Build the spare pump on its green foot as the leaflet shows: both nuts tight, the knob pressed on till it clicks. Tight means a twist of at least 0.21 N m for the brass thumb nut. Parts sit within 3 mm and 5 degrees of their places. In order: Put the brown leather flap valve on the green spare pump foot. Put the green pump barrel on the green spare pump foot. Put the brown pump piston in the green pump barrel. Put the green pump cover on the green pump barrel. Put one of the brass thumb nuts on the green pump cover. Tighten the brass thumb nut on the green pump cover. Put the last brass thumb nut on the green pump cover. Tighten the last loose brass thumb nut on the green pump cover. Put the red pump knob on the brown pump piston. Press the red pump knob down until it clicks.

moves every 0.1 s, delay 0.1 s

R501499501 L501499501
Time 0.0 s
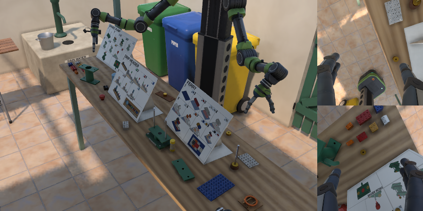C534 R381752825488599499492500600126t500425646i512574647m488574647e470715841 L639753612501599486400500492126t500575645i512426647m488426647e638716703

R501497501 L501497501
R501490501e499490499 L501490501e499490499
R501481501e499481499 L500481501e499481499
R501472501e499473499 L500472501e499473499
R501466501e498470499 L501466501e500470498
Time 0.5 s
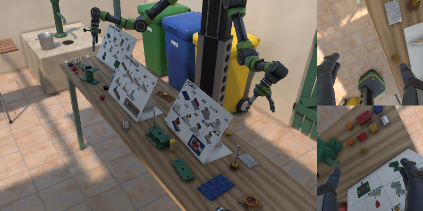C534 R381750825489599499492500600126t500425646i512574647m488574647e470713841 L639750612501599486400500492126t500575645i512426647m488426647e638714703

R501467501e498470499 L501467501e500470498
R501469501e498471499 L501469501e500471498
R501472500e499472499 L501472501e500472499
R500473500e499472499 L500473501e499472499
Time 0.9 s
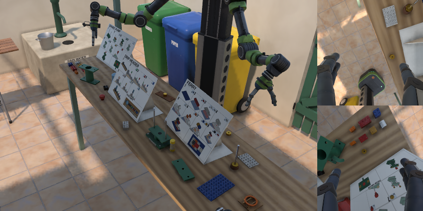C534 R381739826489599499492500600126t500425646i512574647m488574647e470703841 L639739612501599486400500492126t500575645i512426647m488426647e638704703

R500476501e500473499 L501476501e499473500
R501483501e500477499 L501483501e499477500
hold
hold
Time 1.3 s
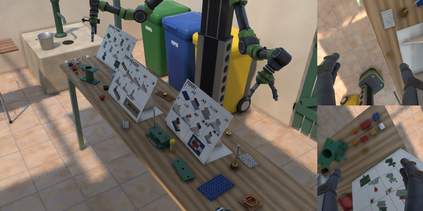C534 R381731825488599499492500600126t500425646i512574647m488574647e470695841 L639732612501599486400500492126t500575645i512426647m488426647e638696703

hold
hold
L487503512t500496500i500504500m500504500
L474508525t500488500i500512500m500512500
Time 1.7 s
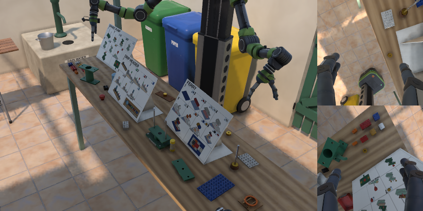C534 R381731825489599499492500600126t500425646i512574647m488574647e470693841 L639731612501599486400500492126t500575645i512426647m488426647e638695703

L461513537500501500500t500488500i500512500m500512500
L455515543t500489500i500511500m500511500
L451516546499501500500t500489500i500511500m500511500
L451517547t500489500i500511500m500511500
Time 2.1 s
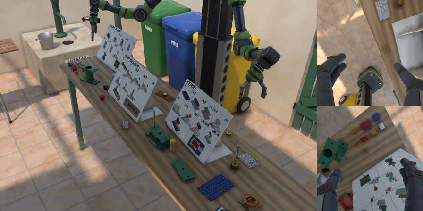C534 R381731825488599499492500600126t500425646i512574647m488574647e470693841 L627735623502599486400501493103t500561646i512441647m488441647e632703713

L451518547t500489500i500511500m500511500
L451518547t500489500i500511500m500511500
L452517547501501501500t500489500i500511500m500511500
L452517547t500489500i500511500m500511500
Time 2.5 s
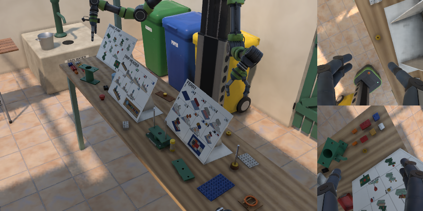C534 R381731826489599499492500600126t500425646i512574647m488574647e470693841 L610741639502599485400501493075t500547646i512455647m488455647e625713728

L452517547t500493500i500506500m500506500
L452517547t500492499i500506499m500506499
L452517547t500497500i500503500m500503500
L452517547t500493498i500506499m500506499
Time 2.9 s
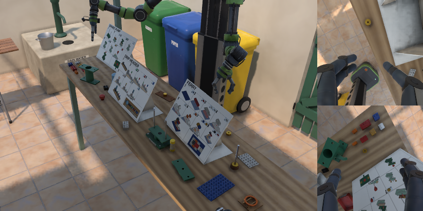C534 R381731826489599499492500600126t500425646i512574647m488574647e470693841 L594747654501599486400500494055t500536645i512464646m488464646e621718743

L452517547501500501500t500482496i500515498m500515498
L453517546t500496500i500503500m500503500
L452517546502500501500t500505502i500497501m500497501
L452517545i500494501m500494501
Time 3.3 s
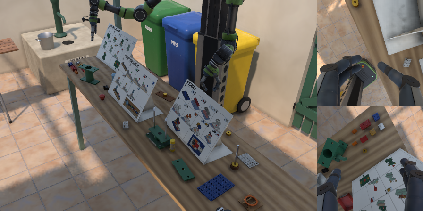C534 R381731826489599499492500600126t500425646i512574647m488574647e470693841 L577753670501599486400500494038t500526644i512472646m488472646e619721756

L451516545502501501500
L450516544502501501500t500502500
L449516544503501501500
L448515543503501501500
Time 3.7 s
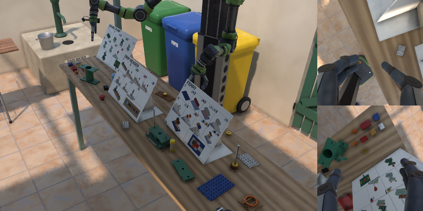C534 R381731826489599499492500600126t500425646i512574647m488574647e470693841 L560758684501599488400501494049t500534646i512467647m488467647e621722764

L448515542504501501500
L447515541504501501500
L447515540504501501500
L447514540504501501500
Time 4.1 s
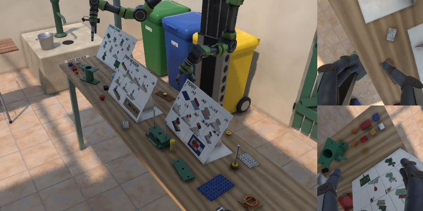C534 R381731826489599499492500600126t500425646i512574647m488574647e470693841 L543764698501600493400501495050t500534646i512467647m488467647e620722765

L446514540504501502500
L446514540504501501500
L448518539504501501500
L453523535504501501500
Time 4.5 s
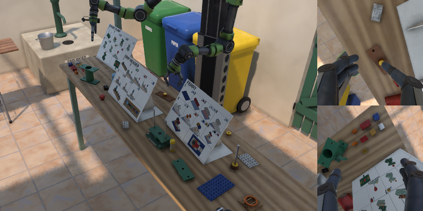C534 R381731826489599499492500600126t500425646i512574647m488574647e470693841 L524769712501600497400501496050t500534646i512467647m488467647e615721762

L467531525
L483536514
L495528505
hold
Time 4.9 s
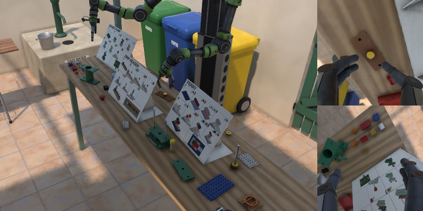C534 R380731826489599499492500600126t500425646i512574647m488574647e470693841 L514779720501600500400501497050t500534646i512467647m488467647e608720760

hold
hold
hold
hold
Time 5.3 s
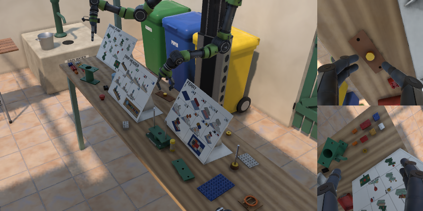C534 R381731826489599499492500600126t500425646i512574647m488574647e470693841 L514781720500600500400500497050t500534646i512467647m488467647e608720760

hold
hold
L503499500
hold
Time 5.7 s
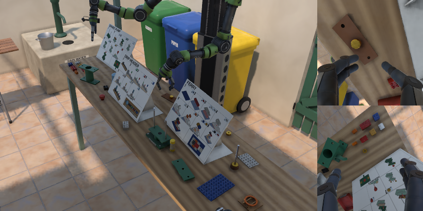C534 R380731826489599499492500600126t500425646i512574647m488574647e470693841 L513781720500600500400500497050t500534646i512467647m488467647e608720760

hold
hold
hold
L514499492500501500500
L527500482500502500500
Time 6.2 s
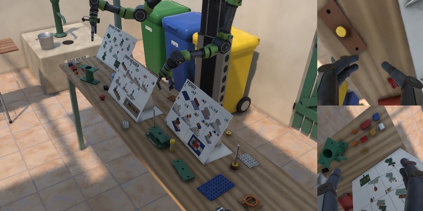C534 R381731826489599499492500600126t500425646i512574647m488574647e470693841 L514781720500600500400500497050t500534646i512467647m488467647e608720760

L540500473500503500500
R502498500 L545500469500503500500
L543500470
L537500474500502500500
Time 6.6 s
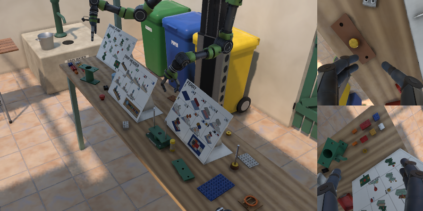C534 R381731826489599499492500600126t500425646i512574647m488574647e470693841 L524781712500600500400500500050t500534646i512467647m488467647e613721761

L525500484
L513500492
hold
hold
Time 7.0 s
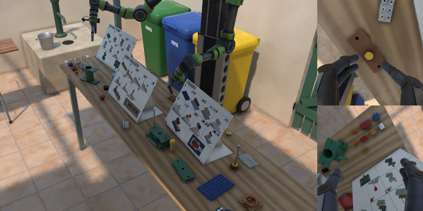C534 R381731826489599499492500600126t500425646i512574647m488574647e470693841 L533782706500600500400500501050t500534646i512467647m488467647e616721762

hold
hold
L502512499500501500500
L503524498
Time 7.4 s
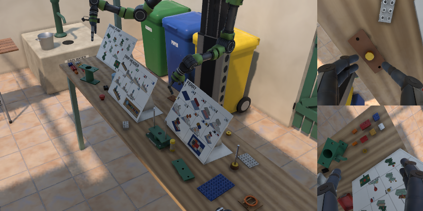C534 R380731826489599499492500600126t500425646i512574647m488574647e470693841 L533782706500600500400500501050t500534646i512467647m488467647e616721762

L503531499
L502529500
L502520500
hold
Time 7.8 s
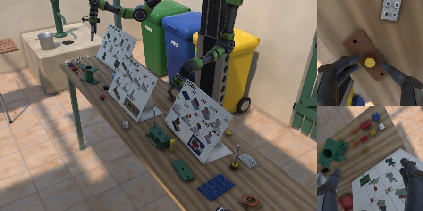C534 R380731826489599499492500600126t500425646i512574647m488574647e470693841 L534791705500600500400500502050t500534646i512467647m488467647e615721761

hold
hold
hold
Lt500495500i500505500m500505500
hold
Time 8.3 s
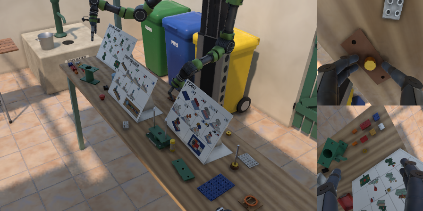C534 R380731826489599499492500600126t500425646i512574647m488574647e470693841 L534793705500600500400500502049t500534646i512467647m488467647e615721761

Lt500495500i500505500m500505500
Lt500494500i500505500m500505500
Lt500494500i500505500m500505500
Lt500494500i500505500m500505500
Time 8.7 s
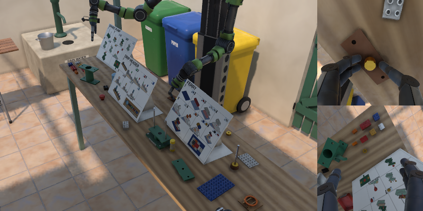C534 R380731826489599499492500600126t500425646i512574647m488574647e470693841 L534793705500600500400500502036t500527646i512474647m488474647e615721761

Lt500494500i500505500m500505500
Lt500494500i500505500m500505500
Lt500494500i500505500m500505500
Lt500499500i500505500m500505500
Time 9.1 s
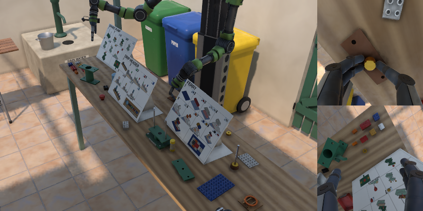C534 R380731826489599499492500600126t500425646i512574647m488574647e470693841 L534793705500600500400500502023t500520646i512480647m488480647e615721761

Li500505500m500505500
Li500505500m500501500
Lt500492497i500503498m500504498
Lt500480491i500511495m500512495
Lt500471485i500519491m500520491
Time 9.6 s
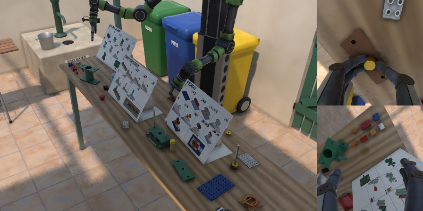C534 R381731826489599499492500600126t500425646i512574647m488574647e470693841 L534793705500600500400500502019t500519646i512484647m488483647e615721761

Lm500520491
Lt500480491i500515494m500516494
Lt500481492
L501498500
L501486500
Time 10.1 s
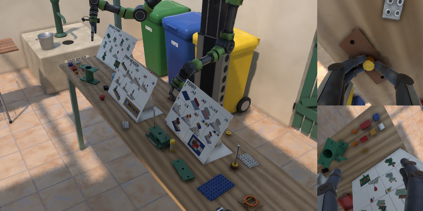C534 R380731826489599499492500600126t500425646i512574647m488574647e470693841 L534793705500600500400500502015t500516644i512484646m488483646e615721761

L501473500
L502465501
L502466501t500480491i500516493m500517493
L502476500t500477489i500519492m500519492
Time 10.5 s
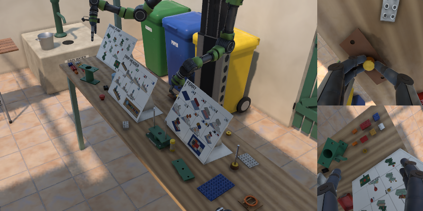C534 R380731826489599499492500600126t500425646i512574647m488574647e470693841 L534786705500600500400500502015t500516644i512484646m488483646e616721762

L501486500t500474487i500521491m500522491
Lt500473486i500522490m500523490
hold
hold
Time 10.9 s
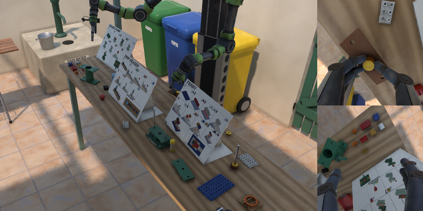C534 R380731826489599499492500600126t500425646i512574647m488574647e470693841 L534780705500600500400500502014t500515644i512484646m488483646e616721762

L515493503496500504500
L530487506492499507500
L545481509488499511500
L552477510486499513500
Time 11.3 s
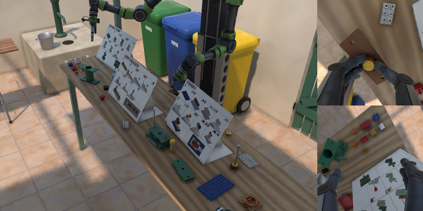C534 R380731825489599499492500600126t500425646i512574647m488574647e470693841 L537779706497600497400497502014t500515644i512484646m488483646e621722766

L555475511485499514500
L555475511485498513500
L549478509487498512500
L540482507489498510500
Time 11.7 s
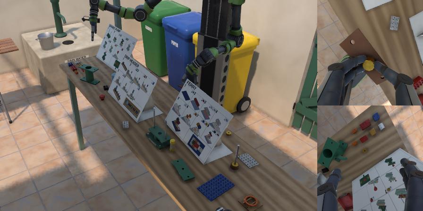C534 R381731826489599499492500600126t500425646i512574647m488574647e470693841 L554771709482596481402482503014t500515644i512484646m488483646e637719785

L526489505492499506500
L514494503
L506498501
Lt500474487m500523489
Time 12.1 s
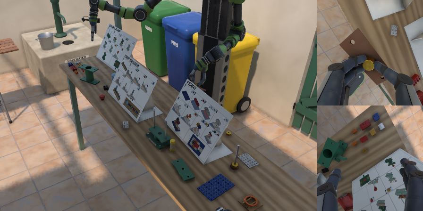C534 R380731826489599499492500600126t500425646i512574647m488574647e470693841 L564766710474592471404474503014t500515644i512484646m488483646e642714798

hold
hold
hold
hold
hold
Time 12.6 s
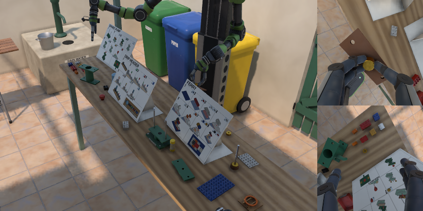C534 R380731826489599499492500600126t500425646i512574647m488574647e470693841 L564766710474592470404474503014t500515644i512484646m488483646e642714799

L502500501
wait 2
B503500497
B511502488
B523503476
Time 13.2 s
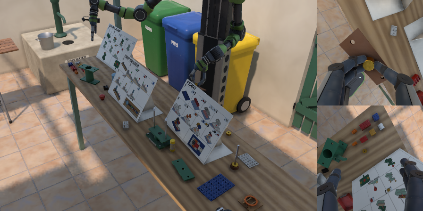C534 R380730827488599499493500600126t500425646i512574647m488574647e470693841 L563766710474592470404474504014t500515644i512484646m488483646e642714799

B535504465
L498501495501500500500 B544504457
B549505451
B551505449
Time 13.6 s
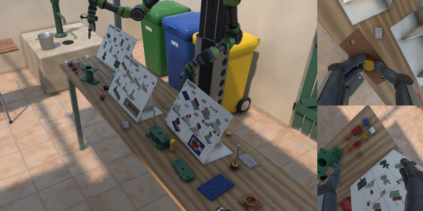C534 R374730837488599500504500600126t500425646i512574647m488574647e465693841 L542766701470592474405474515014t500515644i512484646m488483646e632714782

B550505450
B545504454
B537503461
B527503471
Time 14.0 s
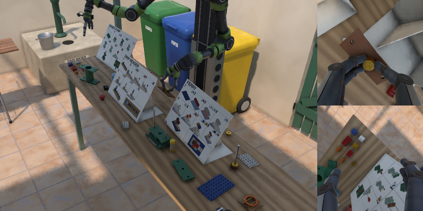C534 R365731851489599502518500598126t500425646i512574647m488574647e457693843 L512767692467592479408474528014t500515644i512484646m488483646e614714759

Lt500475487i500523489 B516502484
hold
hold
hold
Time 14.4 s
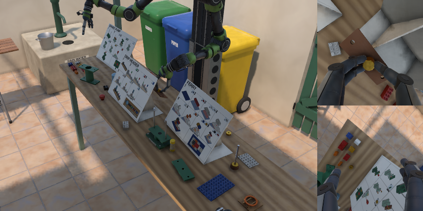C534 R364731856489599503522500597126t500425646i512574647m488574647e455693844 L504766691466592480409474532014t500515644i512484646m488483646e606714752

L501500500
hold
hold
hold
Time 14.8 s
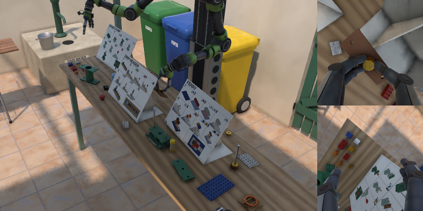C534 R365731856489599503522500597126t500425646i512574647m488574647e454693844 L505766691466592480409474532014t500515644i512484646m488483646e606714752

hold
hold
hold
hold
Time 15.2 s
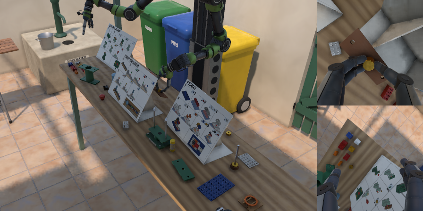C534 R364731856489599503522500597126t500425646i512574647m488574647e454693844 L505766691466592480409474532014t500515644i512484646m488483646e606714752

hold
hold
L507487489499501499500t500475488m500524489
L514473479498502498500
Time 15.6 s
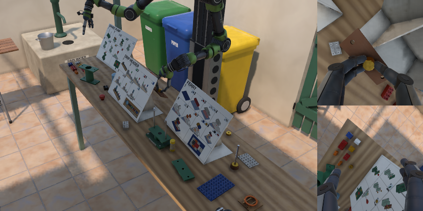C534 R364731856489599503522500597126t500425646i512574647m488574647e454693844 L505766691466592480409474532014t500515644i512484646m488483646e606714752

L520459469497503498500
L523453463496504497500
L524450460496504497500
L525449459496504496500
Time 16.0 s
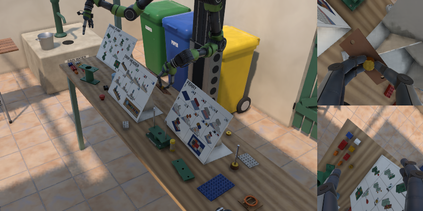C534 R364731856489599503522500597126t500425646i512574647m488574647e454693844 L510754681468592478410477537014t500515644i512484646m488483646e600715754

L525450457496504496500
L525454454497504496500
L524464448500502496500
L523476442503499496500
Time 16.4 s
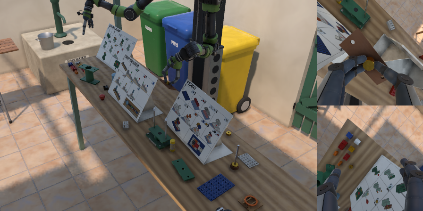C534 R364731856489599503522500597126t500425646i512574647m488574647e454693844 L518738667470592476411482541014t500515644i512484646m488483646e588719748

L519494438507496496500
L515509436509494496500
L511520436511492496500
L508523436512491495500
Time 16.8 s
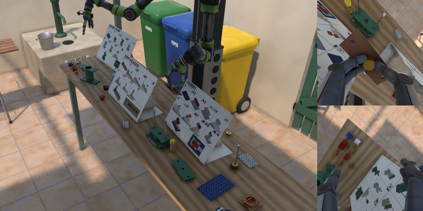C534 R364731856489599503522500597126t500425646i512574647m488574647e454693844 L523737647475595482408483536014t500515644i512484646m488483646e578722728

L505517435511490493500
L503509433510490490500
L500497432509491486500
L498490434508492485500
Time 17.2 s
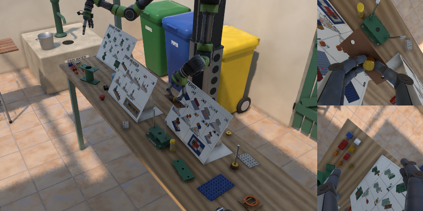C534 R364731856489599503522500597126t500425646i512574647m488574647e454693844 L525743625485599493404487524014t500515644i512484646m488483646e572719707

L497493446506493486500
L498501461504495489500
L500504478
hold
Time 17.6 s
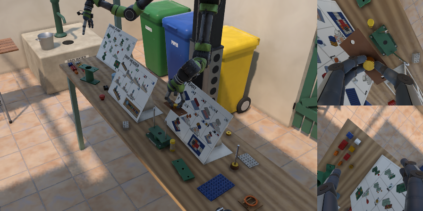C534 R364731856489599503522500598126t500425646i512574647m488574647e454693844 L524742608500600500401500516014t500515644i512484646m488484646e566711686

hold
hold
hold
Lt500476489
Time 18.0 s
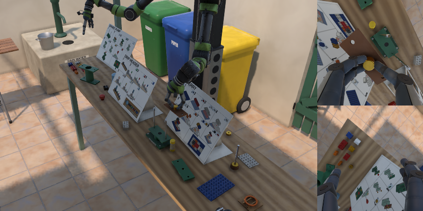C534 R365731856489599503522500597126t500425646i512574647m488574647e455693844 L524742607502600500401502516014t500515644i512484646m488484646e565709684

hold
L501500500
L500500500
hold
hold
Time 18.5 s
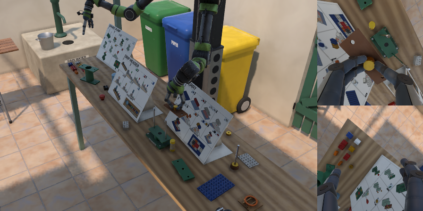C534 R364731856489599503522500597126t500425646i512574647m488574647e454693844 L524742607502600500401502516014t500516644i512484645m488484646e565709684

hold
L488499499
L474500498
L461500497500501499500
L456500497
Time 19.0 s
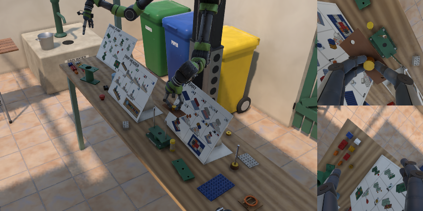C534 R365731856489599503522500597126t500425646i512574647m488574647e455693844 L520742606502600500401502516014t500516644i512484645m488484646e563709683

L459500498501502499500
L465500498
L478504499
L488507500
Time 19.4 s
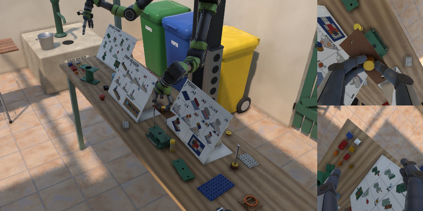C534 R364731856489599503522500597126t500425646i512574647m488574647e455693844 L506743605503600500402503518014t500516644i512484645m488484646e557705679

L497507501
hold
L501501500
hold
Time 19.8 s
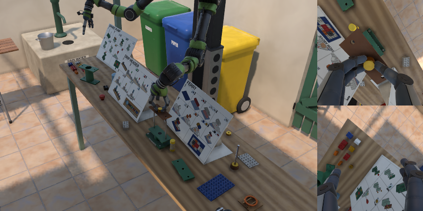C534 R364731856489599503522500597126t500425646i512574647m488574647e455693844 L503745605503600501402503518014t500516644i512484645m488484646e555705679

hold
hold
hold
L502499500500501500500
L502501500
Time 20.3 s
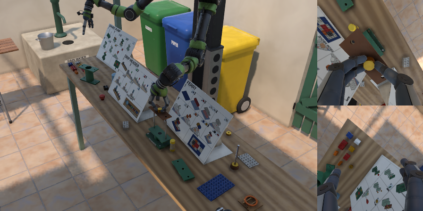C534 R364731856489599503522500597126t500425646i512574647m488574647e455693844 L503745605503600500402503518014t500516644i512484645m488484646e555705679

L501503500
L501505500
L501505500
L501505500
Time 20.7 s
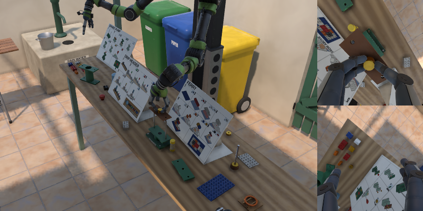C534 R364731856489599503522500597126t500425646i512574647m488574647e455693844 L503746605503600500402503519014t500516644i512484645m488484646e555704679

L501505500
hold
hold
hold
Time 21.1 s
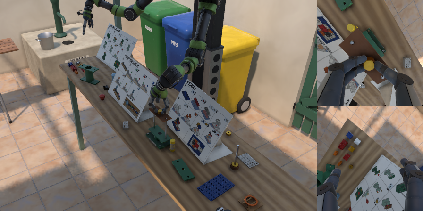C534 R364731856489599503522500597126t500425646i512574647m488574647e455693844 L503748605503600501402503519014t500516645i512485645m488484646e555705679

hold
L502515501
L502531501
L502544501
L501548500
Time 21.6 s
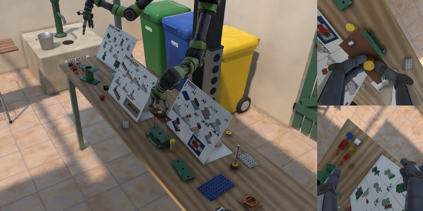C534 R364731856489599503522500597126t500425646i512574647m488574647e455693844 L503752605503600501402503519014t500516645i512485645m488484646e555705679

L501549500
L501548500
L502545501
L502539501
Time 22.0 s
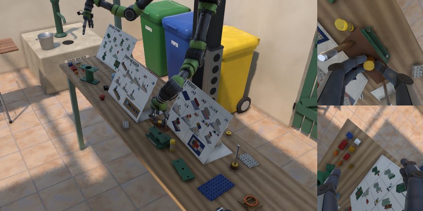C534 R364731856489599503522500597126t500425646i512574647m488574647e455693844 L503769605503600501402503519014t500516645i512485645m488484646e555705679

L501530501
L501521500
L501512500
hold
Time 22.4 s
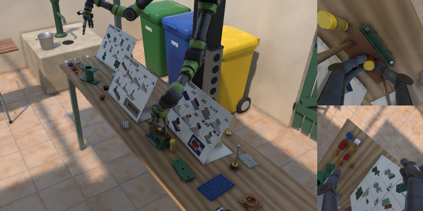C534 R364731856489599503522500597126t500425646i512574647m488574647e455693844 L503780605503600501402503519014t500516645i512485645m488484646e555704678

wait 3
Lt500487495i500512495m500513495
Lt500501500i500501500m500501500
Lt500501500i500499500m500499500
Lt500502500i500497500m500497500
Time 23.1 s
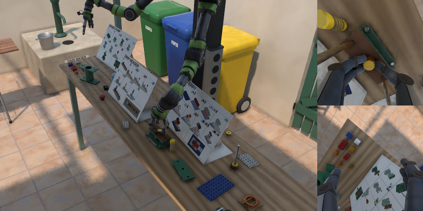C534 R364731856489599503522500597126t500425646i512574647m488574647e455693844 L503781605503600500402503519018t500518645i512483646m488482646e554703677

Lt500503500i500496500m500496500
Lt500508500i500492500m500492500
Lt500508500i500492500
Li500495500
hold
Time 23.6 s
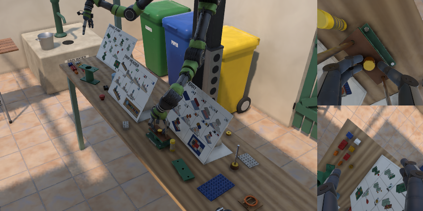C534 R364731856489599503522500597126t500425646i512574647m488574647e455693844 L503782605503600500402503519033t500526645i512475646m488475646e554703677

Li500499501
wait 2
R504503483500502500500t500508500i500492500m500492500 L501481500
R507507466499504499500t500512500i500488500m500488500 L501461500
R509511449499506498500t500511500i500489500m500489500 L501442500
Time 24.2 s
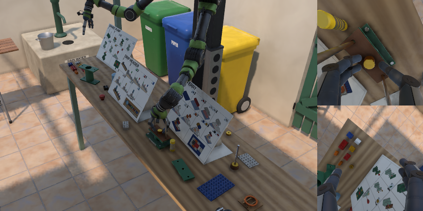C534 R365731854489599503523500597122t500430646i512569647m488569647e455694843 L503779605503600500402503519036t500527645i512473647m488474646e555704678

R510512441499507498500t500510499i500490499m500490499 L501433501
R511513436499507498500t500511500i500489500m500489500 L500429503500500501500
R511514434498507498500t500511500i500489500m500489500 L498429506498500502500
R511514434498507498500i500494501m500494501 L490434517494499507500
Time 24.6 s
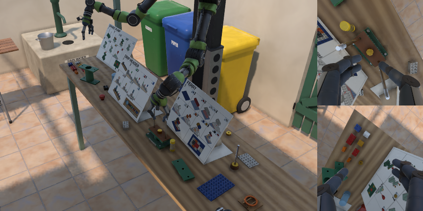C534 R367735834492600503531500595093t500444646i512554647m488554647e459700835 L503757605502600500402502519036t500527645i512473647m488474646e556706680

R511513435498508498500t500502500i500498500m500498500 L481441530489499512500
R511514435499508498500t500506500i500495500m500495500 L475447541486499516500
R511514436499508498500t500517499i500487499m500487499 L471450546484499517500
R511514435499507498500t500503500i500498500m500498500 L470451548484499518500
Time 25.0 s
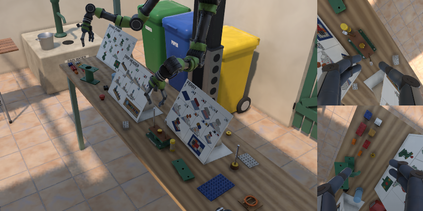C534 R371740812495600502539501592079t500452646i512548647m488548647e464705825 L496738614489599487402492518036t500527645i512473647m488474646e558711689

R511514435499507498500t500495500i500504500m500504500 L470453547484500518500
R511514434499507498500 L473458542485500517500
R511515435499508498500 L477465535487500515500
R511519437499507498500 L485477523492500510500
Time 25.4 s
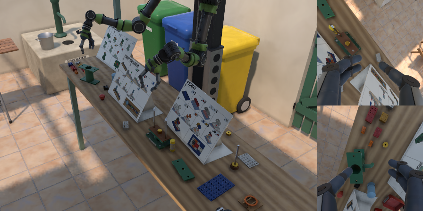C534 R374745791498600501547500588080t500451646i512548647m488548647e467707817 L486723628471591469405477520036t500527645i512473647m488474646e562717703

R510524443499507498500 L493487512496500506500
R507531460
R504534478
R503526493
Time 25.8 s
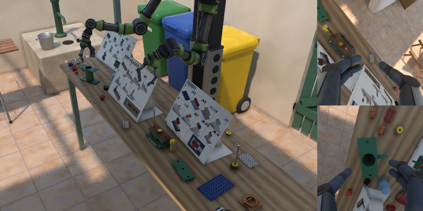C534 R376754774500600501553499585081t500451646i512549647m488549647e469707809 L483718632465587465407471522036t500527645i512473647m488474646e563718709

R502514499
hold
hold
hold
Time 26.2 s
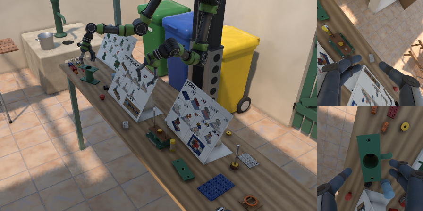C534 R377759773500600500553500585081t500451646i512549647m488549647e470707809 L483718633465587465407471522036t500527645i512473647m488474646e564719709

hold
hold
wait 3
R501511502
R500523503499500500500
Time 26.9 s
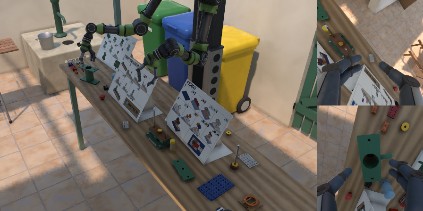C534 R376759773500600500553500585081t500451646i512549647m488549647e470708809 L483718633465587465407471522036t500527645i512473647m488474646e564719709

R500531503
R500529502
R501520502
hold
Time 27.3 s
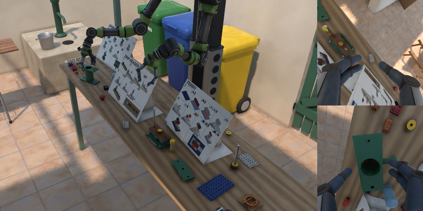C534 R376769773500600500553500585081t500451646i512549647m488549647e470707809 L483718633465587465407471522036t500527645i512473647m488474646e564719709

hold
hold
hold
R501499500
Rt500504500i500496500m500496500
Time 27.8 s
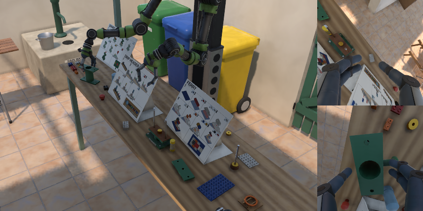C534 R376770773500600500553500585081t500451646i512549647m488549647e470707809 L483718633465587465407471522036t500527645i512473647m488474646e564719709

hold
Rt500504500i500496500m500496500
Rt500504500i500496500m500496500
Rt500504500i500495500m500495500
Rt500504500i500495500m500495500
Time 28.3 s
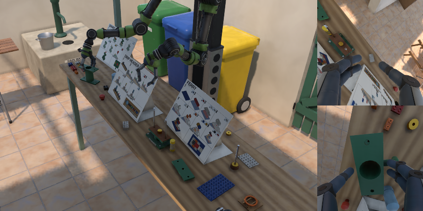C534 R376770773500600500553500585071t500456646i512544647m488544647e470707809 L483718633465587465407471522036t500527645i512473647m488474646e564719709

Rt500505500i500495500m500495500
Rt500505500i500495500m500495500
Rt500505500i500495500m500495500
Rt500505500i500495500m500495500
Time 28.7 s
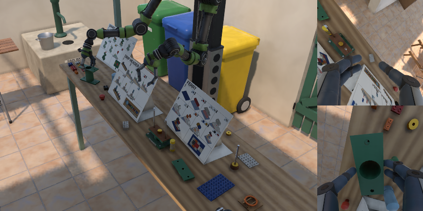C534 R376770773500600500553500585059t500461646i512538647m488538647e470707809 L483718633465587465407471522036t500527645i512473647m488474646e564719709

Rt500505500i500495500m500495500
Rt500501500i500499500m500499500
Rt500512497i500491498m500491498
Rt500524493i500482496m500482496
Rt500533488i500475493m500475493
Rt500531489
Rt500531489i500473493m500473493
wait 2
R501493501500498500500
R501488501500495500500
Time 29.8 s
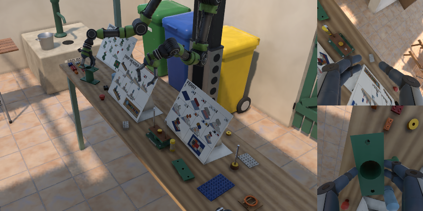C534 R376771773500600500553500585051t500466645i512535647m488535647e470707809 L483718633465587465407471522036t500527645i512473647m488474646e564719709

R501487500500489500500
R500490500500483500500
R501492500500479500500
R501494500500477500500
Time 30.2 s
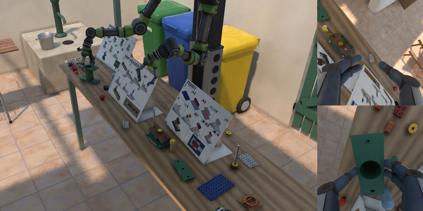C534 R376768773500600500544500590051t500466645i512535647m488535647e468707809 L483718633465587465407471522036t500527645i512473647m488474646e564719709

R501495500500476500500
R501496500500476500500
R502497500499476500500
R501496500499476500500
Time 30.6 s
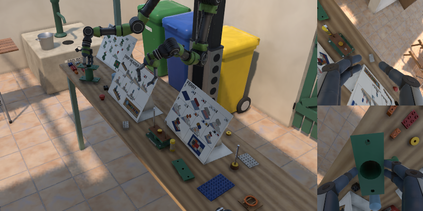C534 R376768773500600500518500598051t500466645i512535647m488535647e464704809 L483718633465587465407471522036t500527645i512473647m488474646e564719709

R502497501500476500500
R501496501500476500500
R502497500500477500500
R502497500500479500500
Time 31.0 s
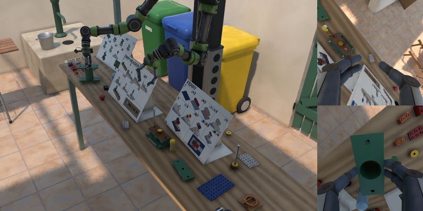C534 R376768773500600500491500600051t500466645i512535647m488535647e459700809 L483718633465587465407471522036t500527645i512473647m488474646e564719709

R502499500500485500500
R502502500500490500500
R502505500
R502506501
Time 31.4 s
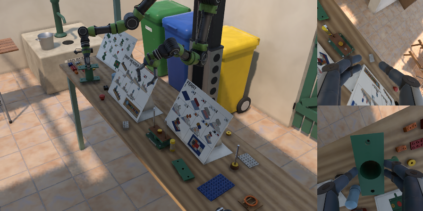C534 R376768773500600500471500596051t500466645i512535647m488535647e455696808 L483718633465587465407471522036t500527645i512473647m488474646e564719709

R502504501
hold
R501498500
hold
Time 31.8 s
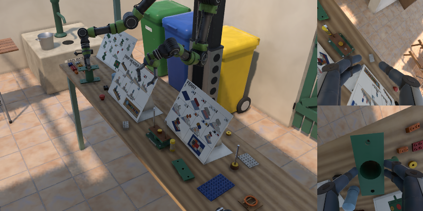C534 R376770773500600500470501595051t500466645i512535647m488535647e454695808 L483718633465587465407471522036t500527645i512473647m488474646e564719709

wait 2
R501500500500499500500t500516496i500486497m500486497
Rt500500501i500499500m500499500
Rt500499500i500501500m500501500
R502499501500500500500t500498500i500503500m500503500
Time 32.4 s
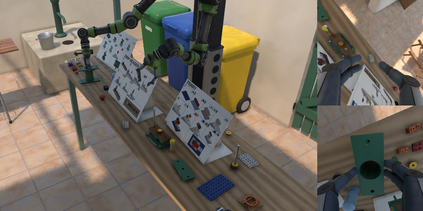C534 R376770773500600500469500595053t500465645i512535647m488535647e453694808 L483718633465587465407471522036t500527645i512473647m488474646e564719709

Rt500498499i500504500m500504500
Rt500493500i500508500m500508500
Rt500489500i500508500m500508500
Rt500492501
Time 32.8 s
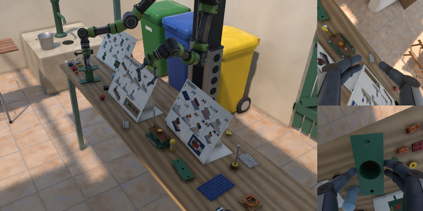C534 R376771773500600500469500595062t500461645i512540647m488540647e453695808 L483718633465587465407471522036t500527645i512473647m488474646e564719709

hold
hold
Rt500501500
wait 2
R502483500
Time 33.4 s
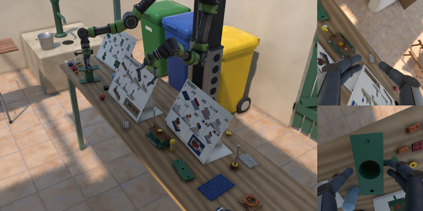C534 R376771773500600500469500595075t500453646i512545647m488545647e453695808 L483718633465587465407471522036t500527645i512473647m488474646e564719709

R503468500499501501500
R510455499498502505500
R518452498496504510500
R527452496494506514500
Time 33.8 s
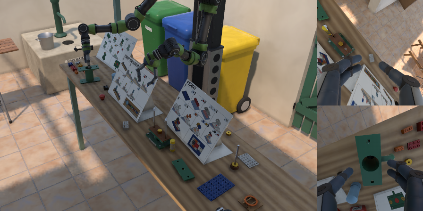C534 R377761773497600498470501596075t500454646i512545647m488545647e457698808 L483718633465587465407471522036t500527645i512473647m488474646e564719709

R532453495492507516500
R534454494490508517500
R534454494490508517500
R534455495489507517500
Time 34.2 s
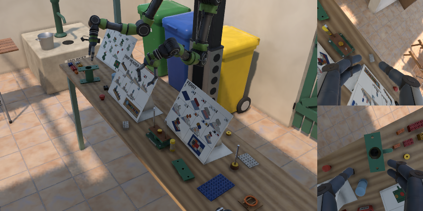C534 R386745771478597491478505597075t500454646i512545647m488545647e474710812 L483718633465587465407471522036t500527645i512473647m488474646e564719709

R533456495489507516500
R530460495490506515500
R525466496491505513500
R517477497
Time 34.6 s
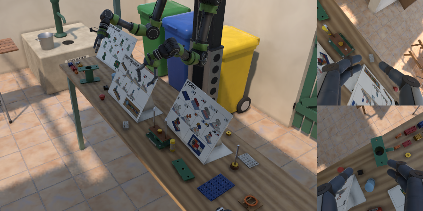C534 R396731769460590482484512598075t500454646i512545647m488545647e491717815 L483718633465587465407471522036t500527645i512473647m488474646e564719709

R509488499497502504500
hold
hold
hold
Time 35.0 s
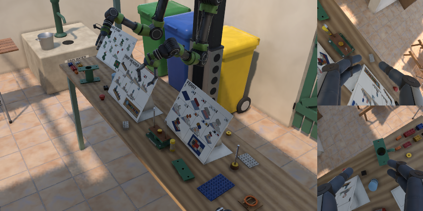C534 R399727768455587480485515598075t500454646i512545647m488545647e497719816 L483718632465587465407471522036t500527645i512473647m488474646e563718709

hold
L501499501 B501498498
B506490492
B512478483
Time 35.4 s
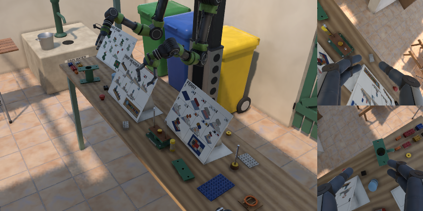C534 R398727769455587480486515598075t500454646i512545647m488545647e496719816 L482718633464587465407471522036t500527645i512473647m488474646e563719709

B518465474
B522456467
B526449461
B527446458
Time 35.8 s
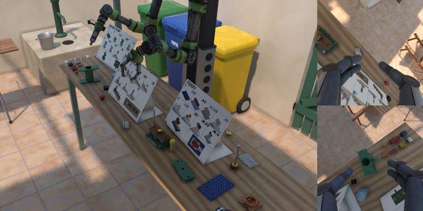C534 R382727792453587484494515599075t500454646i512545647m488545647e485719829 L454719650462587468409471530036t500527645i512473647m488474646e544718717

B527446459
B525449462
B523456466
B518465472
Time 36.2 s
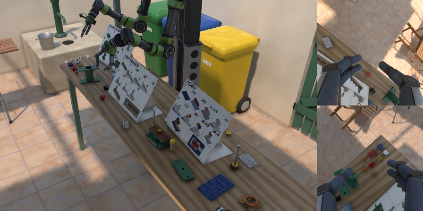C534 R362728829452587489506515599075t500454646i512545647m488545647e470719852 L415718679458587473413471541036t500527645i512473647m488474646e514719734

B512476481
B506488491
hold
hold
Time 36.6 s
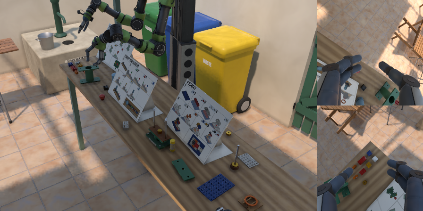C534 R355728844452587492511516598075t500454646i512545647m488545647e463719864 L402718691457587475415472545036t500527645i512473647m488474646e500719743

hold
hold
hold
hold
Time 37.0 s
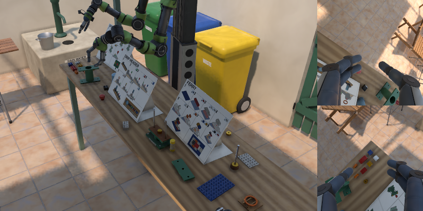C534 R357727842451587492511515598075t500454646i512545647m488545647e463719864 L404719689457587475415471545036t500527645i512473647m488474646e500718743

hold
hold
hold
hold
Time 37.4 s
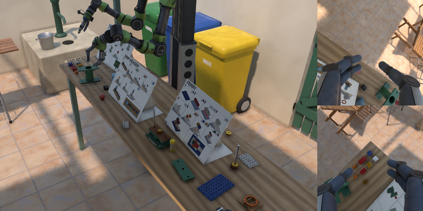C534 R356727843452587492511515598075t500454646i512545647m488545647e463719864 L403718690457587475415471545036t500527645i512473647m488474646e500718743

hold
hold
L495505518499504496500t500502501i500498500m500497501
L489512535499509492500t500511501i500490500m500489501
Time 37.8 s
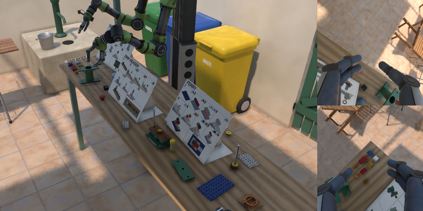C534 R356727843452587492511515598075t500454646i512545647m488545647e463719864 L403719690457587475415471545036t500527645i512473647m488474646e500718743

L484518552499513489500t500519500i500481500m500481500
L481521559499516487500t500519500i500480500m500481500
L480522563499517487500
L479522564500518487500t500506500
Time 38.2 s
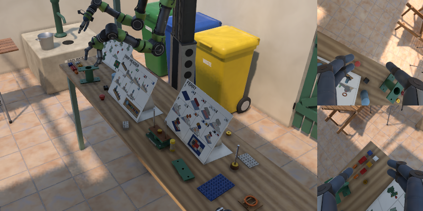C534 R356727843452587492511515598075t500454646i512545647m488545647e463719864 L398725706465591479420482557074t500546646i512455647m488455647e498718745

L479522565501518487500
L479523565501518487500
L480523565502518487500
L480523565502518488500
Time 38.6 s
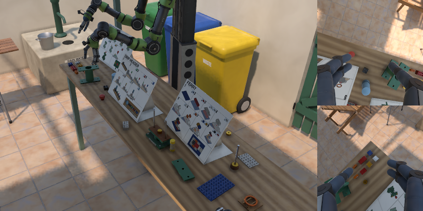C534 R356727843452587492511515598075t500454646i512545647m488545647e463719864 L390733728476596485431494572081t500550646i512451647m488452647e491717748

L480522565503519488500
L480523564504519488500
L479522564504519489500
L479523564505519489500
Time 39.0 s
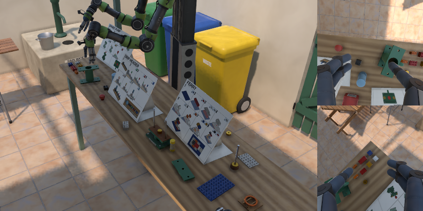C534 R356727843452587492511515598075t500454646i512545647m488545647e463719864 L384741749487599492448500585081t500550646i512451647m488452647e482714752

L480526562505518490500
L482530557505517491500
L488537540504512494500
L495539523
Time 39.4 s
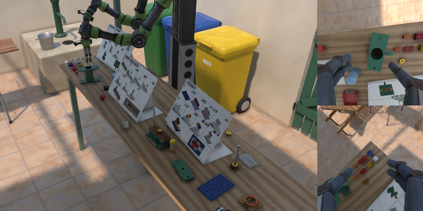C534 R356727843452587492511515598075t500454646i512545647m488545647e463719864 L377750770499600498466501594081t500550646i512451647m488452647e471708756

L500530508
hold
hold
hold
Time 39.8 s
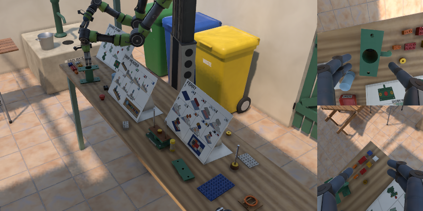C534 R356727843452587492511515598075t500454646i512545647m488545647e463719864 L376759773500600500470500595081t500550646i512451647m488452647e468707758

hold
hold
L499512500
L499524499
L499531499
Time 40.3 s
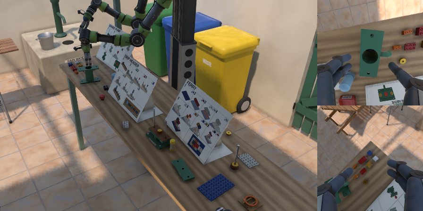C534 R356727843452587492511515598075t500454646i512545647m488545647e463719864 L376760773500600500470500595081t500550646i512451647m488452647e468707758

L500529499
L501520499
hold
hold
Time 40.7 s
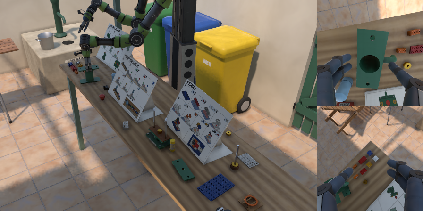C534 R356727843452587492511515598075t500454646i512545647m488545647e463719864 L375770773500600500470500595081t500550646i512451647m488452647e467706758

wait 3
L501499500
hold
L501498500
hold
hold
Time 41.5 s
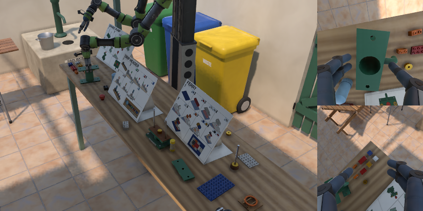C534 R356727843452587492511515598075t500454646i512545647m488545647e463719864 L375771773500600500470500595081t500550646i512451647m488452647e467706758

hold
Lt500496500i500504500m500503500
Lm500504500
Lt500496500i500504500
Lt500496500i500505500m500504500
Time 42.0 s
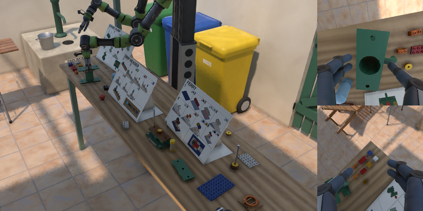C534 R356727843452587492511515598075t500454646i512545647m488545647e463719864 L375770773500600500470500595076t500547646i512453647m488454647e467706758

Lt500495500m500504500
Li500505500m500504500
Lt500495500i500505500m500505500
Lt500495500i500505500m500505500
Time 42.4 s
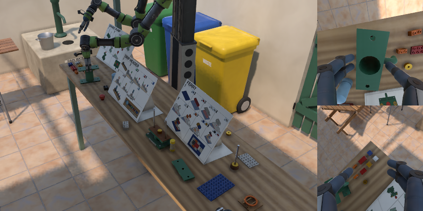C534 R356727843452587492511515598075t500454646i512545647m488545647e463719864 L375770773500600500470500595067t500542646i512458647m488458647e467706758

Lt500495500i500505500m500505500
Lt500495500i500505500m500505500
Lt500495500i500505500m500505500
Lt500499500i500501500m500501500
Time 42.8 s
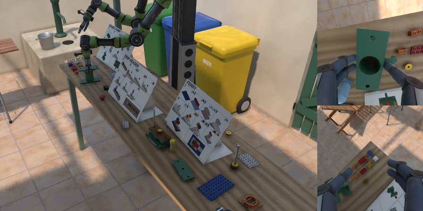C534 R356727843452587492511515598075t500454646i512545647m488545647e463719864 L375770773500600500470500595056t500536646i512464647m488463647e467706758

Lt500488497i500509498m500509498
Lt500476493i500518496m500518496
Lt500468488i500525493m500525493
Lt500469489
Lt500469489i500527493m500526493
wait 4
L502498499
hold
hold
hold
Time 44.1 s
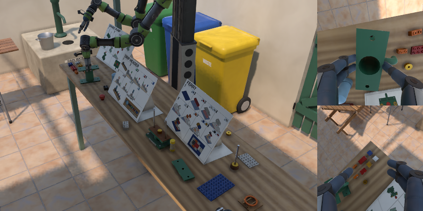C534 R356727843452587492511515598075t500454646i512545647m488545647e463719864 L375771773500600500470500595051t500533645i512465646m488465647e467706758

L502484500
L502471500
L501462500
L502461500
L502472500
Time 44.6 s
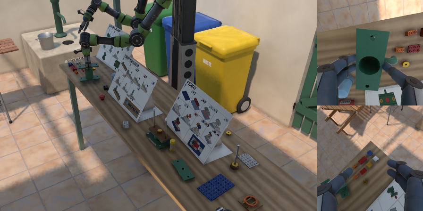C534 R356727843452587492511515598075t500454646i512545647m488545647e463719864 L375764773500600500470500595051t500533645i512465646m488465647e468707758

hold
hold
hold
hold
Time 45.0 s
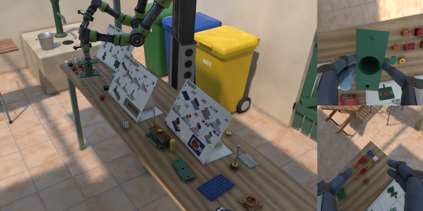C534 R356727843452587492511515598075t500454646i512545647m488545647e463719864 L376758773500600500470500595051t500533645i512465647m488465647e468707758

hold
hold
hold
hold
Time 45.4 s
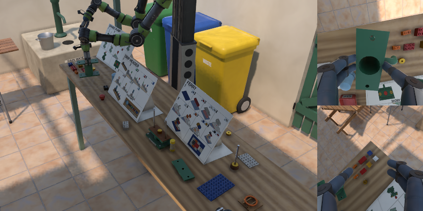C534 R356727843452587492511515598075t500454646i512545647m488545647e463719864 L376758773500600500470500595051t500533645i512465646m488465647e468707758

hold
L511494484500495500500
L520490467500491500500
L530487451500486500500
L535485443500484500500
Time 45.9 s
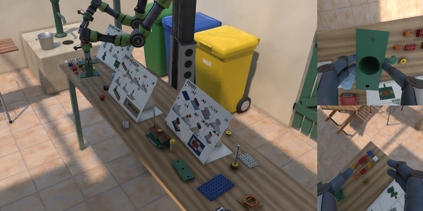C534 R356727843452587492511515598075t500454646i512545647m488545647e463719864 L378757769500600500466500594051t500533645i512465646m488465647e471708756

L537484440500483500500
L537484439500483500500
L537484439500483500500
L536484439500483500500
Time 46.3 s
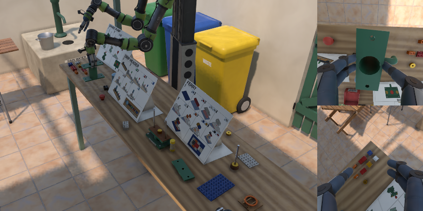C534 R356727843452587492511515598075t500454646i512545647m488545647e463719864 L389753750500600500449500586051t500533645i512465647m488465647e482714751

L536484439500482499500
L537484439500482499500
L537484439500482499500
L537484439500483500500
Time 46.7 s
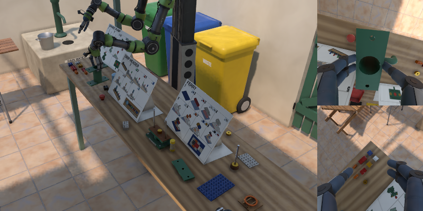C534 R356727843452587492511515598075t500454646i512545647m488545647e463719864 L400748730500600501433499574051t500533645i512465646m488465647e490716747

L537484439500483500500
L537484439500483499500
L537483439499482499500
L537483439499482499500
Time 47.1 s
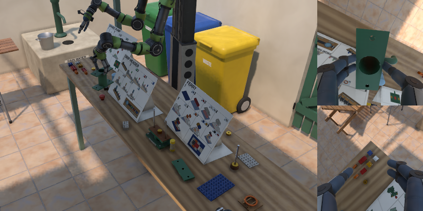C534 R356727843452587492511515598075t500454646i512545647m488545647e463719864 L412744709500600501419499559051t500533645i512465647m488465647e495717743

L537483439499482500500
L536484440500483500500
L537484440500483500500
L537484440500483499500
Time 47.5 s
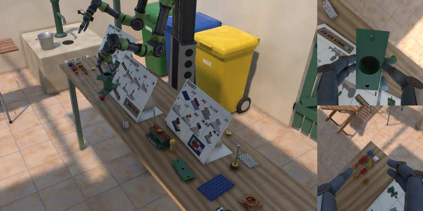C534 R356727843452587492511515598075t500454646i512545647m488545647e463719864 L424739689500600501409499541051t500533645i512465647m488465647e497717737

L537483439499482499500
L536484440499482499500
L536483440499482500500
L537483440500483500500
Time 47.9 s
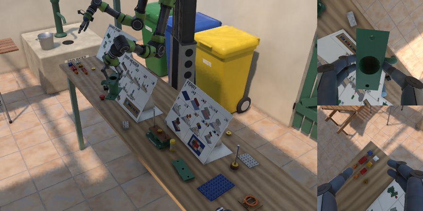C534 R356727843452587492511515598075t500454646i512545647m488545647e463719864 L435734668500600501403500522051t500533645i512465647m488465647e498714728

L537483440500483500500
L537483440500483500500
L537483440499482500500
L537483440499482499500
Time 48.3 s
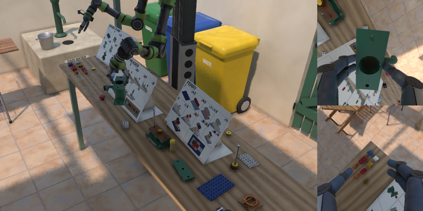C534 R356727842452587492511515598075t500454646i512545647m488545647e463719864 L447730648500600502400500503051t500533645i512465647m488465647e499710717

L537483441499482499500
L536482441499483500500
L536482441499483500500t500470491m500527493
L536482441499483500500
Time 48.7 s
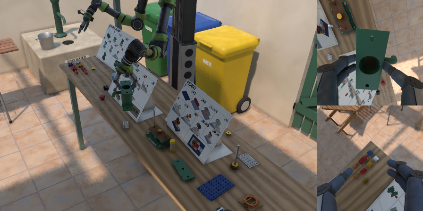C534 R356727842451587492511515598075t500454646i512545647m488545647e463719864 L459726628500600502402501482051t500533645i512465646m488465647e502703705

L537482441499483500500
L536482441499482500500
L536482441499482499500
L535484443499483499500
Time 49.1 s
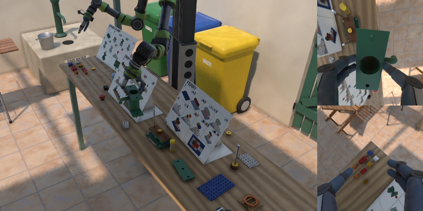C534 R356727842451587492511515598075t500454646i512545647m488545647e463719864 L470721607500600502407501463051t500534645i512465647m488465647e505693693

L530492453499486500500
L523500465499489500500
L514503481
L506501492
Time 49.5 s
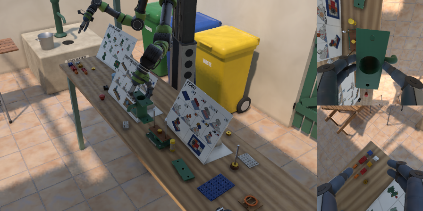C534 R356727842451587492511515598075t500454646i512545647m488545647e463719864 L481719590500600502415501448051t500534645i512465646m488465647e508681682

hold
hold
hold
hold
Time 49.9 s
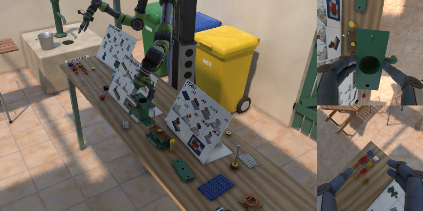C534 R356727842452587492511515598075t500454646i512545647m488545647e463719864 L482720587500600502416501446051t500534645i512465647m488465647e509680681

hold
hold
L500496504
hold
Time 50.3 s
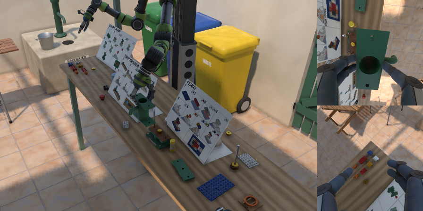C534 R356727842451587492511515598075t500454646i512545647m488545647e463719864 L482720587500600502416501446051t500534645i512465647m488465647e509680681

hold
hold
hold
hold
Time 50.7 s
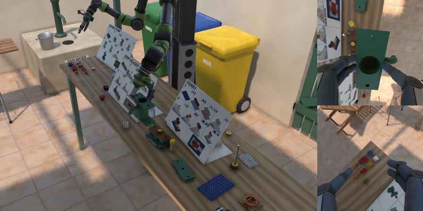C534 R356727842452587492511515598075t500454646i512545647m488545647e463719864 L482720588500600502416501446051t500534645i512465647m488465647e509680681

L515496512
L529496523500500501500
L541497533
L545497536500500501500
L545497536500500501500
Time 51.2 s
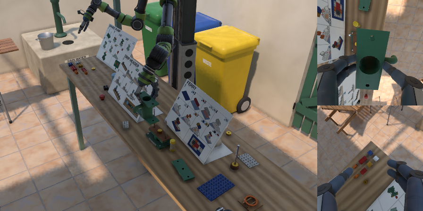C534 R356727842452587492511515598075t500454646i512545647m488545647e463719864 L489720593500600501416501446051t500534645i512465647m488465647e512686685

L541498533
L530502525
L518506516
L508506508
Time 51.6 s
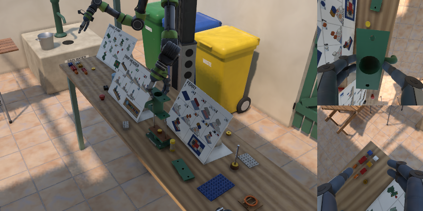C534 R356727843451587492511515598075t500454646i512545647m488545647e463719864 L502720603499600501416500446051t500534645i512465647m488465647e519695693

hold
hold
hold
hold
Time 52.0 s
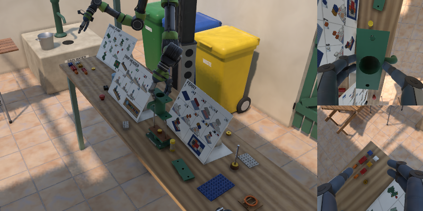C534 R356727842452587492511515598075t500454646i512545647m488545647e463719864 L504723604499600501416500446051t500534645i512465647m488465647e519697695

L502497503500500501500
hold
L501499503
L501501502
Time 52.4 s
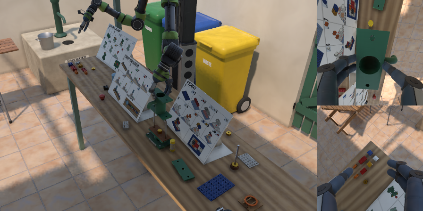C534 R356727842451587492511515598075t500454646i512545647m488545647e463719864 L504723605498600502416500446051t500534645i512465647m488465647e520697695

L501503502
L501503502
L501503502
L501502502
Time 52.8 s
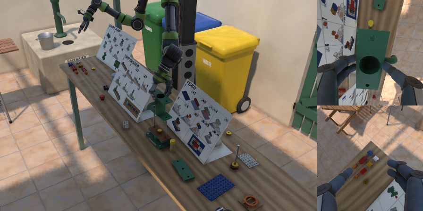C534 R356727842452587492511515598075t500454646i512545647m488545647e463719864 L504725605498600502416500446051t500534645i512465647m488465647e520697695

hold
hold
hold
hold
L500511502
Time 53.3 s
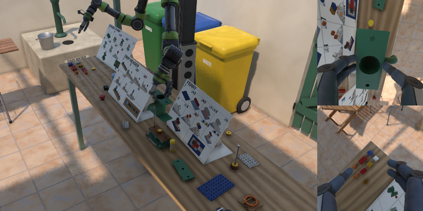C534 R356727842451587492511515598075t500454646i512545647m488545647e463719864 L504726605498600502416500446051t500534645i512465647m488465647e520698696

L500525502
L501538503
L501541502
L501537502
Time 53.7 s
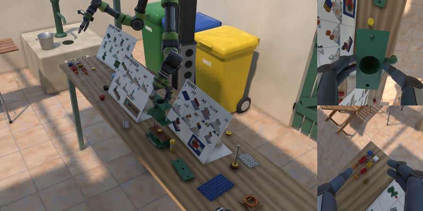C534 R356727842452587492511515598075t500454646i512545647m488545647e463719864 L504735605498600502416500446051t500534645i512465647m488465647e520699697

L501532502
L501523502
L501516502
L501508502
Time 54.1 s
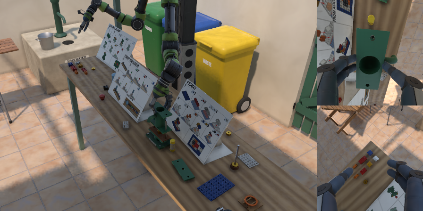C534 R356727842452587492511515598075t500454646i512545647m488545647e463719864 L504746605498600502416500446051t500534645i512465647m488465647e520701699

hold
hold
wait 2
L500497502501500501500
L499498501
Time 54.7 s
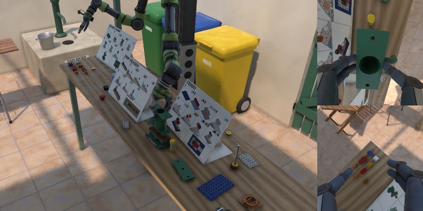C534 R356727842451587492511515598075t500454646i512545647m488545647e463719864 L504748605498600502416500446051t500534645i512465647m488465647e520701700

L500499501
L500501501
L500502501
L500502502
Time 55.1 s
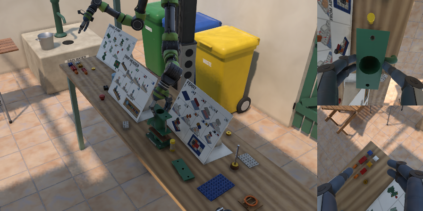C534 R356727842451587492511515598075t500454646i512545647m488545647e463719864 L504749605498600503416500446051t500534645i512465647m488465647e520701699

L501502502
L501502502
L501501502
hold
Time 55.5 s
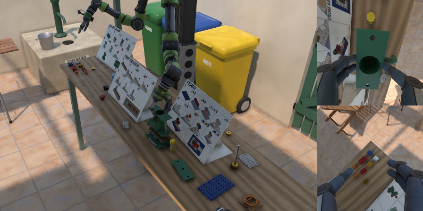C534 R356727842452587492511515598075t500454646i512545647m488545647e463719864 L504751605498600503416500446051t500534645i512465647m488465647e520701699

hold
hold
L501505502
L501513502
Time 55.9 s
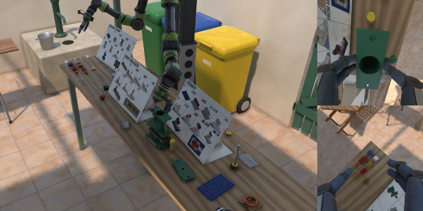C534 R356727842451587492511515598075t500454646i512545647m488545647e463719864 L504752605498600503416500446051t500534645i512465647m488465647e520701699

L501517502
L501514502
L501507501
hold
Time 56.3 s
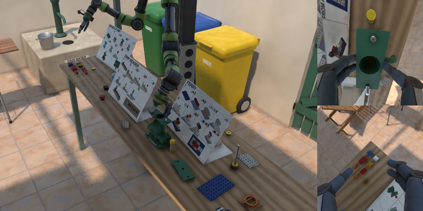C534 R356727842452587492511515598075t500454646i512545647m488545647e463719864 L504757605498600503416500446051t500534645i512465647m488465647e520701700

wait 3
L500499502500500500500t500477494i500520495m500520495
Lt500492499i500507499m500507499
Lt500501500i500499500m500499500
L501499502t500502500i500498500m500498500
Lt500503500i500497500m500497500
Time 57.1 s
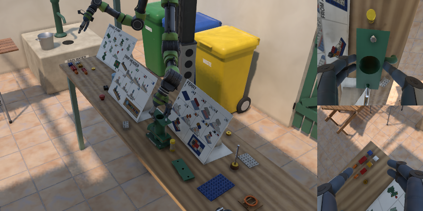C534 R356727843451587492511515598075t500454646i512545647m488545647e463719864 L504758605498600503416500446056t500536645i512463647m488463647e520701699

Lt500503500i500496500m500496500
Lt500508500i500494500m500494500
Lt500506500
hold
Li500499500m500499500
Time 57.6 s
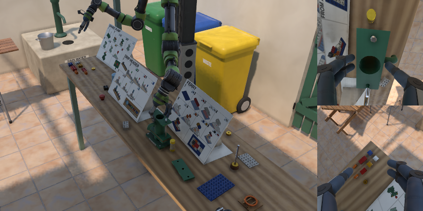C534 R356727843452587492511515598075t500454646i512545647m488545647e463719864 L504758605498600503416500446067t500543645i512458647m488458647e520701699

hold
hold
R504490499498503500500 L501480501
R507480497496506500500 L502464501498502500500
R509473496494508500500 L505460499492505500500
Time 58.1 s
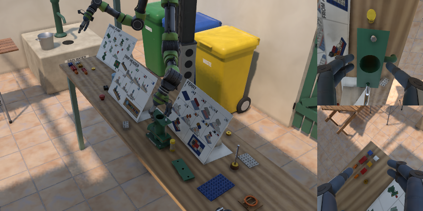C534 R357726842451587492512516598075t500454646i512545647m488545647e463719864 L504755605498600503416500446069t500544645i512457647m488457647e520701699

R510474496494507500500 L509471498486509499500
R507482498496505500500 L511483497482512499500
L512490496481514498500
L513493495480514498500
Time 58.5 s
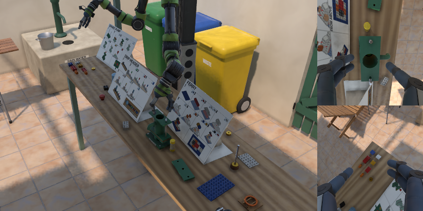C534 R359718841451587491520521596075t500454646i512545647m488545647e463719863 L507746603498599488411493455069t500544645i512457647m488457647e521704703

L513495495480514497500
L513496495479513496500
L513496495479513495500
L511495495481511495500
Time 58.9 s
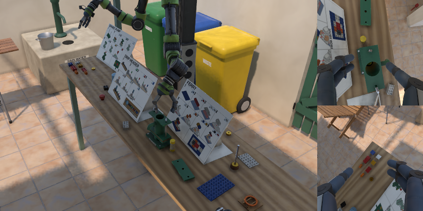C534 R359718840451587491520521596075t500454646i512545647m488545647e463719863 L511745600498594465405488472069t500544645i512457647m488457647e523708709

L510496497485509496500
L507497498490506497500
hold
hold
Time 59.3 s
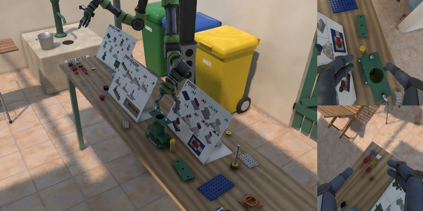C534 R359718841451587491520522596075t500454646i512545647m488545647e463719863 L513744599498587451402489484069t500544645i512457647m488457647e524710714

hold
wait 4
R501500503
hold
hold
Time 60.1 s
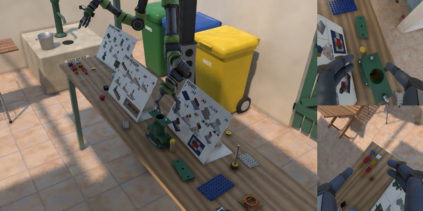C534 R359718841451587491520522596075t500454646i512545647m488545647e463719863 L513744598498587450402489485069t500544645i512457647m488457647e524711714

hold
hold
B498503500
B496509500
B493515500
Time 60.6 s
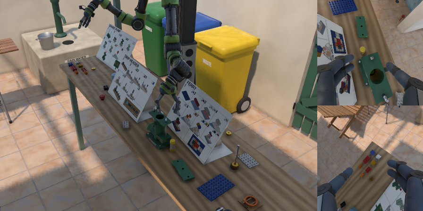C534 R359718841451587491520522596075t500454646i512545647m488545647e464719863 L514744598498587450402489485069t500544645i512457647m488457647e524710714

B490521500
B486527500
B484533499
B481538499
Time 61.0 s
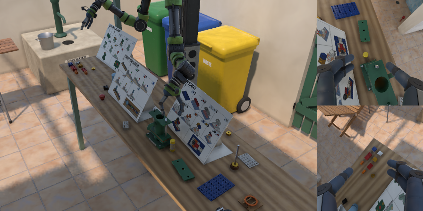C534 R366718834451587491520522596075t500454646i512545647m488545647e471719856 L520743592498587450402489485069t500544645i512457647m488457647e531711707

B479542500
B477547500
B475551499
B473554499
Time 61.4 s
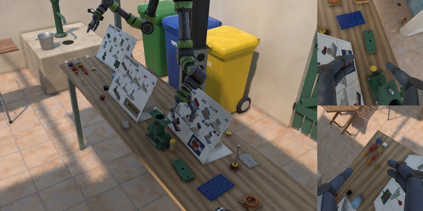C534 R380718820451587491520522596075t500454646i512545647m488545647e485719842 L534743577498587450402489485069t500544645i512457647m488457647e545711692

B472557500
B471560500
B470561499
B469562499
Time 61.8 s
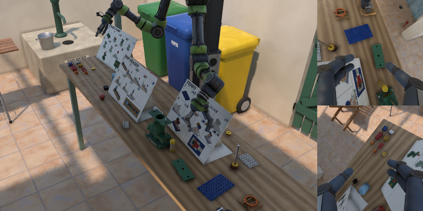C534 R400718800451587491520522595075t500454646i512545647m488545647e504719822 L553743557498587450402489485069t500544645i512457647m488457647e564710672

B469563499
B469563499
B470562499
B470561500
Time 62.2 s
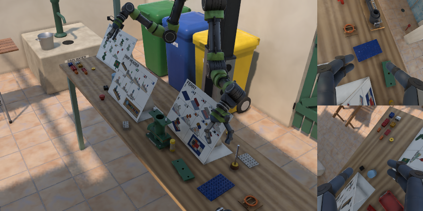C534 R421718778451587491521521595075t500454646i512545647m488545647e525719800 L574744535498587450402489485069t500544645i512457647m488457647e585710650

B471559500
B472556499
B474553499
B476549500
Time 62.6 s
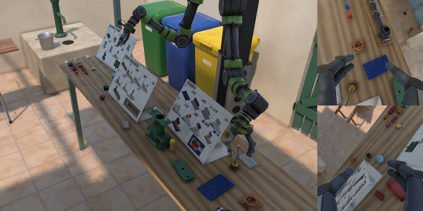C534 R441718757451587491521521595075t500454646i512545647m488545647e545719780 L593744514498587450402489485069t500544645i512457647m488457647e604711630

B478545500
B480540499
B482535499
B485530500
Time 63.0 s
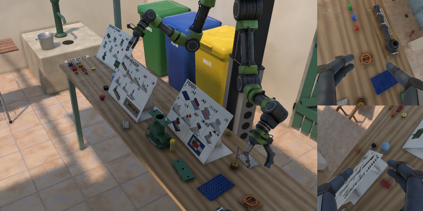C534 R457718742451587492521521595075t500454646i512545647m488545647e561719764 L608744498497587450402489486069t500544645i512457647m488457647e620711614

B488525500
B491519500
L500498502 B494512500
B497506500
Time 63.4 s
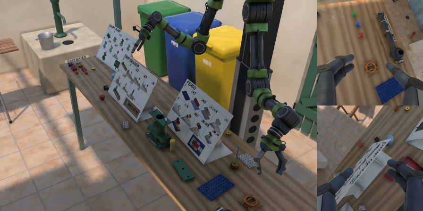C534 R465718733450586492521521595075t500454646i512545647m488545647e569719755 L617744489497587450402489486069t500544645i512457647m488457647e628711605

hold
hold
hold
hold
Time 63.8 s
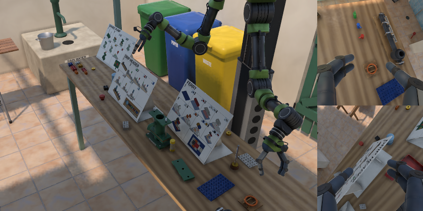C534 R466718732451587491521522595075t500454646i512545647m488545647e570719753 L618743488498587450402489486069t500544645i512457647m488457647e629711604

hold
Lt500499500i500512500m500512500
Li500513502m500513502
Li500521496m500521496
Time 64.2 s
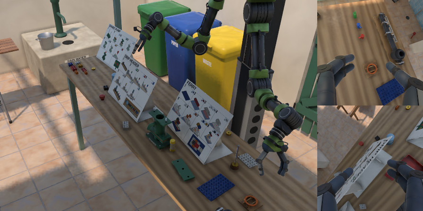C534 R466718732451587491521521595075t500454646i512545647m488545647e571719753 L618744488497587450402489486067t500544645i512459647m488459647e630710603

Lt500499500i500521495m500521495
Li500520494m500520494
Li500519492m500519492
Li500518491m500518491
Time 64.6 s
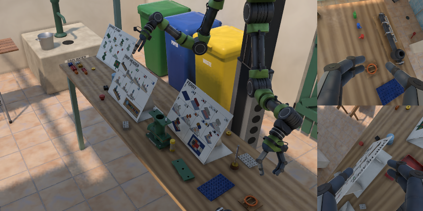C534 R466718732451587491521522595075t500454646i512545647m488545647e571719753 L618743488498587450402489486041t500543645i512484643m488484643e629710603

L501499501i500517490m500517490
Li500516489m500516489
Li500515488m500515488
Li500514487m500514487
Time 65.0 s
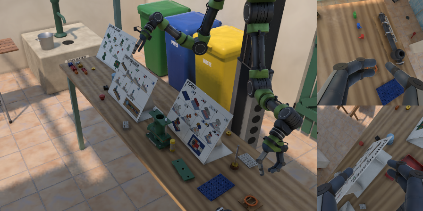C534 R466718732451587491521521595075t500454646i512545647m488545647e571719753 L618744488497587450402489486020t500542645i512506631m488506631e629710603

Li500512486m500512486
Li500508488m500508488
Li500504490m500504490
L499499507497502501500i500502492m500502492
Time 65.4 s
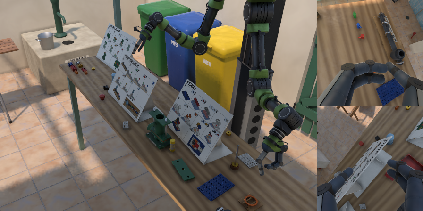C534 R466718732451587491521522595075t500454646i512545647m488545647e571719753 L618744488498587450402489486004t500542645i512521615m488521615e629711603

L497499518492505503500i500501493m500501493
L494500531487509504500i500500493m500500493
L492500540483511505500i500500493m500500493
L491499544480512505500i500499493m500499493
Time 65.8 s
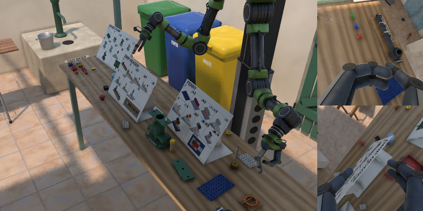C534 R466718732451587492521521595075t500454646i512545647m488545647e571719753 L617744492493583445401486491003t500542645i512523605m488523605e629714610

L491500545479512505500m500499494
L490500545478511505500i500499497
L490501544478511504500m500500499
L490501544478510504500
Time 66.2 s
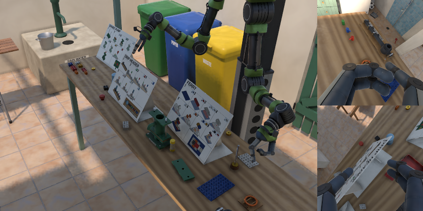C534 R466718732451587491521522595075t500454646i512545647m488545647e571719753 L613743506480568429402480508003t500542645i512522598m488522597e628720629

L490501544477510503500
L490501544477509503500
L490501544477508503500
L490501543476507502500
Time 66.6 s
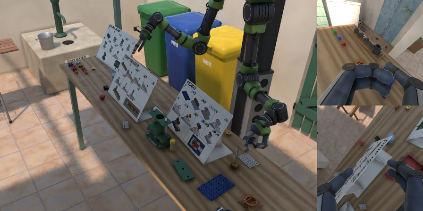C534 R466718732451587491521521595075t500454646i512545647m488545647e571719753 L609743520469547417405481525004t500542645i512521597m488522598e626722646

L490501543476507502500
L490504542476506502500
L490508542476505502500
L492518535480504501500
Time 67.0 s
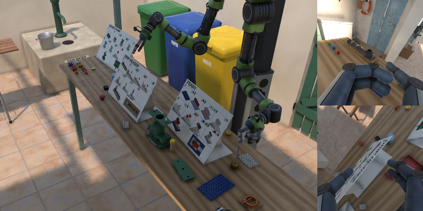C534 R466718732451587491521522595075t500454646i512545647m488545647e571719753 L606744534461523411408487537004t500542645i512521597m488522598e622721660

L496529523487502501500
L498531511493501500500
R501499500 L500522503
hold
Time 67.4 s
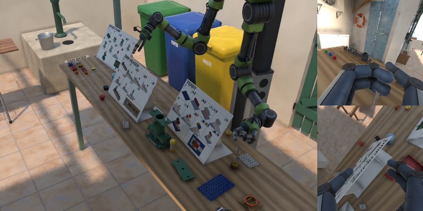C534 R466718732451587491521522595075t500454646i512545647m488545647e571719753 L603751543458506409409493541004t500542645i512521597m488522598e621720664

hold
hold
hold
hold
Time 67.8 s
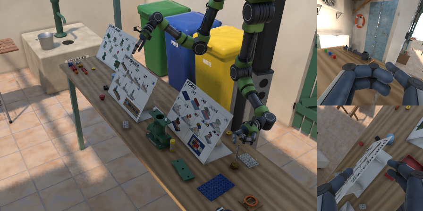C534 R466718732451587491521522595075t500454646i512545647m488545647e570719753 L603754543458505409409493541004t500542645i512521597m488522598e621720663

hold
L501500500
L501501499
hold
hold
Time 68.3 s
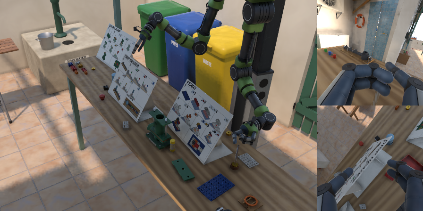C534 R466718732451587491521522595075t500454646i512545647m488545647e570719753 L603754543458505409409493541004t500542645i512521597m488522598e621720663

hold
L499510499
L498520498
L498526498
L499526498
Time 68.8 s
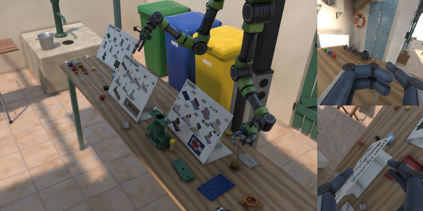C534 R466718732451587491521522595075t500454646i512545647m488545647e570719753 L603756543458505409409493541004t500542645i512521597m488522598e621721662

L497523498
L495519497
L496512498
hold
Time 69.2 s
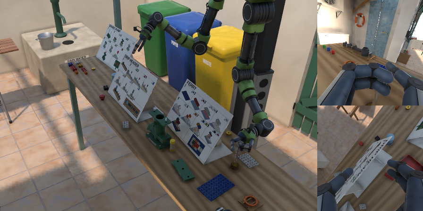C534 R466718732451587491521522595075t500454646i512545647m488545647e570719753 L602764541458505409409493541004t500542645i512521597m488522598e623721658

L500502500
hold
hold
Lt500490500
Lt500482502
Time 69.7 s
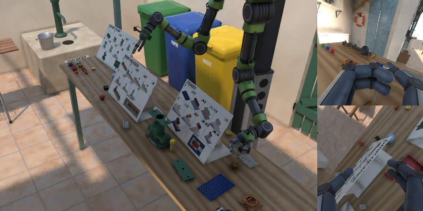C534 R466718732451587491521522595075t500454646i512545647m488545647e570719753 L601766541458505409409493541004t500542645i512521597m488522598e623721657

Lt500481501
Lt500481499
Lt500479497
Lt500480496
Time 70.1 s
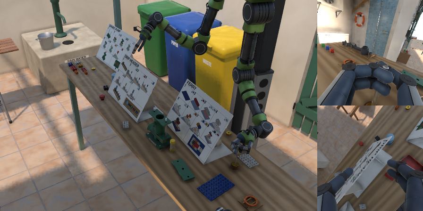C534 R466718732451587491521522595075t500454646i512545647m488545647e570719753 L601766541458505409409493541000t500522646i512521597m488522598e623721657

Lt500480494
Lt500478491i500501500
Lt500478490i500503501
Li500505502m500503501
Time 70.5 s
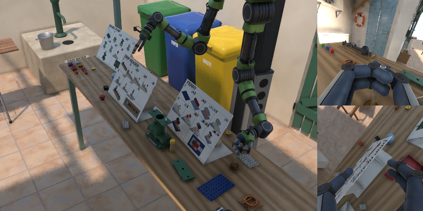C534 R466718732451587491521522595075t500454646i512545647m488545647e570719753 L601766541458505409409493541000t500510645i512520597m488520597e623721657

Li500506501m500505502
Li500507500m500506501
hold
hold
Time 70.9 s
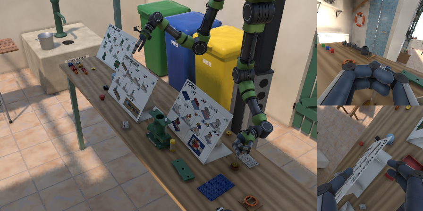C534 R466718732451587491521522595075t500454646i512545647m488545647e570719753 L601766541458505409409493541000t500511646i512522597m488521597e623721657

L501486500
L501473500
L501464501
L501465502
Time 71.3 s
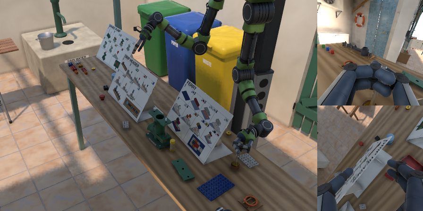C534 R466718732451587491521522595075t500454646i512545647m488545647e570719753 L601763541458505409409493541000t500511646i512523596m488523596e623721659

L501474501500500501500
hold
hold
hold
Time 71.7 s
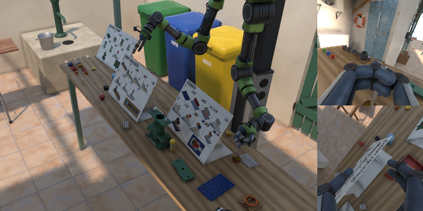C534 R466718732451587491521522595075t500454646i512545647m488545647e571719753 L601754541458506409409493541000t500512646i512523596m488523596e622720663

hold
hold
L502482502500504500500
L504464504501507500500
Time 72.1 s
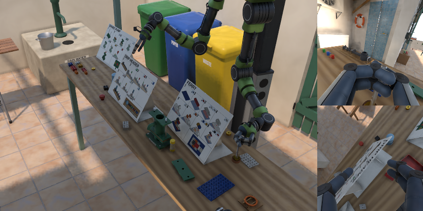C534 R466718732451587491521522595075t500454646i512545647m488545647e570719753 L601754541458505409409493541000t500512646i512523596m488523596e622720663

L505453505501509500500
L505455505501509500500
L504469504
L503483502500504500500
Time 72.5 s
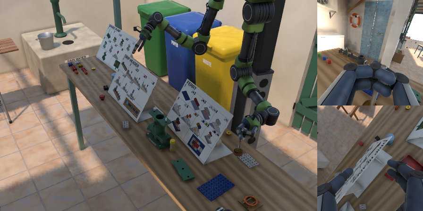C534 R466718732451587491521522595075t500454646i512545647m488545647e571719753 L602741542451506413413493549000t500512646i512523596m488523596e621720663

hold
L501497500
hold
hold
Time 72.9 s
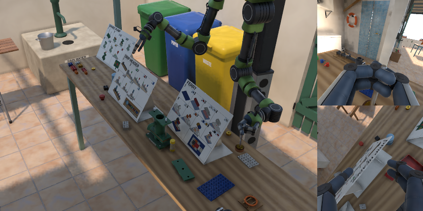C534 R466718732451587491521522595075t500454646i512545647m488545647e571719753 L602737543448506415415493552000t500512646i512523596m488523596e621721662

B500502499
B500507497
B500516494
B499525491
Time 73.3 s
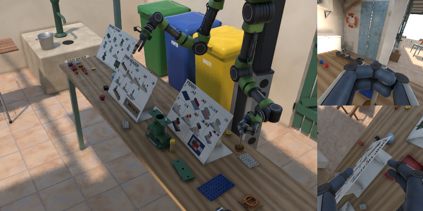C534 R466718732451587491522522595075t500454646i512545647m488545647e571719752 L601737542447506415415493552000t500512646i512523596m488523596e621721661

B499533488
B499539486
B499546483
B499552481
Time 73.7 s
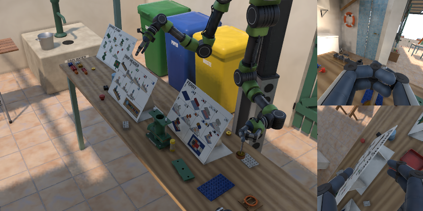C534 R473718723450587493525522594075t500454646i512545647m488545647e577719741 L600737528444506417417493556000t500512646i512523596m488523596e624721648

B500557479
B500560478
B499563476
B499564476
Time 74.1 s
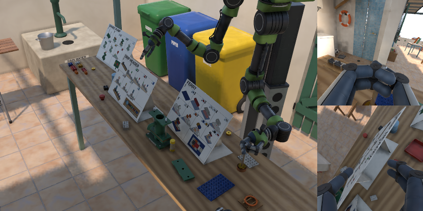C534 R481718709450587497531522592075t500454646i512545647m488545647e586719722 L596737506439506421421493561000t500512646i512523596m488523596e627721626

B500565476
B500565476
B499563476
B499560478
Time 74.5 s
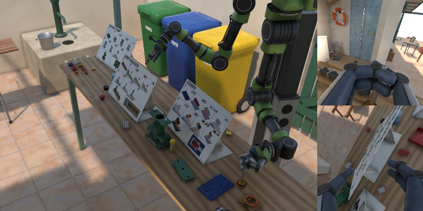C534 R491718692450587501538522590075t500454646i512545647m488545647e596719697 L590737481433506426426493567000t500512646i512523596m488523596e630721599

B499556480
B500551481
B500545483
B499538485
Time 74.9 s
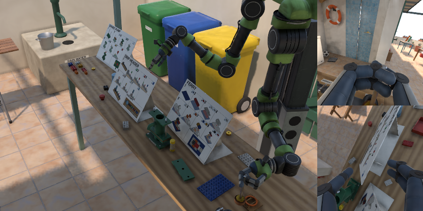C534 R497718678450586504544521587075t500454646i512545647m488545647e603719676 L583738461429506430430492571000t500512646i512523596m488523596e630721575

B499531488
B499524491
B500516495
hold
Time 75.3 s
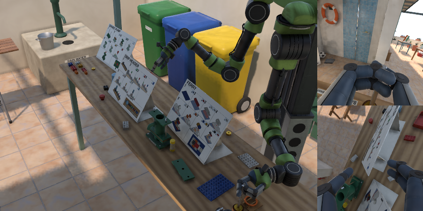C534 R500718670450587505546521586075t500454646i512545647m488545647e606719663 L579737451426506433432493573000t500512646i512523596m488523596e630720562

hold
hold
hold
hold
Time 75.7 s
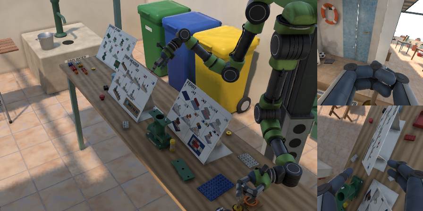C534 R500718671450587505547522586075t500454646i512545647m488545647e606719662 L579737451426506433432493573000t500512646i512523596m488523596e630720561

hold
L491495511502506498500
L479490527503513496500
L468484541503519496500
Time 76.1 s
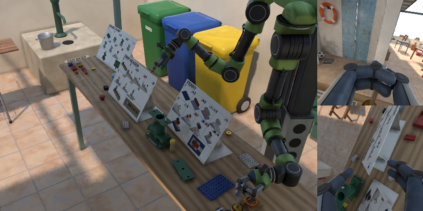C534 R500718670450587505546521586075t500454646i512545647m488545647e606719662 L577736453424508435435493575000t500512646i512523595m488523596e630720561

L463482549503523496500
L461481552502525498500
L460481553501526499500
L461481554500525501500
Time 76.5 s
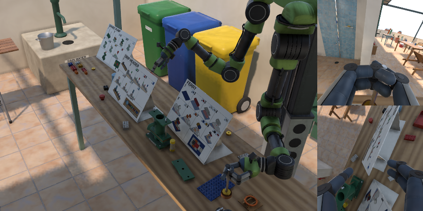C534 R500718670450587505547522586075t500454646i512545647m488545647e606719662 L564731469411513456455493589000t500512646i512523595m488523596e632720563

L463481557500524501500
L466481560500522501500
L469481563500521501500
L471482564500520501500
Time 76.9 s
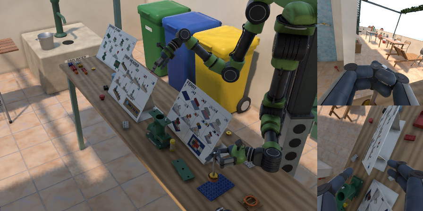C534 R500718670450587505547521586075t500454646i512545647m488545647e606719662 L552725488403512480480493598000t500512646i512524595m488523596e635720564

L473483566500519501500
L475483566500518500500
L476483566500517500500
L478483567500517500500
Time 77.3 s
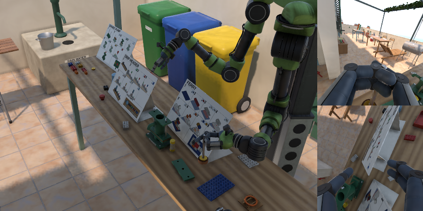C534 R500718670450587505547522586075t500454646i512545647m488545647e606719662 L542720510401512501500493600000t500511646i512524595m488523596e641719566

L478483567501516501500
L479484568501516501500
L478485568501516502500
L478487568501516502500
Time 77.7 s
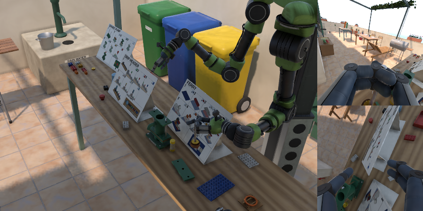C534 R500718670450587505547522586075t500454646i512545647m488545647e606719662 L535714533402512519518492598000t500511646i512524595m488523596e649718564

L477489568501516502500
L476493568501516502500
L474497568500516501500
L473501568500516501500
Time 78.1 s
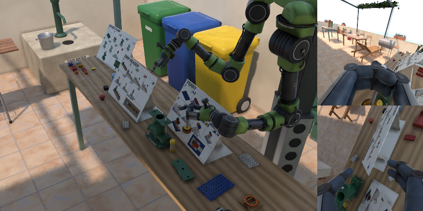C534 R500718670450587505547522586075t500454646i512545647m488545647e606719662 L527711556407509535535492593000t500511646i512524595m488523596e651719556

L472505568500516501500
L472509567501516501500
L472512567501516500500
L471514566501516501500
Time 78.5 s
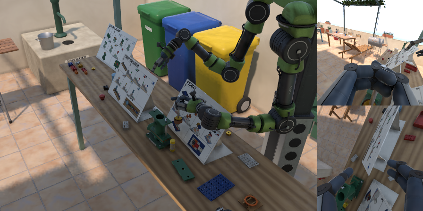C534 R500718670450587505547522586075t500454646i512545647m488545647e606719662 L517713578415508551551492586000t500511646i512524595m488523596e643721548

L472515564501515501500
L476519553501513501500
L482522540501510501500
L490518523
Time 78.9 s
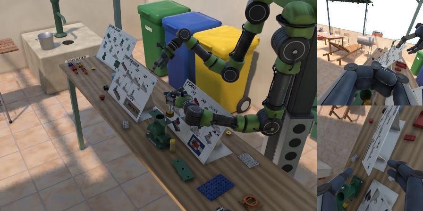C534 R500718670450587505547522586075t500454646i512545647m488545647e606719662 L509719599424507564564492576000t500511646i512524595m488523596e628722545

hold
hold
hold
hold
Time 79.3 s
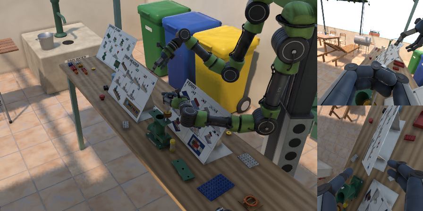C534 R500718670450587505547522586075t500454646i512545647m488545647e607719662 L507723603426506567567492574000t500511646i512524595m488523596e623721546

hold
L488499503499500499500
L477499506
L471498508498500498500
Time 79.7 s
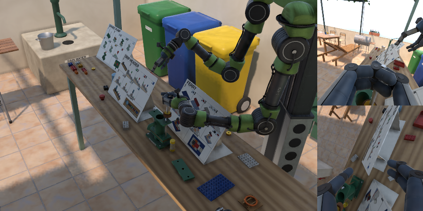C534 R500718670450587505547522586075t500454646i512545647m488545647e607719662 L505723603426507567567492574000t500511646i512524595m488523596e622721546

L473500508
L482503505
L491507503
L498506501
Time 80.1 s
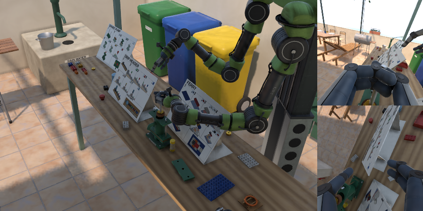C534 R500718670450587505547522586075t500454646i512545647m488545647e607719662 L496724606426509567567492574000t500511646i512524595m488523596e613720547

hold
hold
hold
hold
L501500499
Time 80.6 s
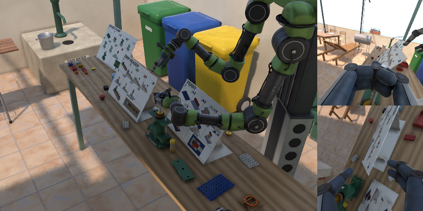C534 R500718670450587505547522586075t500454646i512545647m488545647e607719662 L496725606426509567567492574000t500511646i512524595m488523596e612720547

L502501499
L502502499
L502503499
L502504499
L501505499
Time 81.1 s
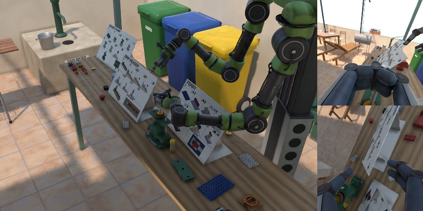C534 R500718670450587505547522586075t500454646i512545647m488545647e607719662 L496726606426509567567492574000t500511646i512524595m488523596e612720547

L501505500
L501504500
L502504500
L502504500
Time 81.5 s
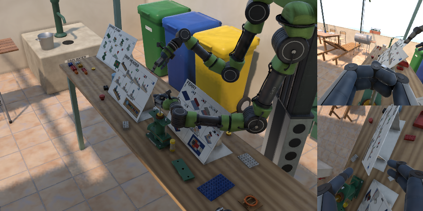C534 R500718670450587505547522586075t500454646i512545647m488545647e607719662 L496728606426509567567492574000t500511646i512524595m488523596e612720547

hold
L501501499
hold
L501499499
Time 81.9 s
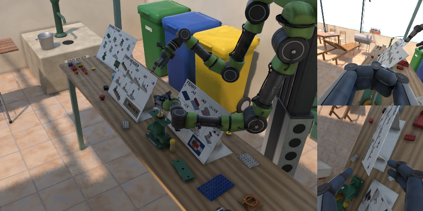C534 R500718670450587505547522586075t500454646i512545647m488545647e607719662 L496729606426509567567492574000t500511646i512524595m488523596e612720547

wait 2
L502512500
L501526500
L501537499
L501539499
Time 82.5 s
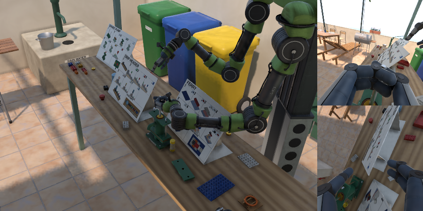C534 R500718670450587505547522586075t500454646i512545647m488545647e607719662 L496733606426509567567492574000t500511646i512524595m488523596e611720547

L501535499
L502529500
L502522500
L502517500
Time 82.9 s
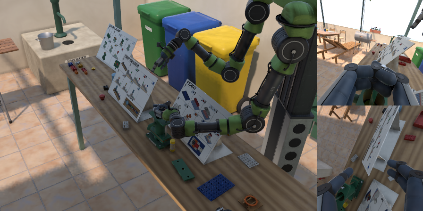C534 R500718670450587505547522586075t500454646i512545647m488545647e607719662 L496745606426509567567492574000t500511646i512524595m488523596e609719547

hold
L501504499
hold
hold
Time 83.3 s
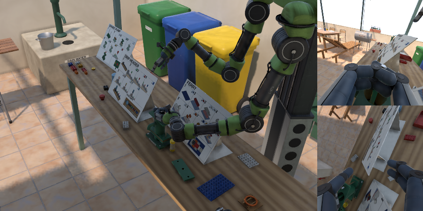C534 R500718670450587505547522586075t500454646i512545647m488545647e607719662 L496749606426509567567492574000t500511646i512524595m488523596e608719547

hold
Lt500511499i500496505m500497502
Lt500511497i500494507m500496503
Lt500510496i500492508m500495504
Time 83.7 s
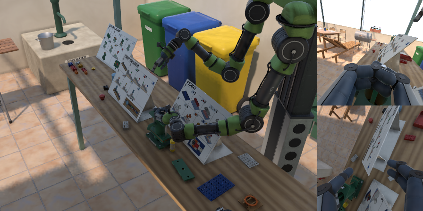C534 R500718670450587505547522586075t500454646i512545647m488545647e607719662 L496749606426509567567492574000t500516646i512523596m488522597e608719547

Lt500514497i500495504m500498501
Lt500516501i500501499m500501499
Lt500511502i500504496m500502498
Lt500505503
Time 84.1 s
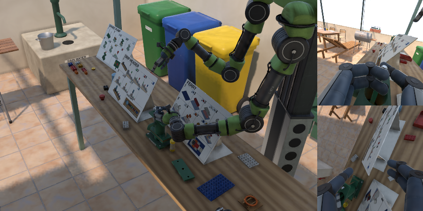C534 R500718670450587505547522586075t500454646i512545647m488545647e607719662 L496749606426509567567492574000t500533644i512518601m488520598e608719547

Lm500501499
Lm500501500
Lt500499500i500501499
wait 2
R503492497499502500500 L502482497
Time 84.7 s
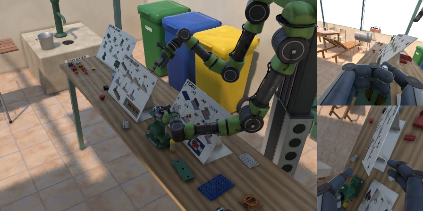C534 R500718670450587505547522586075t500454646i512545647m488545647e607719662 L496749606426509567567492574000t500535646i512522597m488522598e608719547

R505486494498504500500 L501466491500500498500
R505486494498504501500 L499464476498498492500
L497474460496496486500
L494487448495493482500t500499500
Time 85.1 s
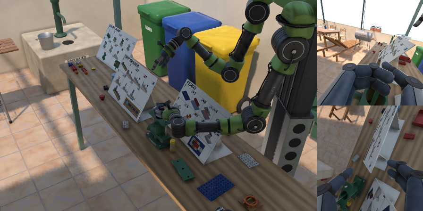C534 R501715669450586505549523584075t500454646i512545647m488545647e606719662 L496741602426514566565490575000t500535646i512522597m488522598e610720547

L492496443495492480500t500498500
L491500442494490479500
L491501442494489479500
L491501442493488479500
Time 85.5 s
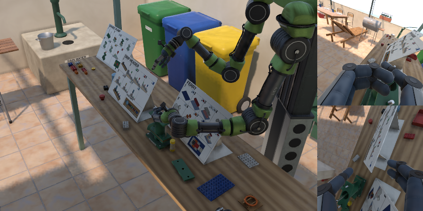C534 R501714669450586505550524583075t500454646i512545647m488545647e607719661 L493740583426534558555481581000t500533646i512522597m488522598e611720544

L492502442493487480500
L492502442493486481500
L492502442493486481500
L491502442493485482500
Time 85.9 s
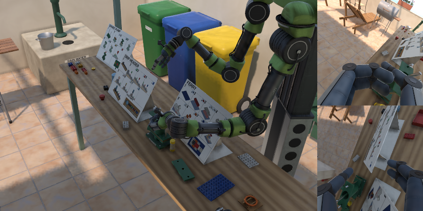C534 R501714669450586505550524583075t500454646i512545647m488545647e607719661 L490741564429555544538477590000t500533646i512522597m488522598e608719541

L490502442492484483500
L491503442492483484500
L491502443491483485500
L491502443491482485500
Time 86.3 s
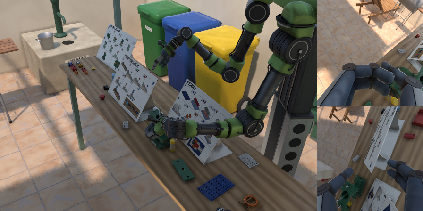C534 R501714669450586505550524583075t500454646i512545647m488545647e607719662 L486743544435571526517480596000t500533646i512522597m488522598e603717537

L491502443490482486500
L491502442490481487500
L491502443490481489500
L492502449490482490500
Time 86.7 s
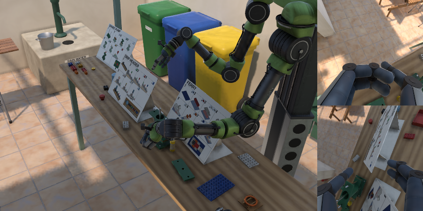C534 R501714669450586505550524583075t500454646i512545647m488545647e607719661 L483744525444583506494489599000t500533646i512522597m488522598e596715533

L493501458491485493500
L496501472494490495500
hold
hold
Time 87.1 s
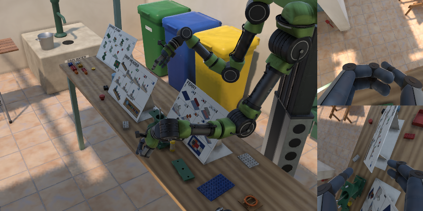C534 R501714669450586506550524583075t500454646i512545647m488545647e607719661 L480745511452587490478499598000t500533646i512522597m488522598e591712530

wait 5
R501499500
hold
hold
B501498501
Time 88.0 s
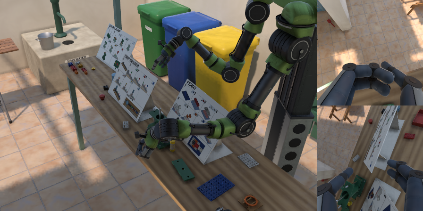C534 R501714669450586506550524583075t500454646i512545647m488545647e607719661 L480745510452587489477500597000t500533646i512522597m488522598e591712530

B502494502
L501499501 B504489505
B507483508
B510477511
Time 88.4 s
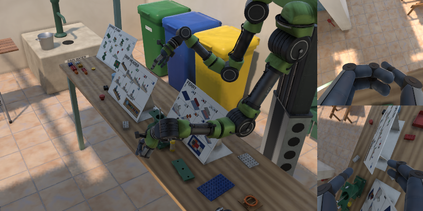C534 R499714670450586505549523584075t500454646i512545647m488545647e605719664 L480745511452587489476499597000t500533646i512522597m488522598e590712532

B512471513
B514466516
B516461519
B518457521
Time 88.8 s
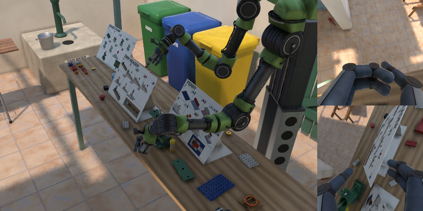C534 R490714677450586503545524586075t500454646i512545647m488545647e597719674 L478745518453587487472500596000t500533646i512522597m488522598e588712542

B520453523
B522449525
R500500501 B523445526
B525441528
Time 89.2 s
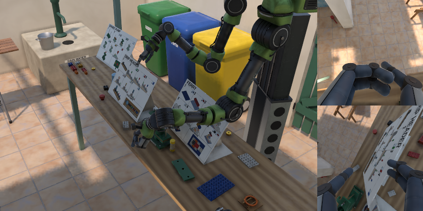C534 R475714686449586499539523589075t500454646i512545647m488545647e583719690 L475745526454587483465499594000t500533646i512522597m488522598e583712557

B526438529
B527437530
B528435531
B529434532
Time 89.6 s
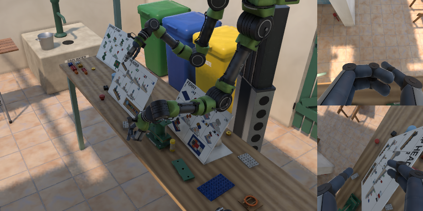C534 R456714697450586495531524592075t500454646i512545647m488545647e563719710 L469745538455587479457500590000t500533646i512522597m488522598e574712578

B529433532
B529433532
B528433532
L501499501 B528434532
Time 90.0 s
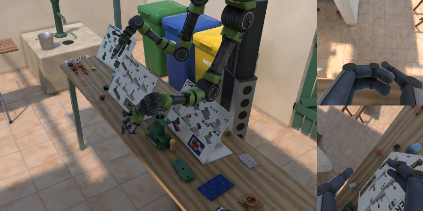C534 R433714706451586490521524595075t500454646i512545647m488545647e539719730 L463745549458587475448500586000t500533646i512522597m488522598e563712599

B528436531
B527438530
B526440529
B524442528
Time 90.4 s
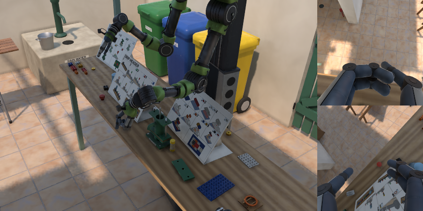C534 R411714713452586485513524596075t500454646i512545647m488545647e514719746 L455745560460587471440500580000t500533646i512522597m488522598e550712619

B523446526
B521450524
B519454522
B517458520
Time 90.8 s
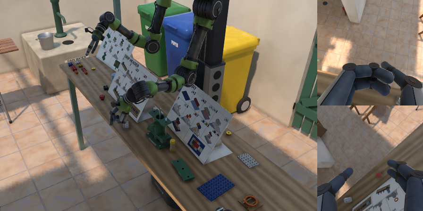C534 R392714717453586481505524597075t500454646i512545647m488545647e492719758 L448745568463587468434500575000t500533646i512522597m488522598e538712635

B516462518
B514468515
B511473513
B508479510
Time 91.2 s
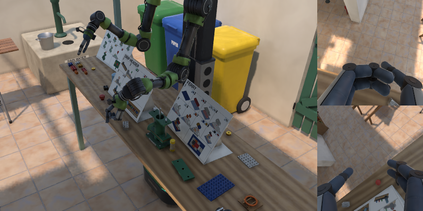C534 R379714719454586479500524597075t500454646i512545647m488545647e476719766 L443745573465587466431500572000t500533646i512522597m488522598e529712645

R503498499500500500500 B506484507
B504491504
hold
hold
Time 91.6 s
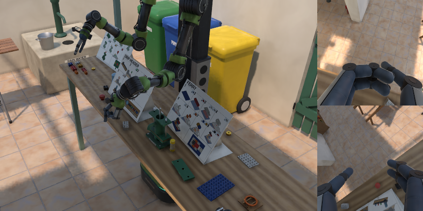C534 R375714720455586478498524597075t500454646i512545647m488545647e469719769 L441745575465587465429500571000t500533646i512522597m488522598e525712649

hold
L518504494504495500500t500502500i500464544m500464543
L533509490508489500500t500510500i500439549m500439549
L549514485511483500500t500517500i500436537m500436537
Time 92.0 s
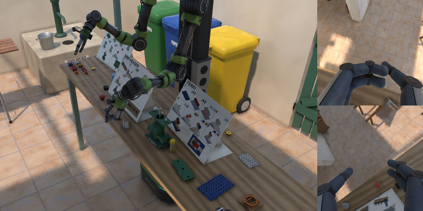C534 R375714719455586478498524597075t500454646i512545647m488545647e468719769 L444746573466588466427498569007t500534646i512510624m488509624e525712649

L558516482513481500500i500457511m500457511
L562518480513479500500i500478501m500479501
L564518479513478500500
L564519479513478499500
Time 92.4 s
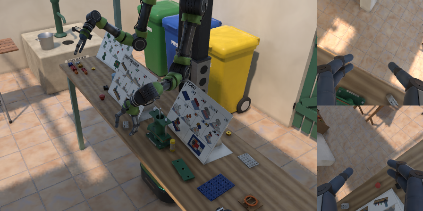C534 R375714719455586478498524597075t500454646i512545647m488545647e468719769 L462751567473592473414489551078t500549646i512454646m488454647e532714649

L563518479513478498500m500498500
L563518479512478497500
L562518480512477497500
L563518480511477497500
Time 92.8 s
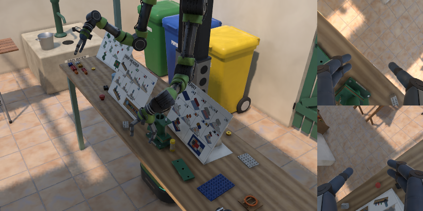C534 R375714719455586478498524597075t500454646i512545647m488545647e468719769 L483758560480596481404485525081t500550646i512451646m488452646e538714648

L563518480510477496500
L563518479510477496500
L563518479510477495500
L563518480509476495500
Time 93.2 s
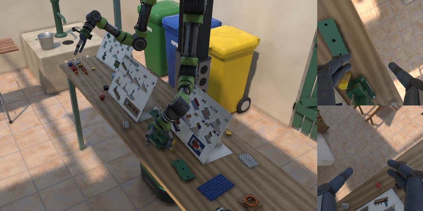C534 R375714719455586478498524597075t500454646i512545647m488545647e468719769 L504764553488599489401488498081t500550646i512451646m488452646e543714645

L562519480508477494500
L561521481508477493500
L557526482507479493500
L542533487505484495500
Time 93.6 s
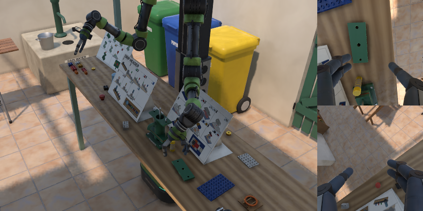C534 R375714719455586478498524597075t500454646i512545647m488545647e468719769 L525771546496600497404496471081t500550646i512451646m488452646e547711640

L524538493
L510529498
L503516501
hold
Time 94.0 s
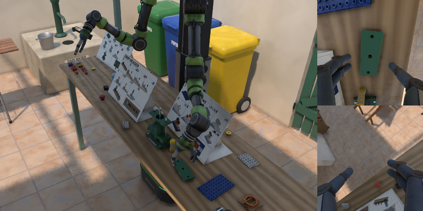C534 R375714719455586478498524597075t500454646i512545647m488545647e468719769 L533782543499600501408500461081t500550646i512451646m488452646e550708634

hold
hold
hold
L500511501
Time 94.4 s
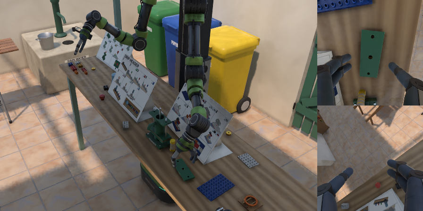C534 R375714719455586478498524597075t500454646i512545647m488545647e468719769 L533783543500600500408500461081t500550646i512451646m488452646e550708634

L499522502499500500500
L499529502
L499528502
L500519502
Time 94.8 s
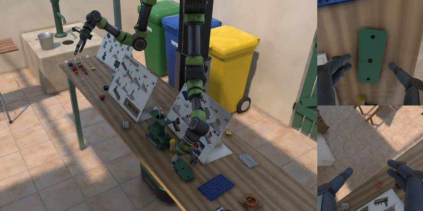C534 R375714719455586478498524597075t500454646i512545647m488545647e468719769 L533790543500600500408500461081t500550646i512451646m488452646e550708633

L500509502
hold
hold
hold
hold
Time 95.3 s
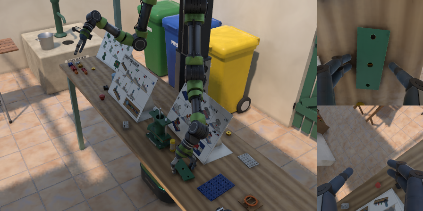C534 R375714719455586478498524597075t500454646i512545647m488545647e468719769 L533794543500600500408500461081t500550646i512451646m488452646e550706631

Lt500496500i500505500m500504500
Lt500495500i500506500m500505500
Lt500495500i500506500m500505500
Lt500495500i500506500m500505500
Lt500495500i500505500m500505500
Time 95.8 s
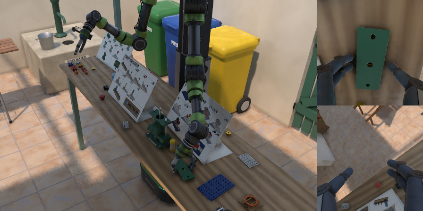C534 R375714719455586478498524597075t500454646i512545647m488545647e468719769 L533794543500600500408500461072t500546646i512456646m488456646e550706631

Lt500495500i500505500m500505500
Lt500495500i500505500m500505500
Lt500495500i500505500m500505500
Lt500495500i500505500m500505500
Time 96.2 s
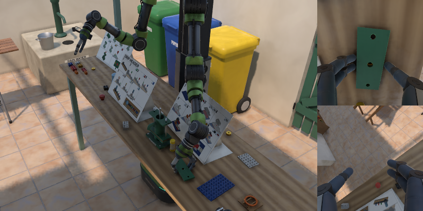C534 R375714719455586478498524597075t500454646i512545647m488545647e468719769 L533794543500600500408500461061t500540646i512462646m488461646e550706631

Lt500495500i500505500m500505500
Lt500499500i500500501m500501500
Lt500488498i500509499m500509499
Lt500476493i500518496m500518496
Lt500468488i500525493m500525493
Lt500469489
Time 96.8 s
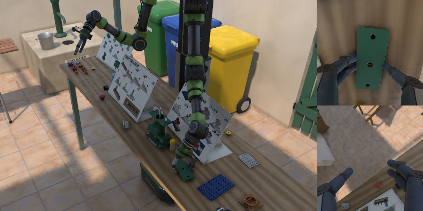C534 R375714719455586478498524597075t500454646i512545647m488545647e468719769 L533794543500600500408500461052t500534645i512465646m488465646e550706631

Li500527493m500526493
Lt500470490
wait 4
L500484501
L500471501
L500462502
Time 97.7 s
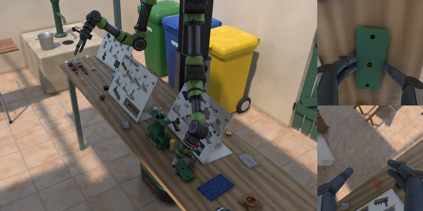C534 R375714719455586478498524597075t500454646i512545647m488545647e468719769 L533793543500600500408500461051t500534644i512465646m488465646e550707632

L501463502
L501474502
L501485501
hold
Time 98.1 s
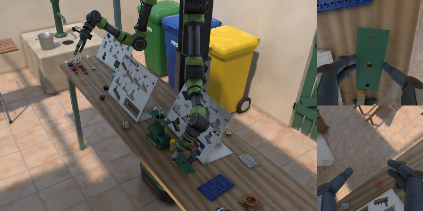C534 R375714719455586478498524597075t500454646i512545647m488545647e468719769 L533782543500600499408499461051t500534644i512465646m488465646e550709636

L500497501
hold
hold
R488492497501498501500 L506486495496502499500
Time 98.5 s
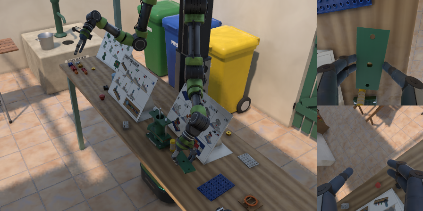C534 R375714719455586478498524597075t500454646i512545647m488545647e468719769 L533781543500600500408500461051t500534644i512465646m488465646e550709636

R475485491503495501500 L512474488492504499500
R462477485504492502500 L519462481489505498500
R457474482505491502500 L521456478487506498500
R459475482505492502500 L523453476486506498500
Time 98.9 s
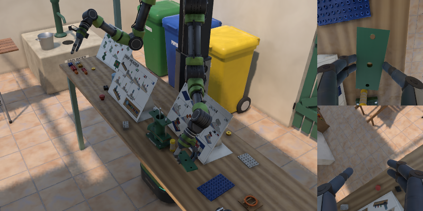C534 R369710716455587478494521598075t500454646i512545647m488545647e460717766 L536775540501600493407498464051t500534644i512465646m488465646e551709636

R466478485504493502500 L524451475485507498500
R478485491 L525451475485506497500
R490491497 L525452476485506497500
L522457479487505497500
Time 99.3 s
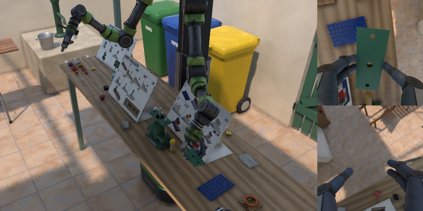C534 R356704710455587479485516598075t500454646i512545647m488545647e445710761 L543760531502597476404495471051t500534644i512465646m488465646e553709635

L518464483489505498500
L511476489493503498500
hold
hold
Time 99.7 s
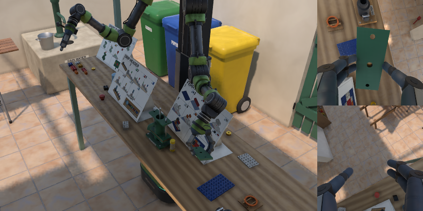C534 R356703710455587479485516598075t500454646i512545647m488545647e444709761 L550748524503593464403494477051t500534644i512465646m488465646e556708633

hold
hold
hold
hold
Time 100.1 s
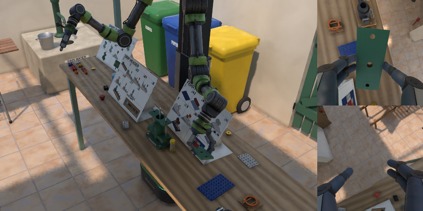C534 R356703710455587479485516598075t500454646i512545647m488545647e444709761 L550747523504593463403495478051t500534644i512465646m488465646e556707633

L501498502
R500500503
hold
hold
hold
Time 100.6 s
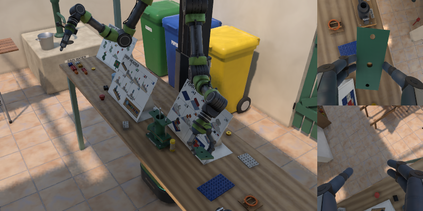C534 R356703710455587479485516598075t500454646i512545647m488545647e444709761 L550747523504593463403495478051t500534644i512465646m488465646e556707633

hold
B500497499
B500490496
B501479491
B501468486
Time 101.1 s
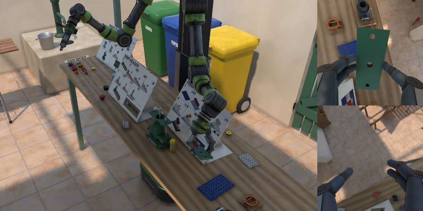C534 R355702712454587479485515598075t500454646i512545647m488545647e443709763 L548748524503593463403495478051t500534644i512465646m488465646e554707634

R496501508 B500459482
B500451478
B500444475
B500438473
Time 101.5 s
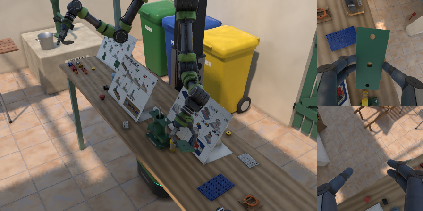C534 R344703737453587482490516598075t500454646i512545647m488545647e435709782 L527747538501593463402495483051t500534644i512465646m488465646e539708648

B500435472
B500434471
B500435471
B500437471
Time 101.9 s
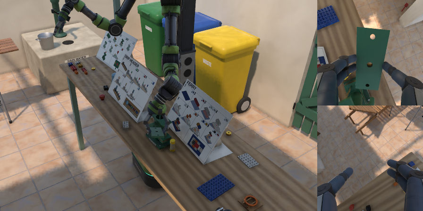C534 R329703777452587486499516599075t500454646i512545647m488545647e424709814 L495747563498593463400495492051t500534644i512465646m488465646e517707671

B500441473
B500446476
Lt500471491i500527492m500527493 B500454480
B500463483
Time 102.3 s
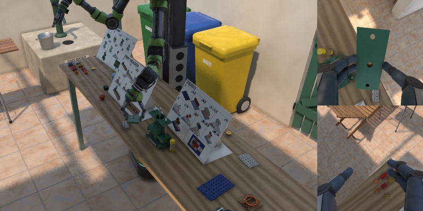C534 R319703816451587489507516598075t500454646i512545647m488545647e417709845 L467747590495593463400495500051t500534644i512465646m488465646e497707695

B500473488
B500483493
hold
hold
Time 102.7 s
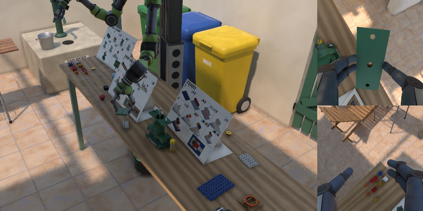C534 R315703835451587491510516598075t500454646i512545647m488545647e414709860 L454746604494593463400495504051t500534645i512465646m488465646e489707707

hold
hold
hold
hold
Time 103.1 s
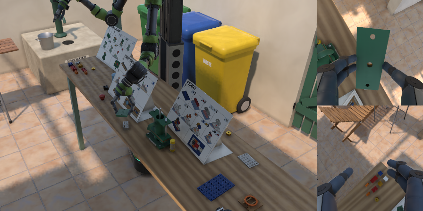C534 R316702833451587492510516598075t500454646i512545647m488545647e414709860 L455748602494593463400495504051t500534645i512465646m488465646e489707707

hold
hold
hold
L504498501
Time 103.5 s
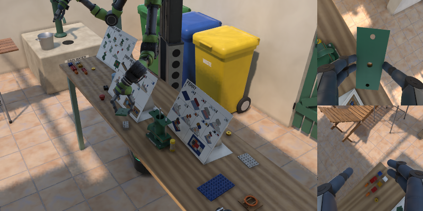C534 R315703835451587491511516598075t500454646i512545647m488545647e414709860 L454747603494593463400495504051t500534645i512465646m488465646e488707707

L517495504503496501500
L533490508506492502500
L548486511509488503500
L558484512510485503500
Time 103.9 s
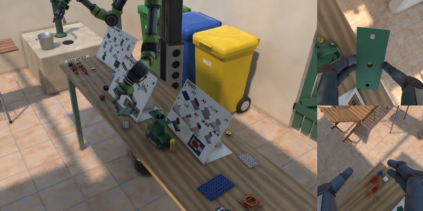C534 R315703834451587491510516598075t500454646i512545647m488545647e414709860 L458746603494594466400494500051t500534645i512465646m488465646e490708708

L562484512511484503500
L563484512511484502500
L563484512511484502500
L563483512511483501500
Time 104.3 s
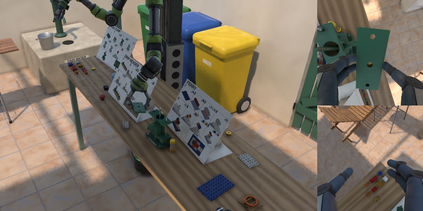C534 R316703834451587491510516598075t500454646i512545647m488545647e414709860 L478741607496597476402491482051t500534645i512465646m488465646e497708708

L564483513511483500500
L564482513511483500500
L564483513511483500500
L561485512511484499500
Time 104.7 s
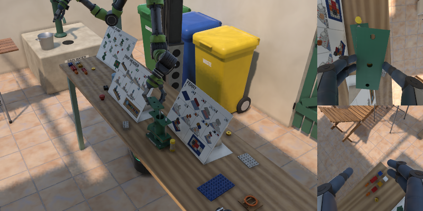C534 R315703834451587491510516598075t500454646i512545647m488545647e414709860 L499737611498599488407494463051t500534645i512465646m488465646e504707706

L551494510509486499500
L537502508506490499500
R500500502 L521506505
L510503503
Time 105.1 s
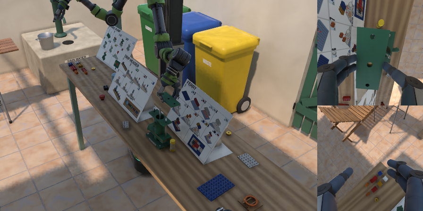C534 R316703834451587491510516598075t500454646i512545647m488545647e414709860 L516734614500600498415499448051t500534645i512465646m488465646e510704704

L504500502501499499500
hold
hold
hold
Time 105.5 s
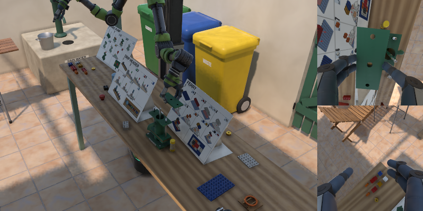C534 R315703834451587491511516598075t500454646i512545647m488545647e414709860 L519736614501600500416501446051t500534645i512465646m488465646e511704704

L486498492
L472498483
L462499477
L461500477
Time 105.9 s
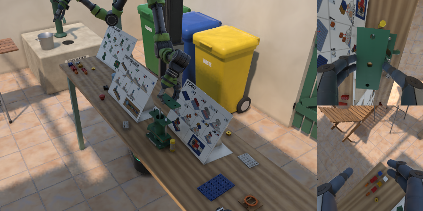C534 R316703834451587491510516598075t500454646i512545647m488545647e414709860 L514736611501600500416501446051t500534645i512465646m488465646e510703702

L471503483
L483507491
L494506497
hold
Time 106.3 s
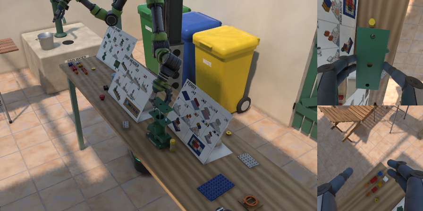C534 R315703834451587491510516598075t500454646i512545647m488545647e414709860 L504738605501600501416501446051t500534645i512465646m488465646e506700698

hold
hold
hold
hold
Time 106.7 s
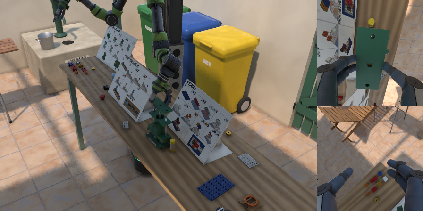C534 R315703834451587491511516598075t500454646i512545647m488545647e414709860 L504738605501600500416501446051t500534645i512465646m488465646e505700698

hold
L501499502
hold
L501501502
L501502502
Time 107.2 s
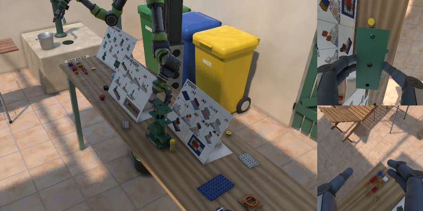C534 R315703834451587491510516598075t500454646i512545647m488545647e414709860 L504739605501600500416501446051t500534645i512465646m488465646e505701698

L500504502
L500504502
L500504501
L501503501
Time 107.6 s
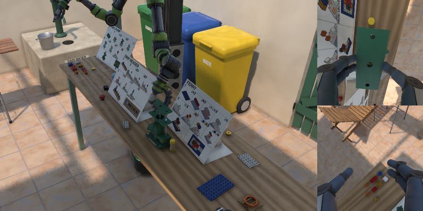C534 R315703834451587491510516598075t500454646i512545647m488545647e414709860 L504740605501600500416501446051t500534645i512465646m488465646e505701698

L501503502
L501503502t500471492i500528491m500527492
hold
hold
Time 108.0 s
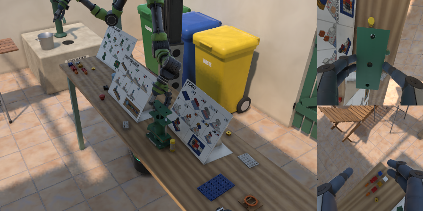C534 R315703834451587491510516598075t500454646i512545647m488545647e414709860 L504742605501600500416501446051t500534645i512466646m488465646e505701699

hold
hold
L501503502
L501507503
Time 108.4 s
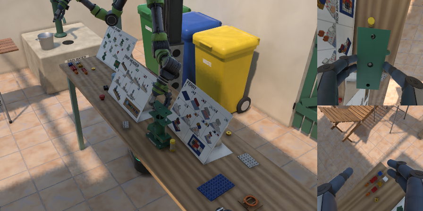C534 R315703834451587491510516598075t500454646i512545647m488545647e414709860 L504743605501600500416501446051t500535645i512466646m488466646e505701699

L501509503
L500508502
L500505502
hold
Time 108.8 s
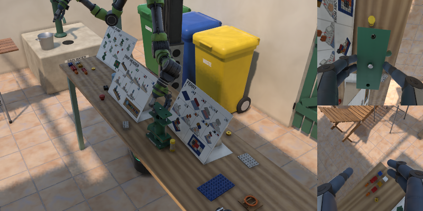C534 R315703834451587491510516598075t500454646i512545647m488545647e414709860 L504746605501600500416501446051t500535645i512467646m488466646e505702699

hold
hold
L501498501
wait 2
L502499502
L502500502500499500500
L502502502
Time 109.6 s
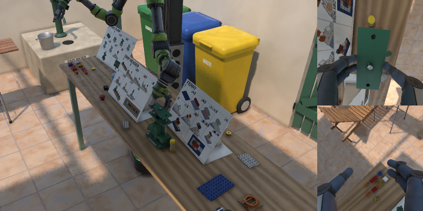C534 R315703834451587491510516598075t500454646i512545647m488545647e414709860 L504746605501600500416501446051t500535645i512467646m488466646e505702699

L501503502
L501504502
L501504502
L501504501
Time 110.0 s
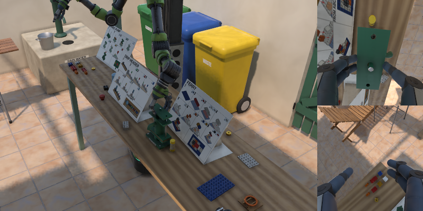C534 R315703834451587491510516598075t500454646i512545647m488545647e414709860 L504748605501600501417501445051t500535645i512467646m488466646e505702700

hold
L500501501
hold
L501499502
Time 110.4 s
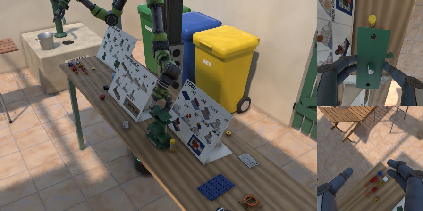C534 R315703834451587491510516598075t500454646i512545647m488545647e414709860 L504749605501600501417501445051t500535645i512467646m488466646e505702700

Li500526492m500525493
hold
L501499502
L501505502
L501513502
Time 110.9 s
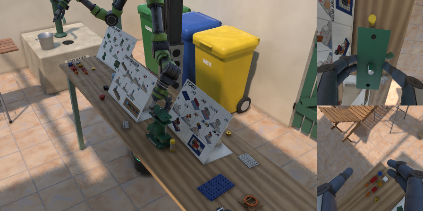C534 R315703834451587491511516598075t500454646i512545647m488545647e414709860 L504750605501600501416501445051t500535645i512467646m488466646e505702700

L501516501
L501514501
L501508501
hold
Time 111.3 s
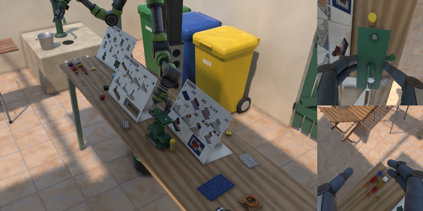C534 R315703834451587491511516598075t500454646i512545647m488545647e414709860 L504755605501600501416501445051t500535645i512467646m488466646e505702700

hold
hold
hold
L500500502t500484497i500513497m500513498
Lt500501500i500501500m500501500
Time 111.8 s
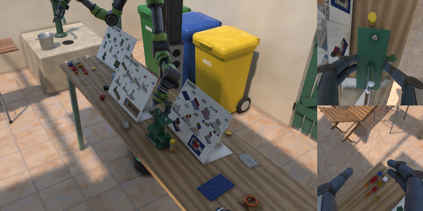C534 R315703834451587491510516598075t500454646i512545647m488545647e414709860 L504756605501600500416501445051t500535645i512467646m488466646e505702700

Lt500502500i500499500m500499500
Lt500502500i500498500m500498500
Lt500503500i500497500m500497500
Lt500506500i500493500m500493500
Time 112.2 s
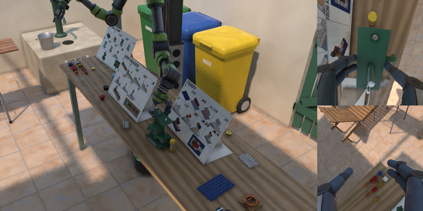C534 R315703834451587491510516598075t500454646i512545647m488545647e414709860 L504756605501600500417501445057t500538645i512464646m488464646e505702700

Lt500506500
Lt500504500
hold
hold
Li500499500
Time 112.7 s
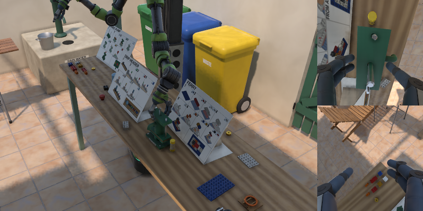C534 R315703834451587491510516598075t500454646i512545647m488545647e414709860 L504756605501600501417501445069t500544645i512458646m488458646e505702700

Li500499501
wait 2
L501480501
L499462503500501501500
L491455515499503501500
L480463530499506501500
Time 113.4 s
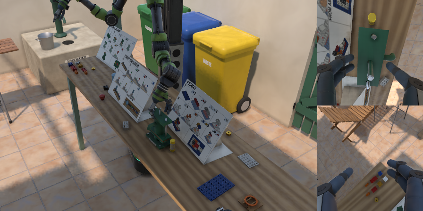C534 R315703834451587491510516598075t500454646i512545647m488545647e414709860 L504751605501600500416501445070t500544645i512457647m488458646e505702700

L468479545499508500500
L461492554498510500500
L457501558498511500500
L457505560498511501500
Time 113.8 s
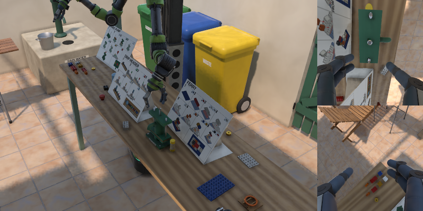C534 R315703834451587491511516598075t500454646i512545647m488545647e414709860 L495742617500600498412499452070t500544645i512457647m488458646e501709709

L457506560498511501500
L457506560498512501500
L457506560498512500500
L457505560498513499500
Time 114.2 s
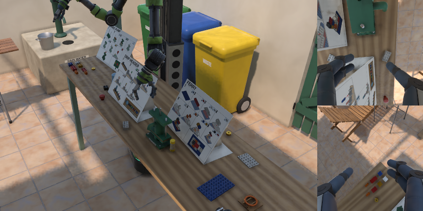C534 R315703834451587491511516598075t500454646i512545647m488545647e414709860 L481744636500600495407498464070t500544645i512457647m488458646e496717727

L458506561498513499500
L459506561499513499500
L460506561499514498500
L460506561499514498500
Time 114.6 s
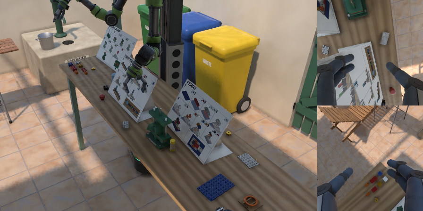C534 R315703834451587491511516598075t500454646i512545647m488545647e414709860 L466746656500600492403499478070t500544645i512457647m488458646e494721744

L461506561499515497500
L461506562499515497500
L462506562499516496500
L462506562500516496500
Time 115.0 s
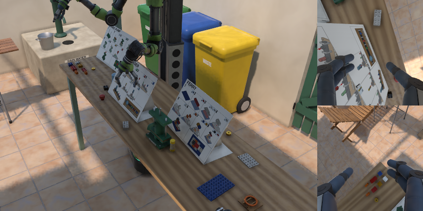C534 R315703835451587491511516598075t500454646i512545647m488545647e414709860 L453748676503599490400502494070t500544645i512457647m488458646e496722759

L463506562500517496500
L463507563500517495500
L463507563500517495500
L463507563501517495500
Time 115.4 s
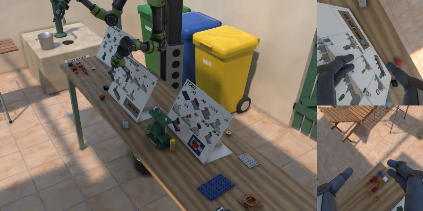C534 R315703835451587491511516598075t500454646i512545647m488545647e414709860 L440750696507599488401508513070t500544645i512457647m488458646e503721767

L463507562501517495500
L463507562502517495500
L463508563502517495500
L464508563502517496500
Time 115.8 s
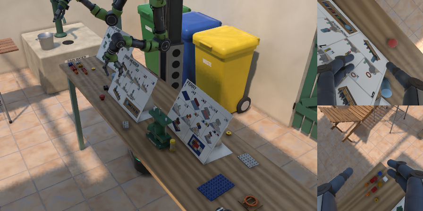C534 R315703835451587491511516598075t500454646i512545647m488545647e414709860 L428753717511598487406515532070t500544645i512457647m488458646e507721764

L464509563503517497500
L464509563504516497500
L465510563504516498500
L465510563504516498500
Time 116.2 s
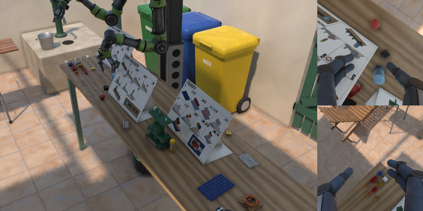C534 R315703835451587491511516598075t500454646i512545647m488545647e414709860 L416756738513598486415519550070t500544645i512457647m488458646e504721759

L465511563505516499500
L466512564506516500500
L466512564506516501500
L467513564506516502500
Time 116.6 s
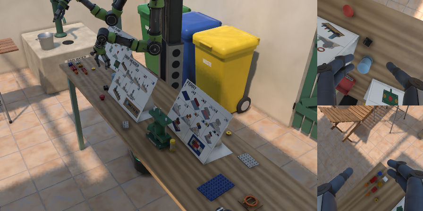C534 R315703835451587491511516598075t500454646i512545647m488545647e414709860 L404759759513598488426518565070t500544645i512457647m488458646e494722757

L467513564506515503500
L468514563506515503500
L468514563506515504500
L468514563506515504500
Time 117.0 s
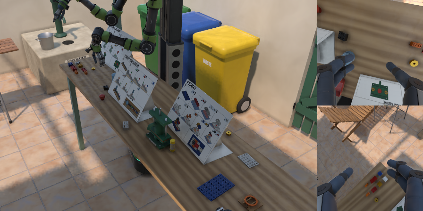C534 R315703835451587491511516598075t500454646i512545647m488545647e414709860 L394764780509599491439513578070t500544645i512457647m488458646e484721759

L467514563506515504500
L467515563506515505500
L468518561506515505500
L471523556506514505500
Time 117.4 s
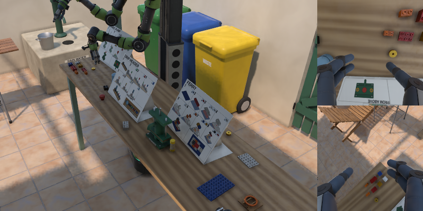C534 R315703835451587491511516598075t500454646i512545647m488545647e414709860 L383769801504600495453506588070t500544645i512457647m488458646e472718764

L480531540504510504500
L489536523
L496528508
hold
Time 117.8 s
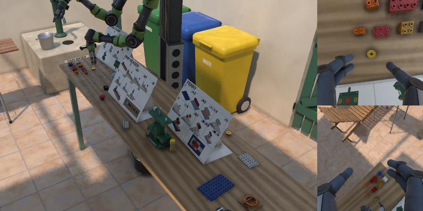C534 R315703835451587491511516598075t500454646i512545647m488545647e414709860 L375779816500600499465501594070t500544645i512457647m488458646e462715770

L500505499
L500501499501500500500
hold
hold
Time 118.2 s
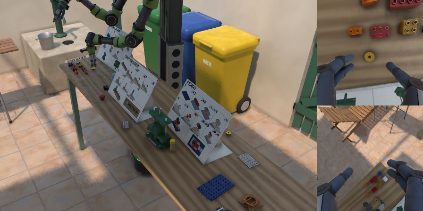C534 R315703835451587491510516598075t500454646i512545647m488545647e414709860 L375783817500600500465500594070t500544645i512457647m488458646e461714770

hold
hold
hold
L502499498
hold
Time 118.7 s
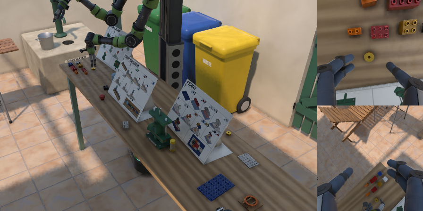C534 R315703835451587491511516598075t500454646i512545647m488545647e414709860 L375783817500600500465500594070t500544645i512457647m488458646e461714770

hold
hold
L501512499t500496500i500504500m500504500
L502524498t500488500i500512500m500511500
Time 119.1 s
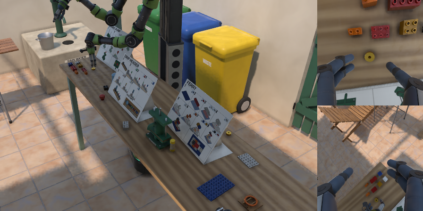C534 R315703835451587491510516598075t500454646i512545647m488545647e414709860 L375783817500600500465500594070t500544645i512457647m488458646e461714770

L502532498t500492499i500506499m500506500
L502530498t500498500i500502500m500502500
L502520499t500498500i500502500m500501500
L502510499t500486498i500512499m500511499
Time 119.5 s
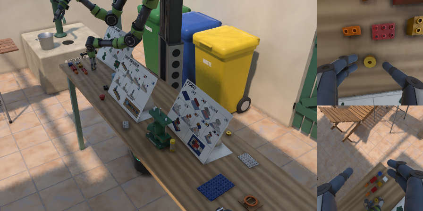C534 R315703835451587491511516598075t500454646i512545647m488545647e414709860 L375792816500600500465500594054t500536645i512464646m488465646e459713770

Lt500497500i500503500m500503500
Lt500493499i500506499m500506499
Lt500504501i500498500m500499500
Lm500499501
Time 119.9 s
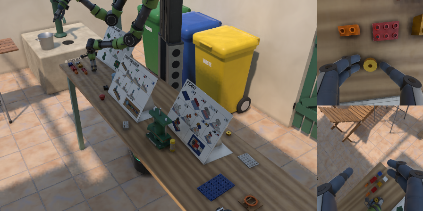C534 R315703835451587491510516598075t500454646i512545647m488545647e414709860 L375794816500600500465500594040t500528644i512471646m488471646e459713771

Lt500497501i500504501m500503501
Lt500496501i500504501
Lt500495500i500504500m500505500
Lt500495500i500505500m500505500
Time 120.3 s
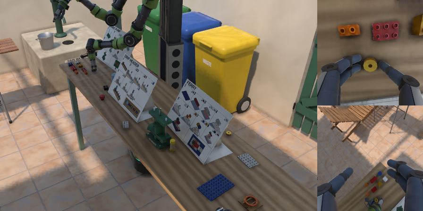C534 R315703835451587491511516598075t500454646i512545647m488545647e414709860 L375794816500600500465500594037t500527646i512473647m488473647e459713771

Lt500495500i500505500m500505500
Lt500495500i500505500m500505500
Lt500495500i500505500m500505500
Lt500495500i500505500m500505500
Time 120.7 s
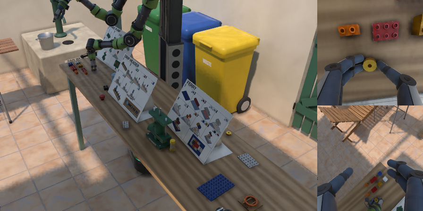C534 R315703835451587491511516598075t500454646i512545647m488545647e414709860 L375794816500600500465500594026t500522646i512479647m488479646e459713771

Lt500499500i500505500m500505500
Li500505500m500500499
Lt500493497i500504498m500505498
Lt500481492i500512495m500513495
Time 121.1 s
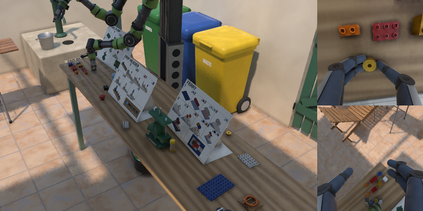C534 R315703835451587491510516598075t500454646i512545647m488545647e414709860 L375794816500600500465500594022t500521646i512483647m488480647e459713771

Lt500476490i500515494m500517494
Lt500479491i500515494m500518494
Li500516494
hold
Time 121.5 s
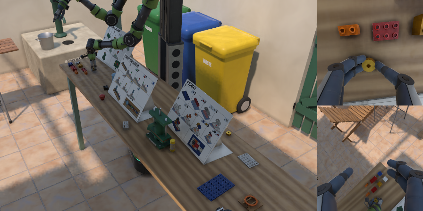C534 R315703835451587491511516598075t500454646i512545647m488545647e414709860 L375794816500600500465500594018t500517644i512483646m488481646e459713771

L501497499
L501485499
L501473500
L501465500
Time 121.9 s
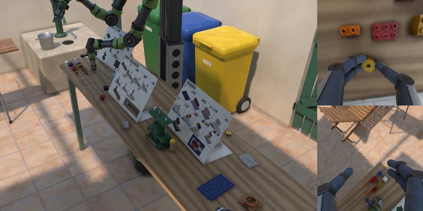C534 R315703835451587491511516598075t500454646i512545647m488545647e414709860 L375792816500600500465500594018t500517644i512483646m488481647e459713770

L502466499
L502476499
L501486499
hold
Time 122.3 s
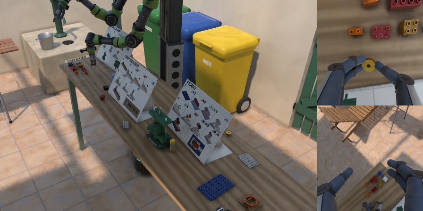C534 R315703835451587491510516598075t500454646i512545647m488545647e414709860 L375782816500600500465500594018t500517644i512483646m488481647e462714770

hold
hold
hold
L511493484499496500500
L520486468497491500500
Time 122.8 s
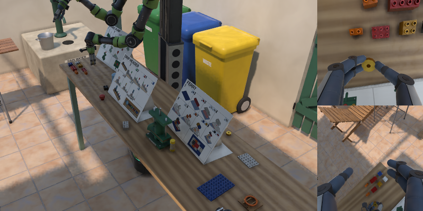C534 R315703835451587491511516598075t500454646i512545647m488545647e414709860 L375782816500600500465500594018t500517644i512483646m488481647e462714770

L529480452496487500500
L533476444496485501500t500480491i500517493m500520492
L535474440496484501500t500477490i500519492m500522491
L535474439495483501500t500475487i500522490m500524489
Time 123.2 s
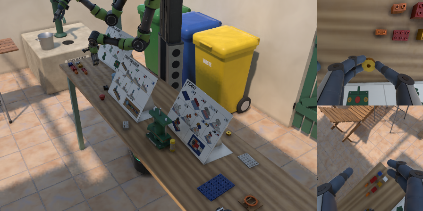C534 R315703835451587491510516598075t500454646i512545647m488545647e414709860 L383775801500600497452503588018t500517644i512483646m488481647e473719764

L535474439495483500500t500473487i500523490m500525489
L535474440495483500500
L535475439495483500500
L536476439495483501500
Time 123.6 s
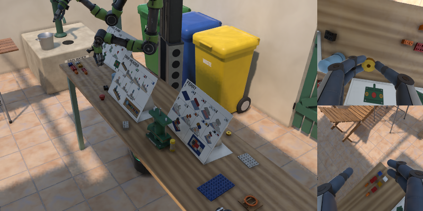C534 R315703835451587491510516598075t500454646i512545647m488545647e414709860 L394767781500600492436506577017t500517644i512483646m488481646e489721758

L537477438496483501500
L537479438496483501500
L537481438497482501500
L537482438498482501500
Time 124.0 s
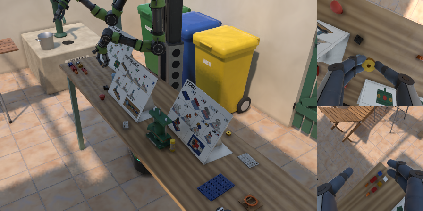C534 R315703835451587491510516598075t500454646i512545647m488545647e414709860 L406760761500599488423508563017t500517644i512483646m488481646e503721757

L538484437499482501500
L538486437499482501500
L539488437499482501500
L540490437500482501500
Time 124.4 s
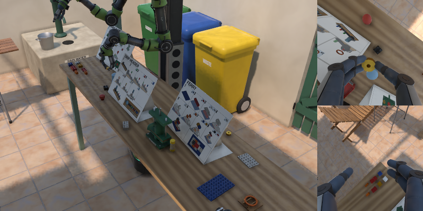C534 R315703835451587491510516598075t500454646i512545647m488545647e414709860 L418754740501599488411506546017t500517644i512483646m488481646e513720761

L540491436501482501500
L540493436502481501500
L540494436502481501500
L540495436502481500500
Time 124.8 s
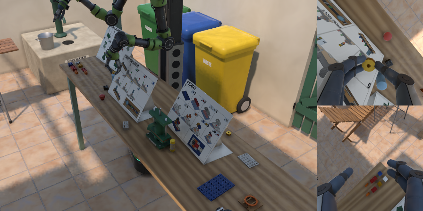C534 R315703835451587491510516598075t500454646i512545647m488545647e414709860 L431752719502600491404504526017t500517644i512483646m488481646e514719769

L540495436503482500500
L541496436503482500500
L542495436502482500500
L543495436502483499500
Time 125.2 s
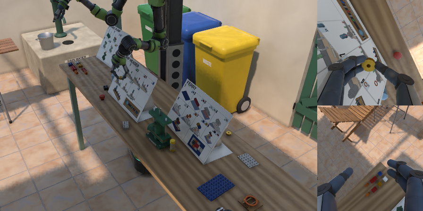C534 R315703835451587491510516598075t500454646i512545647m488545647e414709860 L443750699502600495400503506017t500517644i512483646m488481646e505720770

L543494437501483499500
L543493437501484499500
L544493438501484500500
L544493438501485500500
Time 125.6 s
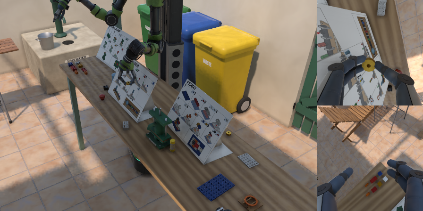C534 R315703835451587491510516598075t500454646i512545647m488545647e414709860 L457748678503600498401503487017t500517644i512483646m488481646e497722761

L545492439501486500500
L545491439501486499500
L546491440500486499500
L546491441500487500500
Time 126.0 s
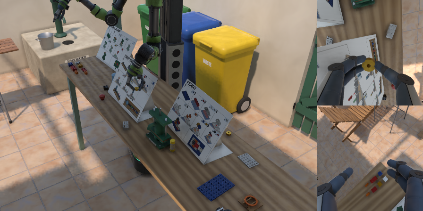C534 R315703834451587491510516598075t500454646i512545647m488545647e414709860 L471746658503600501404503471017t500517644i512483646m488481646e494721745

L547490442500487500500
L547490442500487500500
L546490442499487500500
L545491444499488500500t500474488m500525489
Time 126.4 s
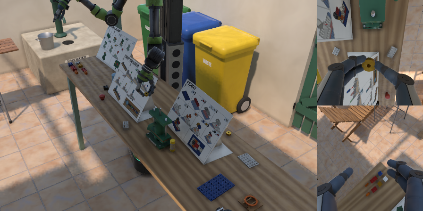C534 R315703834451587491510516598075t500454646i512545647m488545647e414709860 L486743638503600502410503457017t500517644i512483646m488481646e497717728

L538498454499490500500
L529506466500493499500
L517508481499495499500
hold
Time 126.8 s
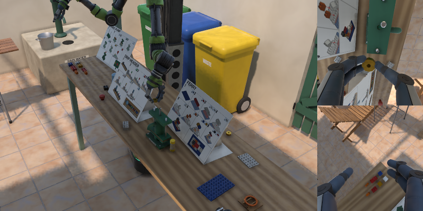C534 R315703834451587491510516598075t500454646i512545647m488545647e414709860 L498744623503600503415504447017t500517644i512483646m488481646e501711714

L503501498499499500500
L501499501t500479491i500519492m500521491
Lt500483493i500516493m500518492
Lm500518493
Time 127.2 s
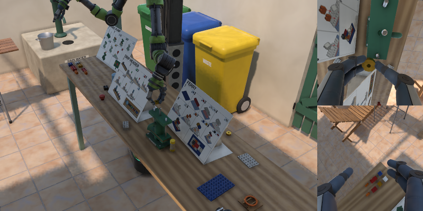C534 R315703834451587491511516598075t500454646i512545647m488545647e414709860 L499744622503600502416503446018t500517645i512483646m488481646e502711713

Lt500482493
hold
L500499502
L499499503
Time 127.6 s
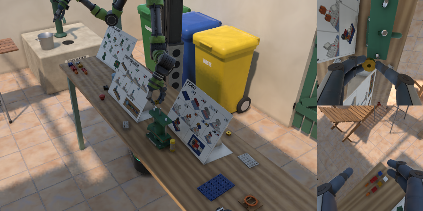C534 R315703834451587491510516598075t500454646i512545647m488545647e414709860 L499744621503600502416503446018t500518645i512484646m488482646e502711713

hold
hold
hold
hold
L496499493
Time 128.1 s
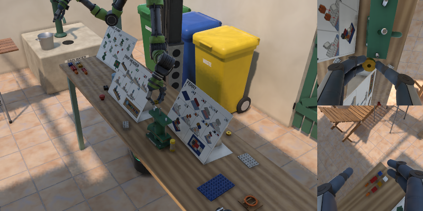C534 R315703834451587491510516598075t500454646i512545647m488545647e414709860 L498745622503600502416503446018t500518645i512484646m488482646e501711713

L492500485
L492504485
L495507490
L499507497
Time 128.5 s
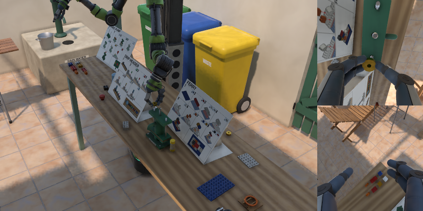C534 R315703834451587491510516598075t500454646i512545647m488545647e414709860 L496746618503600502416503446018t500518645i512484646m488482646e501709710

hold
L501500501
hold
hold
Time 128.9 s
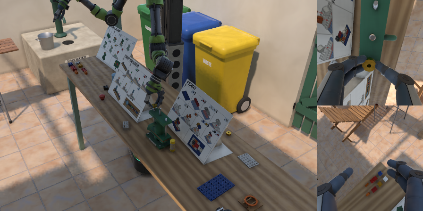C534 R315703834451587491510516598075t500454646i512545647m488545647e414709860 L496747617503600502416503446018t500518645i512484646m488482646e501709710

hold
L500499501
L500500501
L500501501
L500503502
L500503502
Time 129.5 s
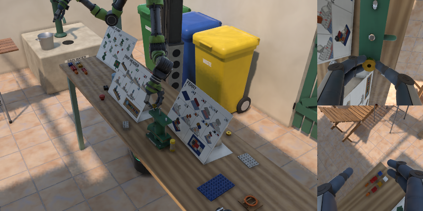C534 R315703834451587491510516598075t500454646i512545647m488545647e414709860 L496747617503600502416503446018t500518645i512484646m488482646e501709709

L500503502
L501503501
L501503501
L501502501
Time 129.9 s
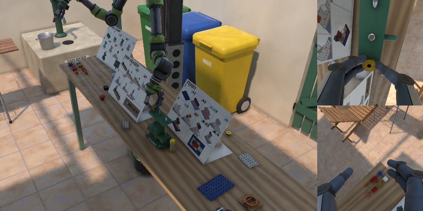C534 R315703834451587491510516598075t500454646i512545647m488545647e414709860 L496749617503600502416503446018t500518645i512484646m488482646e501709710

hold
hold
hold
L501500502
L501502501
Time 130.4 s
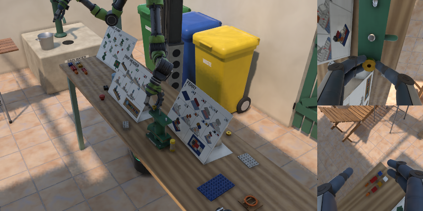C534 R315703834451587491510516598075t500454646i512545647m488545647e414709860 L496750617503600502416503446018t500518645i512484646m488482646e501709710

L500503501
L500503501500501500500
L500501502500508500500
L500500502500515500500
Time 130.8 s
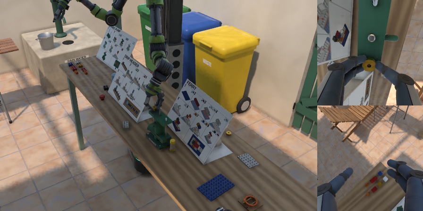C534 R315703834451587491510516598075t500454646i512545647m488545647e414709860 L496751617503600502416503446018t500518645i512484646m488482646e501709710

L500499501500520500500t500478491i500518493m500520492
L500499502500522500500t500481493i500516494m500518493
L500499502500522500500
L500499502500523501500
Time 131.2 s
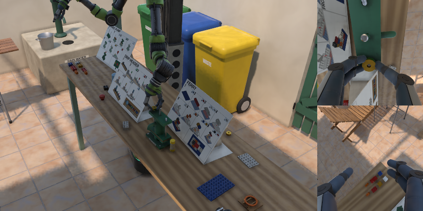C534 R315703834451587491510516598075t500454646i512545647m488545647e414709860 L496751617503600501407504463018t500518645i512483646m488482646e501708708

L500499502500523501500
L500499502500523500500
L500499502500523500500t500480492i500517493m500519492
L500500502500523500500t500481492m500518493
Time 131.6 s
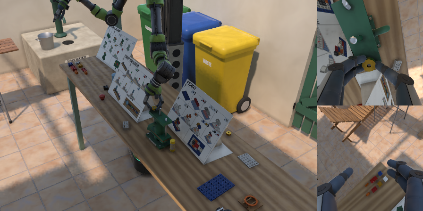C534 R315703834451587491510516598075t500454646i512545647m488545647e414709860 L495751617503600500401503488018t500518645i512483646m488482646e502705704

L500500502500522500500t500480491m500519492
L500499502500521500500t500479491i500518492m500520492
L500499502500515500500t500476489i500521491m500522490
Lt500479491i500518492m500520492
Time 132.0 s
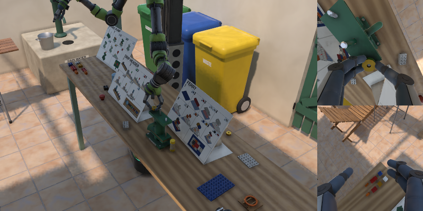C534 R315703834451587491510516598075t500454646i512545647m488545647e414709860 L495751617503600499401503514018t500517645i512483646m488482646e502703701

Lt500481492i500517493m500519492
Lt500478490i500519492m500521491
Lt500475488i500522490m500523490
Lt500474487m500524489
Lt500486495i500512496m500513496
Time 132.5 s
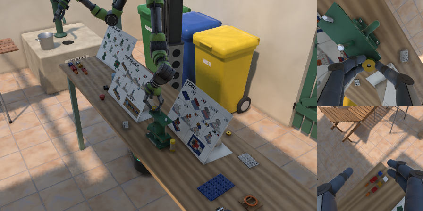C534 R315703834451587491510516598075t500454646i512545647m488545647e414709860 L495751617503600499402503521019t500518645i512483647m488481646e502702700

Lt500501500i500500501m500501500
Lt500502500i500499500m500499500
Lt500503500i500498500m500498500
Lt500503500i500497499m500497499
L501500501t500508500i500492500m500492500
Lt500516501i500482500m500482500
Lt500514500i500483500m500485500
Lt500509500i500490500m500492500
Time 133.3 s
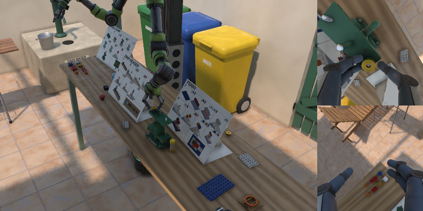C534 R315703834451587491511516598075t500454646i512545647m488545647e414709860 L495751617503600499402503521038t500528645i512473647m488471647e502702700

Li500497500m500499500
hold
hold
L501499502500500501500
L502500501501500503500
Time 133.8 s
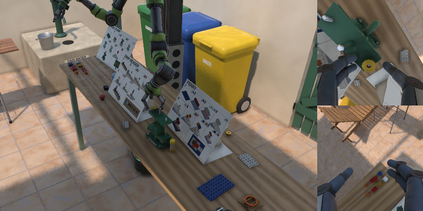C534 R315703834451587491510516598075t500454646i512545647m488545647e414709860 L495751617503600499402503521056t500537645i512463647m488464646e502702700

L503500501501493503500
L503500501500479502500
L502499502499466501500
L501499502499458501500
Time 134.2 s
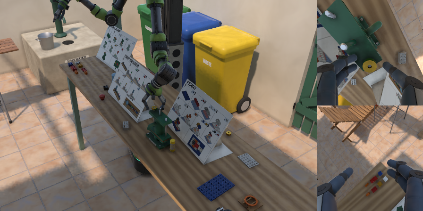C534 R315703834451587491510516598075t500454646i512545647m488545647e414709860 L496752617501600500400501508056t500537645i512463647m488464646e503702700

L500499502500455501500
L500499502500454501500
L500498501499462500500
L500498501499476500500
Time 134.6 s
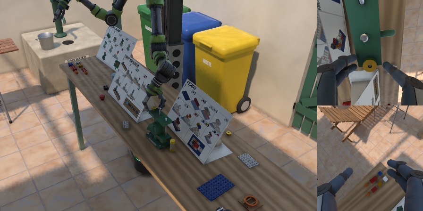C534 R315703834451587491511516598075t500454646i512545647m488545647e414709860 L496752617500600501409500459056t500537645i512463647m488464646e502708708

hold
hold
hold
hold
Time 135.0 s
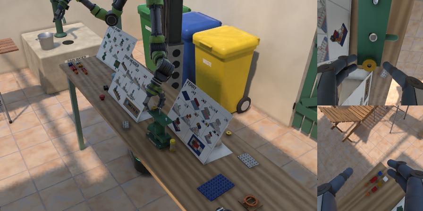C534 R315703834451587491510516598075t500454646i512545647m488545647e414709860 L496751617500600500416500446056t500537645i512463647m488464646e501710711

L508499514
L513499525
L515499530
L514499528
L517499520
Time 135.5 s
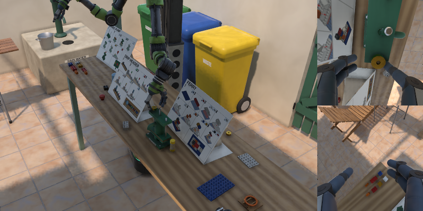C534 R315703834451587491511516598075t500454646i512545647m488545647e414709860 L499752623500600500416500446057t500538646i512463647m488464646e502712716

L521499513
L524500502t500496500
L524500493
L520499483t500496500
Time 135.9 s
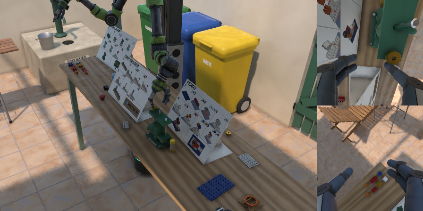C534 R315703835451587491511516598075t500454646i512545647m488545647e414709860 L504752628500600500416500446058t500539646i512463647m488464646e503714720

L513500476
L502500474t500502500
L493501476t500504500
L484500484t500506500
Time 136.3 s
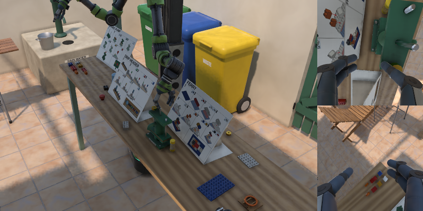C534 R316703835451587491510516598075t500454646i512545647m488545647e414709860 L509751622500600500416500446051t500532645i512463647m488464646e506711714

L479499494t500507501
L478499504t500508501
L479499511t500507501
L484499518t500504500
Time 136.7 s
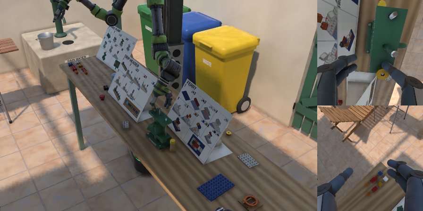C534 R315703834451587491510516598075t500454646i512545647m488545647e414709860 L504751617500600500416500445056t500537646i512463647m488464646e504710712

L490498521
L498499523t500497500
L505499521t500497500
L514500517t500496500
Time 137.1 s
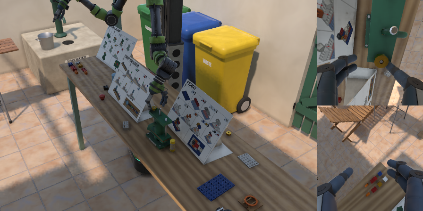C534 R315703835451587491511516598075t500454646i512545647m488545647e414709860 L499751623500600500416500446061t500542646i512463647m488464646e502713717

L520500510t500496499
L523500501t500495499
L524499493t500495499
L520499483t500496500
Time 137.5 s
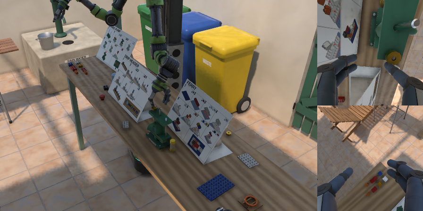C534 R315703835451587491511516598075t500454646i512545647m488545647e414709860 L504752628500600500416500446058t500539645i512463647m488464646e503714720

L513499476
L502500474
L492500477t500503501
L484500485t500505501
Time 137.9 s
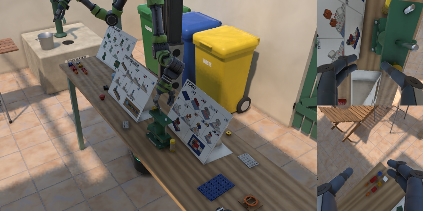C534 R316703835451587491510516598075t500454646i512545647m488545647e414709860 L509751622500600500416500446051t500532645i512463647m488464646e506711714

L479500494t500506501
L478499503t500507501
L479499511t500507501
L483500518t500505500
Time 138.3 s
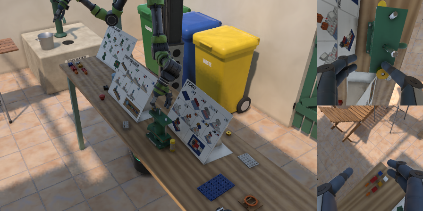C534 R315703834451587491510516598075t500454646i512545647m488545647e414709860 L504751617500600500416500445055t500535646i512463647m488464646e504710712

L489499522
L498499523t500498500
L505499522t500497500
L514500517t500496500
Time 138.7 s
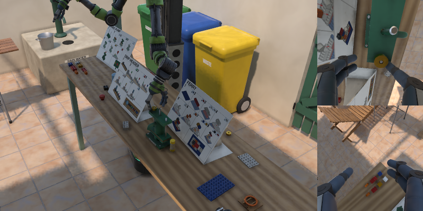C534 R315703835451587491511516598075t500454646i512545647m488545647e414709860 L499751623500600500416500446061t500542646i512463647m488464646e502713717

L520500510t500495499
L523500501
L523499493t500495499
L520498483
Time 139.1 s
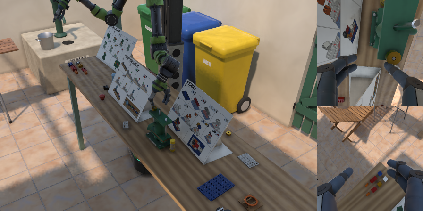C534 R315703835451587491511516598075t500454646i512545647m488545647e414709860 L504752628499600500416500446058t500539645i512463647m488464646e503714720

L513499477
L502500474t500502501
L492501477t500503501
L484500485t500505501
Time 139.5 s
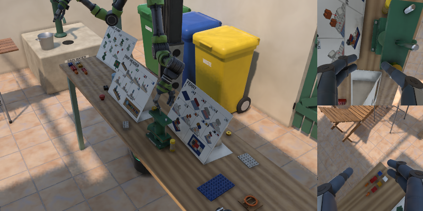C534 R316703835451587491510516598075t500454646i512545647m488545647e414709860 L509751622500600500416500446051t500532644i512463647m488464646e506711714

L479500494t500506501
L478499503t500507501
L479499510t500507501
L485499512
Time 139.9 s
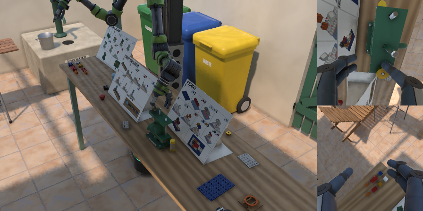C534 R315703834451587491510516598075t500454646i512545647m488545647e414709860 L504751617500600500416500445055t500536646i512463647m488464646e504710712

L492499509
Lt500498500
Lt500497500
Lt500497500
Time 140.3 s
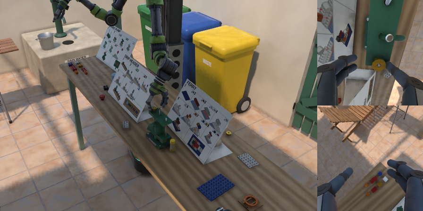C534 R315703835451587491511516598075t500454646i512545647m488545647e414709860 L500751620500600500416500446060t500541646i512463647m488464646e502711714

Lt500496499
L500499504t500495499
L498499511
L500499518t500495499
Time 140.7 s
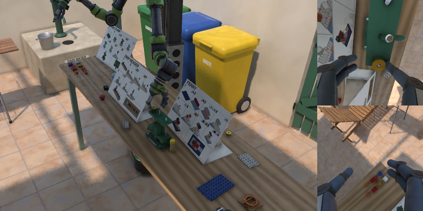C534 R315703834451587491511516598075t500454646i512545647m488545647e414709860 L500752620500600500416500446059t500540646i512463647m488464646e502711714

L503499522
L510498521t500494500
L518498517t500493500
L523499508t500493500
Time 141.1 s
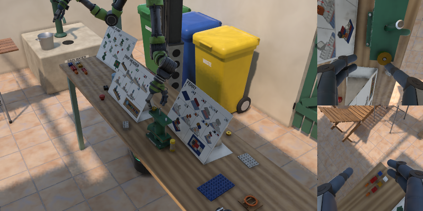C534 R315703834451587491511516598075t500454646i512545647m488545647e414709860 L500752626500600500416500446059t500540645i512463647m488464646e502714719

L525499498
L522500488
L516500480
L506500477t500501500
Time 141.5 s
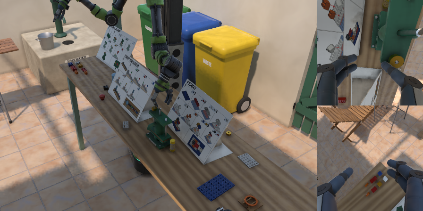C534 R315703835451587491510516598075t500454646i512545647m488545647e414709860 L507751627500600500416500446051t500532645i512463647m488464646e504713718

L497499478t500504500
L488499483t500506500
L482499491t500507500
L479499500t500508501
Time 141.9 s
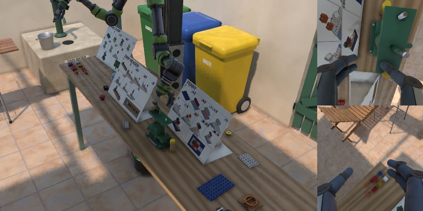C534 R315703834451587491510516598075t500454646i512545647m488545647e414709860 L508752619500600500416500446051t500532645i512463647m488464646e505710712

L479499508t500507501
L481499515
L487499520
L494498523
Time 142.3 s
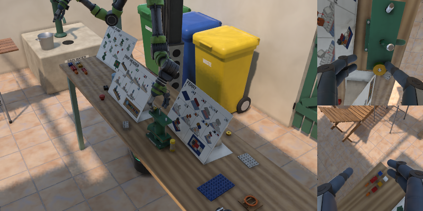C534 R315703834451587491511516598075t500454646i512545647m488545647e414709860 L501752619500600500416500445060t500541646i512463647m488464646e503711713

L502499523t500497500
L510499520
L518500515t500496500
L522500507t500496499
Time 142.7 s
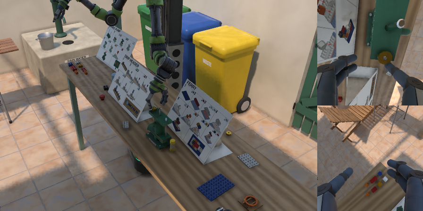C534 R315703835451587491511516598075t500454646i512545647m488545647e414709860 L500751626500600500416500446060t500541646i512463647m488464646e502714719

L524500497t500495499
L522499488t500494499
L517498479
L508500475
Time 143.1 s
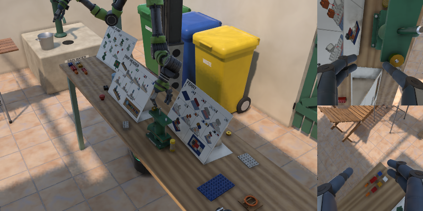C534 R315703835451587491511516598075t500454646i512545647m488545647e414709860 L507751627500600500416500447054t500535645i512463647m488464646e504713719

L497500475t500502501
L488500481t500503501
L481499490t500505501
L479499500t500506501
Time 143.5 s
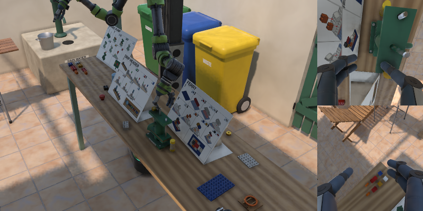C534 R316703834451587491510516598075t500454646i512545647m488545647e414709860 L508752619500600500416500446051t500532645i512463647m488464646e505710712

L479499508t500507501
L484499511
Lt500502500
Lt500499500
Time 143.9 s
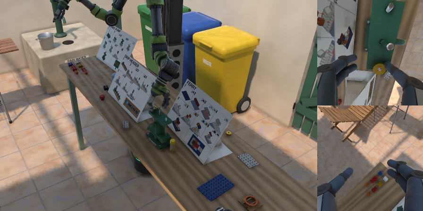C534 R315703834451587491511516598075t500454646i512545647m488545647e414709860 L501752619500600500416500445060t500541646i512463647m488464646e503711713

Lt500498500
Lt500497500
Lt500496499
L499499500t500500499i500504500m500504500
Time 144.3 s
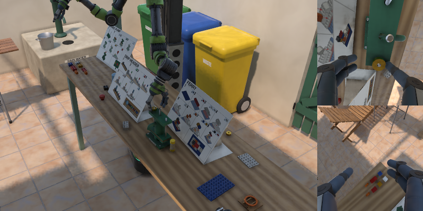C534 R315703835451587491511516598075t500454646i512545647m488545647e414709860 L500752620500600500416500446060t500541646i512463647m488464646e502711714

L492499496i500512500m500512500
L488499492i500512500m500512500
L496499491t500499500i500508500m500507500
L508499493t500489499i500504499m500503499
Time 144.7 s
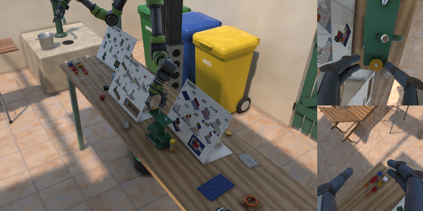C534 R315703834451587491510516598075t500454646i512545647m488545647e414709860 L498752619500600500416500446051t500541645i512472647m488473647e502711713

L509498497t500497500i500503500m500503500
L502499502t500491500i500503500m500503500
L495499505t500489501
L493499508t500488500
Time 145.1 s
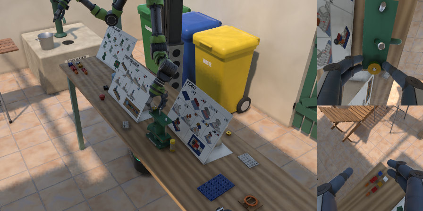C534 R315703834451587491510516598075t500454646i512545647m488545647e414709860 L499752617500600500416500446041t500535645i512477646m488477646e503710711

L493499509t500495499i500506499m500506499
L495499512t500486495i500514496m500514496
L499499514t500476489i500521492m500520492
L500499514t500480492i500514495m500514495
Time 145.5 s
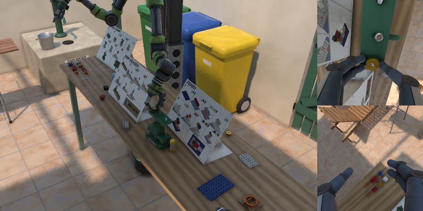C534 R315703834451587491511516598075t500454646i512545647m488545647e414709860 L497752619500600500416500446025t500526645i512484645m488484645e501711713

L496498507t500484495i500510497m500506499
L490498500t500491498i500506499m500496503
L490498496t500497500i500503500m500491504
L494498494t500501501i500503500m500491504
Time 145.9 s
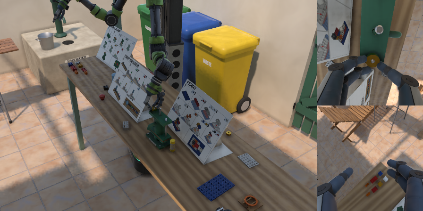C534 R315703834451587491510516598075t500454646i512545647m488545647e414709860 L495752620500600500416500446015t500522643i512484645m488495642e501712715

L496499491t500504502m500493503
L498500489t500503501i500504499
L501501489t500500501i500499499m500491501
L506500490m500492501
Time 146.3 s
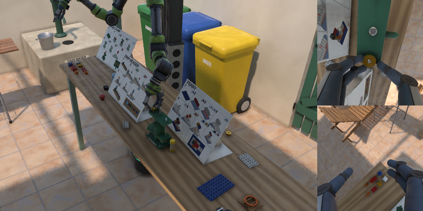C534 R315703835451587491510516598075t500454646i512545647m488545647e414709860 L494751618500600500416500445025t500524645i512477648m488485646e501710712

L509500490m500494500
L510500492i500504498
L515500499i500504499m500501500
L518499506i500501500m500504499
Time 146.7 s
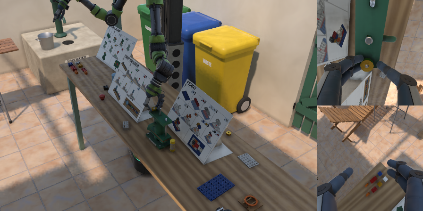C534 R315703835451587491511516598075t500454646i512545647m488545647e414709860 L496752615500600500416500446030t500523645i512478646m488474647e501709709

L512499510m500504499
L501498509m500503500
L495499509
L492499510t500496499
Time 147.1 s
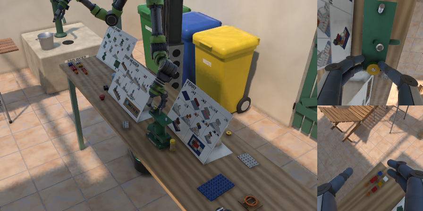C534 R315703834451587491511516598075t500454646i512545647m488545647e414709860 L499752616500600500416500446031t500526646i512479646m488477646e502709711

L493500512t500495499
L495499513t500494499
L499499514
L500499514t500493499
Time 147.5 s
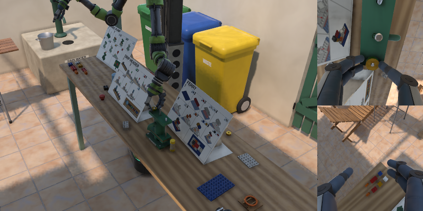C534 R315703834451587491511516598075t500454646i512545647m488545647e414709860 L497752619500600500416500446030t500526646i512479646m488478647e501711713

L495499507
L489499498t500491498
L490499492
L495499490
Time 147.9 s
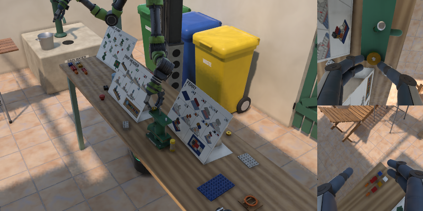C534 R315703834451587491511516598075t500454646i512545647m488545647e414709860 L495752621500600500416500446026t500522646i512479646m488478647e501712715

L499500489t500502500
L501499489t500504501
L504499490t500504501
L507499492i500506500
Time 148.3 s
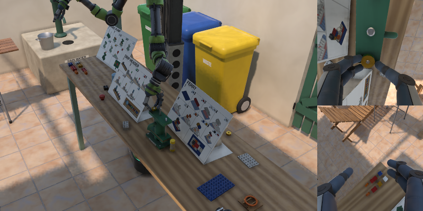C534 R315703834451587491510516598075t500454646i512545647m488545647e414709860 L494752617500600500416500446026t500520645i512475647m488478647e501710712

L508499493i500506499
L508499493t500501500i500506499m500503499
L506499493m500504499
L504499495i500499500m500506498
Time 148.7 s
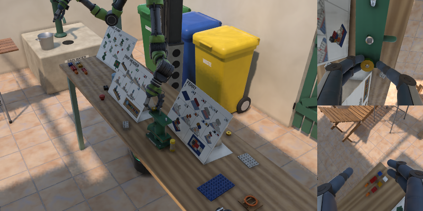C534 R315703835451587491511516598075t500454646i512545647m488545647e414709860 L496752615500600500416500446028t500522645i512480647m488474648e501709709

Lm500507498
Lm500508498
hold
Lm500509498
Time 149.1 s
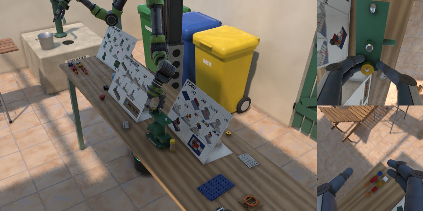C534 R315703834451587491510516598075t500454646i512545647m488545647e414709860 L497752614500600500416500446028t500523645i512479646m488475647e502708708

L500499505t500506500i500493500m500502498
L498499511m500501498
L498499513500492500500t500505500m500500498
L498499511500479500500
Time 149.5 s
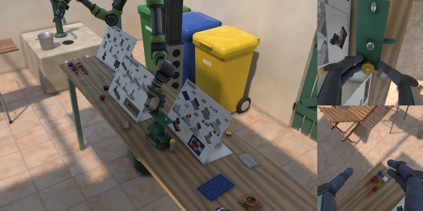C534 R315703834451587491510516598075t500454646i512545647m488545647e414709860 L497752615500600500416500446035t500527646i512474647m488475646e502709709

L500498507500466500500m500498500
L500498504500459500500m500497501
L500499502500456500500
L501499500499455500500m500498501
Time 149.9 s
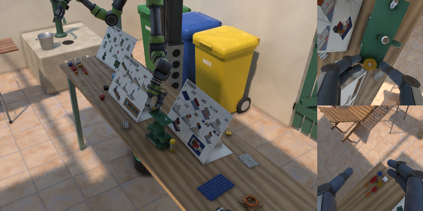C534 R315703834451587491511516598075t500454646i512545647m488545647e414709860 L496752617500600501436501423038t500529646i512472647m488474645e500712715

L501500500499463500500
L500499500499476500500
L500499501
hold
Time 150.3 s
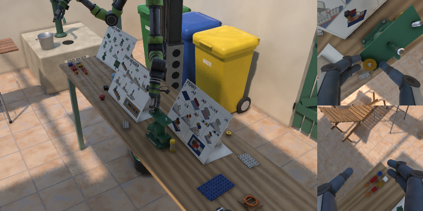C534 R315703834451587491511516598075t500454646i512545647m488545647e414709860 L496752617500600500475500403039t500529646i512472647m488472646e497714719

hold
hold
Lt500496500i500504500m500504500
Lt500495500i500505500
Lt500495500i500505500m500505500
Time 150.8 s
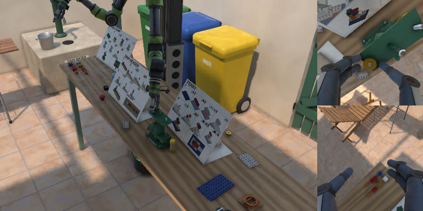C534 R315703834451587491510516598075t500454646i512545647m488545647e414709860 L496752617500600500478500402038t500528646i512473647m488473646e497714719

Lt500495500i500505500m500504500
Lt500495500i500505500m500504500
Lt500495500i500505500m500504500
Lt500498500i500505500m500504500
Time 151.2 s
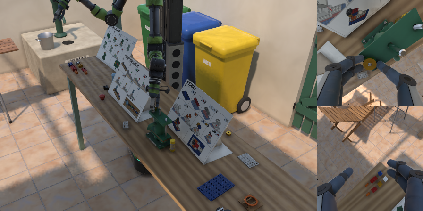C534 R315703834451587491510516598075t500454646i512545647m488545647e414709860 L496752617500600500478500402025t500522646i512479647m488478646e497714719

Lt500501500i500501500m500504500
Lm500504500
Lt500498499i500502499m500500499
Lt500486495i500510496m500507497
L501499501t500477491i500517494m500514495
L501499501500503500500t500478491i500517494m500515495
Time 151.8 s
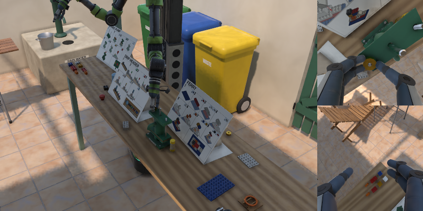C534 R315703834451587491510516598075t500454646i512545647m488545647e414709860 L496752617500600500478500402020t500519645i512482646m488483646e497714719

L501498502500516500500i500517494
L501498503500531500500
L501498502500542500500t500479490i500518493m500516494
L501499502499548500500t500476488i500520492m500518493
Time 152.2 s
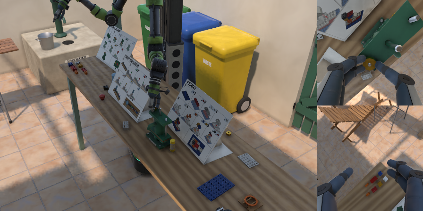C534 R315703834451587491510516598075t500454646i512545647m488545647e414709860 L496752617500600501459501409018t500519645i512483646m488484646e498713718

L501498502499550501500t500473486i500522491m500519492
L502498502499550501500t500472485i500523490m500521491
L502498502500550501500
L502498502500548501500t500472486
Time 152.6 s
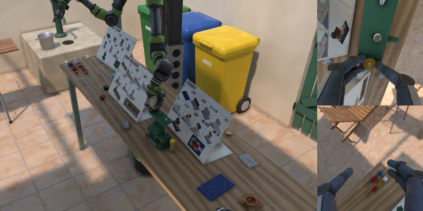C534 R315703834451587491511516598075t500454646i512545647m488545647e414709860 L496752617501600500417501444017t500518644i512483646m488484646e501711713

L502498501500535501500
L502498501500520501500
hold
hold
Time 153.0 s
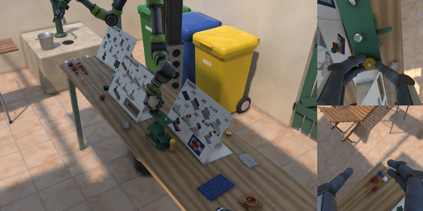C534 R315703834451587491511516598075t500454646i512545647m488545647e414709860 L496752617500600500403500477017t500518644i512483646m488484646e502707707

hold
hold
L502498501499513500500
L502498501499525500500
L502498500500533500500
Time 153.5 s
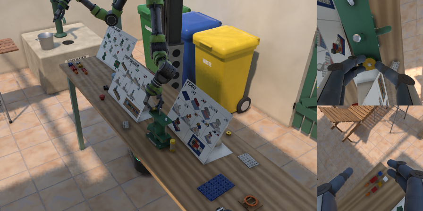C534 R315703834451587491510516598075t500454646i512545647m488545647e414709860 L496752617500600500402500480017t500518644i512483646m488484646e502707706

L502498500500535500500
L502498500500526500500
L502498500500516501500
hold
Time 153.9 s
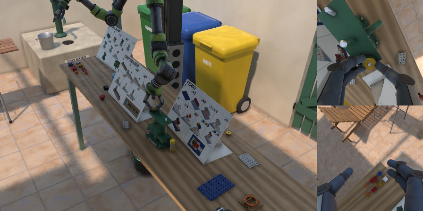C534 R315703835451587491510516598075t500454646i512545647m488545647e414709860 L496752618500600500401500514017t500518644i512482646m488485646e503703701

hold
hold
hold
Lt500485494i500513495m500510496
Lt500501500i500501500m500501500
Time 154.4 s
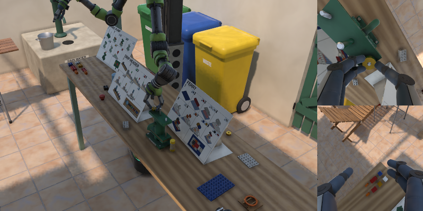C534 R315703834451587491510516598075t500454646i512545647m488545647e414709860 L496752618500600501402499519018t500518644i512482646m488485646e503702700

Lt500501500i500499500m500499500
Lt500502500i500498500m500497500
Lt500502500i500497500m500495500
Lt500507500i500492500m500490500
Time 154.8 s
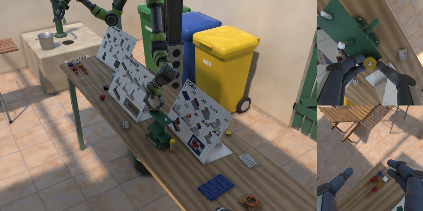C534 R315703834451587491510516598075t500454646i512545647m488545647e414709860 L496752618499600500402499520023t500522645i512480647m488483646e503702700

L501499500t500508500i500493500m500489500
Lt500505500m500492500
Lm500497500
hold
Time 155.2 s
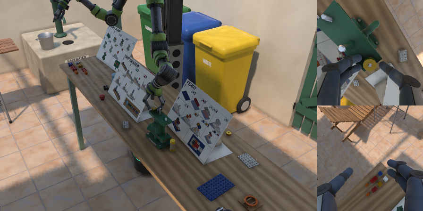C534 R315703834451587491510516598075t500454646i512545647m488545647e414709860 L496752617499600500402499520039t500529645i512473647m488472646e503702699

L501499502500491500500
L501499501500474499500
L501499501500459499500
L500499501499450500500
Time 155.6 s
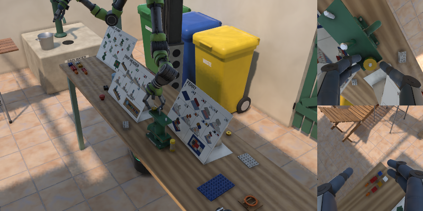C534 R315703834451587491511516598075t500454646i512545647m488545647e414709860 L496752617500600501401500511040t500529645i512472647m488472646e503703701

L500499502499447500500
L500499502499446500500
L500498502499446500500
L500499502499446500500
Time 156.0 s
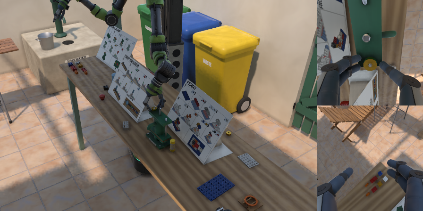C534 R315703834451587491511516598075t500454646i512545647m488545647e414709860 L496752617501600501411501454040t500529645i512472647m488472646e502709710

L500499501499446500500
L500499501499446500500
L500498500498455500500
L500498501498472500500
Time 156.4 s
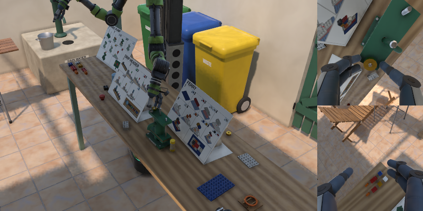C534 R315703834451587491511516598075t500454646i512545647m488545647e414709860 L496752617500600501455501411040t500529645i512472647m488472646e499713717

L500499501499487500500
hold
hold
L501499501
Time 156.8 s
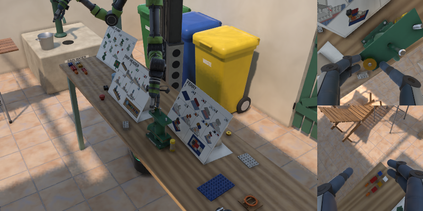C534 R315703834451587491510516598075t500454646i512545647m488545647e414709860 L496752617500600500478500402040t500529645i512472647m488472646e497714719

Lt500496500i500504500m500503500
Li500505500m500504500
Lt500496500i500505500
Lt500496501i500505500m500504501
Lt500496501i500505500m500504501
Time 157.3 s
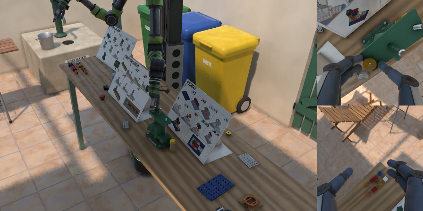C534 R315703834451587491510516598075t500454646i512545647m488545647e414709860 L496752617500600500478500402033t500525645i512476647m488475646e497714719

Lt500495500i500505500m500504500
Lt500494500i500505500m500505500
Lt500499500i500505500m500505500
Li500501500m500505500
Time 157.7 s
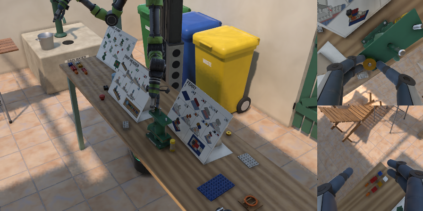C534 R315703834451587491510516598075t500454646i512545647m488545647e414709860 L496752617500600500478500402024t500521646i512481647m488479647e497714719

Lt500492497i500505498m500504498
Lt500480492i500513495m500512496
Lt500470485i500521491m500519491
L501499502500502500500t500469483i500523489m500522490
L500498503500516500500t500470484
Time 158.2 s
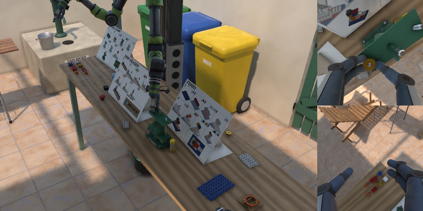C534 R315703834451587491510516598075t500454646i512545647m488545647e414709860 L496752617500600500478500402019t500519645i512483646m488482646e497714719

L500498503500531500500t500471485i500523490
L500498503500543501500
L501498503500548501500
L503498501499550501500i500526488m500518492
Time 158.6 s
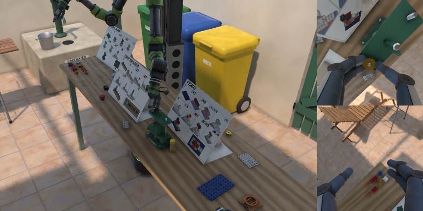C534 R315703834451587491511516598075t500454646i512545647m488545647e414709860 L495752617501600501453501411018t500518644i512482646m488484645e498713717

L503498500499551501500i500527488m500515493
L504498500499551501500
L503498500499549501500
L504497498499535501500i500529487m500511496
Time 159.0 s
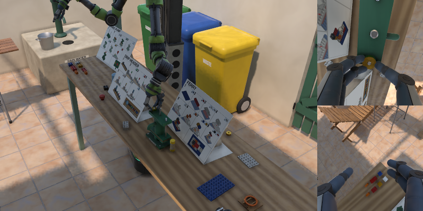C534 R315703835451587491511516598075t500454646i512545647m488545647e414709860 L495752618501600501414501450015t500517644i512480647m488489644e501710711

L504497496499520501500i500530486m500507497
hold
hold
hold
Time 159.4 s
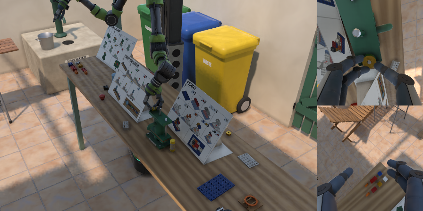C534 R315703835451587491511516598075t500454646i512545647m488545647e414709860 L495752619500600500403500477013t500516644i512480647m488493643e502707707

Lt500474487i500532486m500504498
L504497495499507500500
L504497495499519500500
L504497495499529500500
L504497495499535500500
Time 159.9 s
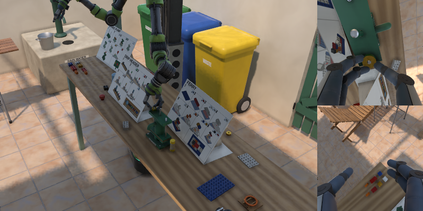C534 R315703835451587491511516598075t500454646i512545647m488545647e414709860 L495752619500600501401500484013t500516644i512479647m488493643e502707706

L504497494499531501500t500473486i500528488m500509495
L503497494499521501500
hold
L502498492m500501500
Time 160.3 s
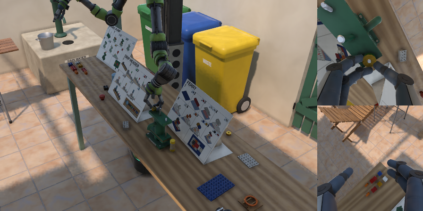C534 R315703835451587491510516598075t500454646i512545647m488545647e414709860 L496752620500600501401500516008t500515643i512478648m488501639e503703701

hold
hold
Lt500481491i500522492
Lt500494498i500508498
Lt500501500i500499500
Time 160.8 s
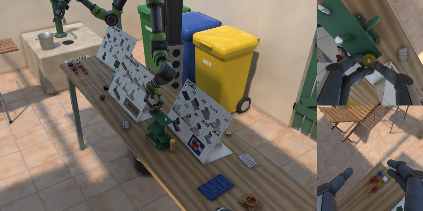C534 R315703835451587491510516598075t500454646i512545647m488545647e414709860 L496752620500600501402500520007t500514643i512477648m488502639e503703700

Lt500502500i500499500m500498500
Lt500502500i500498500m500496501
Lt500502499i500496499m500494501
Lt500512500i500491499m500476506
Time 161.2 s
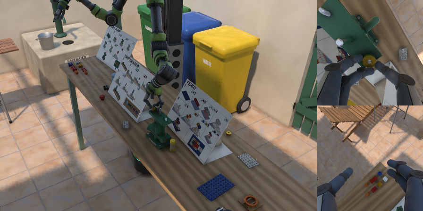C534 R315703835451587491510516598075t500454646i512545647m488545647e414709860 L496752619500600501402500520012t500518644i512475648m488503638e503702700

Lt500515501i500495499m500469508
Lt500511502m500461510
Lt500503501m500455509
Li500501500m500450507
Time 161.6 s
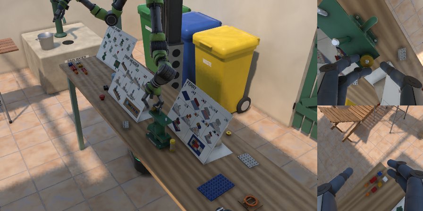C534 R315703835451587491511516598075t500454646i512545647m488545647e414709860 L494752619500600501402499521032t500532645i512469647m488496638e503703700

Lm500449505
Lm500482502
Lm500512501
Lm500521501
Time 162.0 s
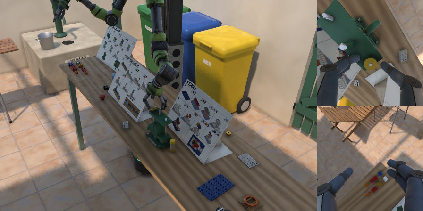C534 R316703834451587491510516598075t500454646i512545647m488545647e414709860 L496752617500600500402500520055t500531645i512470647m488448646e503702699

Lm500517500
hold
hold
hold
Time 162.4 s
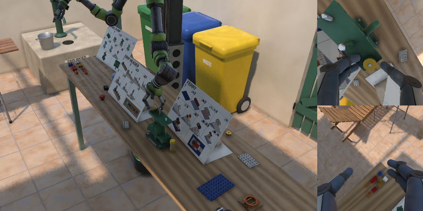C534 R315703835451587491511516598075t500454646i512545647m488545647e414709860 L496751618500600500402500520045t500531645i512470647m488468647e503702700

hold
hold
L502500500
hold
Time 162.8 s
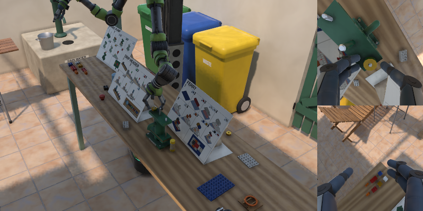C534 R315703834451587491510516598075t500454646i512545647m488545647e414709860 L496752617500600500402500520044t500531645i512470647m488470647e503702699

hold
hold
hold
hold
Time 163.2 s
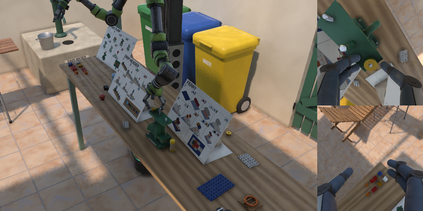C534 R315703834451587491511516598075t500454646i512545647m488545647e414709860 L496752617500600500402500520044t500531645i512470647m488470647e503702699

L501488501500493500500
L500477502500487500500
L500467502500480500500
L501463502499478500500
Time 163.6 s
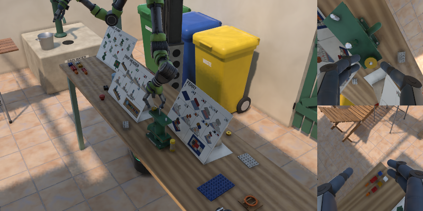C534 R315703834451587491510516598075t500454646i512545647m488545647e414709860 L496748617500600500401500512044t500531645i512470647m488470647e503702700

L503463503496477501500
L505467504492478501500
L506470505488479501500
L507473505485480501500
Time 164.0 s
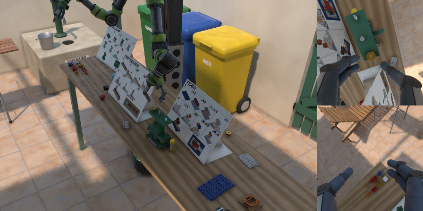C534 R315703834451587491511516598075t500454646i512545647m488545647e414709860 L497736617500600494401499486044t500531645i512470647m488470647e503705704

L508474506484480502500
L509475506483481503500
L509475506483481504500
L509475506483482504500
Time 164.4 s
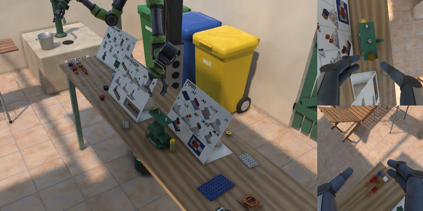C534 R315703834451587491511516598075t500454646i512545647m488545647e414709860 L500728618501597477407492465044t500531645i512470647m488470647e503711713

L509475506483482505500
L509476505484483506500
L508479505485485506500
L507482504487487505500
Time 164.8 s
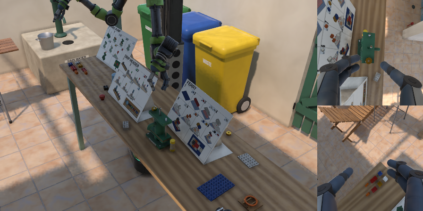C534 R315703834451587491511516598075t500454646i512545647m488545647e414709860 L502720619502591459416479449044t500531645i512470647m488470647e502715723

L504488504491491504500
hold
hold
hold
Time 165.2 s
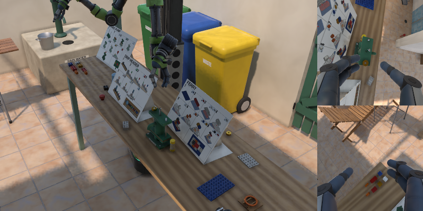C534 R315703834451587491511516598075t500454646i512545647m488545647e414709860 L503716620502587451423470444044t500531645i512470647m488470647e501717729

hold
hold
L501499501
L500499502
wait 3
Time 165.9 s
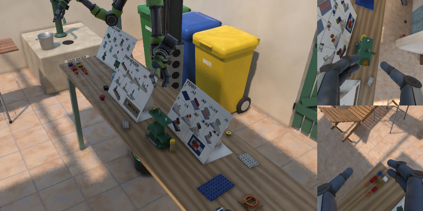C534 R315703834451587491510516598075t500454646i512545647m488545647e414709860 L503716620502587451423470444044t500531645i512470647m488470647e501718730

hold
B498503505
B493511518
B487521536
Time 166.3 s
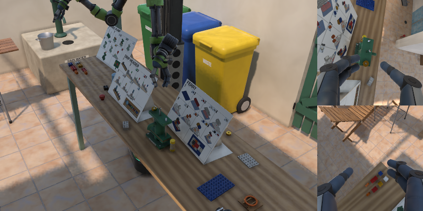C534 R315703832451587491509516598075t500454646i512545647m488545647e414709859 L506716620503587450423470443044t500531645i512470647m488470647e502718729

B481530550
B477535558
B476536559
B480531552
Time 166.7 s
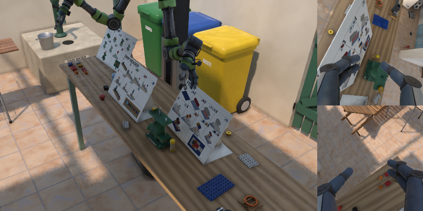C534 R328703794453587483494516599075t500454646i512545647m488545647e420709839 L549716613511587452433470432044t500531645i512470647m488470647e525717722

B486523538
B493511520
hold
hold
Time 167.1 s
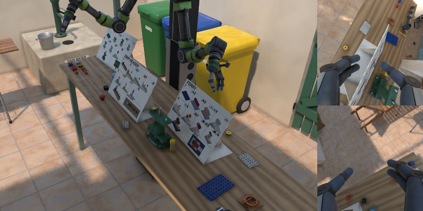C534 R340702771454586479485515598075t500454646i512545647m488545647e427709822 L577717612514587453440470426044t500531645i512470647m488470647e545718719

hold
hold
hold
hold
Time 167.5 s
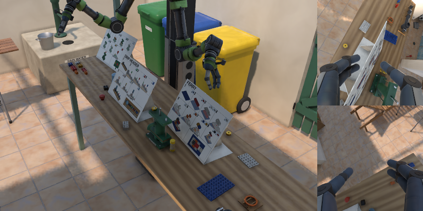C534 R337703773455587479485516598075t500454646i512545647m488545647e427709822 L573716614515587453440470426044t500531645i512470647m488470647e545718719

hold
hold
hold
hold
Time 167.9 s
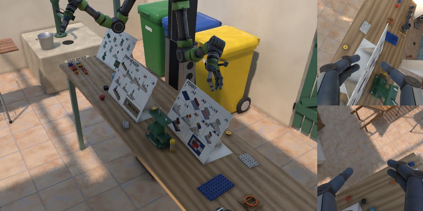C534 R339703772454587479485516598075t500454646i512545647m488545647e427709822 L576716613515587453440470426044t500531645i512470647m488470647e545718719

hold
hold
L518511503504498503500t500501500i500499500m500499500
L533522506508495507500
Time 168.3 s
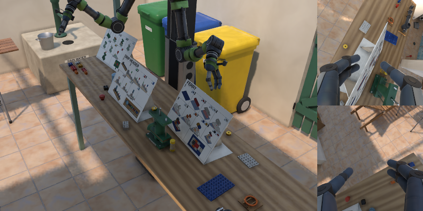C534 R338703772455587479485516598075t500454646i512545647m488545647e427709822 L575716613515587453440470426044t500531645i512470647m488470647e545718719

L546533509512492510500
L549540511514489511500
L546548510515487511500
L540555508515485510500
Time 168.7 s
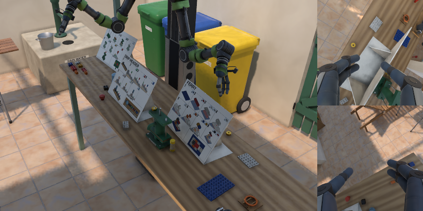C534 R338703772455587479485516598075t500454646i512545647m488545647e427709822 L589728616509594466450475417046t500532645i512469647m488469647e550716716

L533561505515484508500
L526565503515483507500
L520567500514484506500
L515569497513486505500
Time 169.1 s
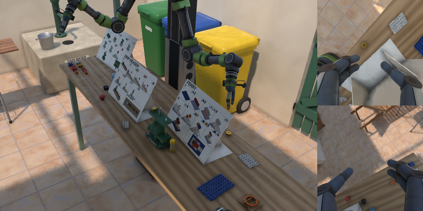C534 R338703772455587479485516598075t500454646i512545647m488545647e427709822 L600748617503599485468486406046t500532645i512469647m488469647e555714712

L512570495511489503500
L509569494510491502500
L505563496507494501500
L502553499
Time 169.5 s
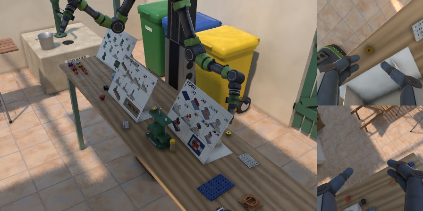C534 R338703772455587479485516598075t500454646i512545647m488545647e427709822 L603772616500600498481498402046t500532645i512469647m488469647e558710706

L500535501
hold
hold
hold
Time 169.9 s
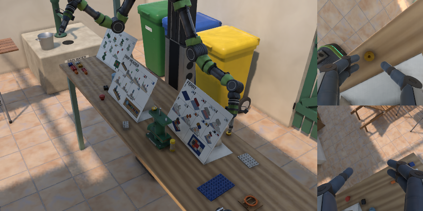C534 R338703772455587479485516598075t500454646i512545647m488545647e427709822 L604783615500600501483501401046t500532645i512469647m488469647e560708703

hold
hold
L501512502
L501523504499500500500
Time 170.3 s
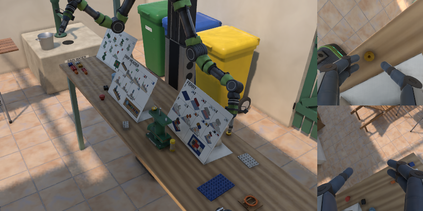C534 R338703772455587479485516598075t500454646i512545647m488545647e427709822 L604783615500600500483500401046t500532645i512469647m488469647e560708703

L501530505
L501528504
L501519502
hold
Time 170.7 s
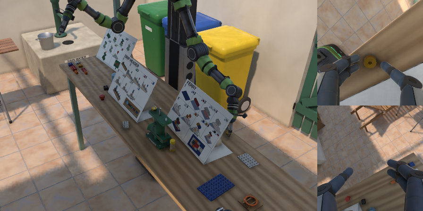C534 R338703772455587479485516598075t500454646i512545647m488545647e427709822 L604793616500600500483500401046t500532645i512469647m488469647e562706701

hold
hold
L500499502
hold
Lt500495500i500505500m500505500
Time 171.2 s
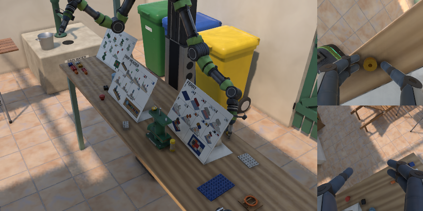C534 R338703772455587479485516598075t500454646i512545647m488545647e427709822 L604794616500600500483500401046t500532645i512469647m488469647e562706700

hold
Lt500495500i500505500m500505500
Lt500495500i500505500m500505500
Lt500495500i500505500m500505500
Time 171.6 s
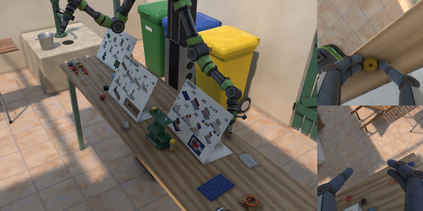C534 R338703772455587479485516598075t500454646i512545647m488545647e427709822 L604794616500600500483500401037t500527645i512473647m488473647e562706700

Lt500495500i500505500m500505500
Lt500495500i500505500m500505500
Lt500495500i500505500m500505500
Lt500495500i500505500m500505500
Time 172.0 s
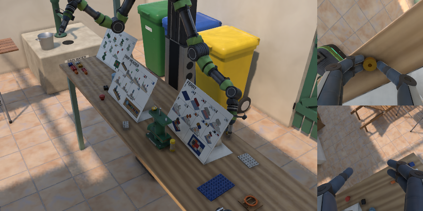C534 R338703772455587479485516598075t500454646i512545647m488545647e427709822 L604794616500600500483500401025t500522645i512479647m488479647e562706700

Lt500501500i500502500m500501500
Lt500489496i500509497m500509497
Lt500478490i500517493m500517493
Lt500470484i500523490m500523490
Lt500472485m500523490
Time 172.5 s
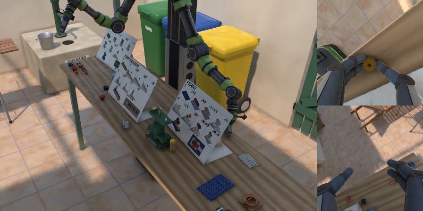C534 R338703772455587479485516598075t500454646i512545647m488545647e427709822 L604794616500600500483500401019t500518645i512482647m488482647e562706700

Lt500473486m500524489
Lt500474487i500524489
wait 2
L500485501
L500472501
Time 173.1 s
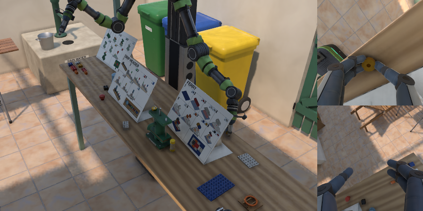C534 R338703772455587479485516598075t500454646i512545647m488545647e427709822 L604794616500600500483500401017t500517644i512482646m488482646e562706700

L500464501
L500465502
L500475502
hold
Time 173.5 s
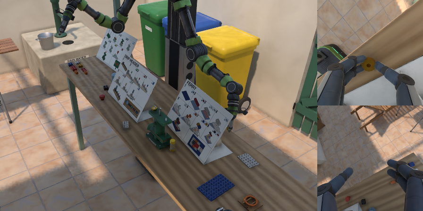C534 R338703772455587479485516598075t500454646i512545647m488545647e427709822 L604785616500600499483499401017t500517644i512482646m488482646e560708704

hold
hold
hold
L501498501
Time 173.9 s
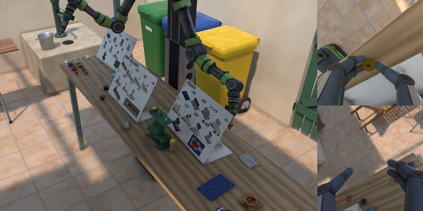C534 R338703772455587479485516598075t500454646i512545647m488545647e427709822 L604782616500600500483500401017t500517644i512482646m488482646e560709704

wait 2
L501498501
hold
L500498501
L500498501
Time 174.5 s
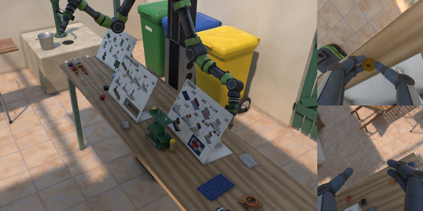C534 R338703772455587479485516598075t500454646i512545647m488545647e427709822 L604782616500600500483500401017t500517644i512482646m488482646e560709704

Lt500475488m500525489
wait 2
L497480503498503500500
L493461504496507500500
L489443505494511499500
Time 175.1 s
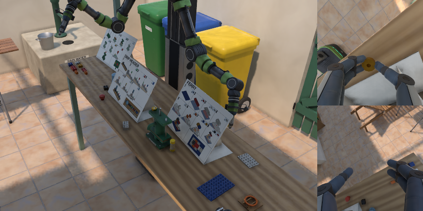C534 R338703772455587479485516598075t500454646i512545647m488545647e427709822 L603779616500600499481499402017t500517644i512482646m488482646e559709704

L487434506493513499500
L486430506493514498500
L486428506493515498500
L485428505493515498500
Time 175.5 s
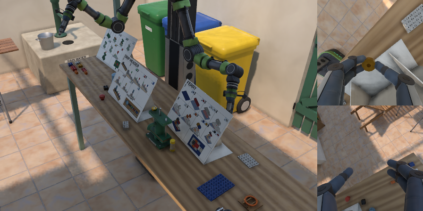C534 R338703772455587479485516598075t500454646i512545647m488545647e427709822 L599757617501600490468491406017t500517644i512482646m488482646e556712710

L483429504493515498500
L476432501495515497500
L468436497497515496500
L458443492499514496500
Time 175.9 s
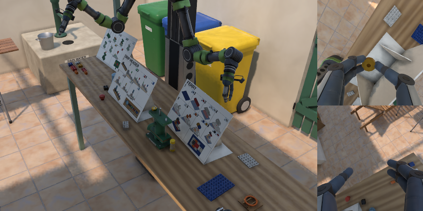C534 R338703772454587479485516598075t500454646i512545647m488545647e427709822 L593735618502598483452486414017t500517644i512482646m488482646e555713710

L449451487501513496500
L442463484503512496500
L436474482505511496500
L433490482505511497500
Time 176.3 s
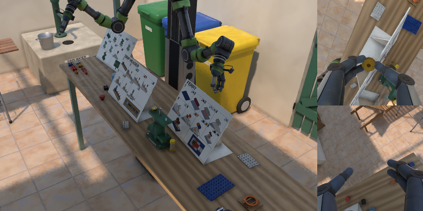C534 R338703772455587479485516598075t500454646i512545647m488545647e427709822 L576720613505598483439490422017t500517644i512482646m488482646e553711704

L433502482505511498500
L433514484506510500500
L434521485506509501500
L435524486505509501500
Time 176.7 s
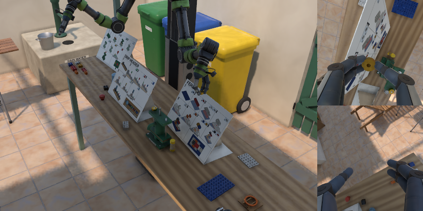C534 R338703772455587479485516598075t500454646i512545647m488545647e427709822 L554721607506599489430497429017t500517644i512482646m488482646e546709699

L435526485505509501500
L435526485505509501500
L435527485505509501500t500476489i500525488m500525488
L435527486505509502500
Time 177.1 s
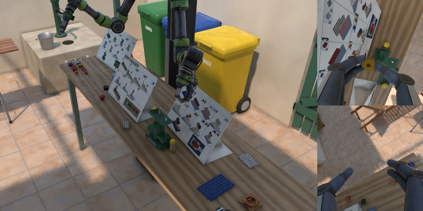C534 R338703772455587479485516598075t500454646i512545647m488545647e427709822 L532730602504600496423501436017t500517644i512482646m488482646e538708695

L437527486505509502500
L448528489504507502500
L462528493502505501500
L479520497501503501500
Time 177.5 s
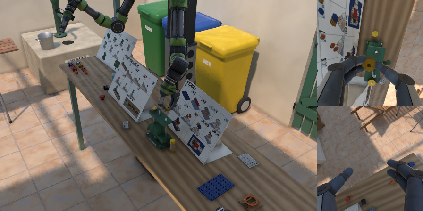C534 R338703772455587479485516598075t500454646i512545647m488545647e427709822 L512740597503600501417503444017t500517644i512483646m488483646e531705690

hold
hold
L500500501
hold
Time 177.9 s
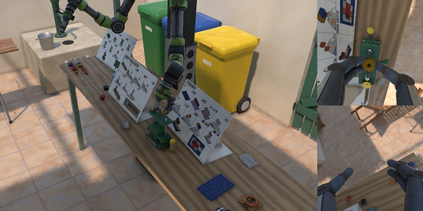C534 R338703772455587479485516598075t500454646i512545647m488545647e427709822 L509744596502600502416503446017t500517644i512483646m488483646e529705690

hold
hold
hold
L506500495
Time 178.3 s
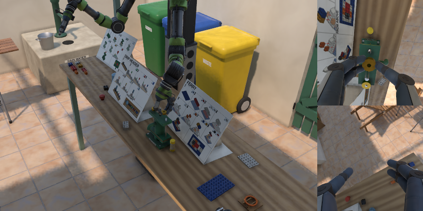C534 R338703772455587479485516598075t500454646i512545647m488545647e427709822 L508744596502600502416503446017t500517644i512483646m488483646e529705690

L510502490
L510505489
L507508493
L503507498
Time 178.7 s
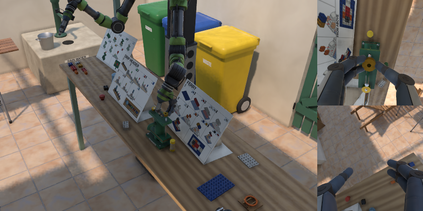C534 R338703772455587479485516598075t500454646i512545647m488545647e427709822 L511745593502600502416503446017t500517644i512483646m488483646e529703687

hold
L500500502499500499500
hold
hold
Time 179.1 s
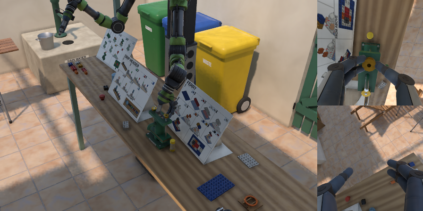C534 R338703772455587479485516598075t500454646i512545647m488545647e427709822 L511747593503600502416503446017t500517644i512483646m488483646e530703687

hold
L501499501
L501500501
L501502501500500501500
L501503501
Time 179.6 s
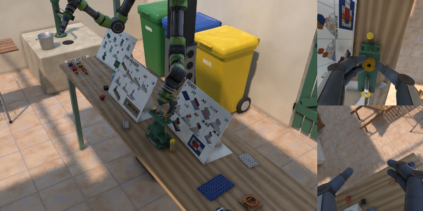C534 R338703772455587479485516598075t500454646i512545647m488545647e427709822 L511747592503600501416503446017t500517644i512483646m488483646e530703687

L501504502
L500503502500500500500
L500503502
L500503502
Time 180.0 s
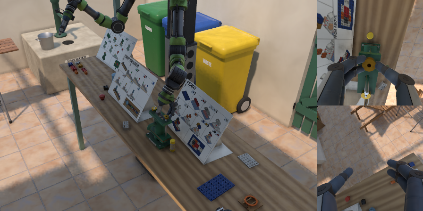C534 R338703772455587479485516598075t500454646i512545647m488545647e427709822 L511749593502600502416503446017t500517644i512483646m488483646e530703687

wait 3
L501499501
hold
hold
L500500502
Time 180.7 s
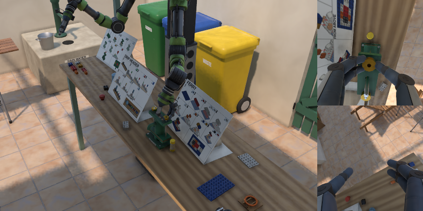C534 R338703772455587479485516598075t500454646i512545647m488545647e427709822 L511750593502600502416503446017t500517644i512483646m488483646e530703687

L500501502
L500503502
L500503501500501500500
L500502502500508500500
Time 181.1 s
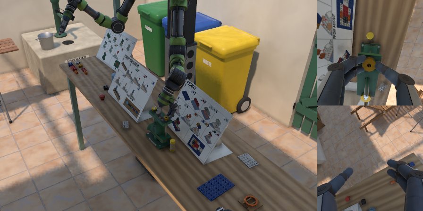C534 R338703772455587479485516598075t500454646i512545647m488545647e427709822 L511751593502600502416503446017t500517644i512483646m488483646e530703687

L500500502500515500500
L500499502500521500500
L500499502500524500500
L500499502500524500500
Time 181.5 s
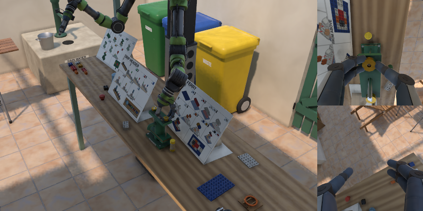C534 R338703772455587479485516598075t500454646i512545647m488545647e427709822 L511751593503600501408503460017t500518644i512483646m488483646e530702686

L500499502500524501500
L500499502500524501500
L500499502500525500500
L500499503500525500500
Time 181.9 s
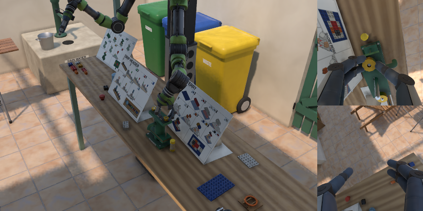C534 R338703772455587479485516598075t500454646i512545647m488545647e427709822 L511751593503600500401503487017t500517644i512483646m488483646e531699682

L500499503500524500500
L500499503500524500500
L500499503500523500500
L500499503500517500500
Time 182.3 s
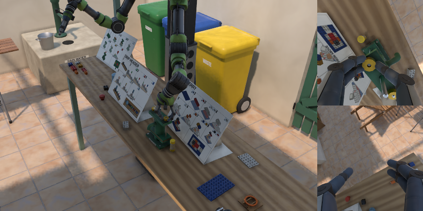C534 R338703772455587479485516598075t500454646i512545647m488545647e427709822 L511751593503600499401503515017t500517644i512483646m488483646e530695678

hold
hold
hold
hold
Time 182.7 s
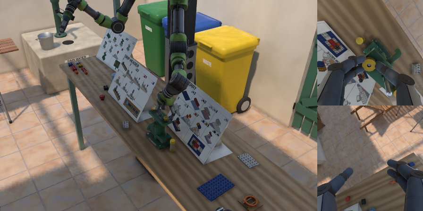C534 R338703772455587479485516598075t500454646i512545647m488545647e427709822 L511751593503600499404503526017t500517644i512483646m488483646e530693676

Lt500481492i500518492m500518492
Lt500493498i500507498m500506498
Lt500501500i500499500m500499500
Lt500502500i500498500m500498500
Lt500503500i500498500m500498500
Lt500504500i500497500m500497500
Lt500513500i500487500m500487500
Lt500515501i500482500m500482500
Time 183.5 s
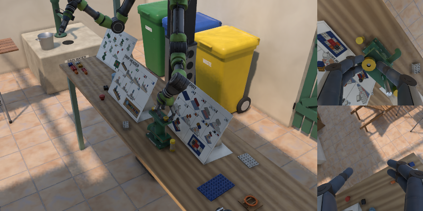C534 R338703772455587479485516598075t500454646i512545647m488545647e427709822 L511751593503600499404503526027t500522645i512478646m488478646e530693676

Lm500487501
Li500494500m500494500
Lt500503500m500499500
Li500501500
Li500501500
L502499501500500502500
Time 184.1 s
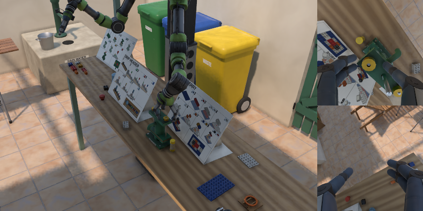C534 R338703772455587479485516598075t500454646i512545647m488545647e427709822 L511751593503600499404503526056t500537645i512463647m488464647e530693676

L504500500501497503500
L504500500500484503500
L503499501500470502500
L501499502500458501500
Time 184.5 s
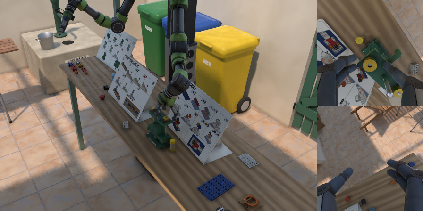C534 R338703772455587479485516598075t500454646i512545647m488545647e427709822 L512752593501600500402501521056t500537645i512463647m488464647e531693676

L500498502500454500500
L500498502499452500500
L499499502499454500500
L500499502499467501500
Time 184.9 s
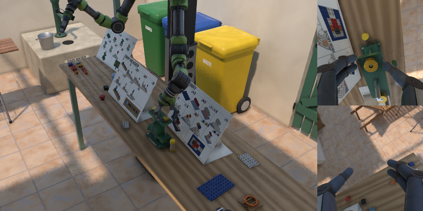C534 R338703772455587479485516598075t500454646i512545647m488545647e427709822 L512752593501600500404501472056t500537645i512463647m488464647e531701684

L500499502499482501500
hold
hold
hold
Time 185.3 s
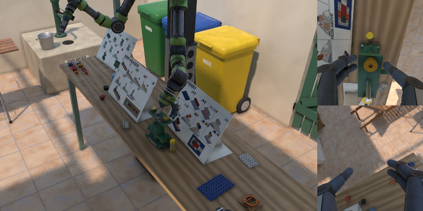C534 R338703772455587479485516598075t500454646i512545647m488545647e427709822 L512752593500600500416500446056t500537645i512463647m488464647e531704689

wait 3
L500499502
hold
hold
L505499513
L510499524
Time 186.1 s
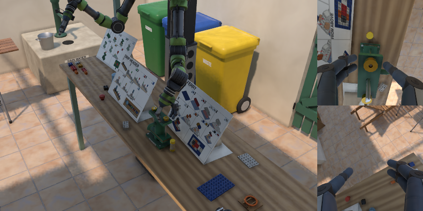C534 R338703772455587479485516598075t500454646i512545647m488545647e427709822 L512752593500600500416499446056t500537645i512463647m488464647e531704689

L513499530
L513498528
L516499521
L520500513t500498500
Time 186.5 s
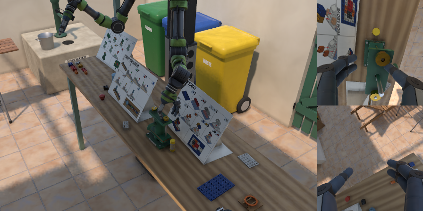C534 R338703772455587479485516598075t500454646i512545647m488545647e427709822 L515752601500600499416499446058t500539646i512463647m488464647e532709696

L523500502
L522499493t500498500
L518499484
L512499478
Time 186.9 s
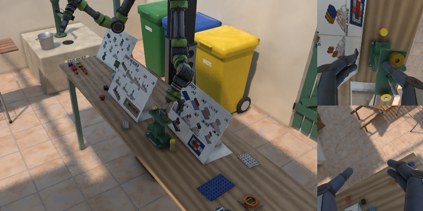C534 R338703773455587479485516598075t500454646i512545647m488545647e427709822 L521752603500600500416499446055t500536645i512463647m488464647e534710698

L502500475t500503500
L492500476t500505501
L483500484t500507501
L477499494t500509501
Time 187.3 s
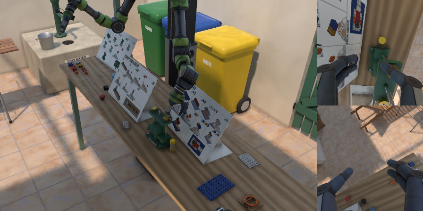C534 R339703772455587479485516598075t500454646i512545647m488545647e427709822 L524752596500600499416499446050t500531645i512463647m488464647e535706692

L475499504t500509501
L477499512t500508500
L483499519
L490498522
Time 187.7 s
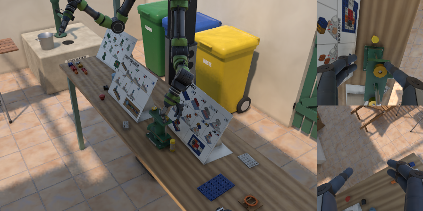C534 R338703772455587479485516598075t500454646i512545647m488545647e427709822 L517752594500600499416499445060t500541646i512463647m488464647e533706691

L498498522500500500500t500497500
L505500521t500496500
L513500516t500496500
L519500510t500497500
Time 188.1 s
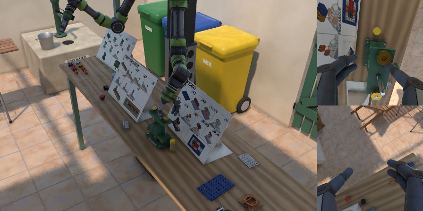C534 R338703773455587479485516598075t500454646i512545647m488545647e427709822 L515752601500600499416500446059t500540646i512463647m488464647e532709697

L522499502t500497500
L522499494
L518498485t500498500
L513499478
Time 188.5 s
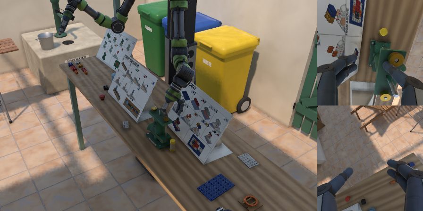C534 R338703773455587479485516598075t500454646i512545647m488545647e427709822 L521752603500600500416500446055t500536645i512463647m488464647e534710698

L503500475t500503500
L493500476t500505500
L483500483t500507501
R499500501 L477500493t500509501
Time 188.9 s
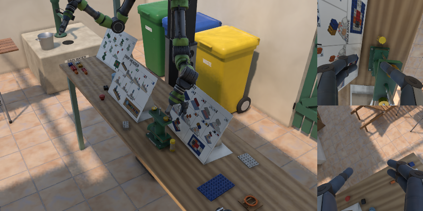C534 R339703772455587479485516598075t500454646i512545647m488545647e427709822 L524752596500600500416500446050t500531645i512463647m488464647e535706692

L476499504t500510501
L478499512t500508501
L483499519t500504500
L490498521
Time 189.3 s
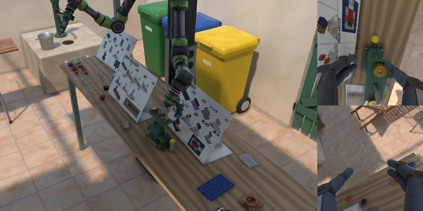C534 R338703772455587479485516598075t500454646i512545647m488545647e427709822 L517752594500600500416500445060t500541646i512463647m488464647e533706691

L498498522t500497500
L505499521t500496500
L513500517t500496500
L519500511t500497500
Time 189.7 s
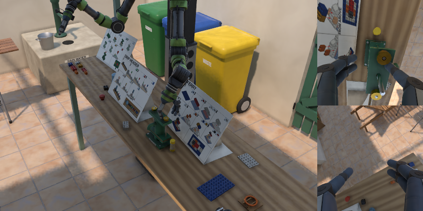C534 R338703773455587479485516598075t500454646i512545647m488545647e427709822 L515751601500600499416500446059t500540646i512463647m488464647e532709697

L522500502
L522499493t500498500
L518498484t500498499
L513499477
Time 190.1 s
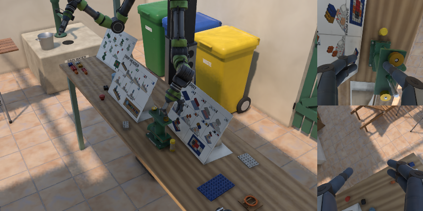C534 R338703773455587479485516598075t500454646i512545647m488545647e427709822 L521752603500600500416500446055t500536646i512463647m488464647e534710698

L503500475t500503500
L493500476t500505501
L483500484t500507501
L477500494t500508501
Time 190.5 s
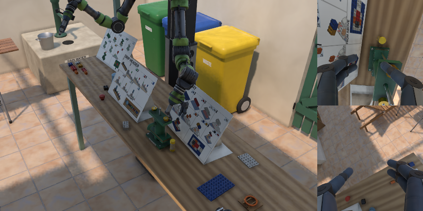C534 R339703772455587479485516598075t500454646i512545647m488545647e427709822 L524752596500600500416500446050t500531644i512463647m488464647e535706692

L476499504t500509501
L478499511t500508501
L485499513
hold
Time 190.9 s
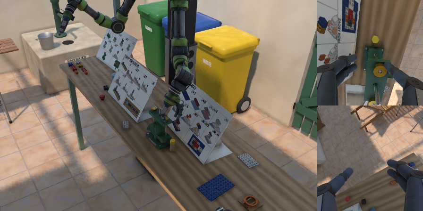C534 R338703772455587479485516598075t500454646i512545647m488545647e427709822 L517752594500600500416500445060t500541646i512463647m488464647e533706691

Lt500497500
Lt500496500
Lt500496500
Lt500496499
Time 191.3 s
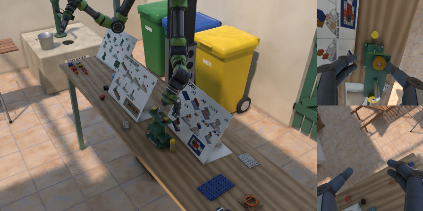C534 R338703773455587479485516598075t500454646i512545647m488545647e427709822 L515752596500600500416500445060t500541646i512463647m488464647e532706692

L499499504t500495499
L498498511
L499498518t500496500
L503499523t500495500
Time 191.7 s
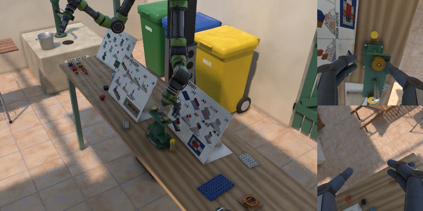C534 R338703772455587479485516598075t500454646i512545647m488545647e427709822 L515752597500600500416500446058t500539645i512463647m488464647e532707693

L510499522
L517499517
L522499508t500495499
L523500498
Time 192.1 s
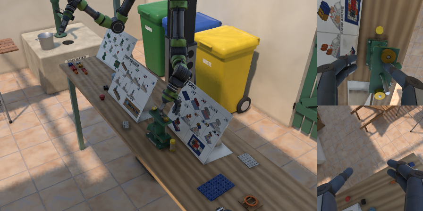C534 R338703773455587479485516598075t500454646i512545647m488545647e427709822 L517752603500600499416500446055t500536646i512463647m488464647e533710698

L520499488t500499500
L514499481t500502500
L506499478t500504501
L497499477t500506501
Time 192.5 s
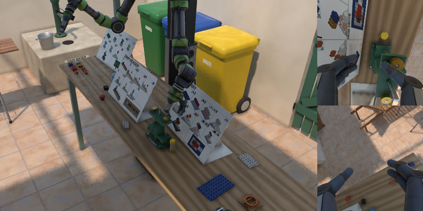C534 R338703773455587479485516598075t500454646i512545647m488545647e427709822 L524752601500600500416500446051t500532645i512463647m488464647e535709696

L488500482t500508501
L480500490t500509501
L476500499t500510501
L476499508t500509501
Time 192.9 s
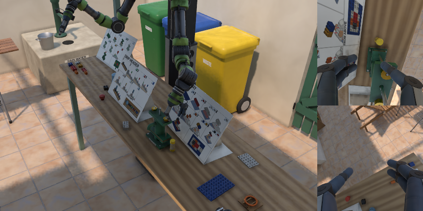C534 R339703772454587479485516598075t500454646i512545647m488545647e427709822 L522752594500600500416500445052t500533645i512463647m488464647e534705690

L480499516t500507500
L487499521t500502500
L495498522t500499500
L501499522t500496500
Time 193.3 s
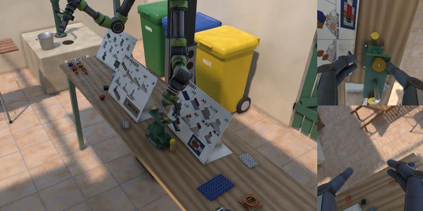C534 R338703772455587479485516598075t500454646i512545647m488545647e427709822 L515752597500600500416500445062t500543646i512463647m488464647e532707693

L509499519t500495500
L516500514
L521500506t500496500
L523500498
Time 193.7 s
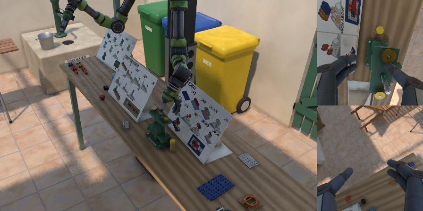C534 R338703772455587479485516598075t500454646i512545647m488545647e427709822 L517752603500600499416500446058t500539646i512463647m488464647e533710698

L521499489
L516498480t500499499
L508499476
L497500475t500504500
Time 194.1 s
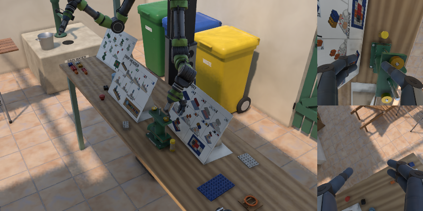C534 R338703773455587479485516598075t500454646i512545647m488545647e427709822 L523752601500600500416500446052t500533645i512463647m488464647e535709696

L488500480t500506501
L480500489t500507501
L477499499t500508501
L477499508t500509501
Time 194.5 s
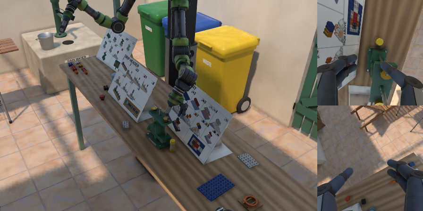C534 R339703772454587479485516598075t500454646i512545647m488545647e427709822 L522752594500600500416500445051t500532645i512463647m488464647e534705690

L480499513
hold
Lt500499500
Lt500497500
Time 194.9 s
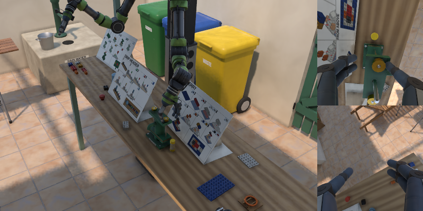C534 R338703772455587479485516598075t500454646i512545647m488545647e427709822 L515752596500600500416500445061t500542646i512463647m488464647e532706692

Lt500496500
Lt500496500
Lt500496500
Lt500496499
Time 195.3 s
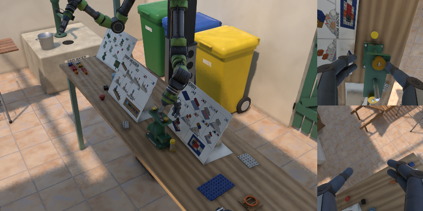C534 R338703772455587479485516598075t500454646i512545647m488545647e427709822 L515752596500600500416500446059t500540646i512463647m488464647e532706692

L500499505t500496499
L499499512t500496499
L500499518
L503499522t500495500
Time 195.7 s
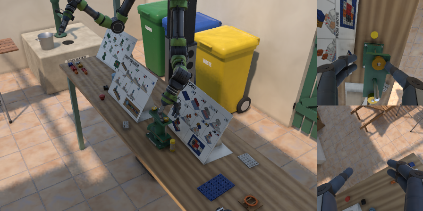C534 R338703772455587479485516598075t500454646i512545647m488545647e427709822 L515752597500600499416500446058t500539645i512463647m488464647e532707693

L509499521t500494500
L517499517
L522499508t500494500
L524499499
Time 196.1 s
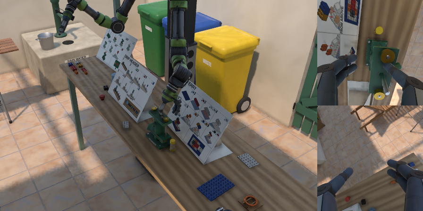C534 R338703772455587479485516598075t500454646i512545647m488545647e427709822 L517752603500600499416500446056t500537646i512463647m488464647e533710698

L521499489t500499500
L515499481t500502500
L506500478t500504500
L496499477t500505500
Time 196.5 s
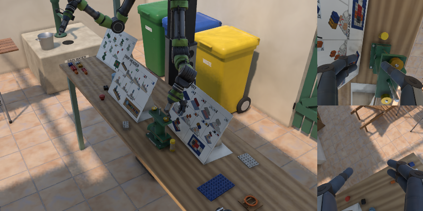C534 R338703772455587479485516598075t500454646i512545647m488545647e427709822 L524752601500600500416500446051t500532645i512463647m488464647e535709696

L487499482t500506500
L480499490t500508501
L477499500t500509501
L477499508t500509501
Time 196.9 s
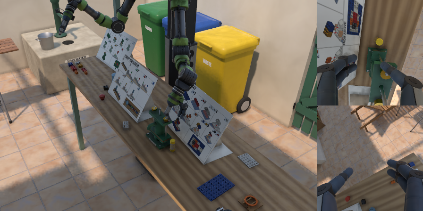C534 R339703772454587479485516598075t500454646i512545647m488545647e427709822 L522752594500600500416500445051t500532645i512463647m488464647e534705690

L481500513t500507500
L489499512
Lt500499500
Lt500496500
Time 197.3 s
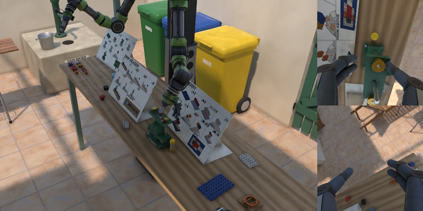C534 R338703772455587479485516598075t500454646i512545647m488545647e427709822 L515752596500600500416500445061t500542645i512463647m488464647e532706692

hold
Lt500496500
L499500499t500499500i500504500m500504500
L492499496t500501500i500512500m500512500
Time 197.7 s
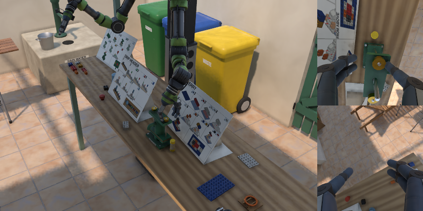C534 R338703772455587479485516598075t500454646i512545647m488545647e427709822 L515752596500600500416500446059t500540646i512463647m488464647e532706692

L487498492t500501500i500512500m500512500
L496498491t500499500i500507500m500507500
L509498493t500489499i500503499m500503499
L510499498t500497500i500503500m500503500
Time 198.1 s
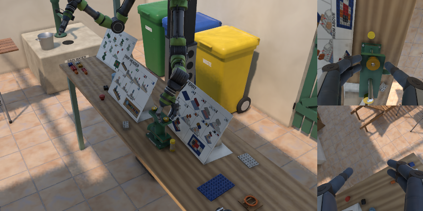C534 R338703772455587479485516598075t500454646i512545647m488545647e427709822 L513752594500600500416500446049t500540646i512474647m488475647e531705690

L502499502t500491500i500504500m500503500
L494499505t500490500i500501500m500500501
L492499507t500486497i500509498m500509498
L493498509t500477492i500518494m500518494
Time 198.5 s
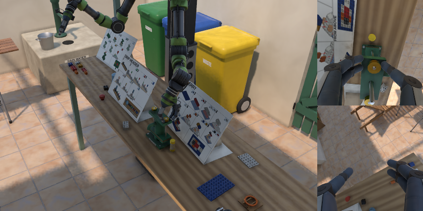C534 R338703772454587479485516598075t500454646i512545647m488545647e427709822 L514752593500600500416500446036t500531646i512477646m488477647e531704689

L495499512t500473488i500522492m500523491
L499499515t500480492i500513495m500513495
L500499517t500482494i500512496m500508498
L493499512t500488497i500507499m500501501
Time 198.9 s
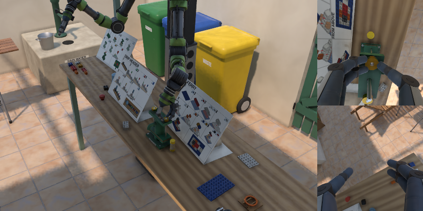C534 R338703772455587479485516598075t500454646i512545647m488545647e427709822 L512752594500600499416499445018t500524643i512486644m488490643e531706691

L488498503t500495499i500502500m500496502
L489499497t500497500i500502500m500493503
L494499492t500502501i500503499m500494502
L497500488i500504499m500495501
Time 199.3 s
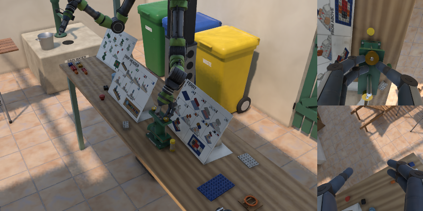C534 R338703773454586479485516598075t500454646i512545647m488545647e427709822 L510752596500600500416500445017t500520643i512481646m488490644e530706692

L499500486t500502502i500499500m500490502
L502500488i500501499
L506500491i500504499
L509500492i500507498m500498500
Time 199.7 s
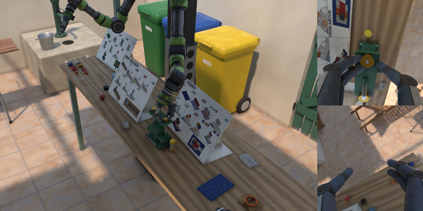C534 R338703772455587479485516598075t500454646i512545647m488545647e427709822 L509752593500600500416500445030t500523645i512473648m488479646e529704688

L509499493i500507498
L506498495i500506498m500503499
Li500501500m500505499
Li500499501m500506499
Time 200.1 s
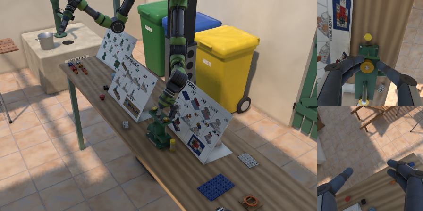C534 R338703772455587479485516598075t500454646i512545647m488545647e427709822 L512752591500600500416500445029t500523645i512480646m488474647e530702686

Lm500507499
Lm500507499
Lm500508498
Lt500501500i500498500m500507498
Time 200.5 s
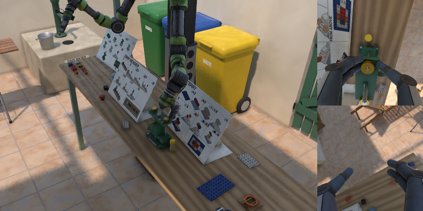C534 R338703772455587479485516598075t500454646i512545647m488545647e427709822 L512752590500600500416500445029t500523645i512479647m488475647e531702686

L499498503t500506500i500493500m500501498
L498498510
L497498512500490500500m500500499
L498499510500473500500
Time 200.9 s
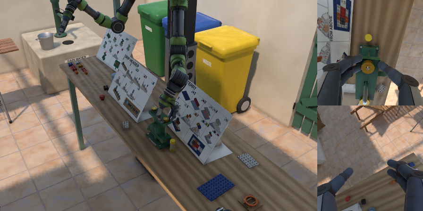C534 R338703772455587479485516598075t500454646i512545647m488545647e427709822 L512752591500600500416500445036t500527646i512474647m488475646e530703687

L499499506500458500500m500497501
L500499504500451500500
L500498502499459500500
L500499501499474500500
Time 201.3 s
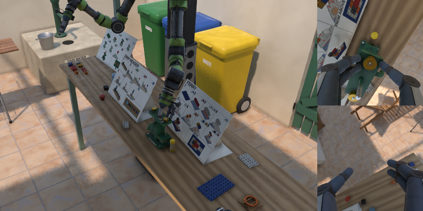C534 R338703772455587479485516598075t500454646i512545647m488545647e427709822 L511752593500600501443501418039t500529645i512472647m488474647e529707693

Lm500499500
hold
hold
hold
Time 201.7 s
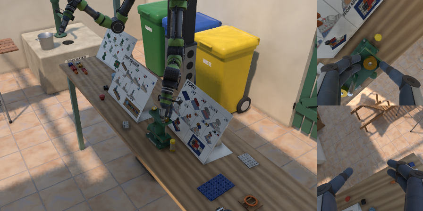C534 R338703772455587479485516598075t500454646i512545647m488545647e427709822 L511752593500600500462500407039t500529645i512472647m488473647e527708695

Lt500495500i500505500m500505500
hold
Lt500495500i500505500m500505500
Lt500495500i500505500m500505500
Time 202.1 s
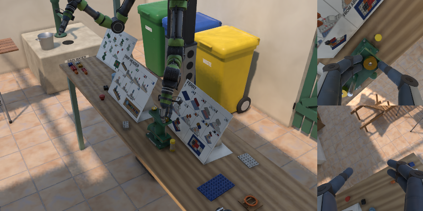C534 R338703772455587479485516598075t500454646i512545647m488545647e427709822 L511752593500600500463500407031t500525645i512476647m488476647e527708695

Lt500495500i500505500m500505500
Lt500498500i500505500m500505500
Lt500501500i500505500m500505500
Li500501500m500505500
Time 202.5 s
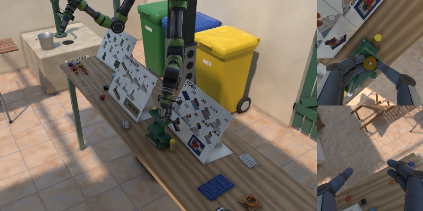C534 R338703772455587479485516598075t500454646i512545647m488545647e427709822 L511752593500600500462500407023t500522646i512481647m488482647e527708695

Lm500505500
Lt500498499i500502499m500501499
Lt500486495i500510496m500508496
Lt500481493i500514495m500512495
L500498501500504500500t500480492i500516494m500515494
L501498502500517500500t500480492i500517494m500516494
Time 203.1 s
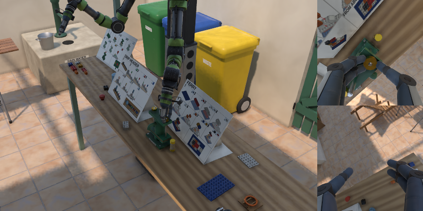C534 R338703772455587479485516598075t500454646i512545647m488545647e427709822 L511752593500600500462500407019t500520645i512482646m488485646e527708695

L501498502500532500500
L501498501500543500500m500515494
L501498501499548501500m500514494
L501498501499549501500t500477490i500519492m500516493
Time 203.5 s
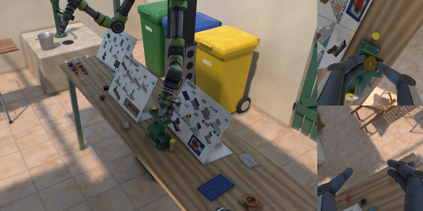C534 R338703772455587479485516598075t500454646i512545647m488545647e427709822 L511752593501600501438501422018t500520645i512483646m488486646e529707693

L501498501499550501500t500475488i500522491m500519492
L500498500500550501500t500472486i500524489m500521490
L500498500500546501500
L500497500500532501500t500473487
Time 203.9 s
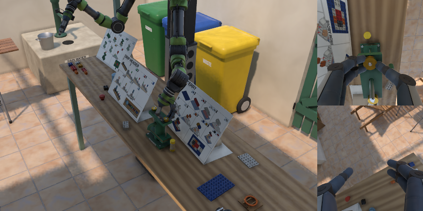C534 R338703772455587479485516598075t500454646i512545647m488545647e427709822 L511752594501600500406501467018t500519644i512483646m488486646e531702686

L500497500500518501500
hold
hold
hold
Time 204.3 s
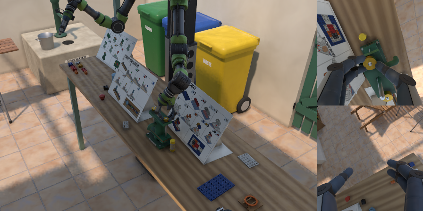C534 R338703772455587479485516598075t500454646i512545647m488545647e427709822 L512752594500600500400500495017t500519644i512482646m488487646e531698681

L500498500500502500500
L500498500499511500500
L500498499499522500500
L499498499500531500500
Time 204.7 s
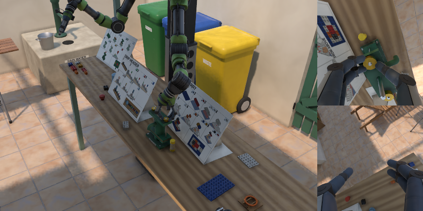C534 R338703772455587479485516598075t500454646i512545647m488545647e427709822 L512752594500600500400500498017t500519644i512482646m488487646e531697680

L499497499500534500500
L499497499500525501500
L499498499500515501500i500526488m500519491
hold
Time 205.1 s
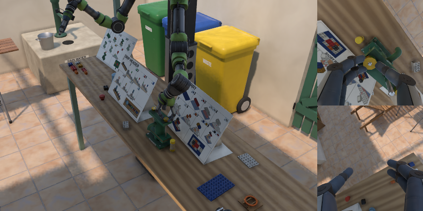C534 R338703772455587479485516598075t500454646i512545647m488545647e427709822 L512752594500600500405500531017t500519644i512481646m488487645e531692675

hold
hold
hold
Lt500486495i500514495m500510496
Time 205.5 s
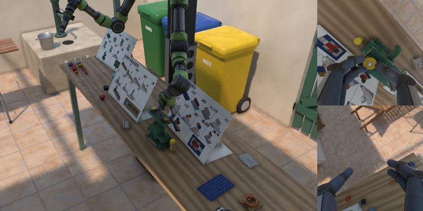C534 R338703772455587479485516598075t500454646i512545647m488545647e427709822 L512752594499600500407499536018t500519644i512481646m488487646e531690674

Lt500501500i500501500m500501500
Lt500501500i500499500m500499500
Lt500503500i500498500m500498500
L499498500t500503500i500497500m500497500
L499498500t500508500i500493499m500489499
Lt500506501i500494500m500488500
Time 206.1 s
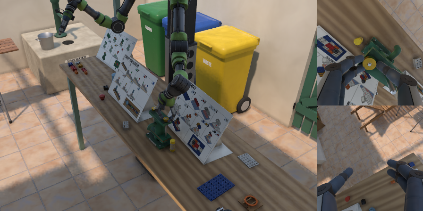C534 R338703772455587479485516598075t500454646i512545647m488545647e427709822 L511752593499600500407499536025t500522644i512478647m488483646e531690673

Lm500488500
Lm500495500
Lt500501500m500499500
L501499502500490500500t500501500m500502500
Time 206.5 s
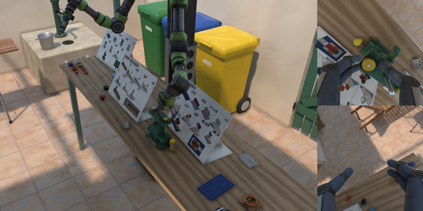C534 R338703772455587479485516598075t500454646i512545647m488545647e427709822 L511752593499600500407499536040t500528645i512472647m488470646e531690673

L501499502500474499500
L501499502500459499500
L500499502500450500500
L500498502499447501500
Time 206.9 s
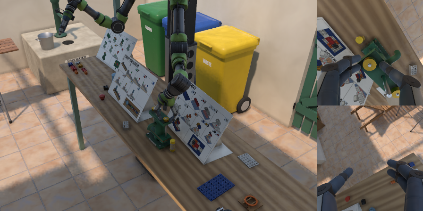C534 R338703772455587479485516598075t500454646i512545647m488545647e427709822 L511752593501600500401500514039t500529645i512472647m488472646e531694677

L500498502499446501500
L500499503499446500500
L499499502499446500500
L499499502499446500500
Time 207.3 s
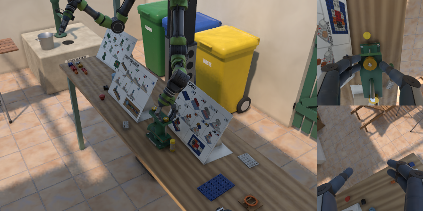C534 R338703772455587479485516598075t500454646i512545647m488545647e427709822 L512752593500600500411500455039t500529645i512472647m488472646e531703687

L499498501499446500500
L500498501499455500500
L499498501499472500500
L500499501499487500500
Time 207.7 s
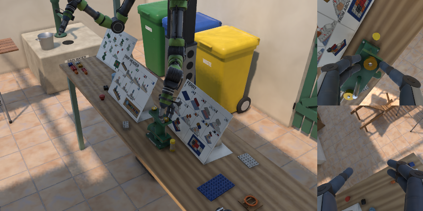C534 R338703772455587479485516598075t500454646i512545647m488545647e427709822 L511752593500600501452501412039t500529645i512472647m488472646e528707694

L500499501
hold
hold
Lt500496500i500504500m500503500
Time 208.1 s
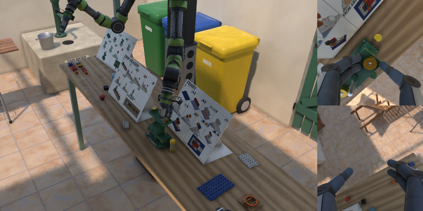C534 R338703772455587479485516598075t500454646i512545647m488545647e427709822 L511752593500600500462500407039t500529645i512472647m488472646e527708695

Li500505500m500504500
Lt500496500i500505500m500504500
Lt500496500i500505500m500504500
Lt500496500i500505500m500504500
Lt500496500i500505500m500504500
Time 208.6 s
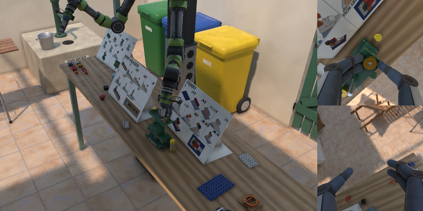C534 R338703772455587479485516598075t500454646i512545647m488545647e427709822 L511752593500600500462500407030t500524645i512478647m488477646e527708695

Lt500496500i500505500m500504500
Lt500501500i500500499m500504500
Li500500499m500504500
Lm500504501
Lm500504500
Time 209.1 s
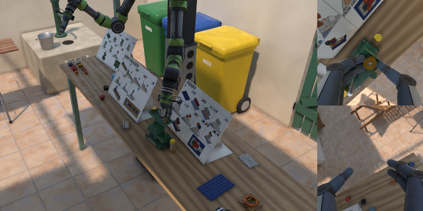C534 R338703772455587479485516598075t500454646i512545647m488545647e427709822 L511752593500600500462500407024t500523645i512480646m488483646e527708695

Lt500495499i500503499m500503499
L500499501500502500500t500484494i500511496m500511495
L501499501500515500500t500483494i500513496m500512495
L501499502500531500500t500482492i500514495m500513494
L501499502500542500500t500480491i500516494m500515493
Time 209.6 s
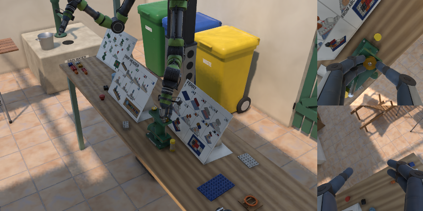C534 R338703772455587479485516598075t500454646i512545647m488545647e427709822 L511752593500600500454500411019t500520644i512482646m488485646e528708695

L501498502500548501500t500477490i500518493m500517493
L501498502500550501500t500475488i500520492m500519492
L502498501499551501500t500474487i500523491
L503498499499550501500i500525490
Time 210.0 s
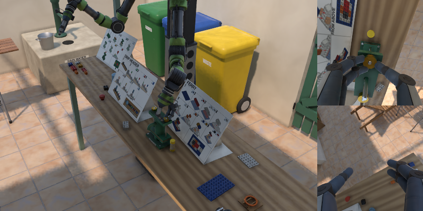C534 R338703773455587479485516598075t500454646i512545647m488545647e427709822 L511752594501600501416501446014t500517643i512481646m488491644e530705690

L503498497499548501500t500475488i500527489m500511495
L503498497500535501500i500529487m500507496
Li500531486m500504498
L503498494499508501500i500527489m500505497
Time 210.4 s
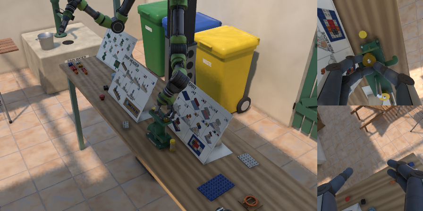C534 R338703773455587479485516598075t500454646i512545647m488545647e427709822 L511752595501600501400501491008t500514643i512478647m488501640e531699683

hold
hold
hold
L503498493499512500500i500529489m500501500
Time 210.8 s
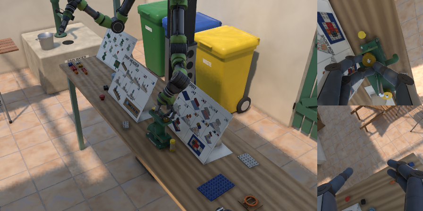C534 R338703773455587479485516598075t500454646i512545647m488545647e427709822 L511752595500600501400500494006t500514642i512477647m488504638e531698682

L503498493499524500500
L503498493499533501500
L503498495500534501500
L503498496499525501500
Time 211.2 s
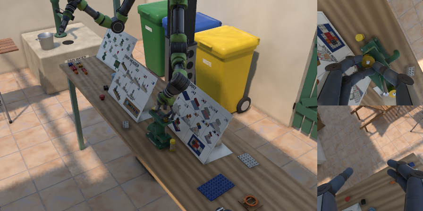C534 R338703773455587479485516598075t500454646i512545647m488545647e427709822 L511752595500600500402500519005t500514642i512477647m488505637e531695678

Lm500498502
Lt500477488i500531487m500498502
hold
hold
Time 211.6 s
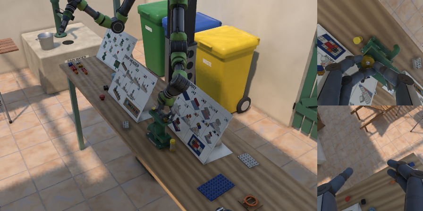C534 R338703773455587479485516598075t500454646i512545647m488545647e427709822 L511752594500600500406500535005t500514642i512477647m488507637e531691674

L502498496500501500500t500482492i500524492
Lt500494498i500509498m500499501
Lt500501500i500499500m500499500
Lt500502500i500498500m500497500
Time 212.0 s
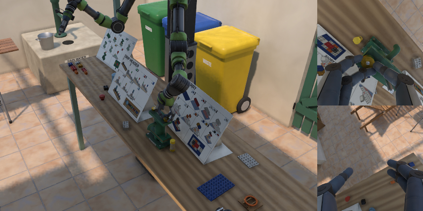C534 R338703773455587479485516598075t500454646i512545647m488545647e427709822 L511752594500600501407499536006t500515643i512476648m488507637e531691674

Lt500503500i500497500m500496501
L502498497t500503500i500496500m500494502
Lt500514501i500491499m500470508
Lt500513502i500495499m500463510
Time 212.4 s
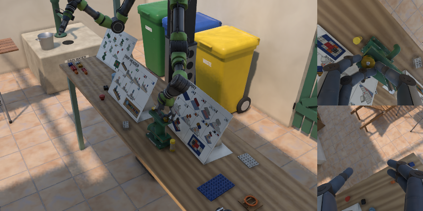C534 R338703773455587479485516598075t500454646i512545647m488545647e427709822 L511752594500600501407499536012t500519643i512472648m488507636e531690674

Lt500509502i500499499m500458511
Lm500454510
Lm500448508
Lt500501500i500504499m500442506
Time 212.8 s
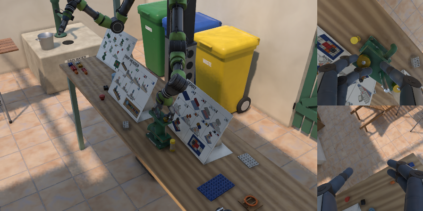C534 R337703774455587479485516598075t500454646i512545647m488545647e427709822 L509752595499600501407499536032t500530645i512466647m488497638e530691674

Li500506499m500437505
Li500508499m500436505
Li500510498m500435504
Li500511498m500434504
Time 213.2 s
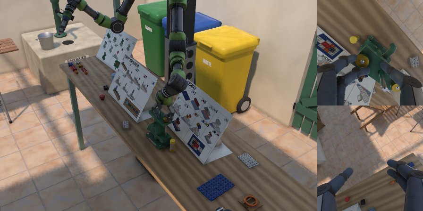C534 R337703774455587479485516598075t500454646i512545647m488545647e427709822 L508752596499600501407499536035t500531645i512464647m488493638e530691674

Li500512498m500433504
Li500514498
Lm500435503
Li500516497m500434503
Li500517497
L512495491498497499500t500508500i500510497m500429500
L512485491498491499500i500509497
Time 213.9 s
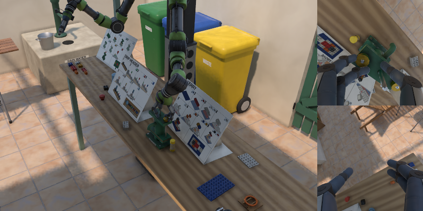C534 R337703773455587479485516598075t500454646i512545647m488545647e427709822 L508751596499600502407498536036t500531645i512464647m488492640e530691674

L512474490498484499500i500508497
L507469495500480500500i500501499m500466496
L494467507499480500500i500493501m500519502
L477467523498485500500i500491502m500532505
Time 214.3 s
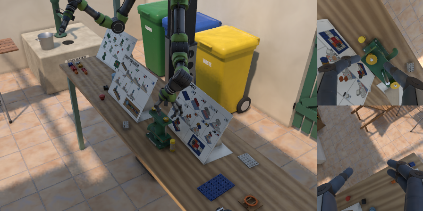C534 R339702771454586479485516598075t500454646i512545647m488545647e427709822 L513744592500600500402500518071t500539645i512471645m488430642e532693676

L462473539497491501500m500526503
L454479547497496501500m500514501
L452486550497500501500m500506500
L452491550498503500500i500499500
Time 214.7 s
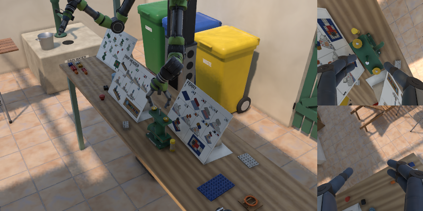C534 R338703773455587479485516598075t500454646i512545647m488545647e427709822 L500735604499600497400500508060t500539645i512463646m488460647e528702686

L452496551498505500500
L452500551499508500500
L453505552499511499500
L453509553500514498500
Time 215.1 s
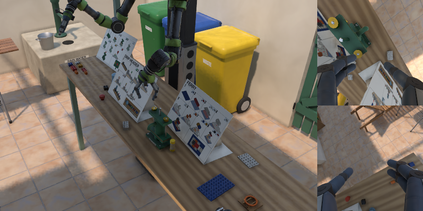C534 R338703772455587479485516598075t500454646i512545647m488545647e427709822 L484734620499600494401500514060t500539645i512462646m488461647e522709698

L454513554500517497500
L455517553501519496500
L457520552501520496500
L457521552502520496500
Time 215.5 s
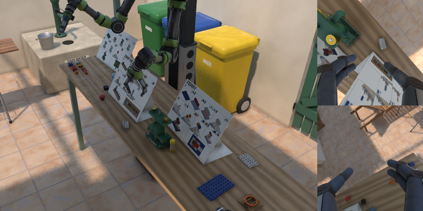C534 R338703773455587479485516598075t500454646i512545647m488545647e427709822 L468739638502600494406504533060t500539645i512462646m488461647e518713708

L458522552502520497500
L457521552502520497500
L457521552502520497500
L457521552502520498500
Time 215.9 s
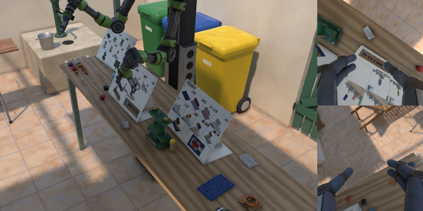C534 R338703772455587479485516598075t500454646i512545647m488545647e427709822 L454746655505600495416508554060t500539645i512462646m488461647e514715715

L458521552503520498500
L458521552503519499500
L458521552503518500500
L457520552503517501500
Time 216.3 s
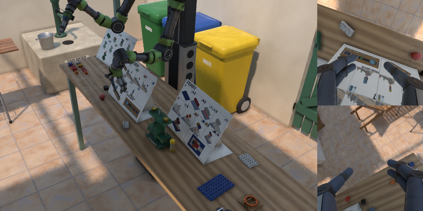C534 R338703773455587479485516598075t500454646i512545647m488545647e427709822 L440753672507600496430508571060t500539645i512462646m488461647e509716720

L457520552503517502500
L457520552503517503500
L458520552503516503500
L458520552502516504500
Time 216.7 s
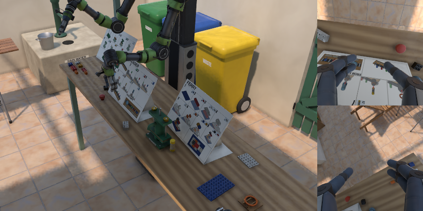C534 R338703773455587479485516598075t500454646i512545647m488545647e427709822 L425760689505600497446505584060t500539645i512462646m488461647e504715723

L459522551502515504500
L460525548502515504500
L468531539502512503500
L481537525
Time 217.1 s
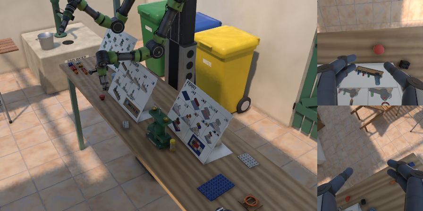C534 R338703773455587479485516598075t500454646i512545647m488545647e427709822 L411768705502600499461502592060t500539645i512462646m488461647e497713726

L492534512
L499522504
hold
L502502500
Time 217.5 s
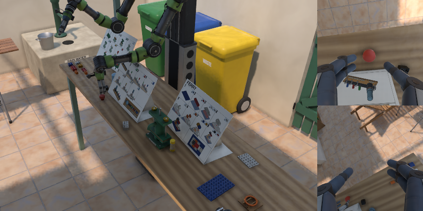C534 R338703773455587479485516598075t500454646i512545647m488545647e427709822 L407778710501600500465500594060t500539645i512462646m488461647e493711727

hold
hold
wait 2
L501500499
L502500498
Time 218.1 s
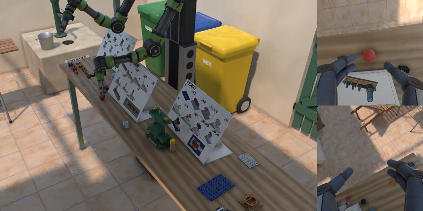C534 R338703773455587479485516598075t500454646i512545647m488545647e427709822 L408779710500600500465500594060t500539645i512462646m488461647e493711727

hold
hold
hold
hold
L501511500500501501500
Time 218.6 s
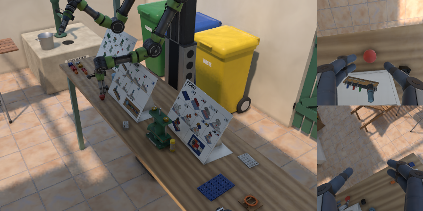C534 R338703773455587479485516598075t500454646i512545647m488545647e427709822 L408779709500600500465500594060t500539645i512462646m488461647e493711727

L501523499
L501531499
L502530500
L503522500
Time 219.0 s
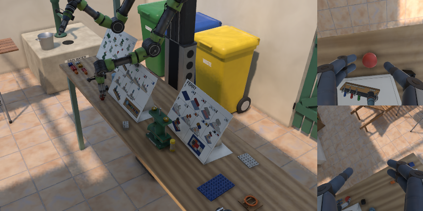C534 R338703773455587479485516598075t500454646i512545647m488545647e427709822 L407786709499600500466500594060t500539645i512462646m488461647e492710726

hold
L503506500
hold
hold
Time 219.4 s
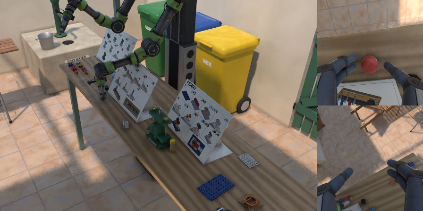C534 R338703773455587479485516598075t500454646i512545647m488545647e427709822 L407789709499600500466500594060t500539645i512462646m488461647e490709725

hold
Lt500495500i500505500m500505500
hold
Lt500495500i500505500m500505500
Lt500495500i500505500m500505500
Lt500495500i500505500m500505500
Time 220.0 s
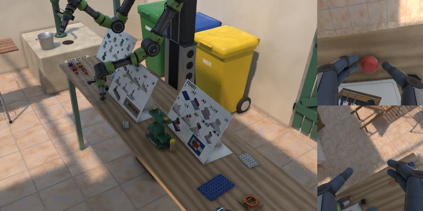C534 R338703773455587479485516598075t500454646i512545647m488545647e427709822 L407789709499600500466500594051t500534645i512467647m488466647e490709725

Lt500495500i500505500m500505500
Lt500495500i500505500m500505500
Lt500495500i500505500m500506500
Lt500495500i500505500m500506500
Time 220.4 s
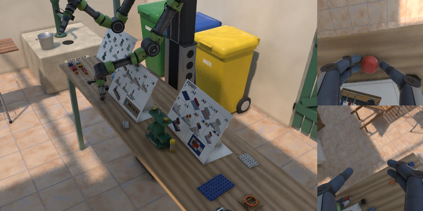C534 R338703773455587479485516598075t500454646i512545647m488545647e427709822 L407789709499600500466500594039t500529645i512472647m488471647e490709725

Lt500495500i500505500m500506500
Lt500495500i500505500m500506500
Lt500501500i500505500m500500499
Li500505500m500500499
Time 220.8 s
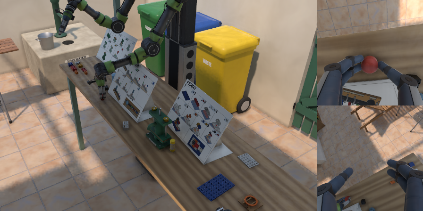C534 R338703773455587479485516598075t500454646i512545647m488545647e427709822 L407789709499600500466500594030t500524646i512478647m488476647e490709725

Lt500498499i500501500m500503499
Lt500485495i500507497m500511497
Lt500477492i500513495m500518495
Lt500477491i500515494m500519494
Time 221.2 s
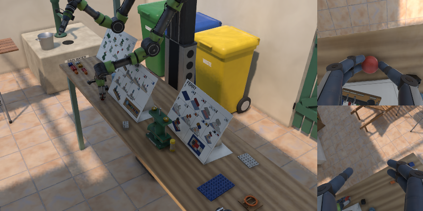C534 R338703773455587479485516598075t500454646i512545647m488545647e427709822 L407789709499600500466500594028t500524645i512480647m488477647e490709725

Lt500479492
L504500500i500515494m500520493
L504489500
L504476500
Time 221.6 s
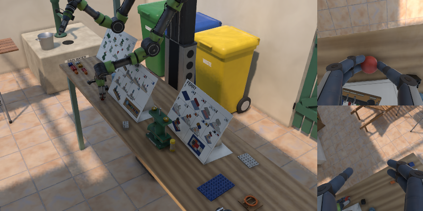C534 R338703773455587479485516598075t500454646i512545647m488545647e427709822 L407789709499600500466500594026t500522645i512481646m488476647e490710725

L504468500
L503467501
L503476500t500479491i500516494m500521492
Lt500477491i500517494m500523492
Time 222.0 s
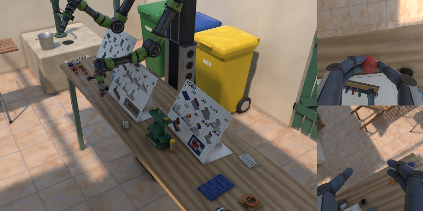C534 R338703773455587479485516598075t500454646i512545647m488545647e427709822 L407781709499600500466500594026t500522645i512481646m488476647e493711726

L502495500
hold
hold
hold
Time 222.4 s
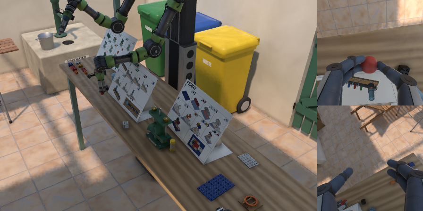C534 R338703773455587479485516598075t500454646i512545647m488545647e427709822 L408778709499600500466500594025t500522644i512481646m488476647e493711727

L509491487499495498500
L518482473498490497500
L527474459496485495500
L532471453495483494500
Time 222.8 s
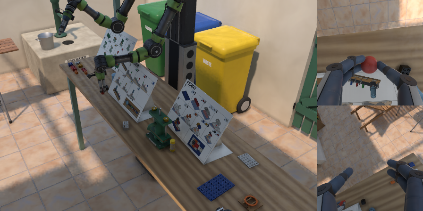C534 R338703773455587479485516598075t500454646i512545647m488545647e427709822 L410775706501600499462501592025t500522644i512481646m488476647e495712726

L534470450495481494500t500475489i500519492m500525490
L535469449495481495500t500472487i500521491m500527489
L537470449494482496500
L539472449494483497500
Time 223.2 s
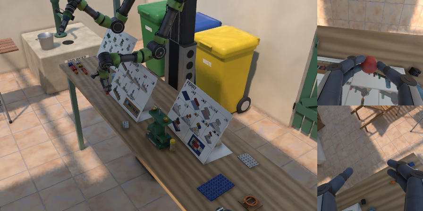C534 R338703773455587479485516598075t500454646i512545647m488545647e427709822 L420766690507600495444508582025t500521644i512481646m488477646e500713723

L541475450494484499500
L543477450494484500500
L545479450494485502500
L547481451495486503500
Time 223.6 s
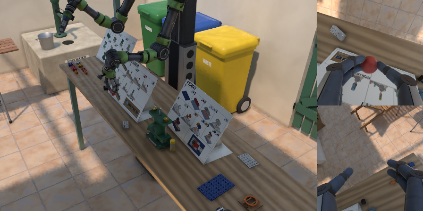C534 R338703773455587479485516598075t500454646i512545647m488545647e427709822 L433757672510599490429514569025t500521644i512481646m488477646e505715720

L549483452495487504500
L549484452495488505500
L549484452496488505500
L549483453497488505500
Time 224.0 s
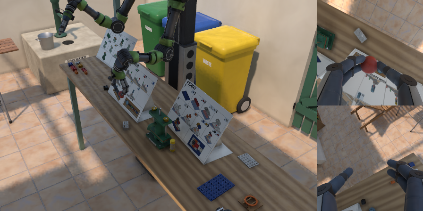C534 R338703773455587479485516598075t500454646i512545647m488545647e427709822 L448751656508599486419514557025t500521644i512481646m488477646e512716718

L549481453498487504500
L549479454499487504500
L548477454501486503500
L548475454502486503500
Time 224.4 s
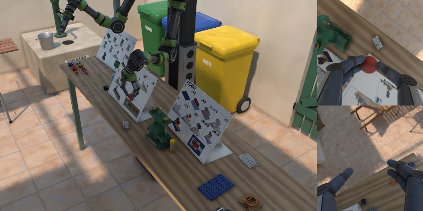C534 R338703773455587479485516598075t500454646i512545647m488545647e427709822 L464745640504599485411510544025t500521644i512481646m488477646e516715713

L547473455504485502500
L547471456505485502500
L546470456506485501500
L545472458507486501500
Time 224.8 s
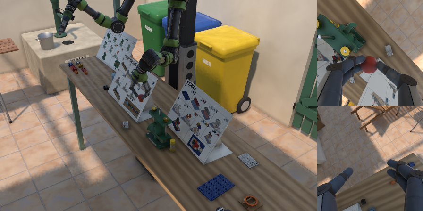C534 R338703772455587479485516598075t500454646i512545647m488545647e427709822 L479737624503599490404506529025t500521644i512481646m488477646e519711702

L538482465506488500500
L529494474504491500500
L517500486502494500500t500478492i500517494m500524491
L509501494t500482493i500514495m500521492
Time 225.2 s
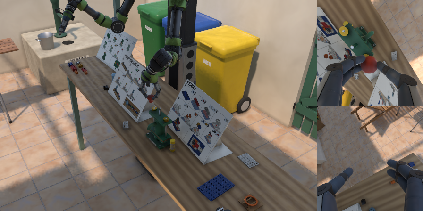C534 R338703772455587479485516598075t500454646i512545647m488545647e427709822 L492730612503600497401503515025t500521644i512482646m488477646e523705690

hold
hold
hold
hold
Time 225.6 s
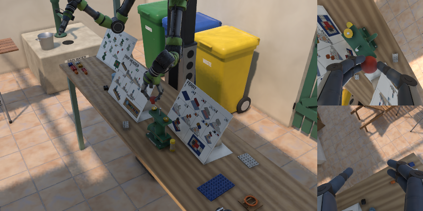C534 R338703772455587479485516598075t500454646i512545647m488545647e427709822 L494731610503600498401503513025t500522644i512481646m488477646e524704689

hold
L500499502
hold
L499499503
hold
L500499502
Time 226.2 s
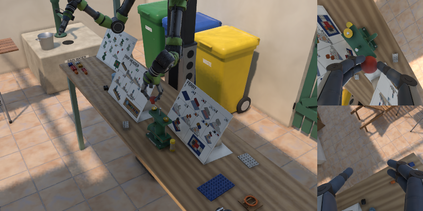C534 R338703772455587479485516598075t500454646i512545647m488545647e427709822 L494731610503600498401503513025t500522644i512481646m488477646e524704689

hold
hold
L512499494
L522500488
L528500484
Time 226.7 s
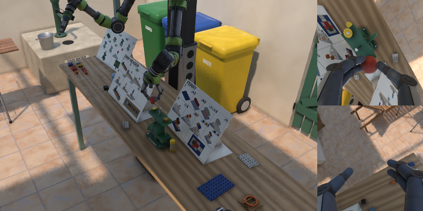C534 R338703772455587479485516598075t500454646i512545647m488545647e427709822 L494731610503600498401503513025t500522644i512481646m488477646e524704689

L526502486
L518505491
L510507495
L504507499
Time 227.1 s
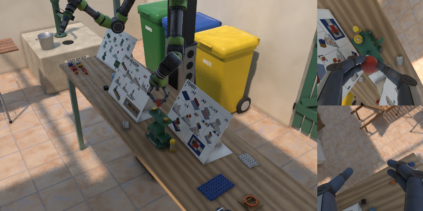C534 R338703772455587479485516598075t500454646i512545647m488545647e427709822 L502732605503600498401503513025t500522644i512481646m488477646e527702686

hold
hold
hold
L501499502
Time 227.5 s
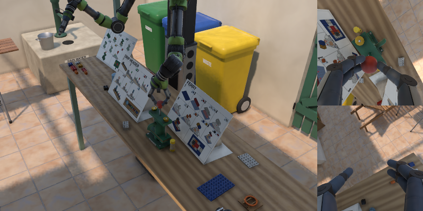C534 R338703772455587479485516598075t500454646i512545647m488545647e427709822 L503734604503600498401503513025t500522644i512481646m488477646e527702686

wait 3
L500500502501500499500
L500501502
L500503502
L500504501
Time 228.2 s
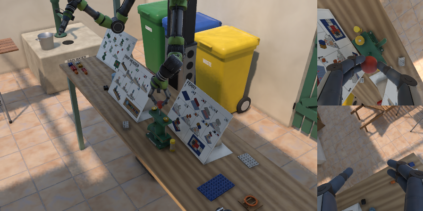C534 R338703772455587479485516598075t500454646i512545647m488545647e427709822 L503734604504600499401504513025t500522644i512481646m488477646e527701686

L500504501
hold
L501500502
hold
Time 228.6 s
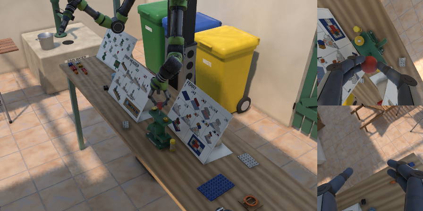C534 R338703772455587479485516598075t500454646i512545647m488545647e427709822 L503736604504600499401504513025t500522644i512481646m488477646e527702686

hold
hold
L500502501
L500505501
L500508502t500482494m500522491
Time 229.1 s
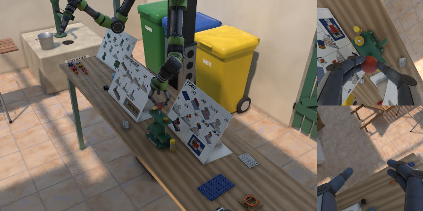C534 R338703772455587479485516598075t500454646i512545647m488545647e427709822 L503736604504600499401504513025t500522644i512481646m488477646e527702686

L500508502
L501506502
Lt500480493i500515495m500523491
Lt500477491i500517494m500525490
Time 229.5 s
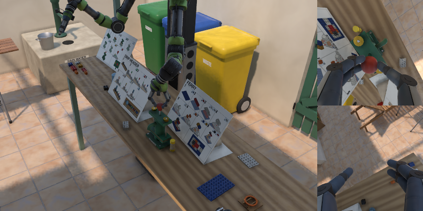C534 R338703773455587479485516598075t500454646i512545647m488545647e427709822 L503738604504600499401504513025t500522645i512482646m488477646e527702686

L501504501500500500500t500474489i500519492m500527488
Lt500473489i500520492m500528488
hold
L501500502
L501494502
L501488502
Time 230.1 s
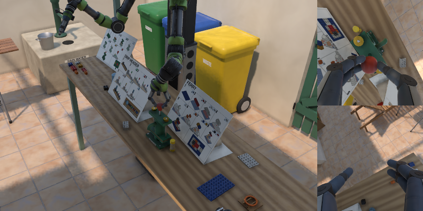C534 R338703773455587479485516598075t500454646i512545647m488545647e427709822 L503738604504600499401504513025t500522645i512482646m488477646e527702686

L501483501
L501482501
hold
hold
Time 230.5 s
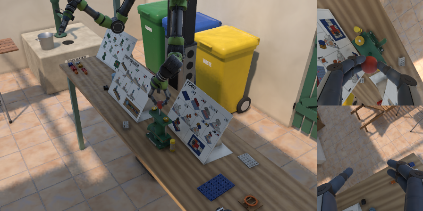C534 R338703772455587479485516598075t500454646i512545647m488545647e427709822 L503734604504600499401504513025t500522645i512482646m488477646e527702686

hold
hold
hold
L500506502
L500512502
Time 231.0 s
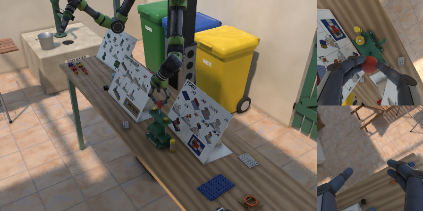C534 R338703772455587479485516598075t500454646i512545647m488545647e427709822 L503733604504600499401504513025t500522645i512482646m488477646e527701685

L500515503
L501513502
hold
hold
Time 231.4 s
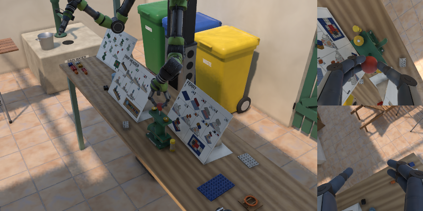C534 R338703772455587479485516598075t500454646i512545647m488545647e427709822 L503738604504600499401504513025t500522645i512482646m488477646e527702686

hold
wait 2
L500502502t500486496i500510497m500515495
Lt500501500i500501500m500501500
Lt500501500i500499500m500499500
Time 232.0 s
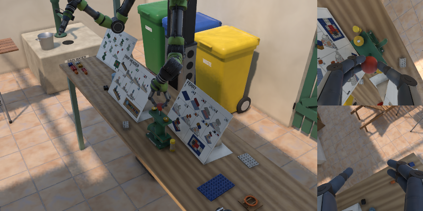C534 R338703772455587479485516598075t500454646i512545647m488545647e427709822 L503738604504600498401504513026t500523645i512482646m488477646e527702686

Lt500502500i500497500m500497500
Lt500503500i500496500m500497500
Lt500508500i500489500m500493500
Lt500510500i500486500m500491500
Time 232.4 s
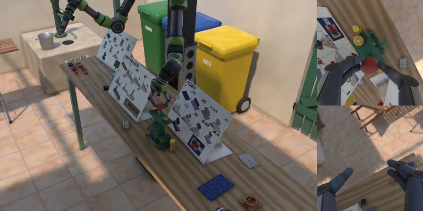C534 R338703772455587479485516598075t500454646i512545647m488545647e427709822 L503739604504600499401504513034t500526645i512478646m488473646e527702687

Lt500507500i500490500m500494500
hold
hold
hold
hold
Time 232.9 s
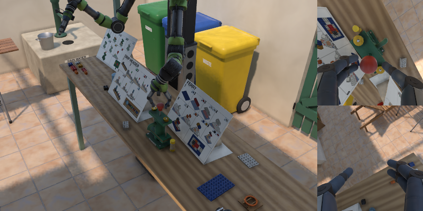C534 R338703772455587479485516598075t500454646i512545647m488545647e427709822 L503739605504600499401504513051t500535645i512467646m488467646e527702687

L498481504499500501500
L493464509497499502500
L481457522491498506500
L469461536486497509500
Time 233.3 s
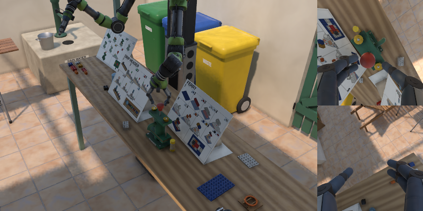C534 R338703772455587479485516598075t500454646i512545647m488545647e427709822 L502732606502600497401503512051t500535645i512466646m488467646e527703687

L459466547483496512500
L455468552481496513500
L453470553481496515500
L455472551481496515500
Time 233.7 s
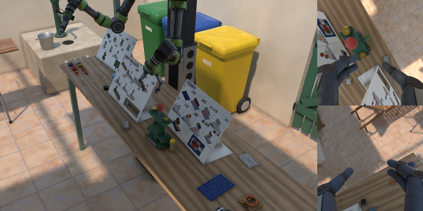C534 R338703772455587479485516598075t500454646i512545647m488545647e427709822 L489721619490597477401492508051t500535645i512466646m488467646e526711701

L459474546483496514500
L466478539485497512500
L478485526
L489492514
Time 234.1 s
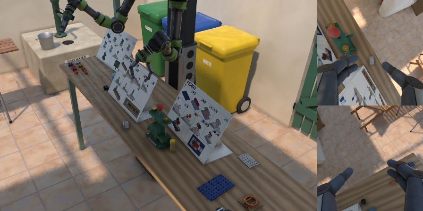C534 R338703773455587479485516598075t500454646i512545647m488545647e427709822 L475713633478588459402479507051t500535645i512466646m488467646e525718719

L497497505498500502500
hold
L501500501
hold
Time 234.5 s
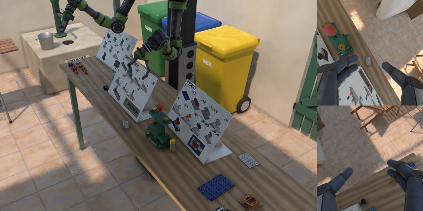C534 R338703772455587479485516598075t500454646i512545647m488545647e427709822 L473712635476587456403477508051t500535645i512466646m488467646e526719723

hold
hold
hold
hold
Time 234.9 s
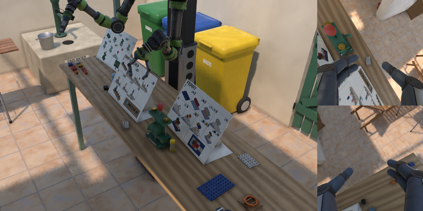C534 R338703773455587479485516598075t500454646i512545647m488545647e427709822 L473711635476587456403477508051t500535645i512466646m488467646e526719724

hold
hold
hold
hold
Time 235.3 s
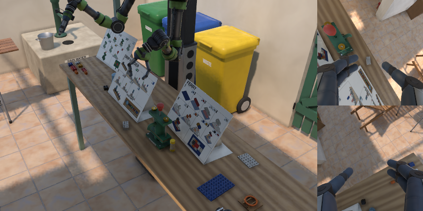C534 R338703772455587479485516598075t500454646i512545647m488545647e427709822 L473712635476587456403477508051t500535645i512466646m488467646e526719724

done
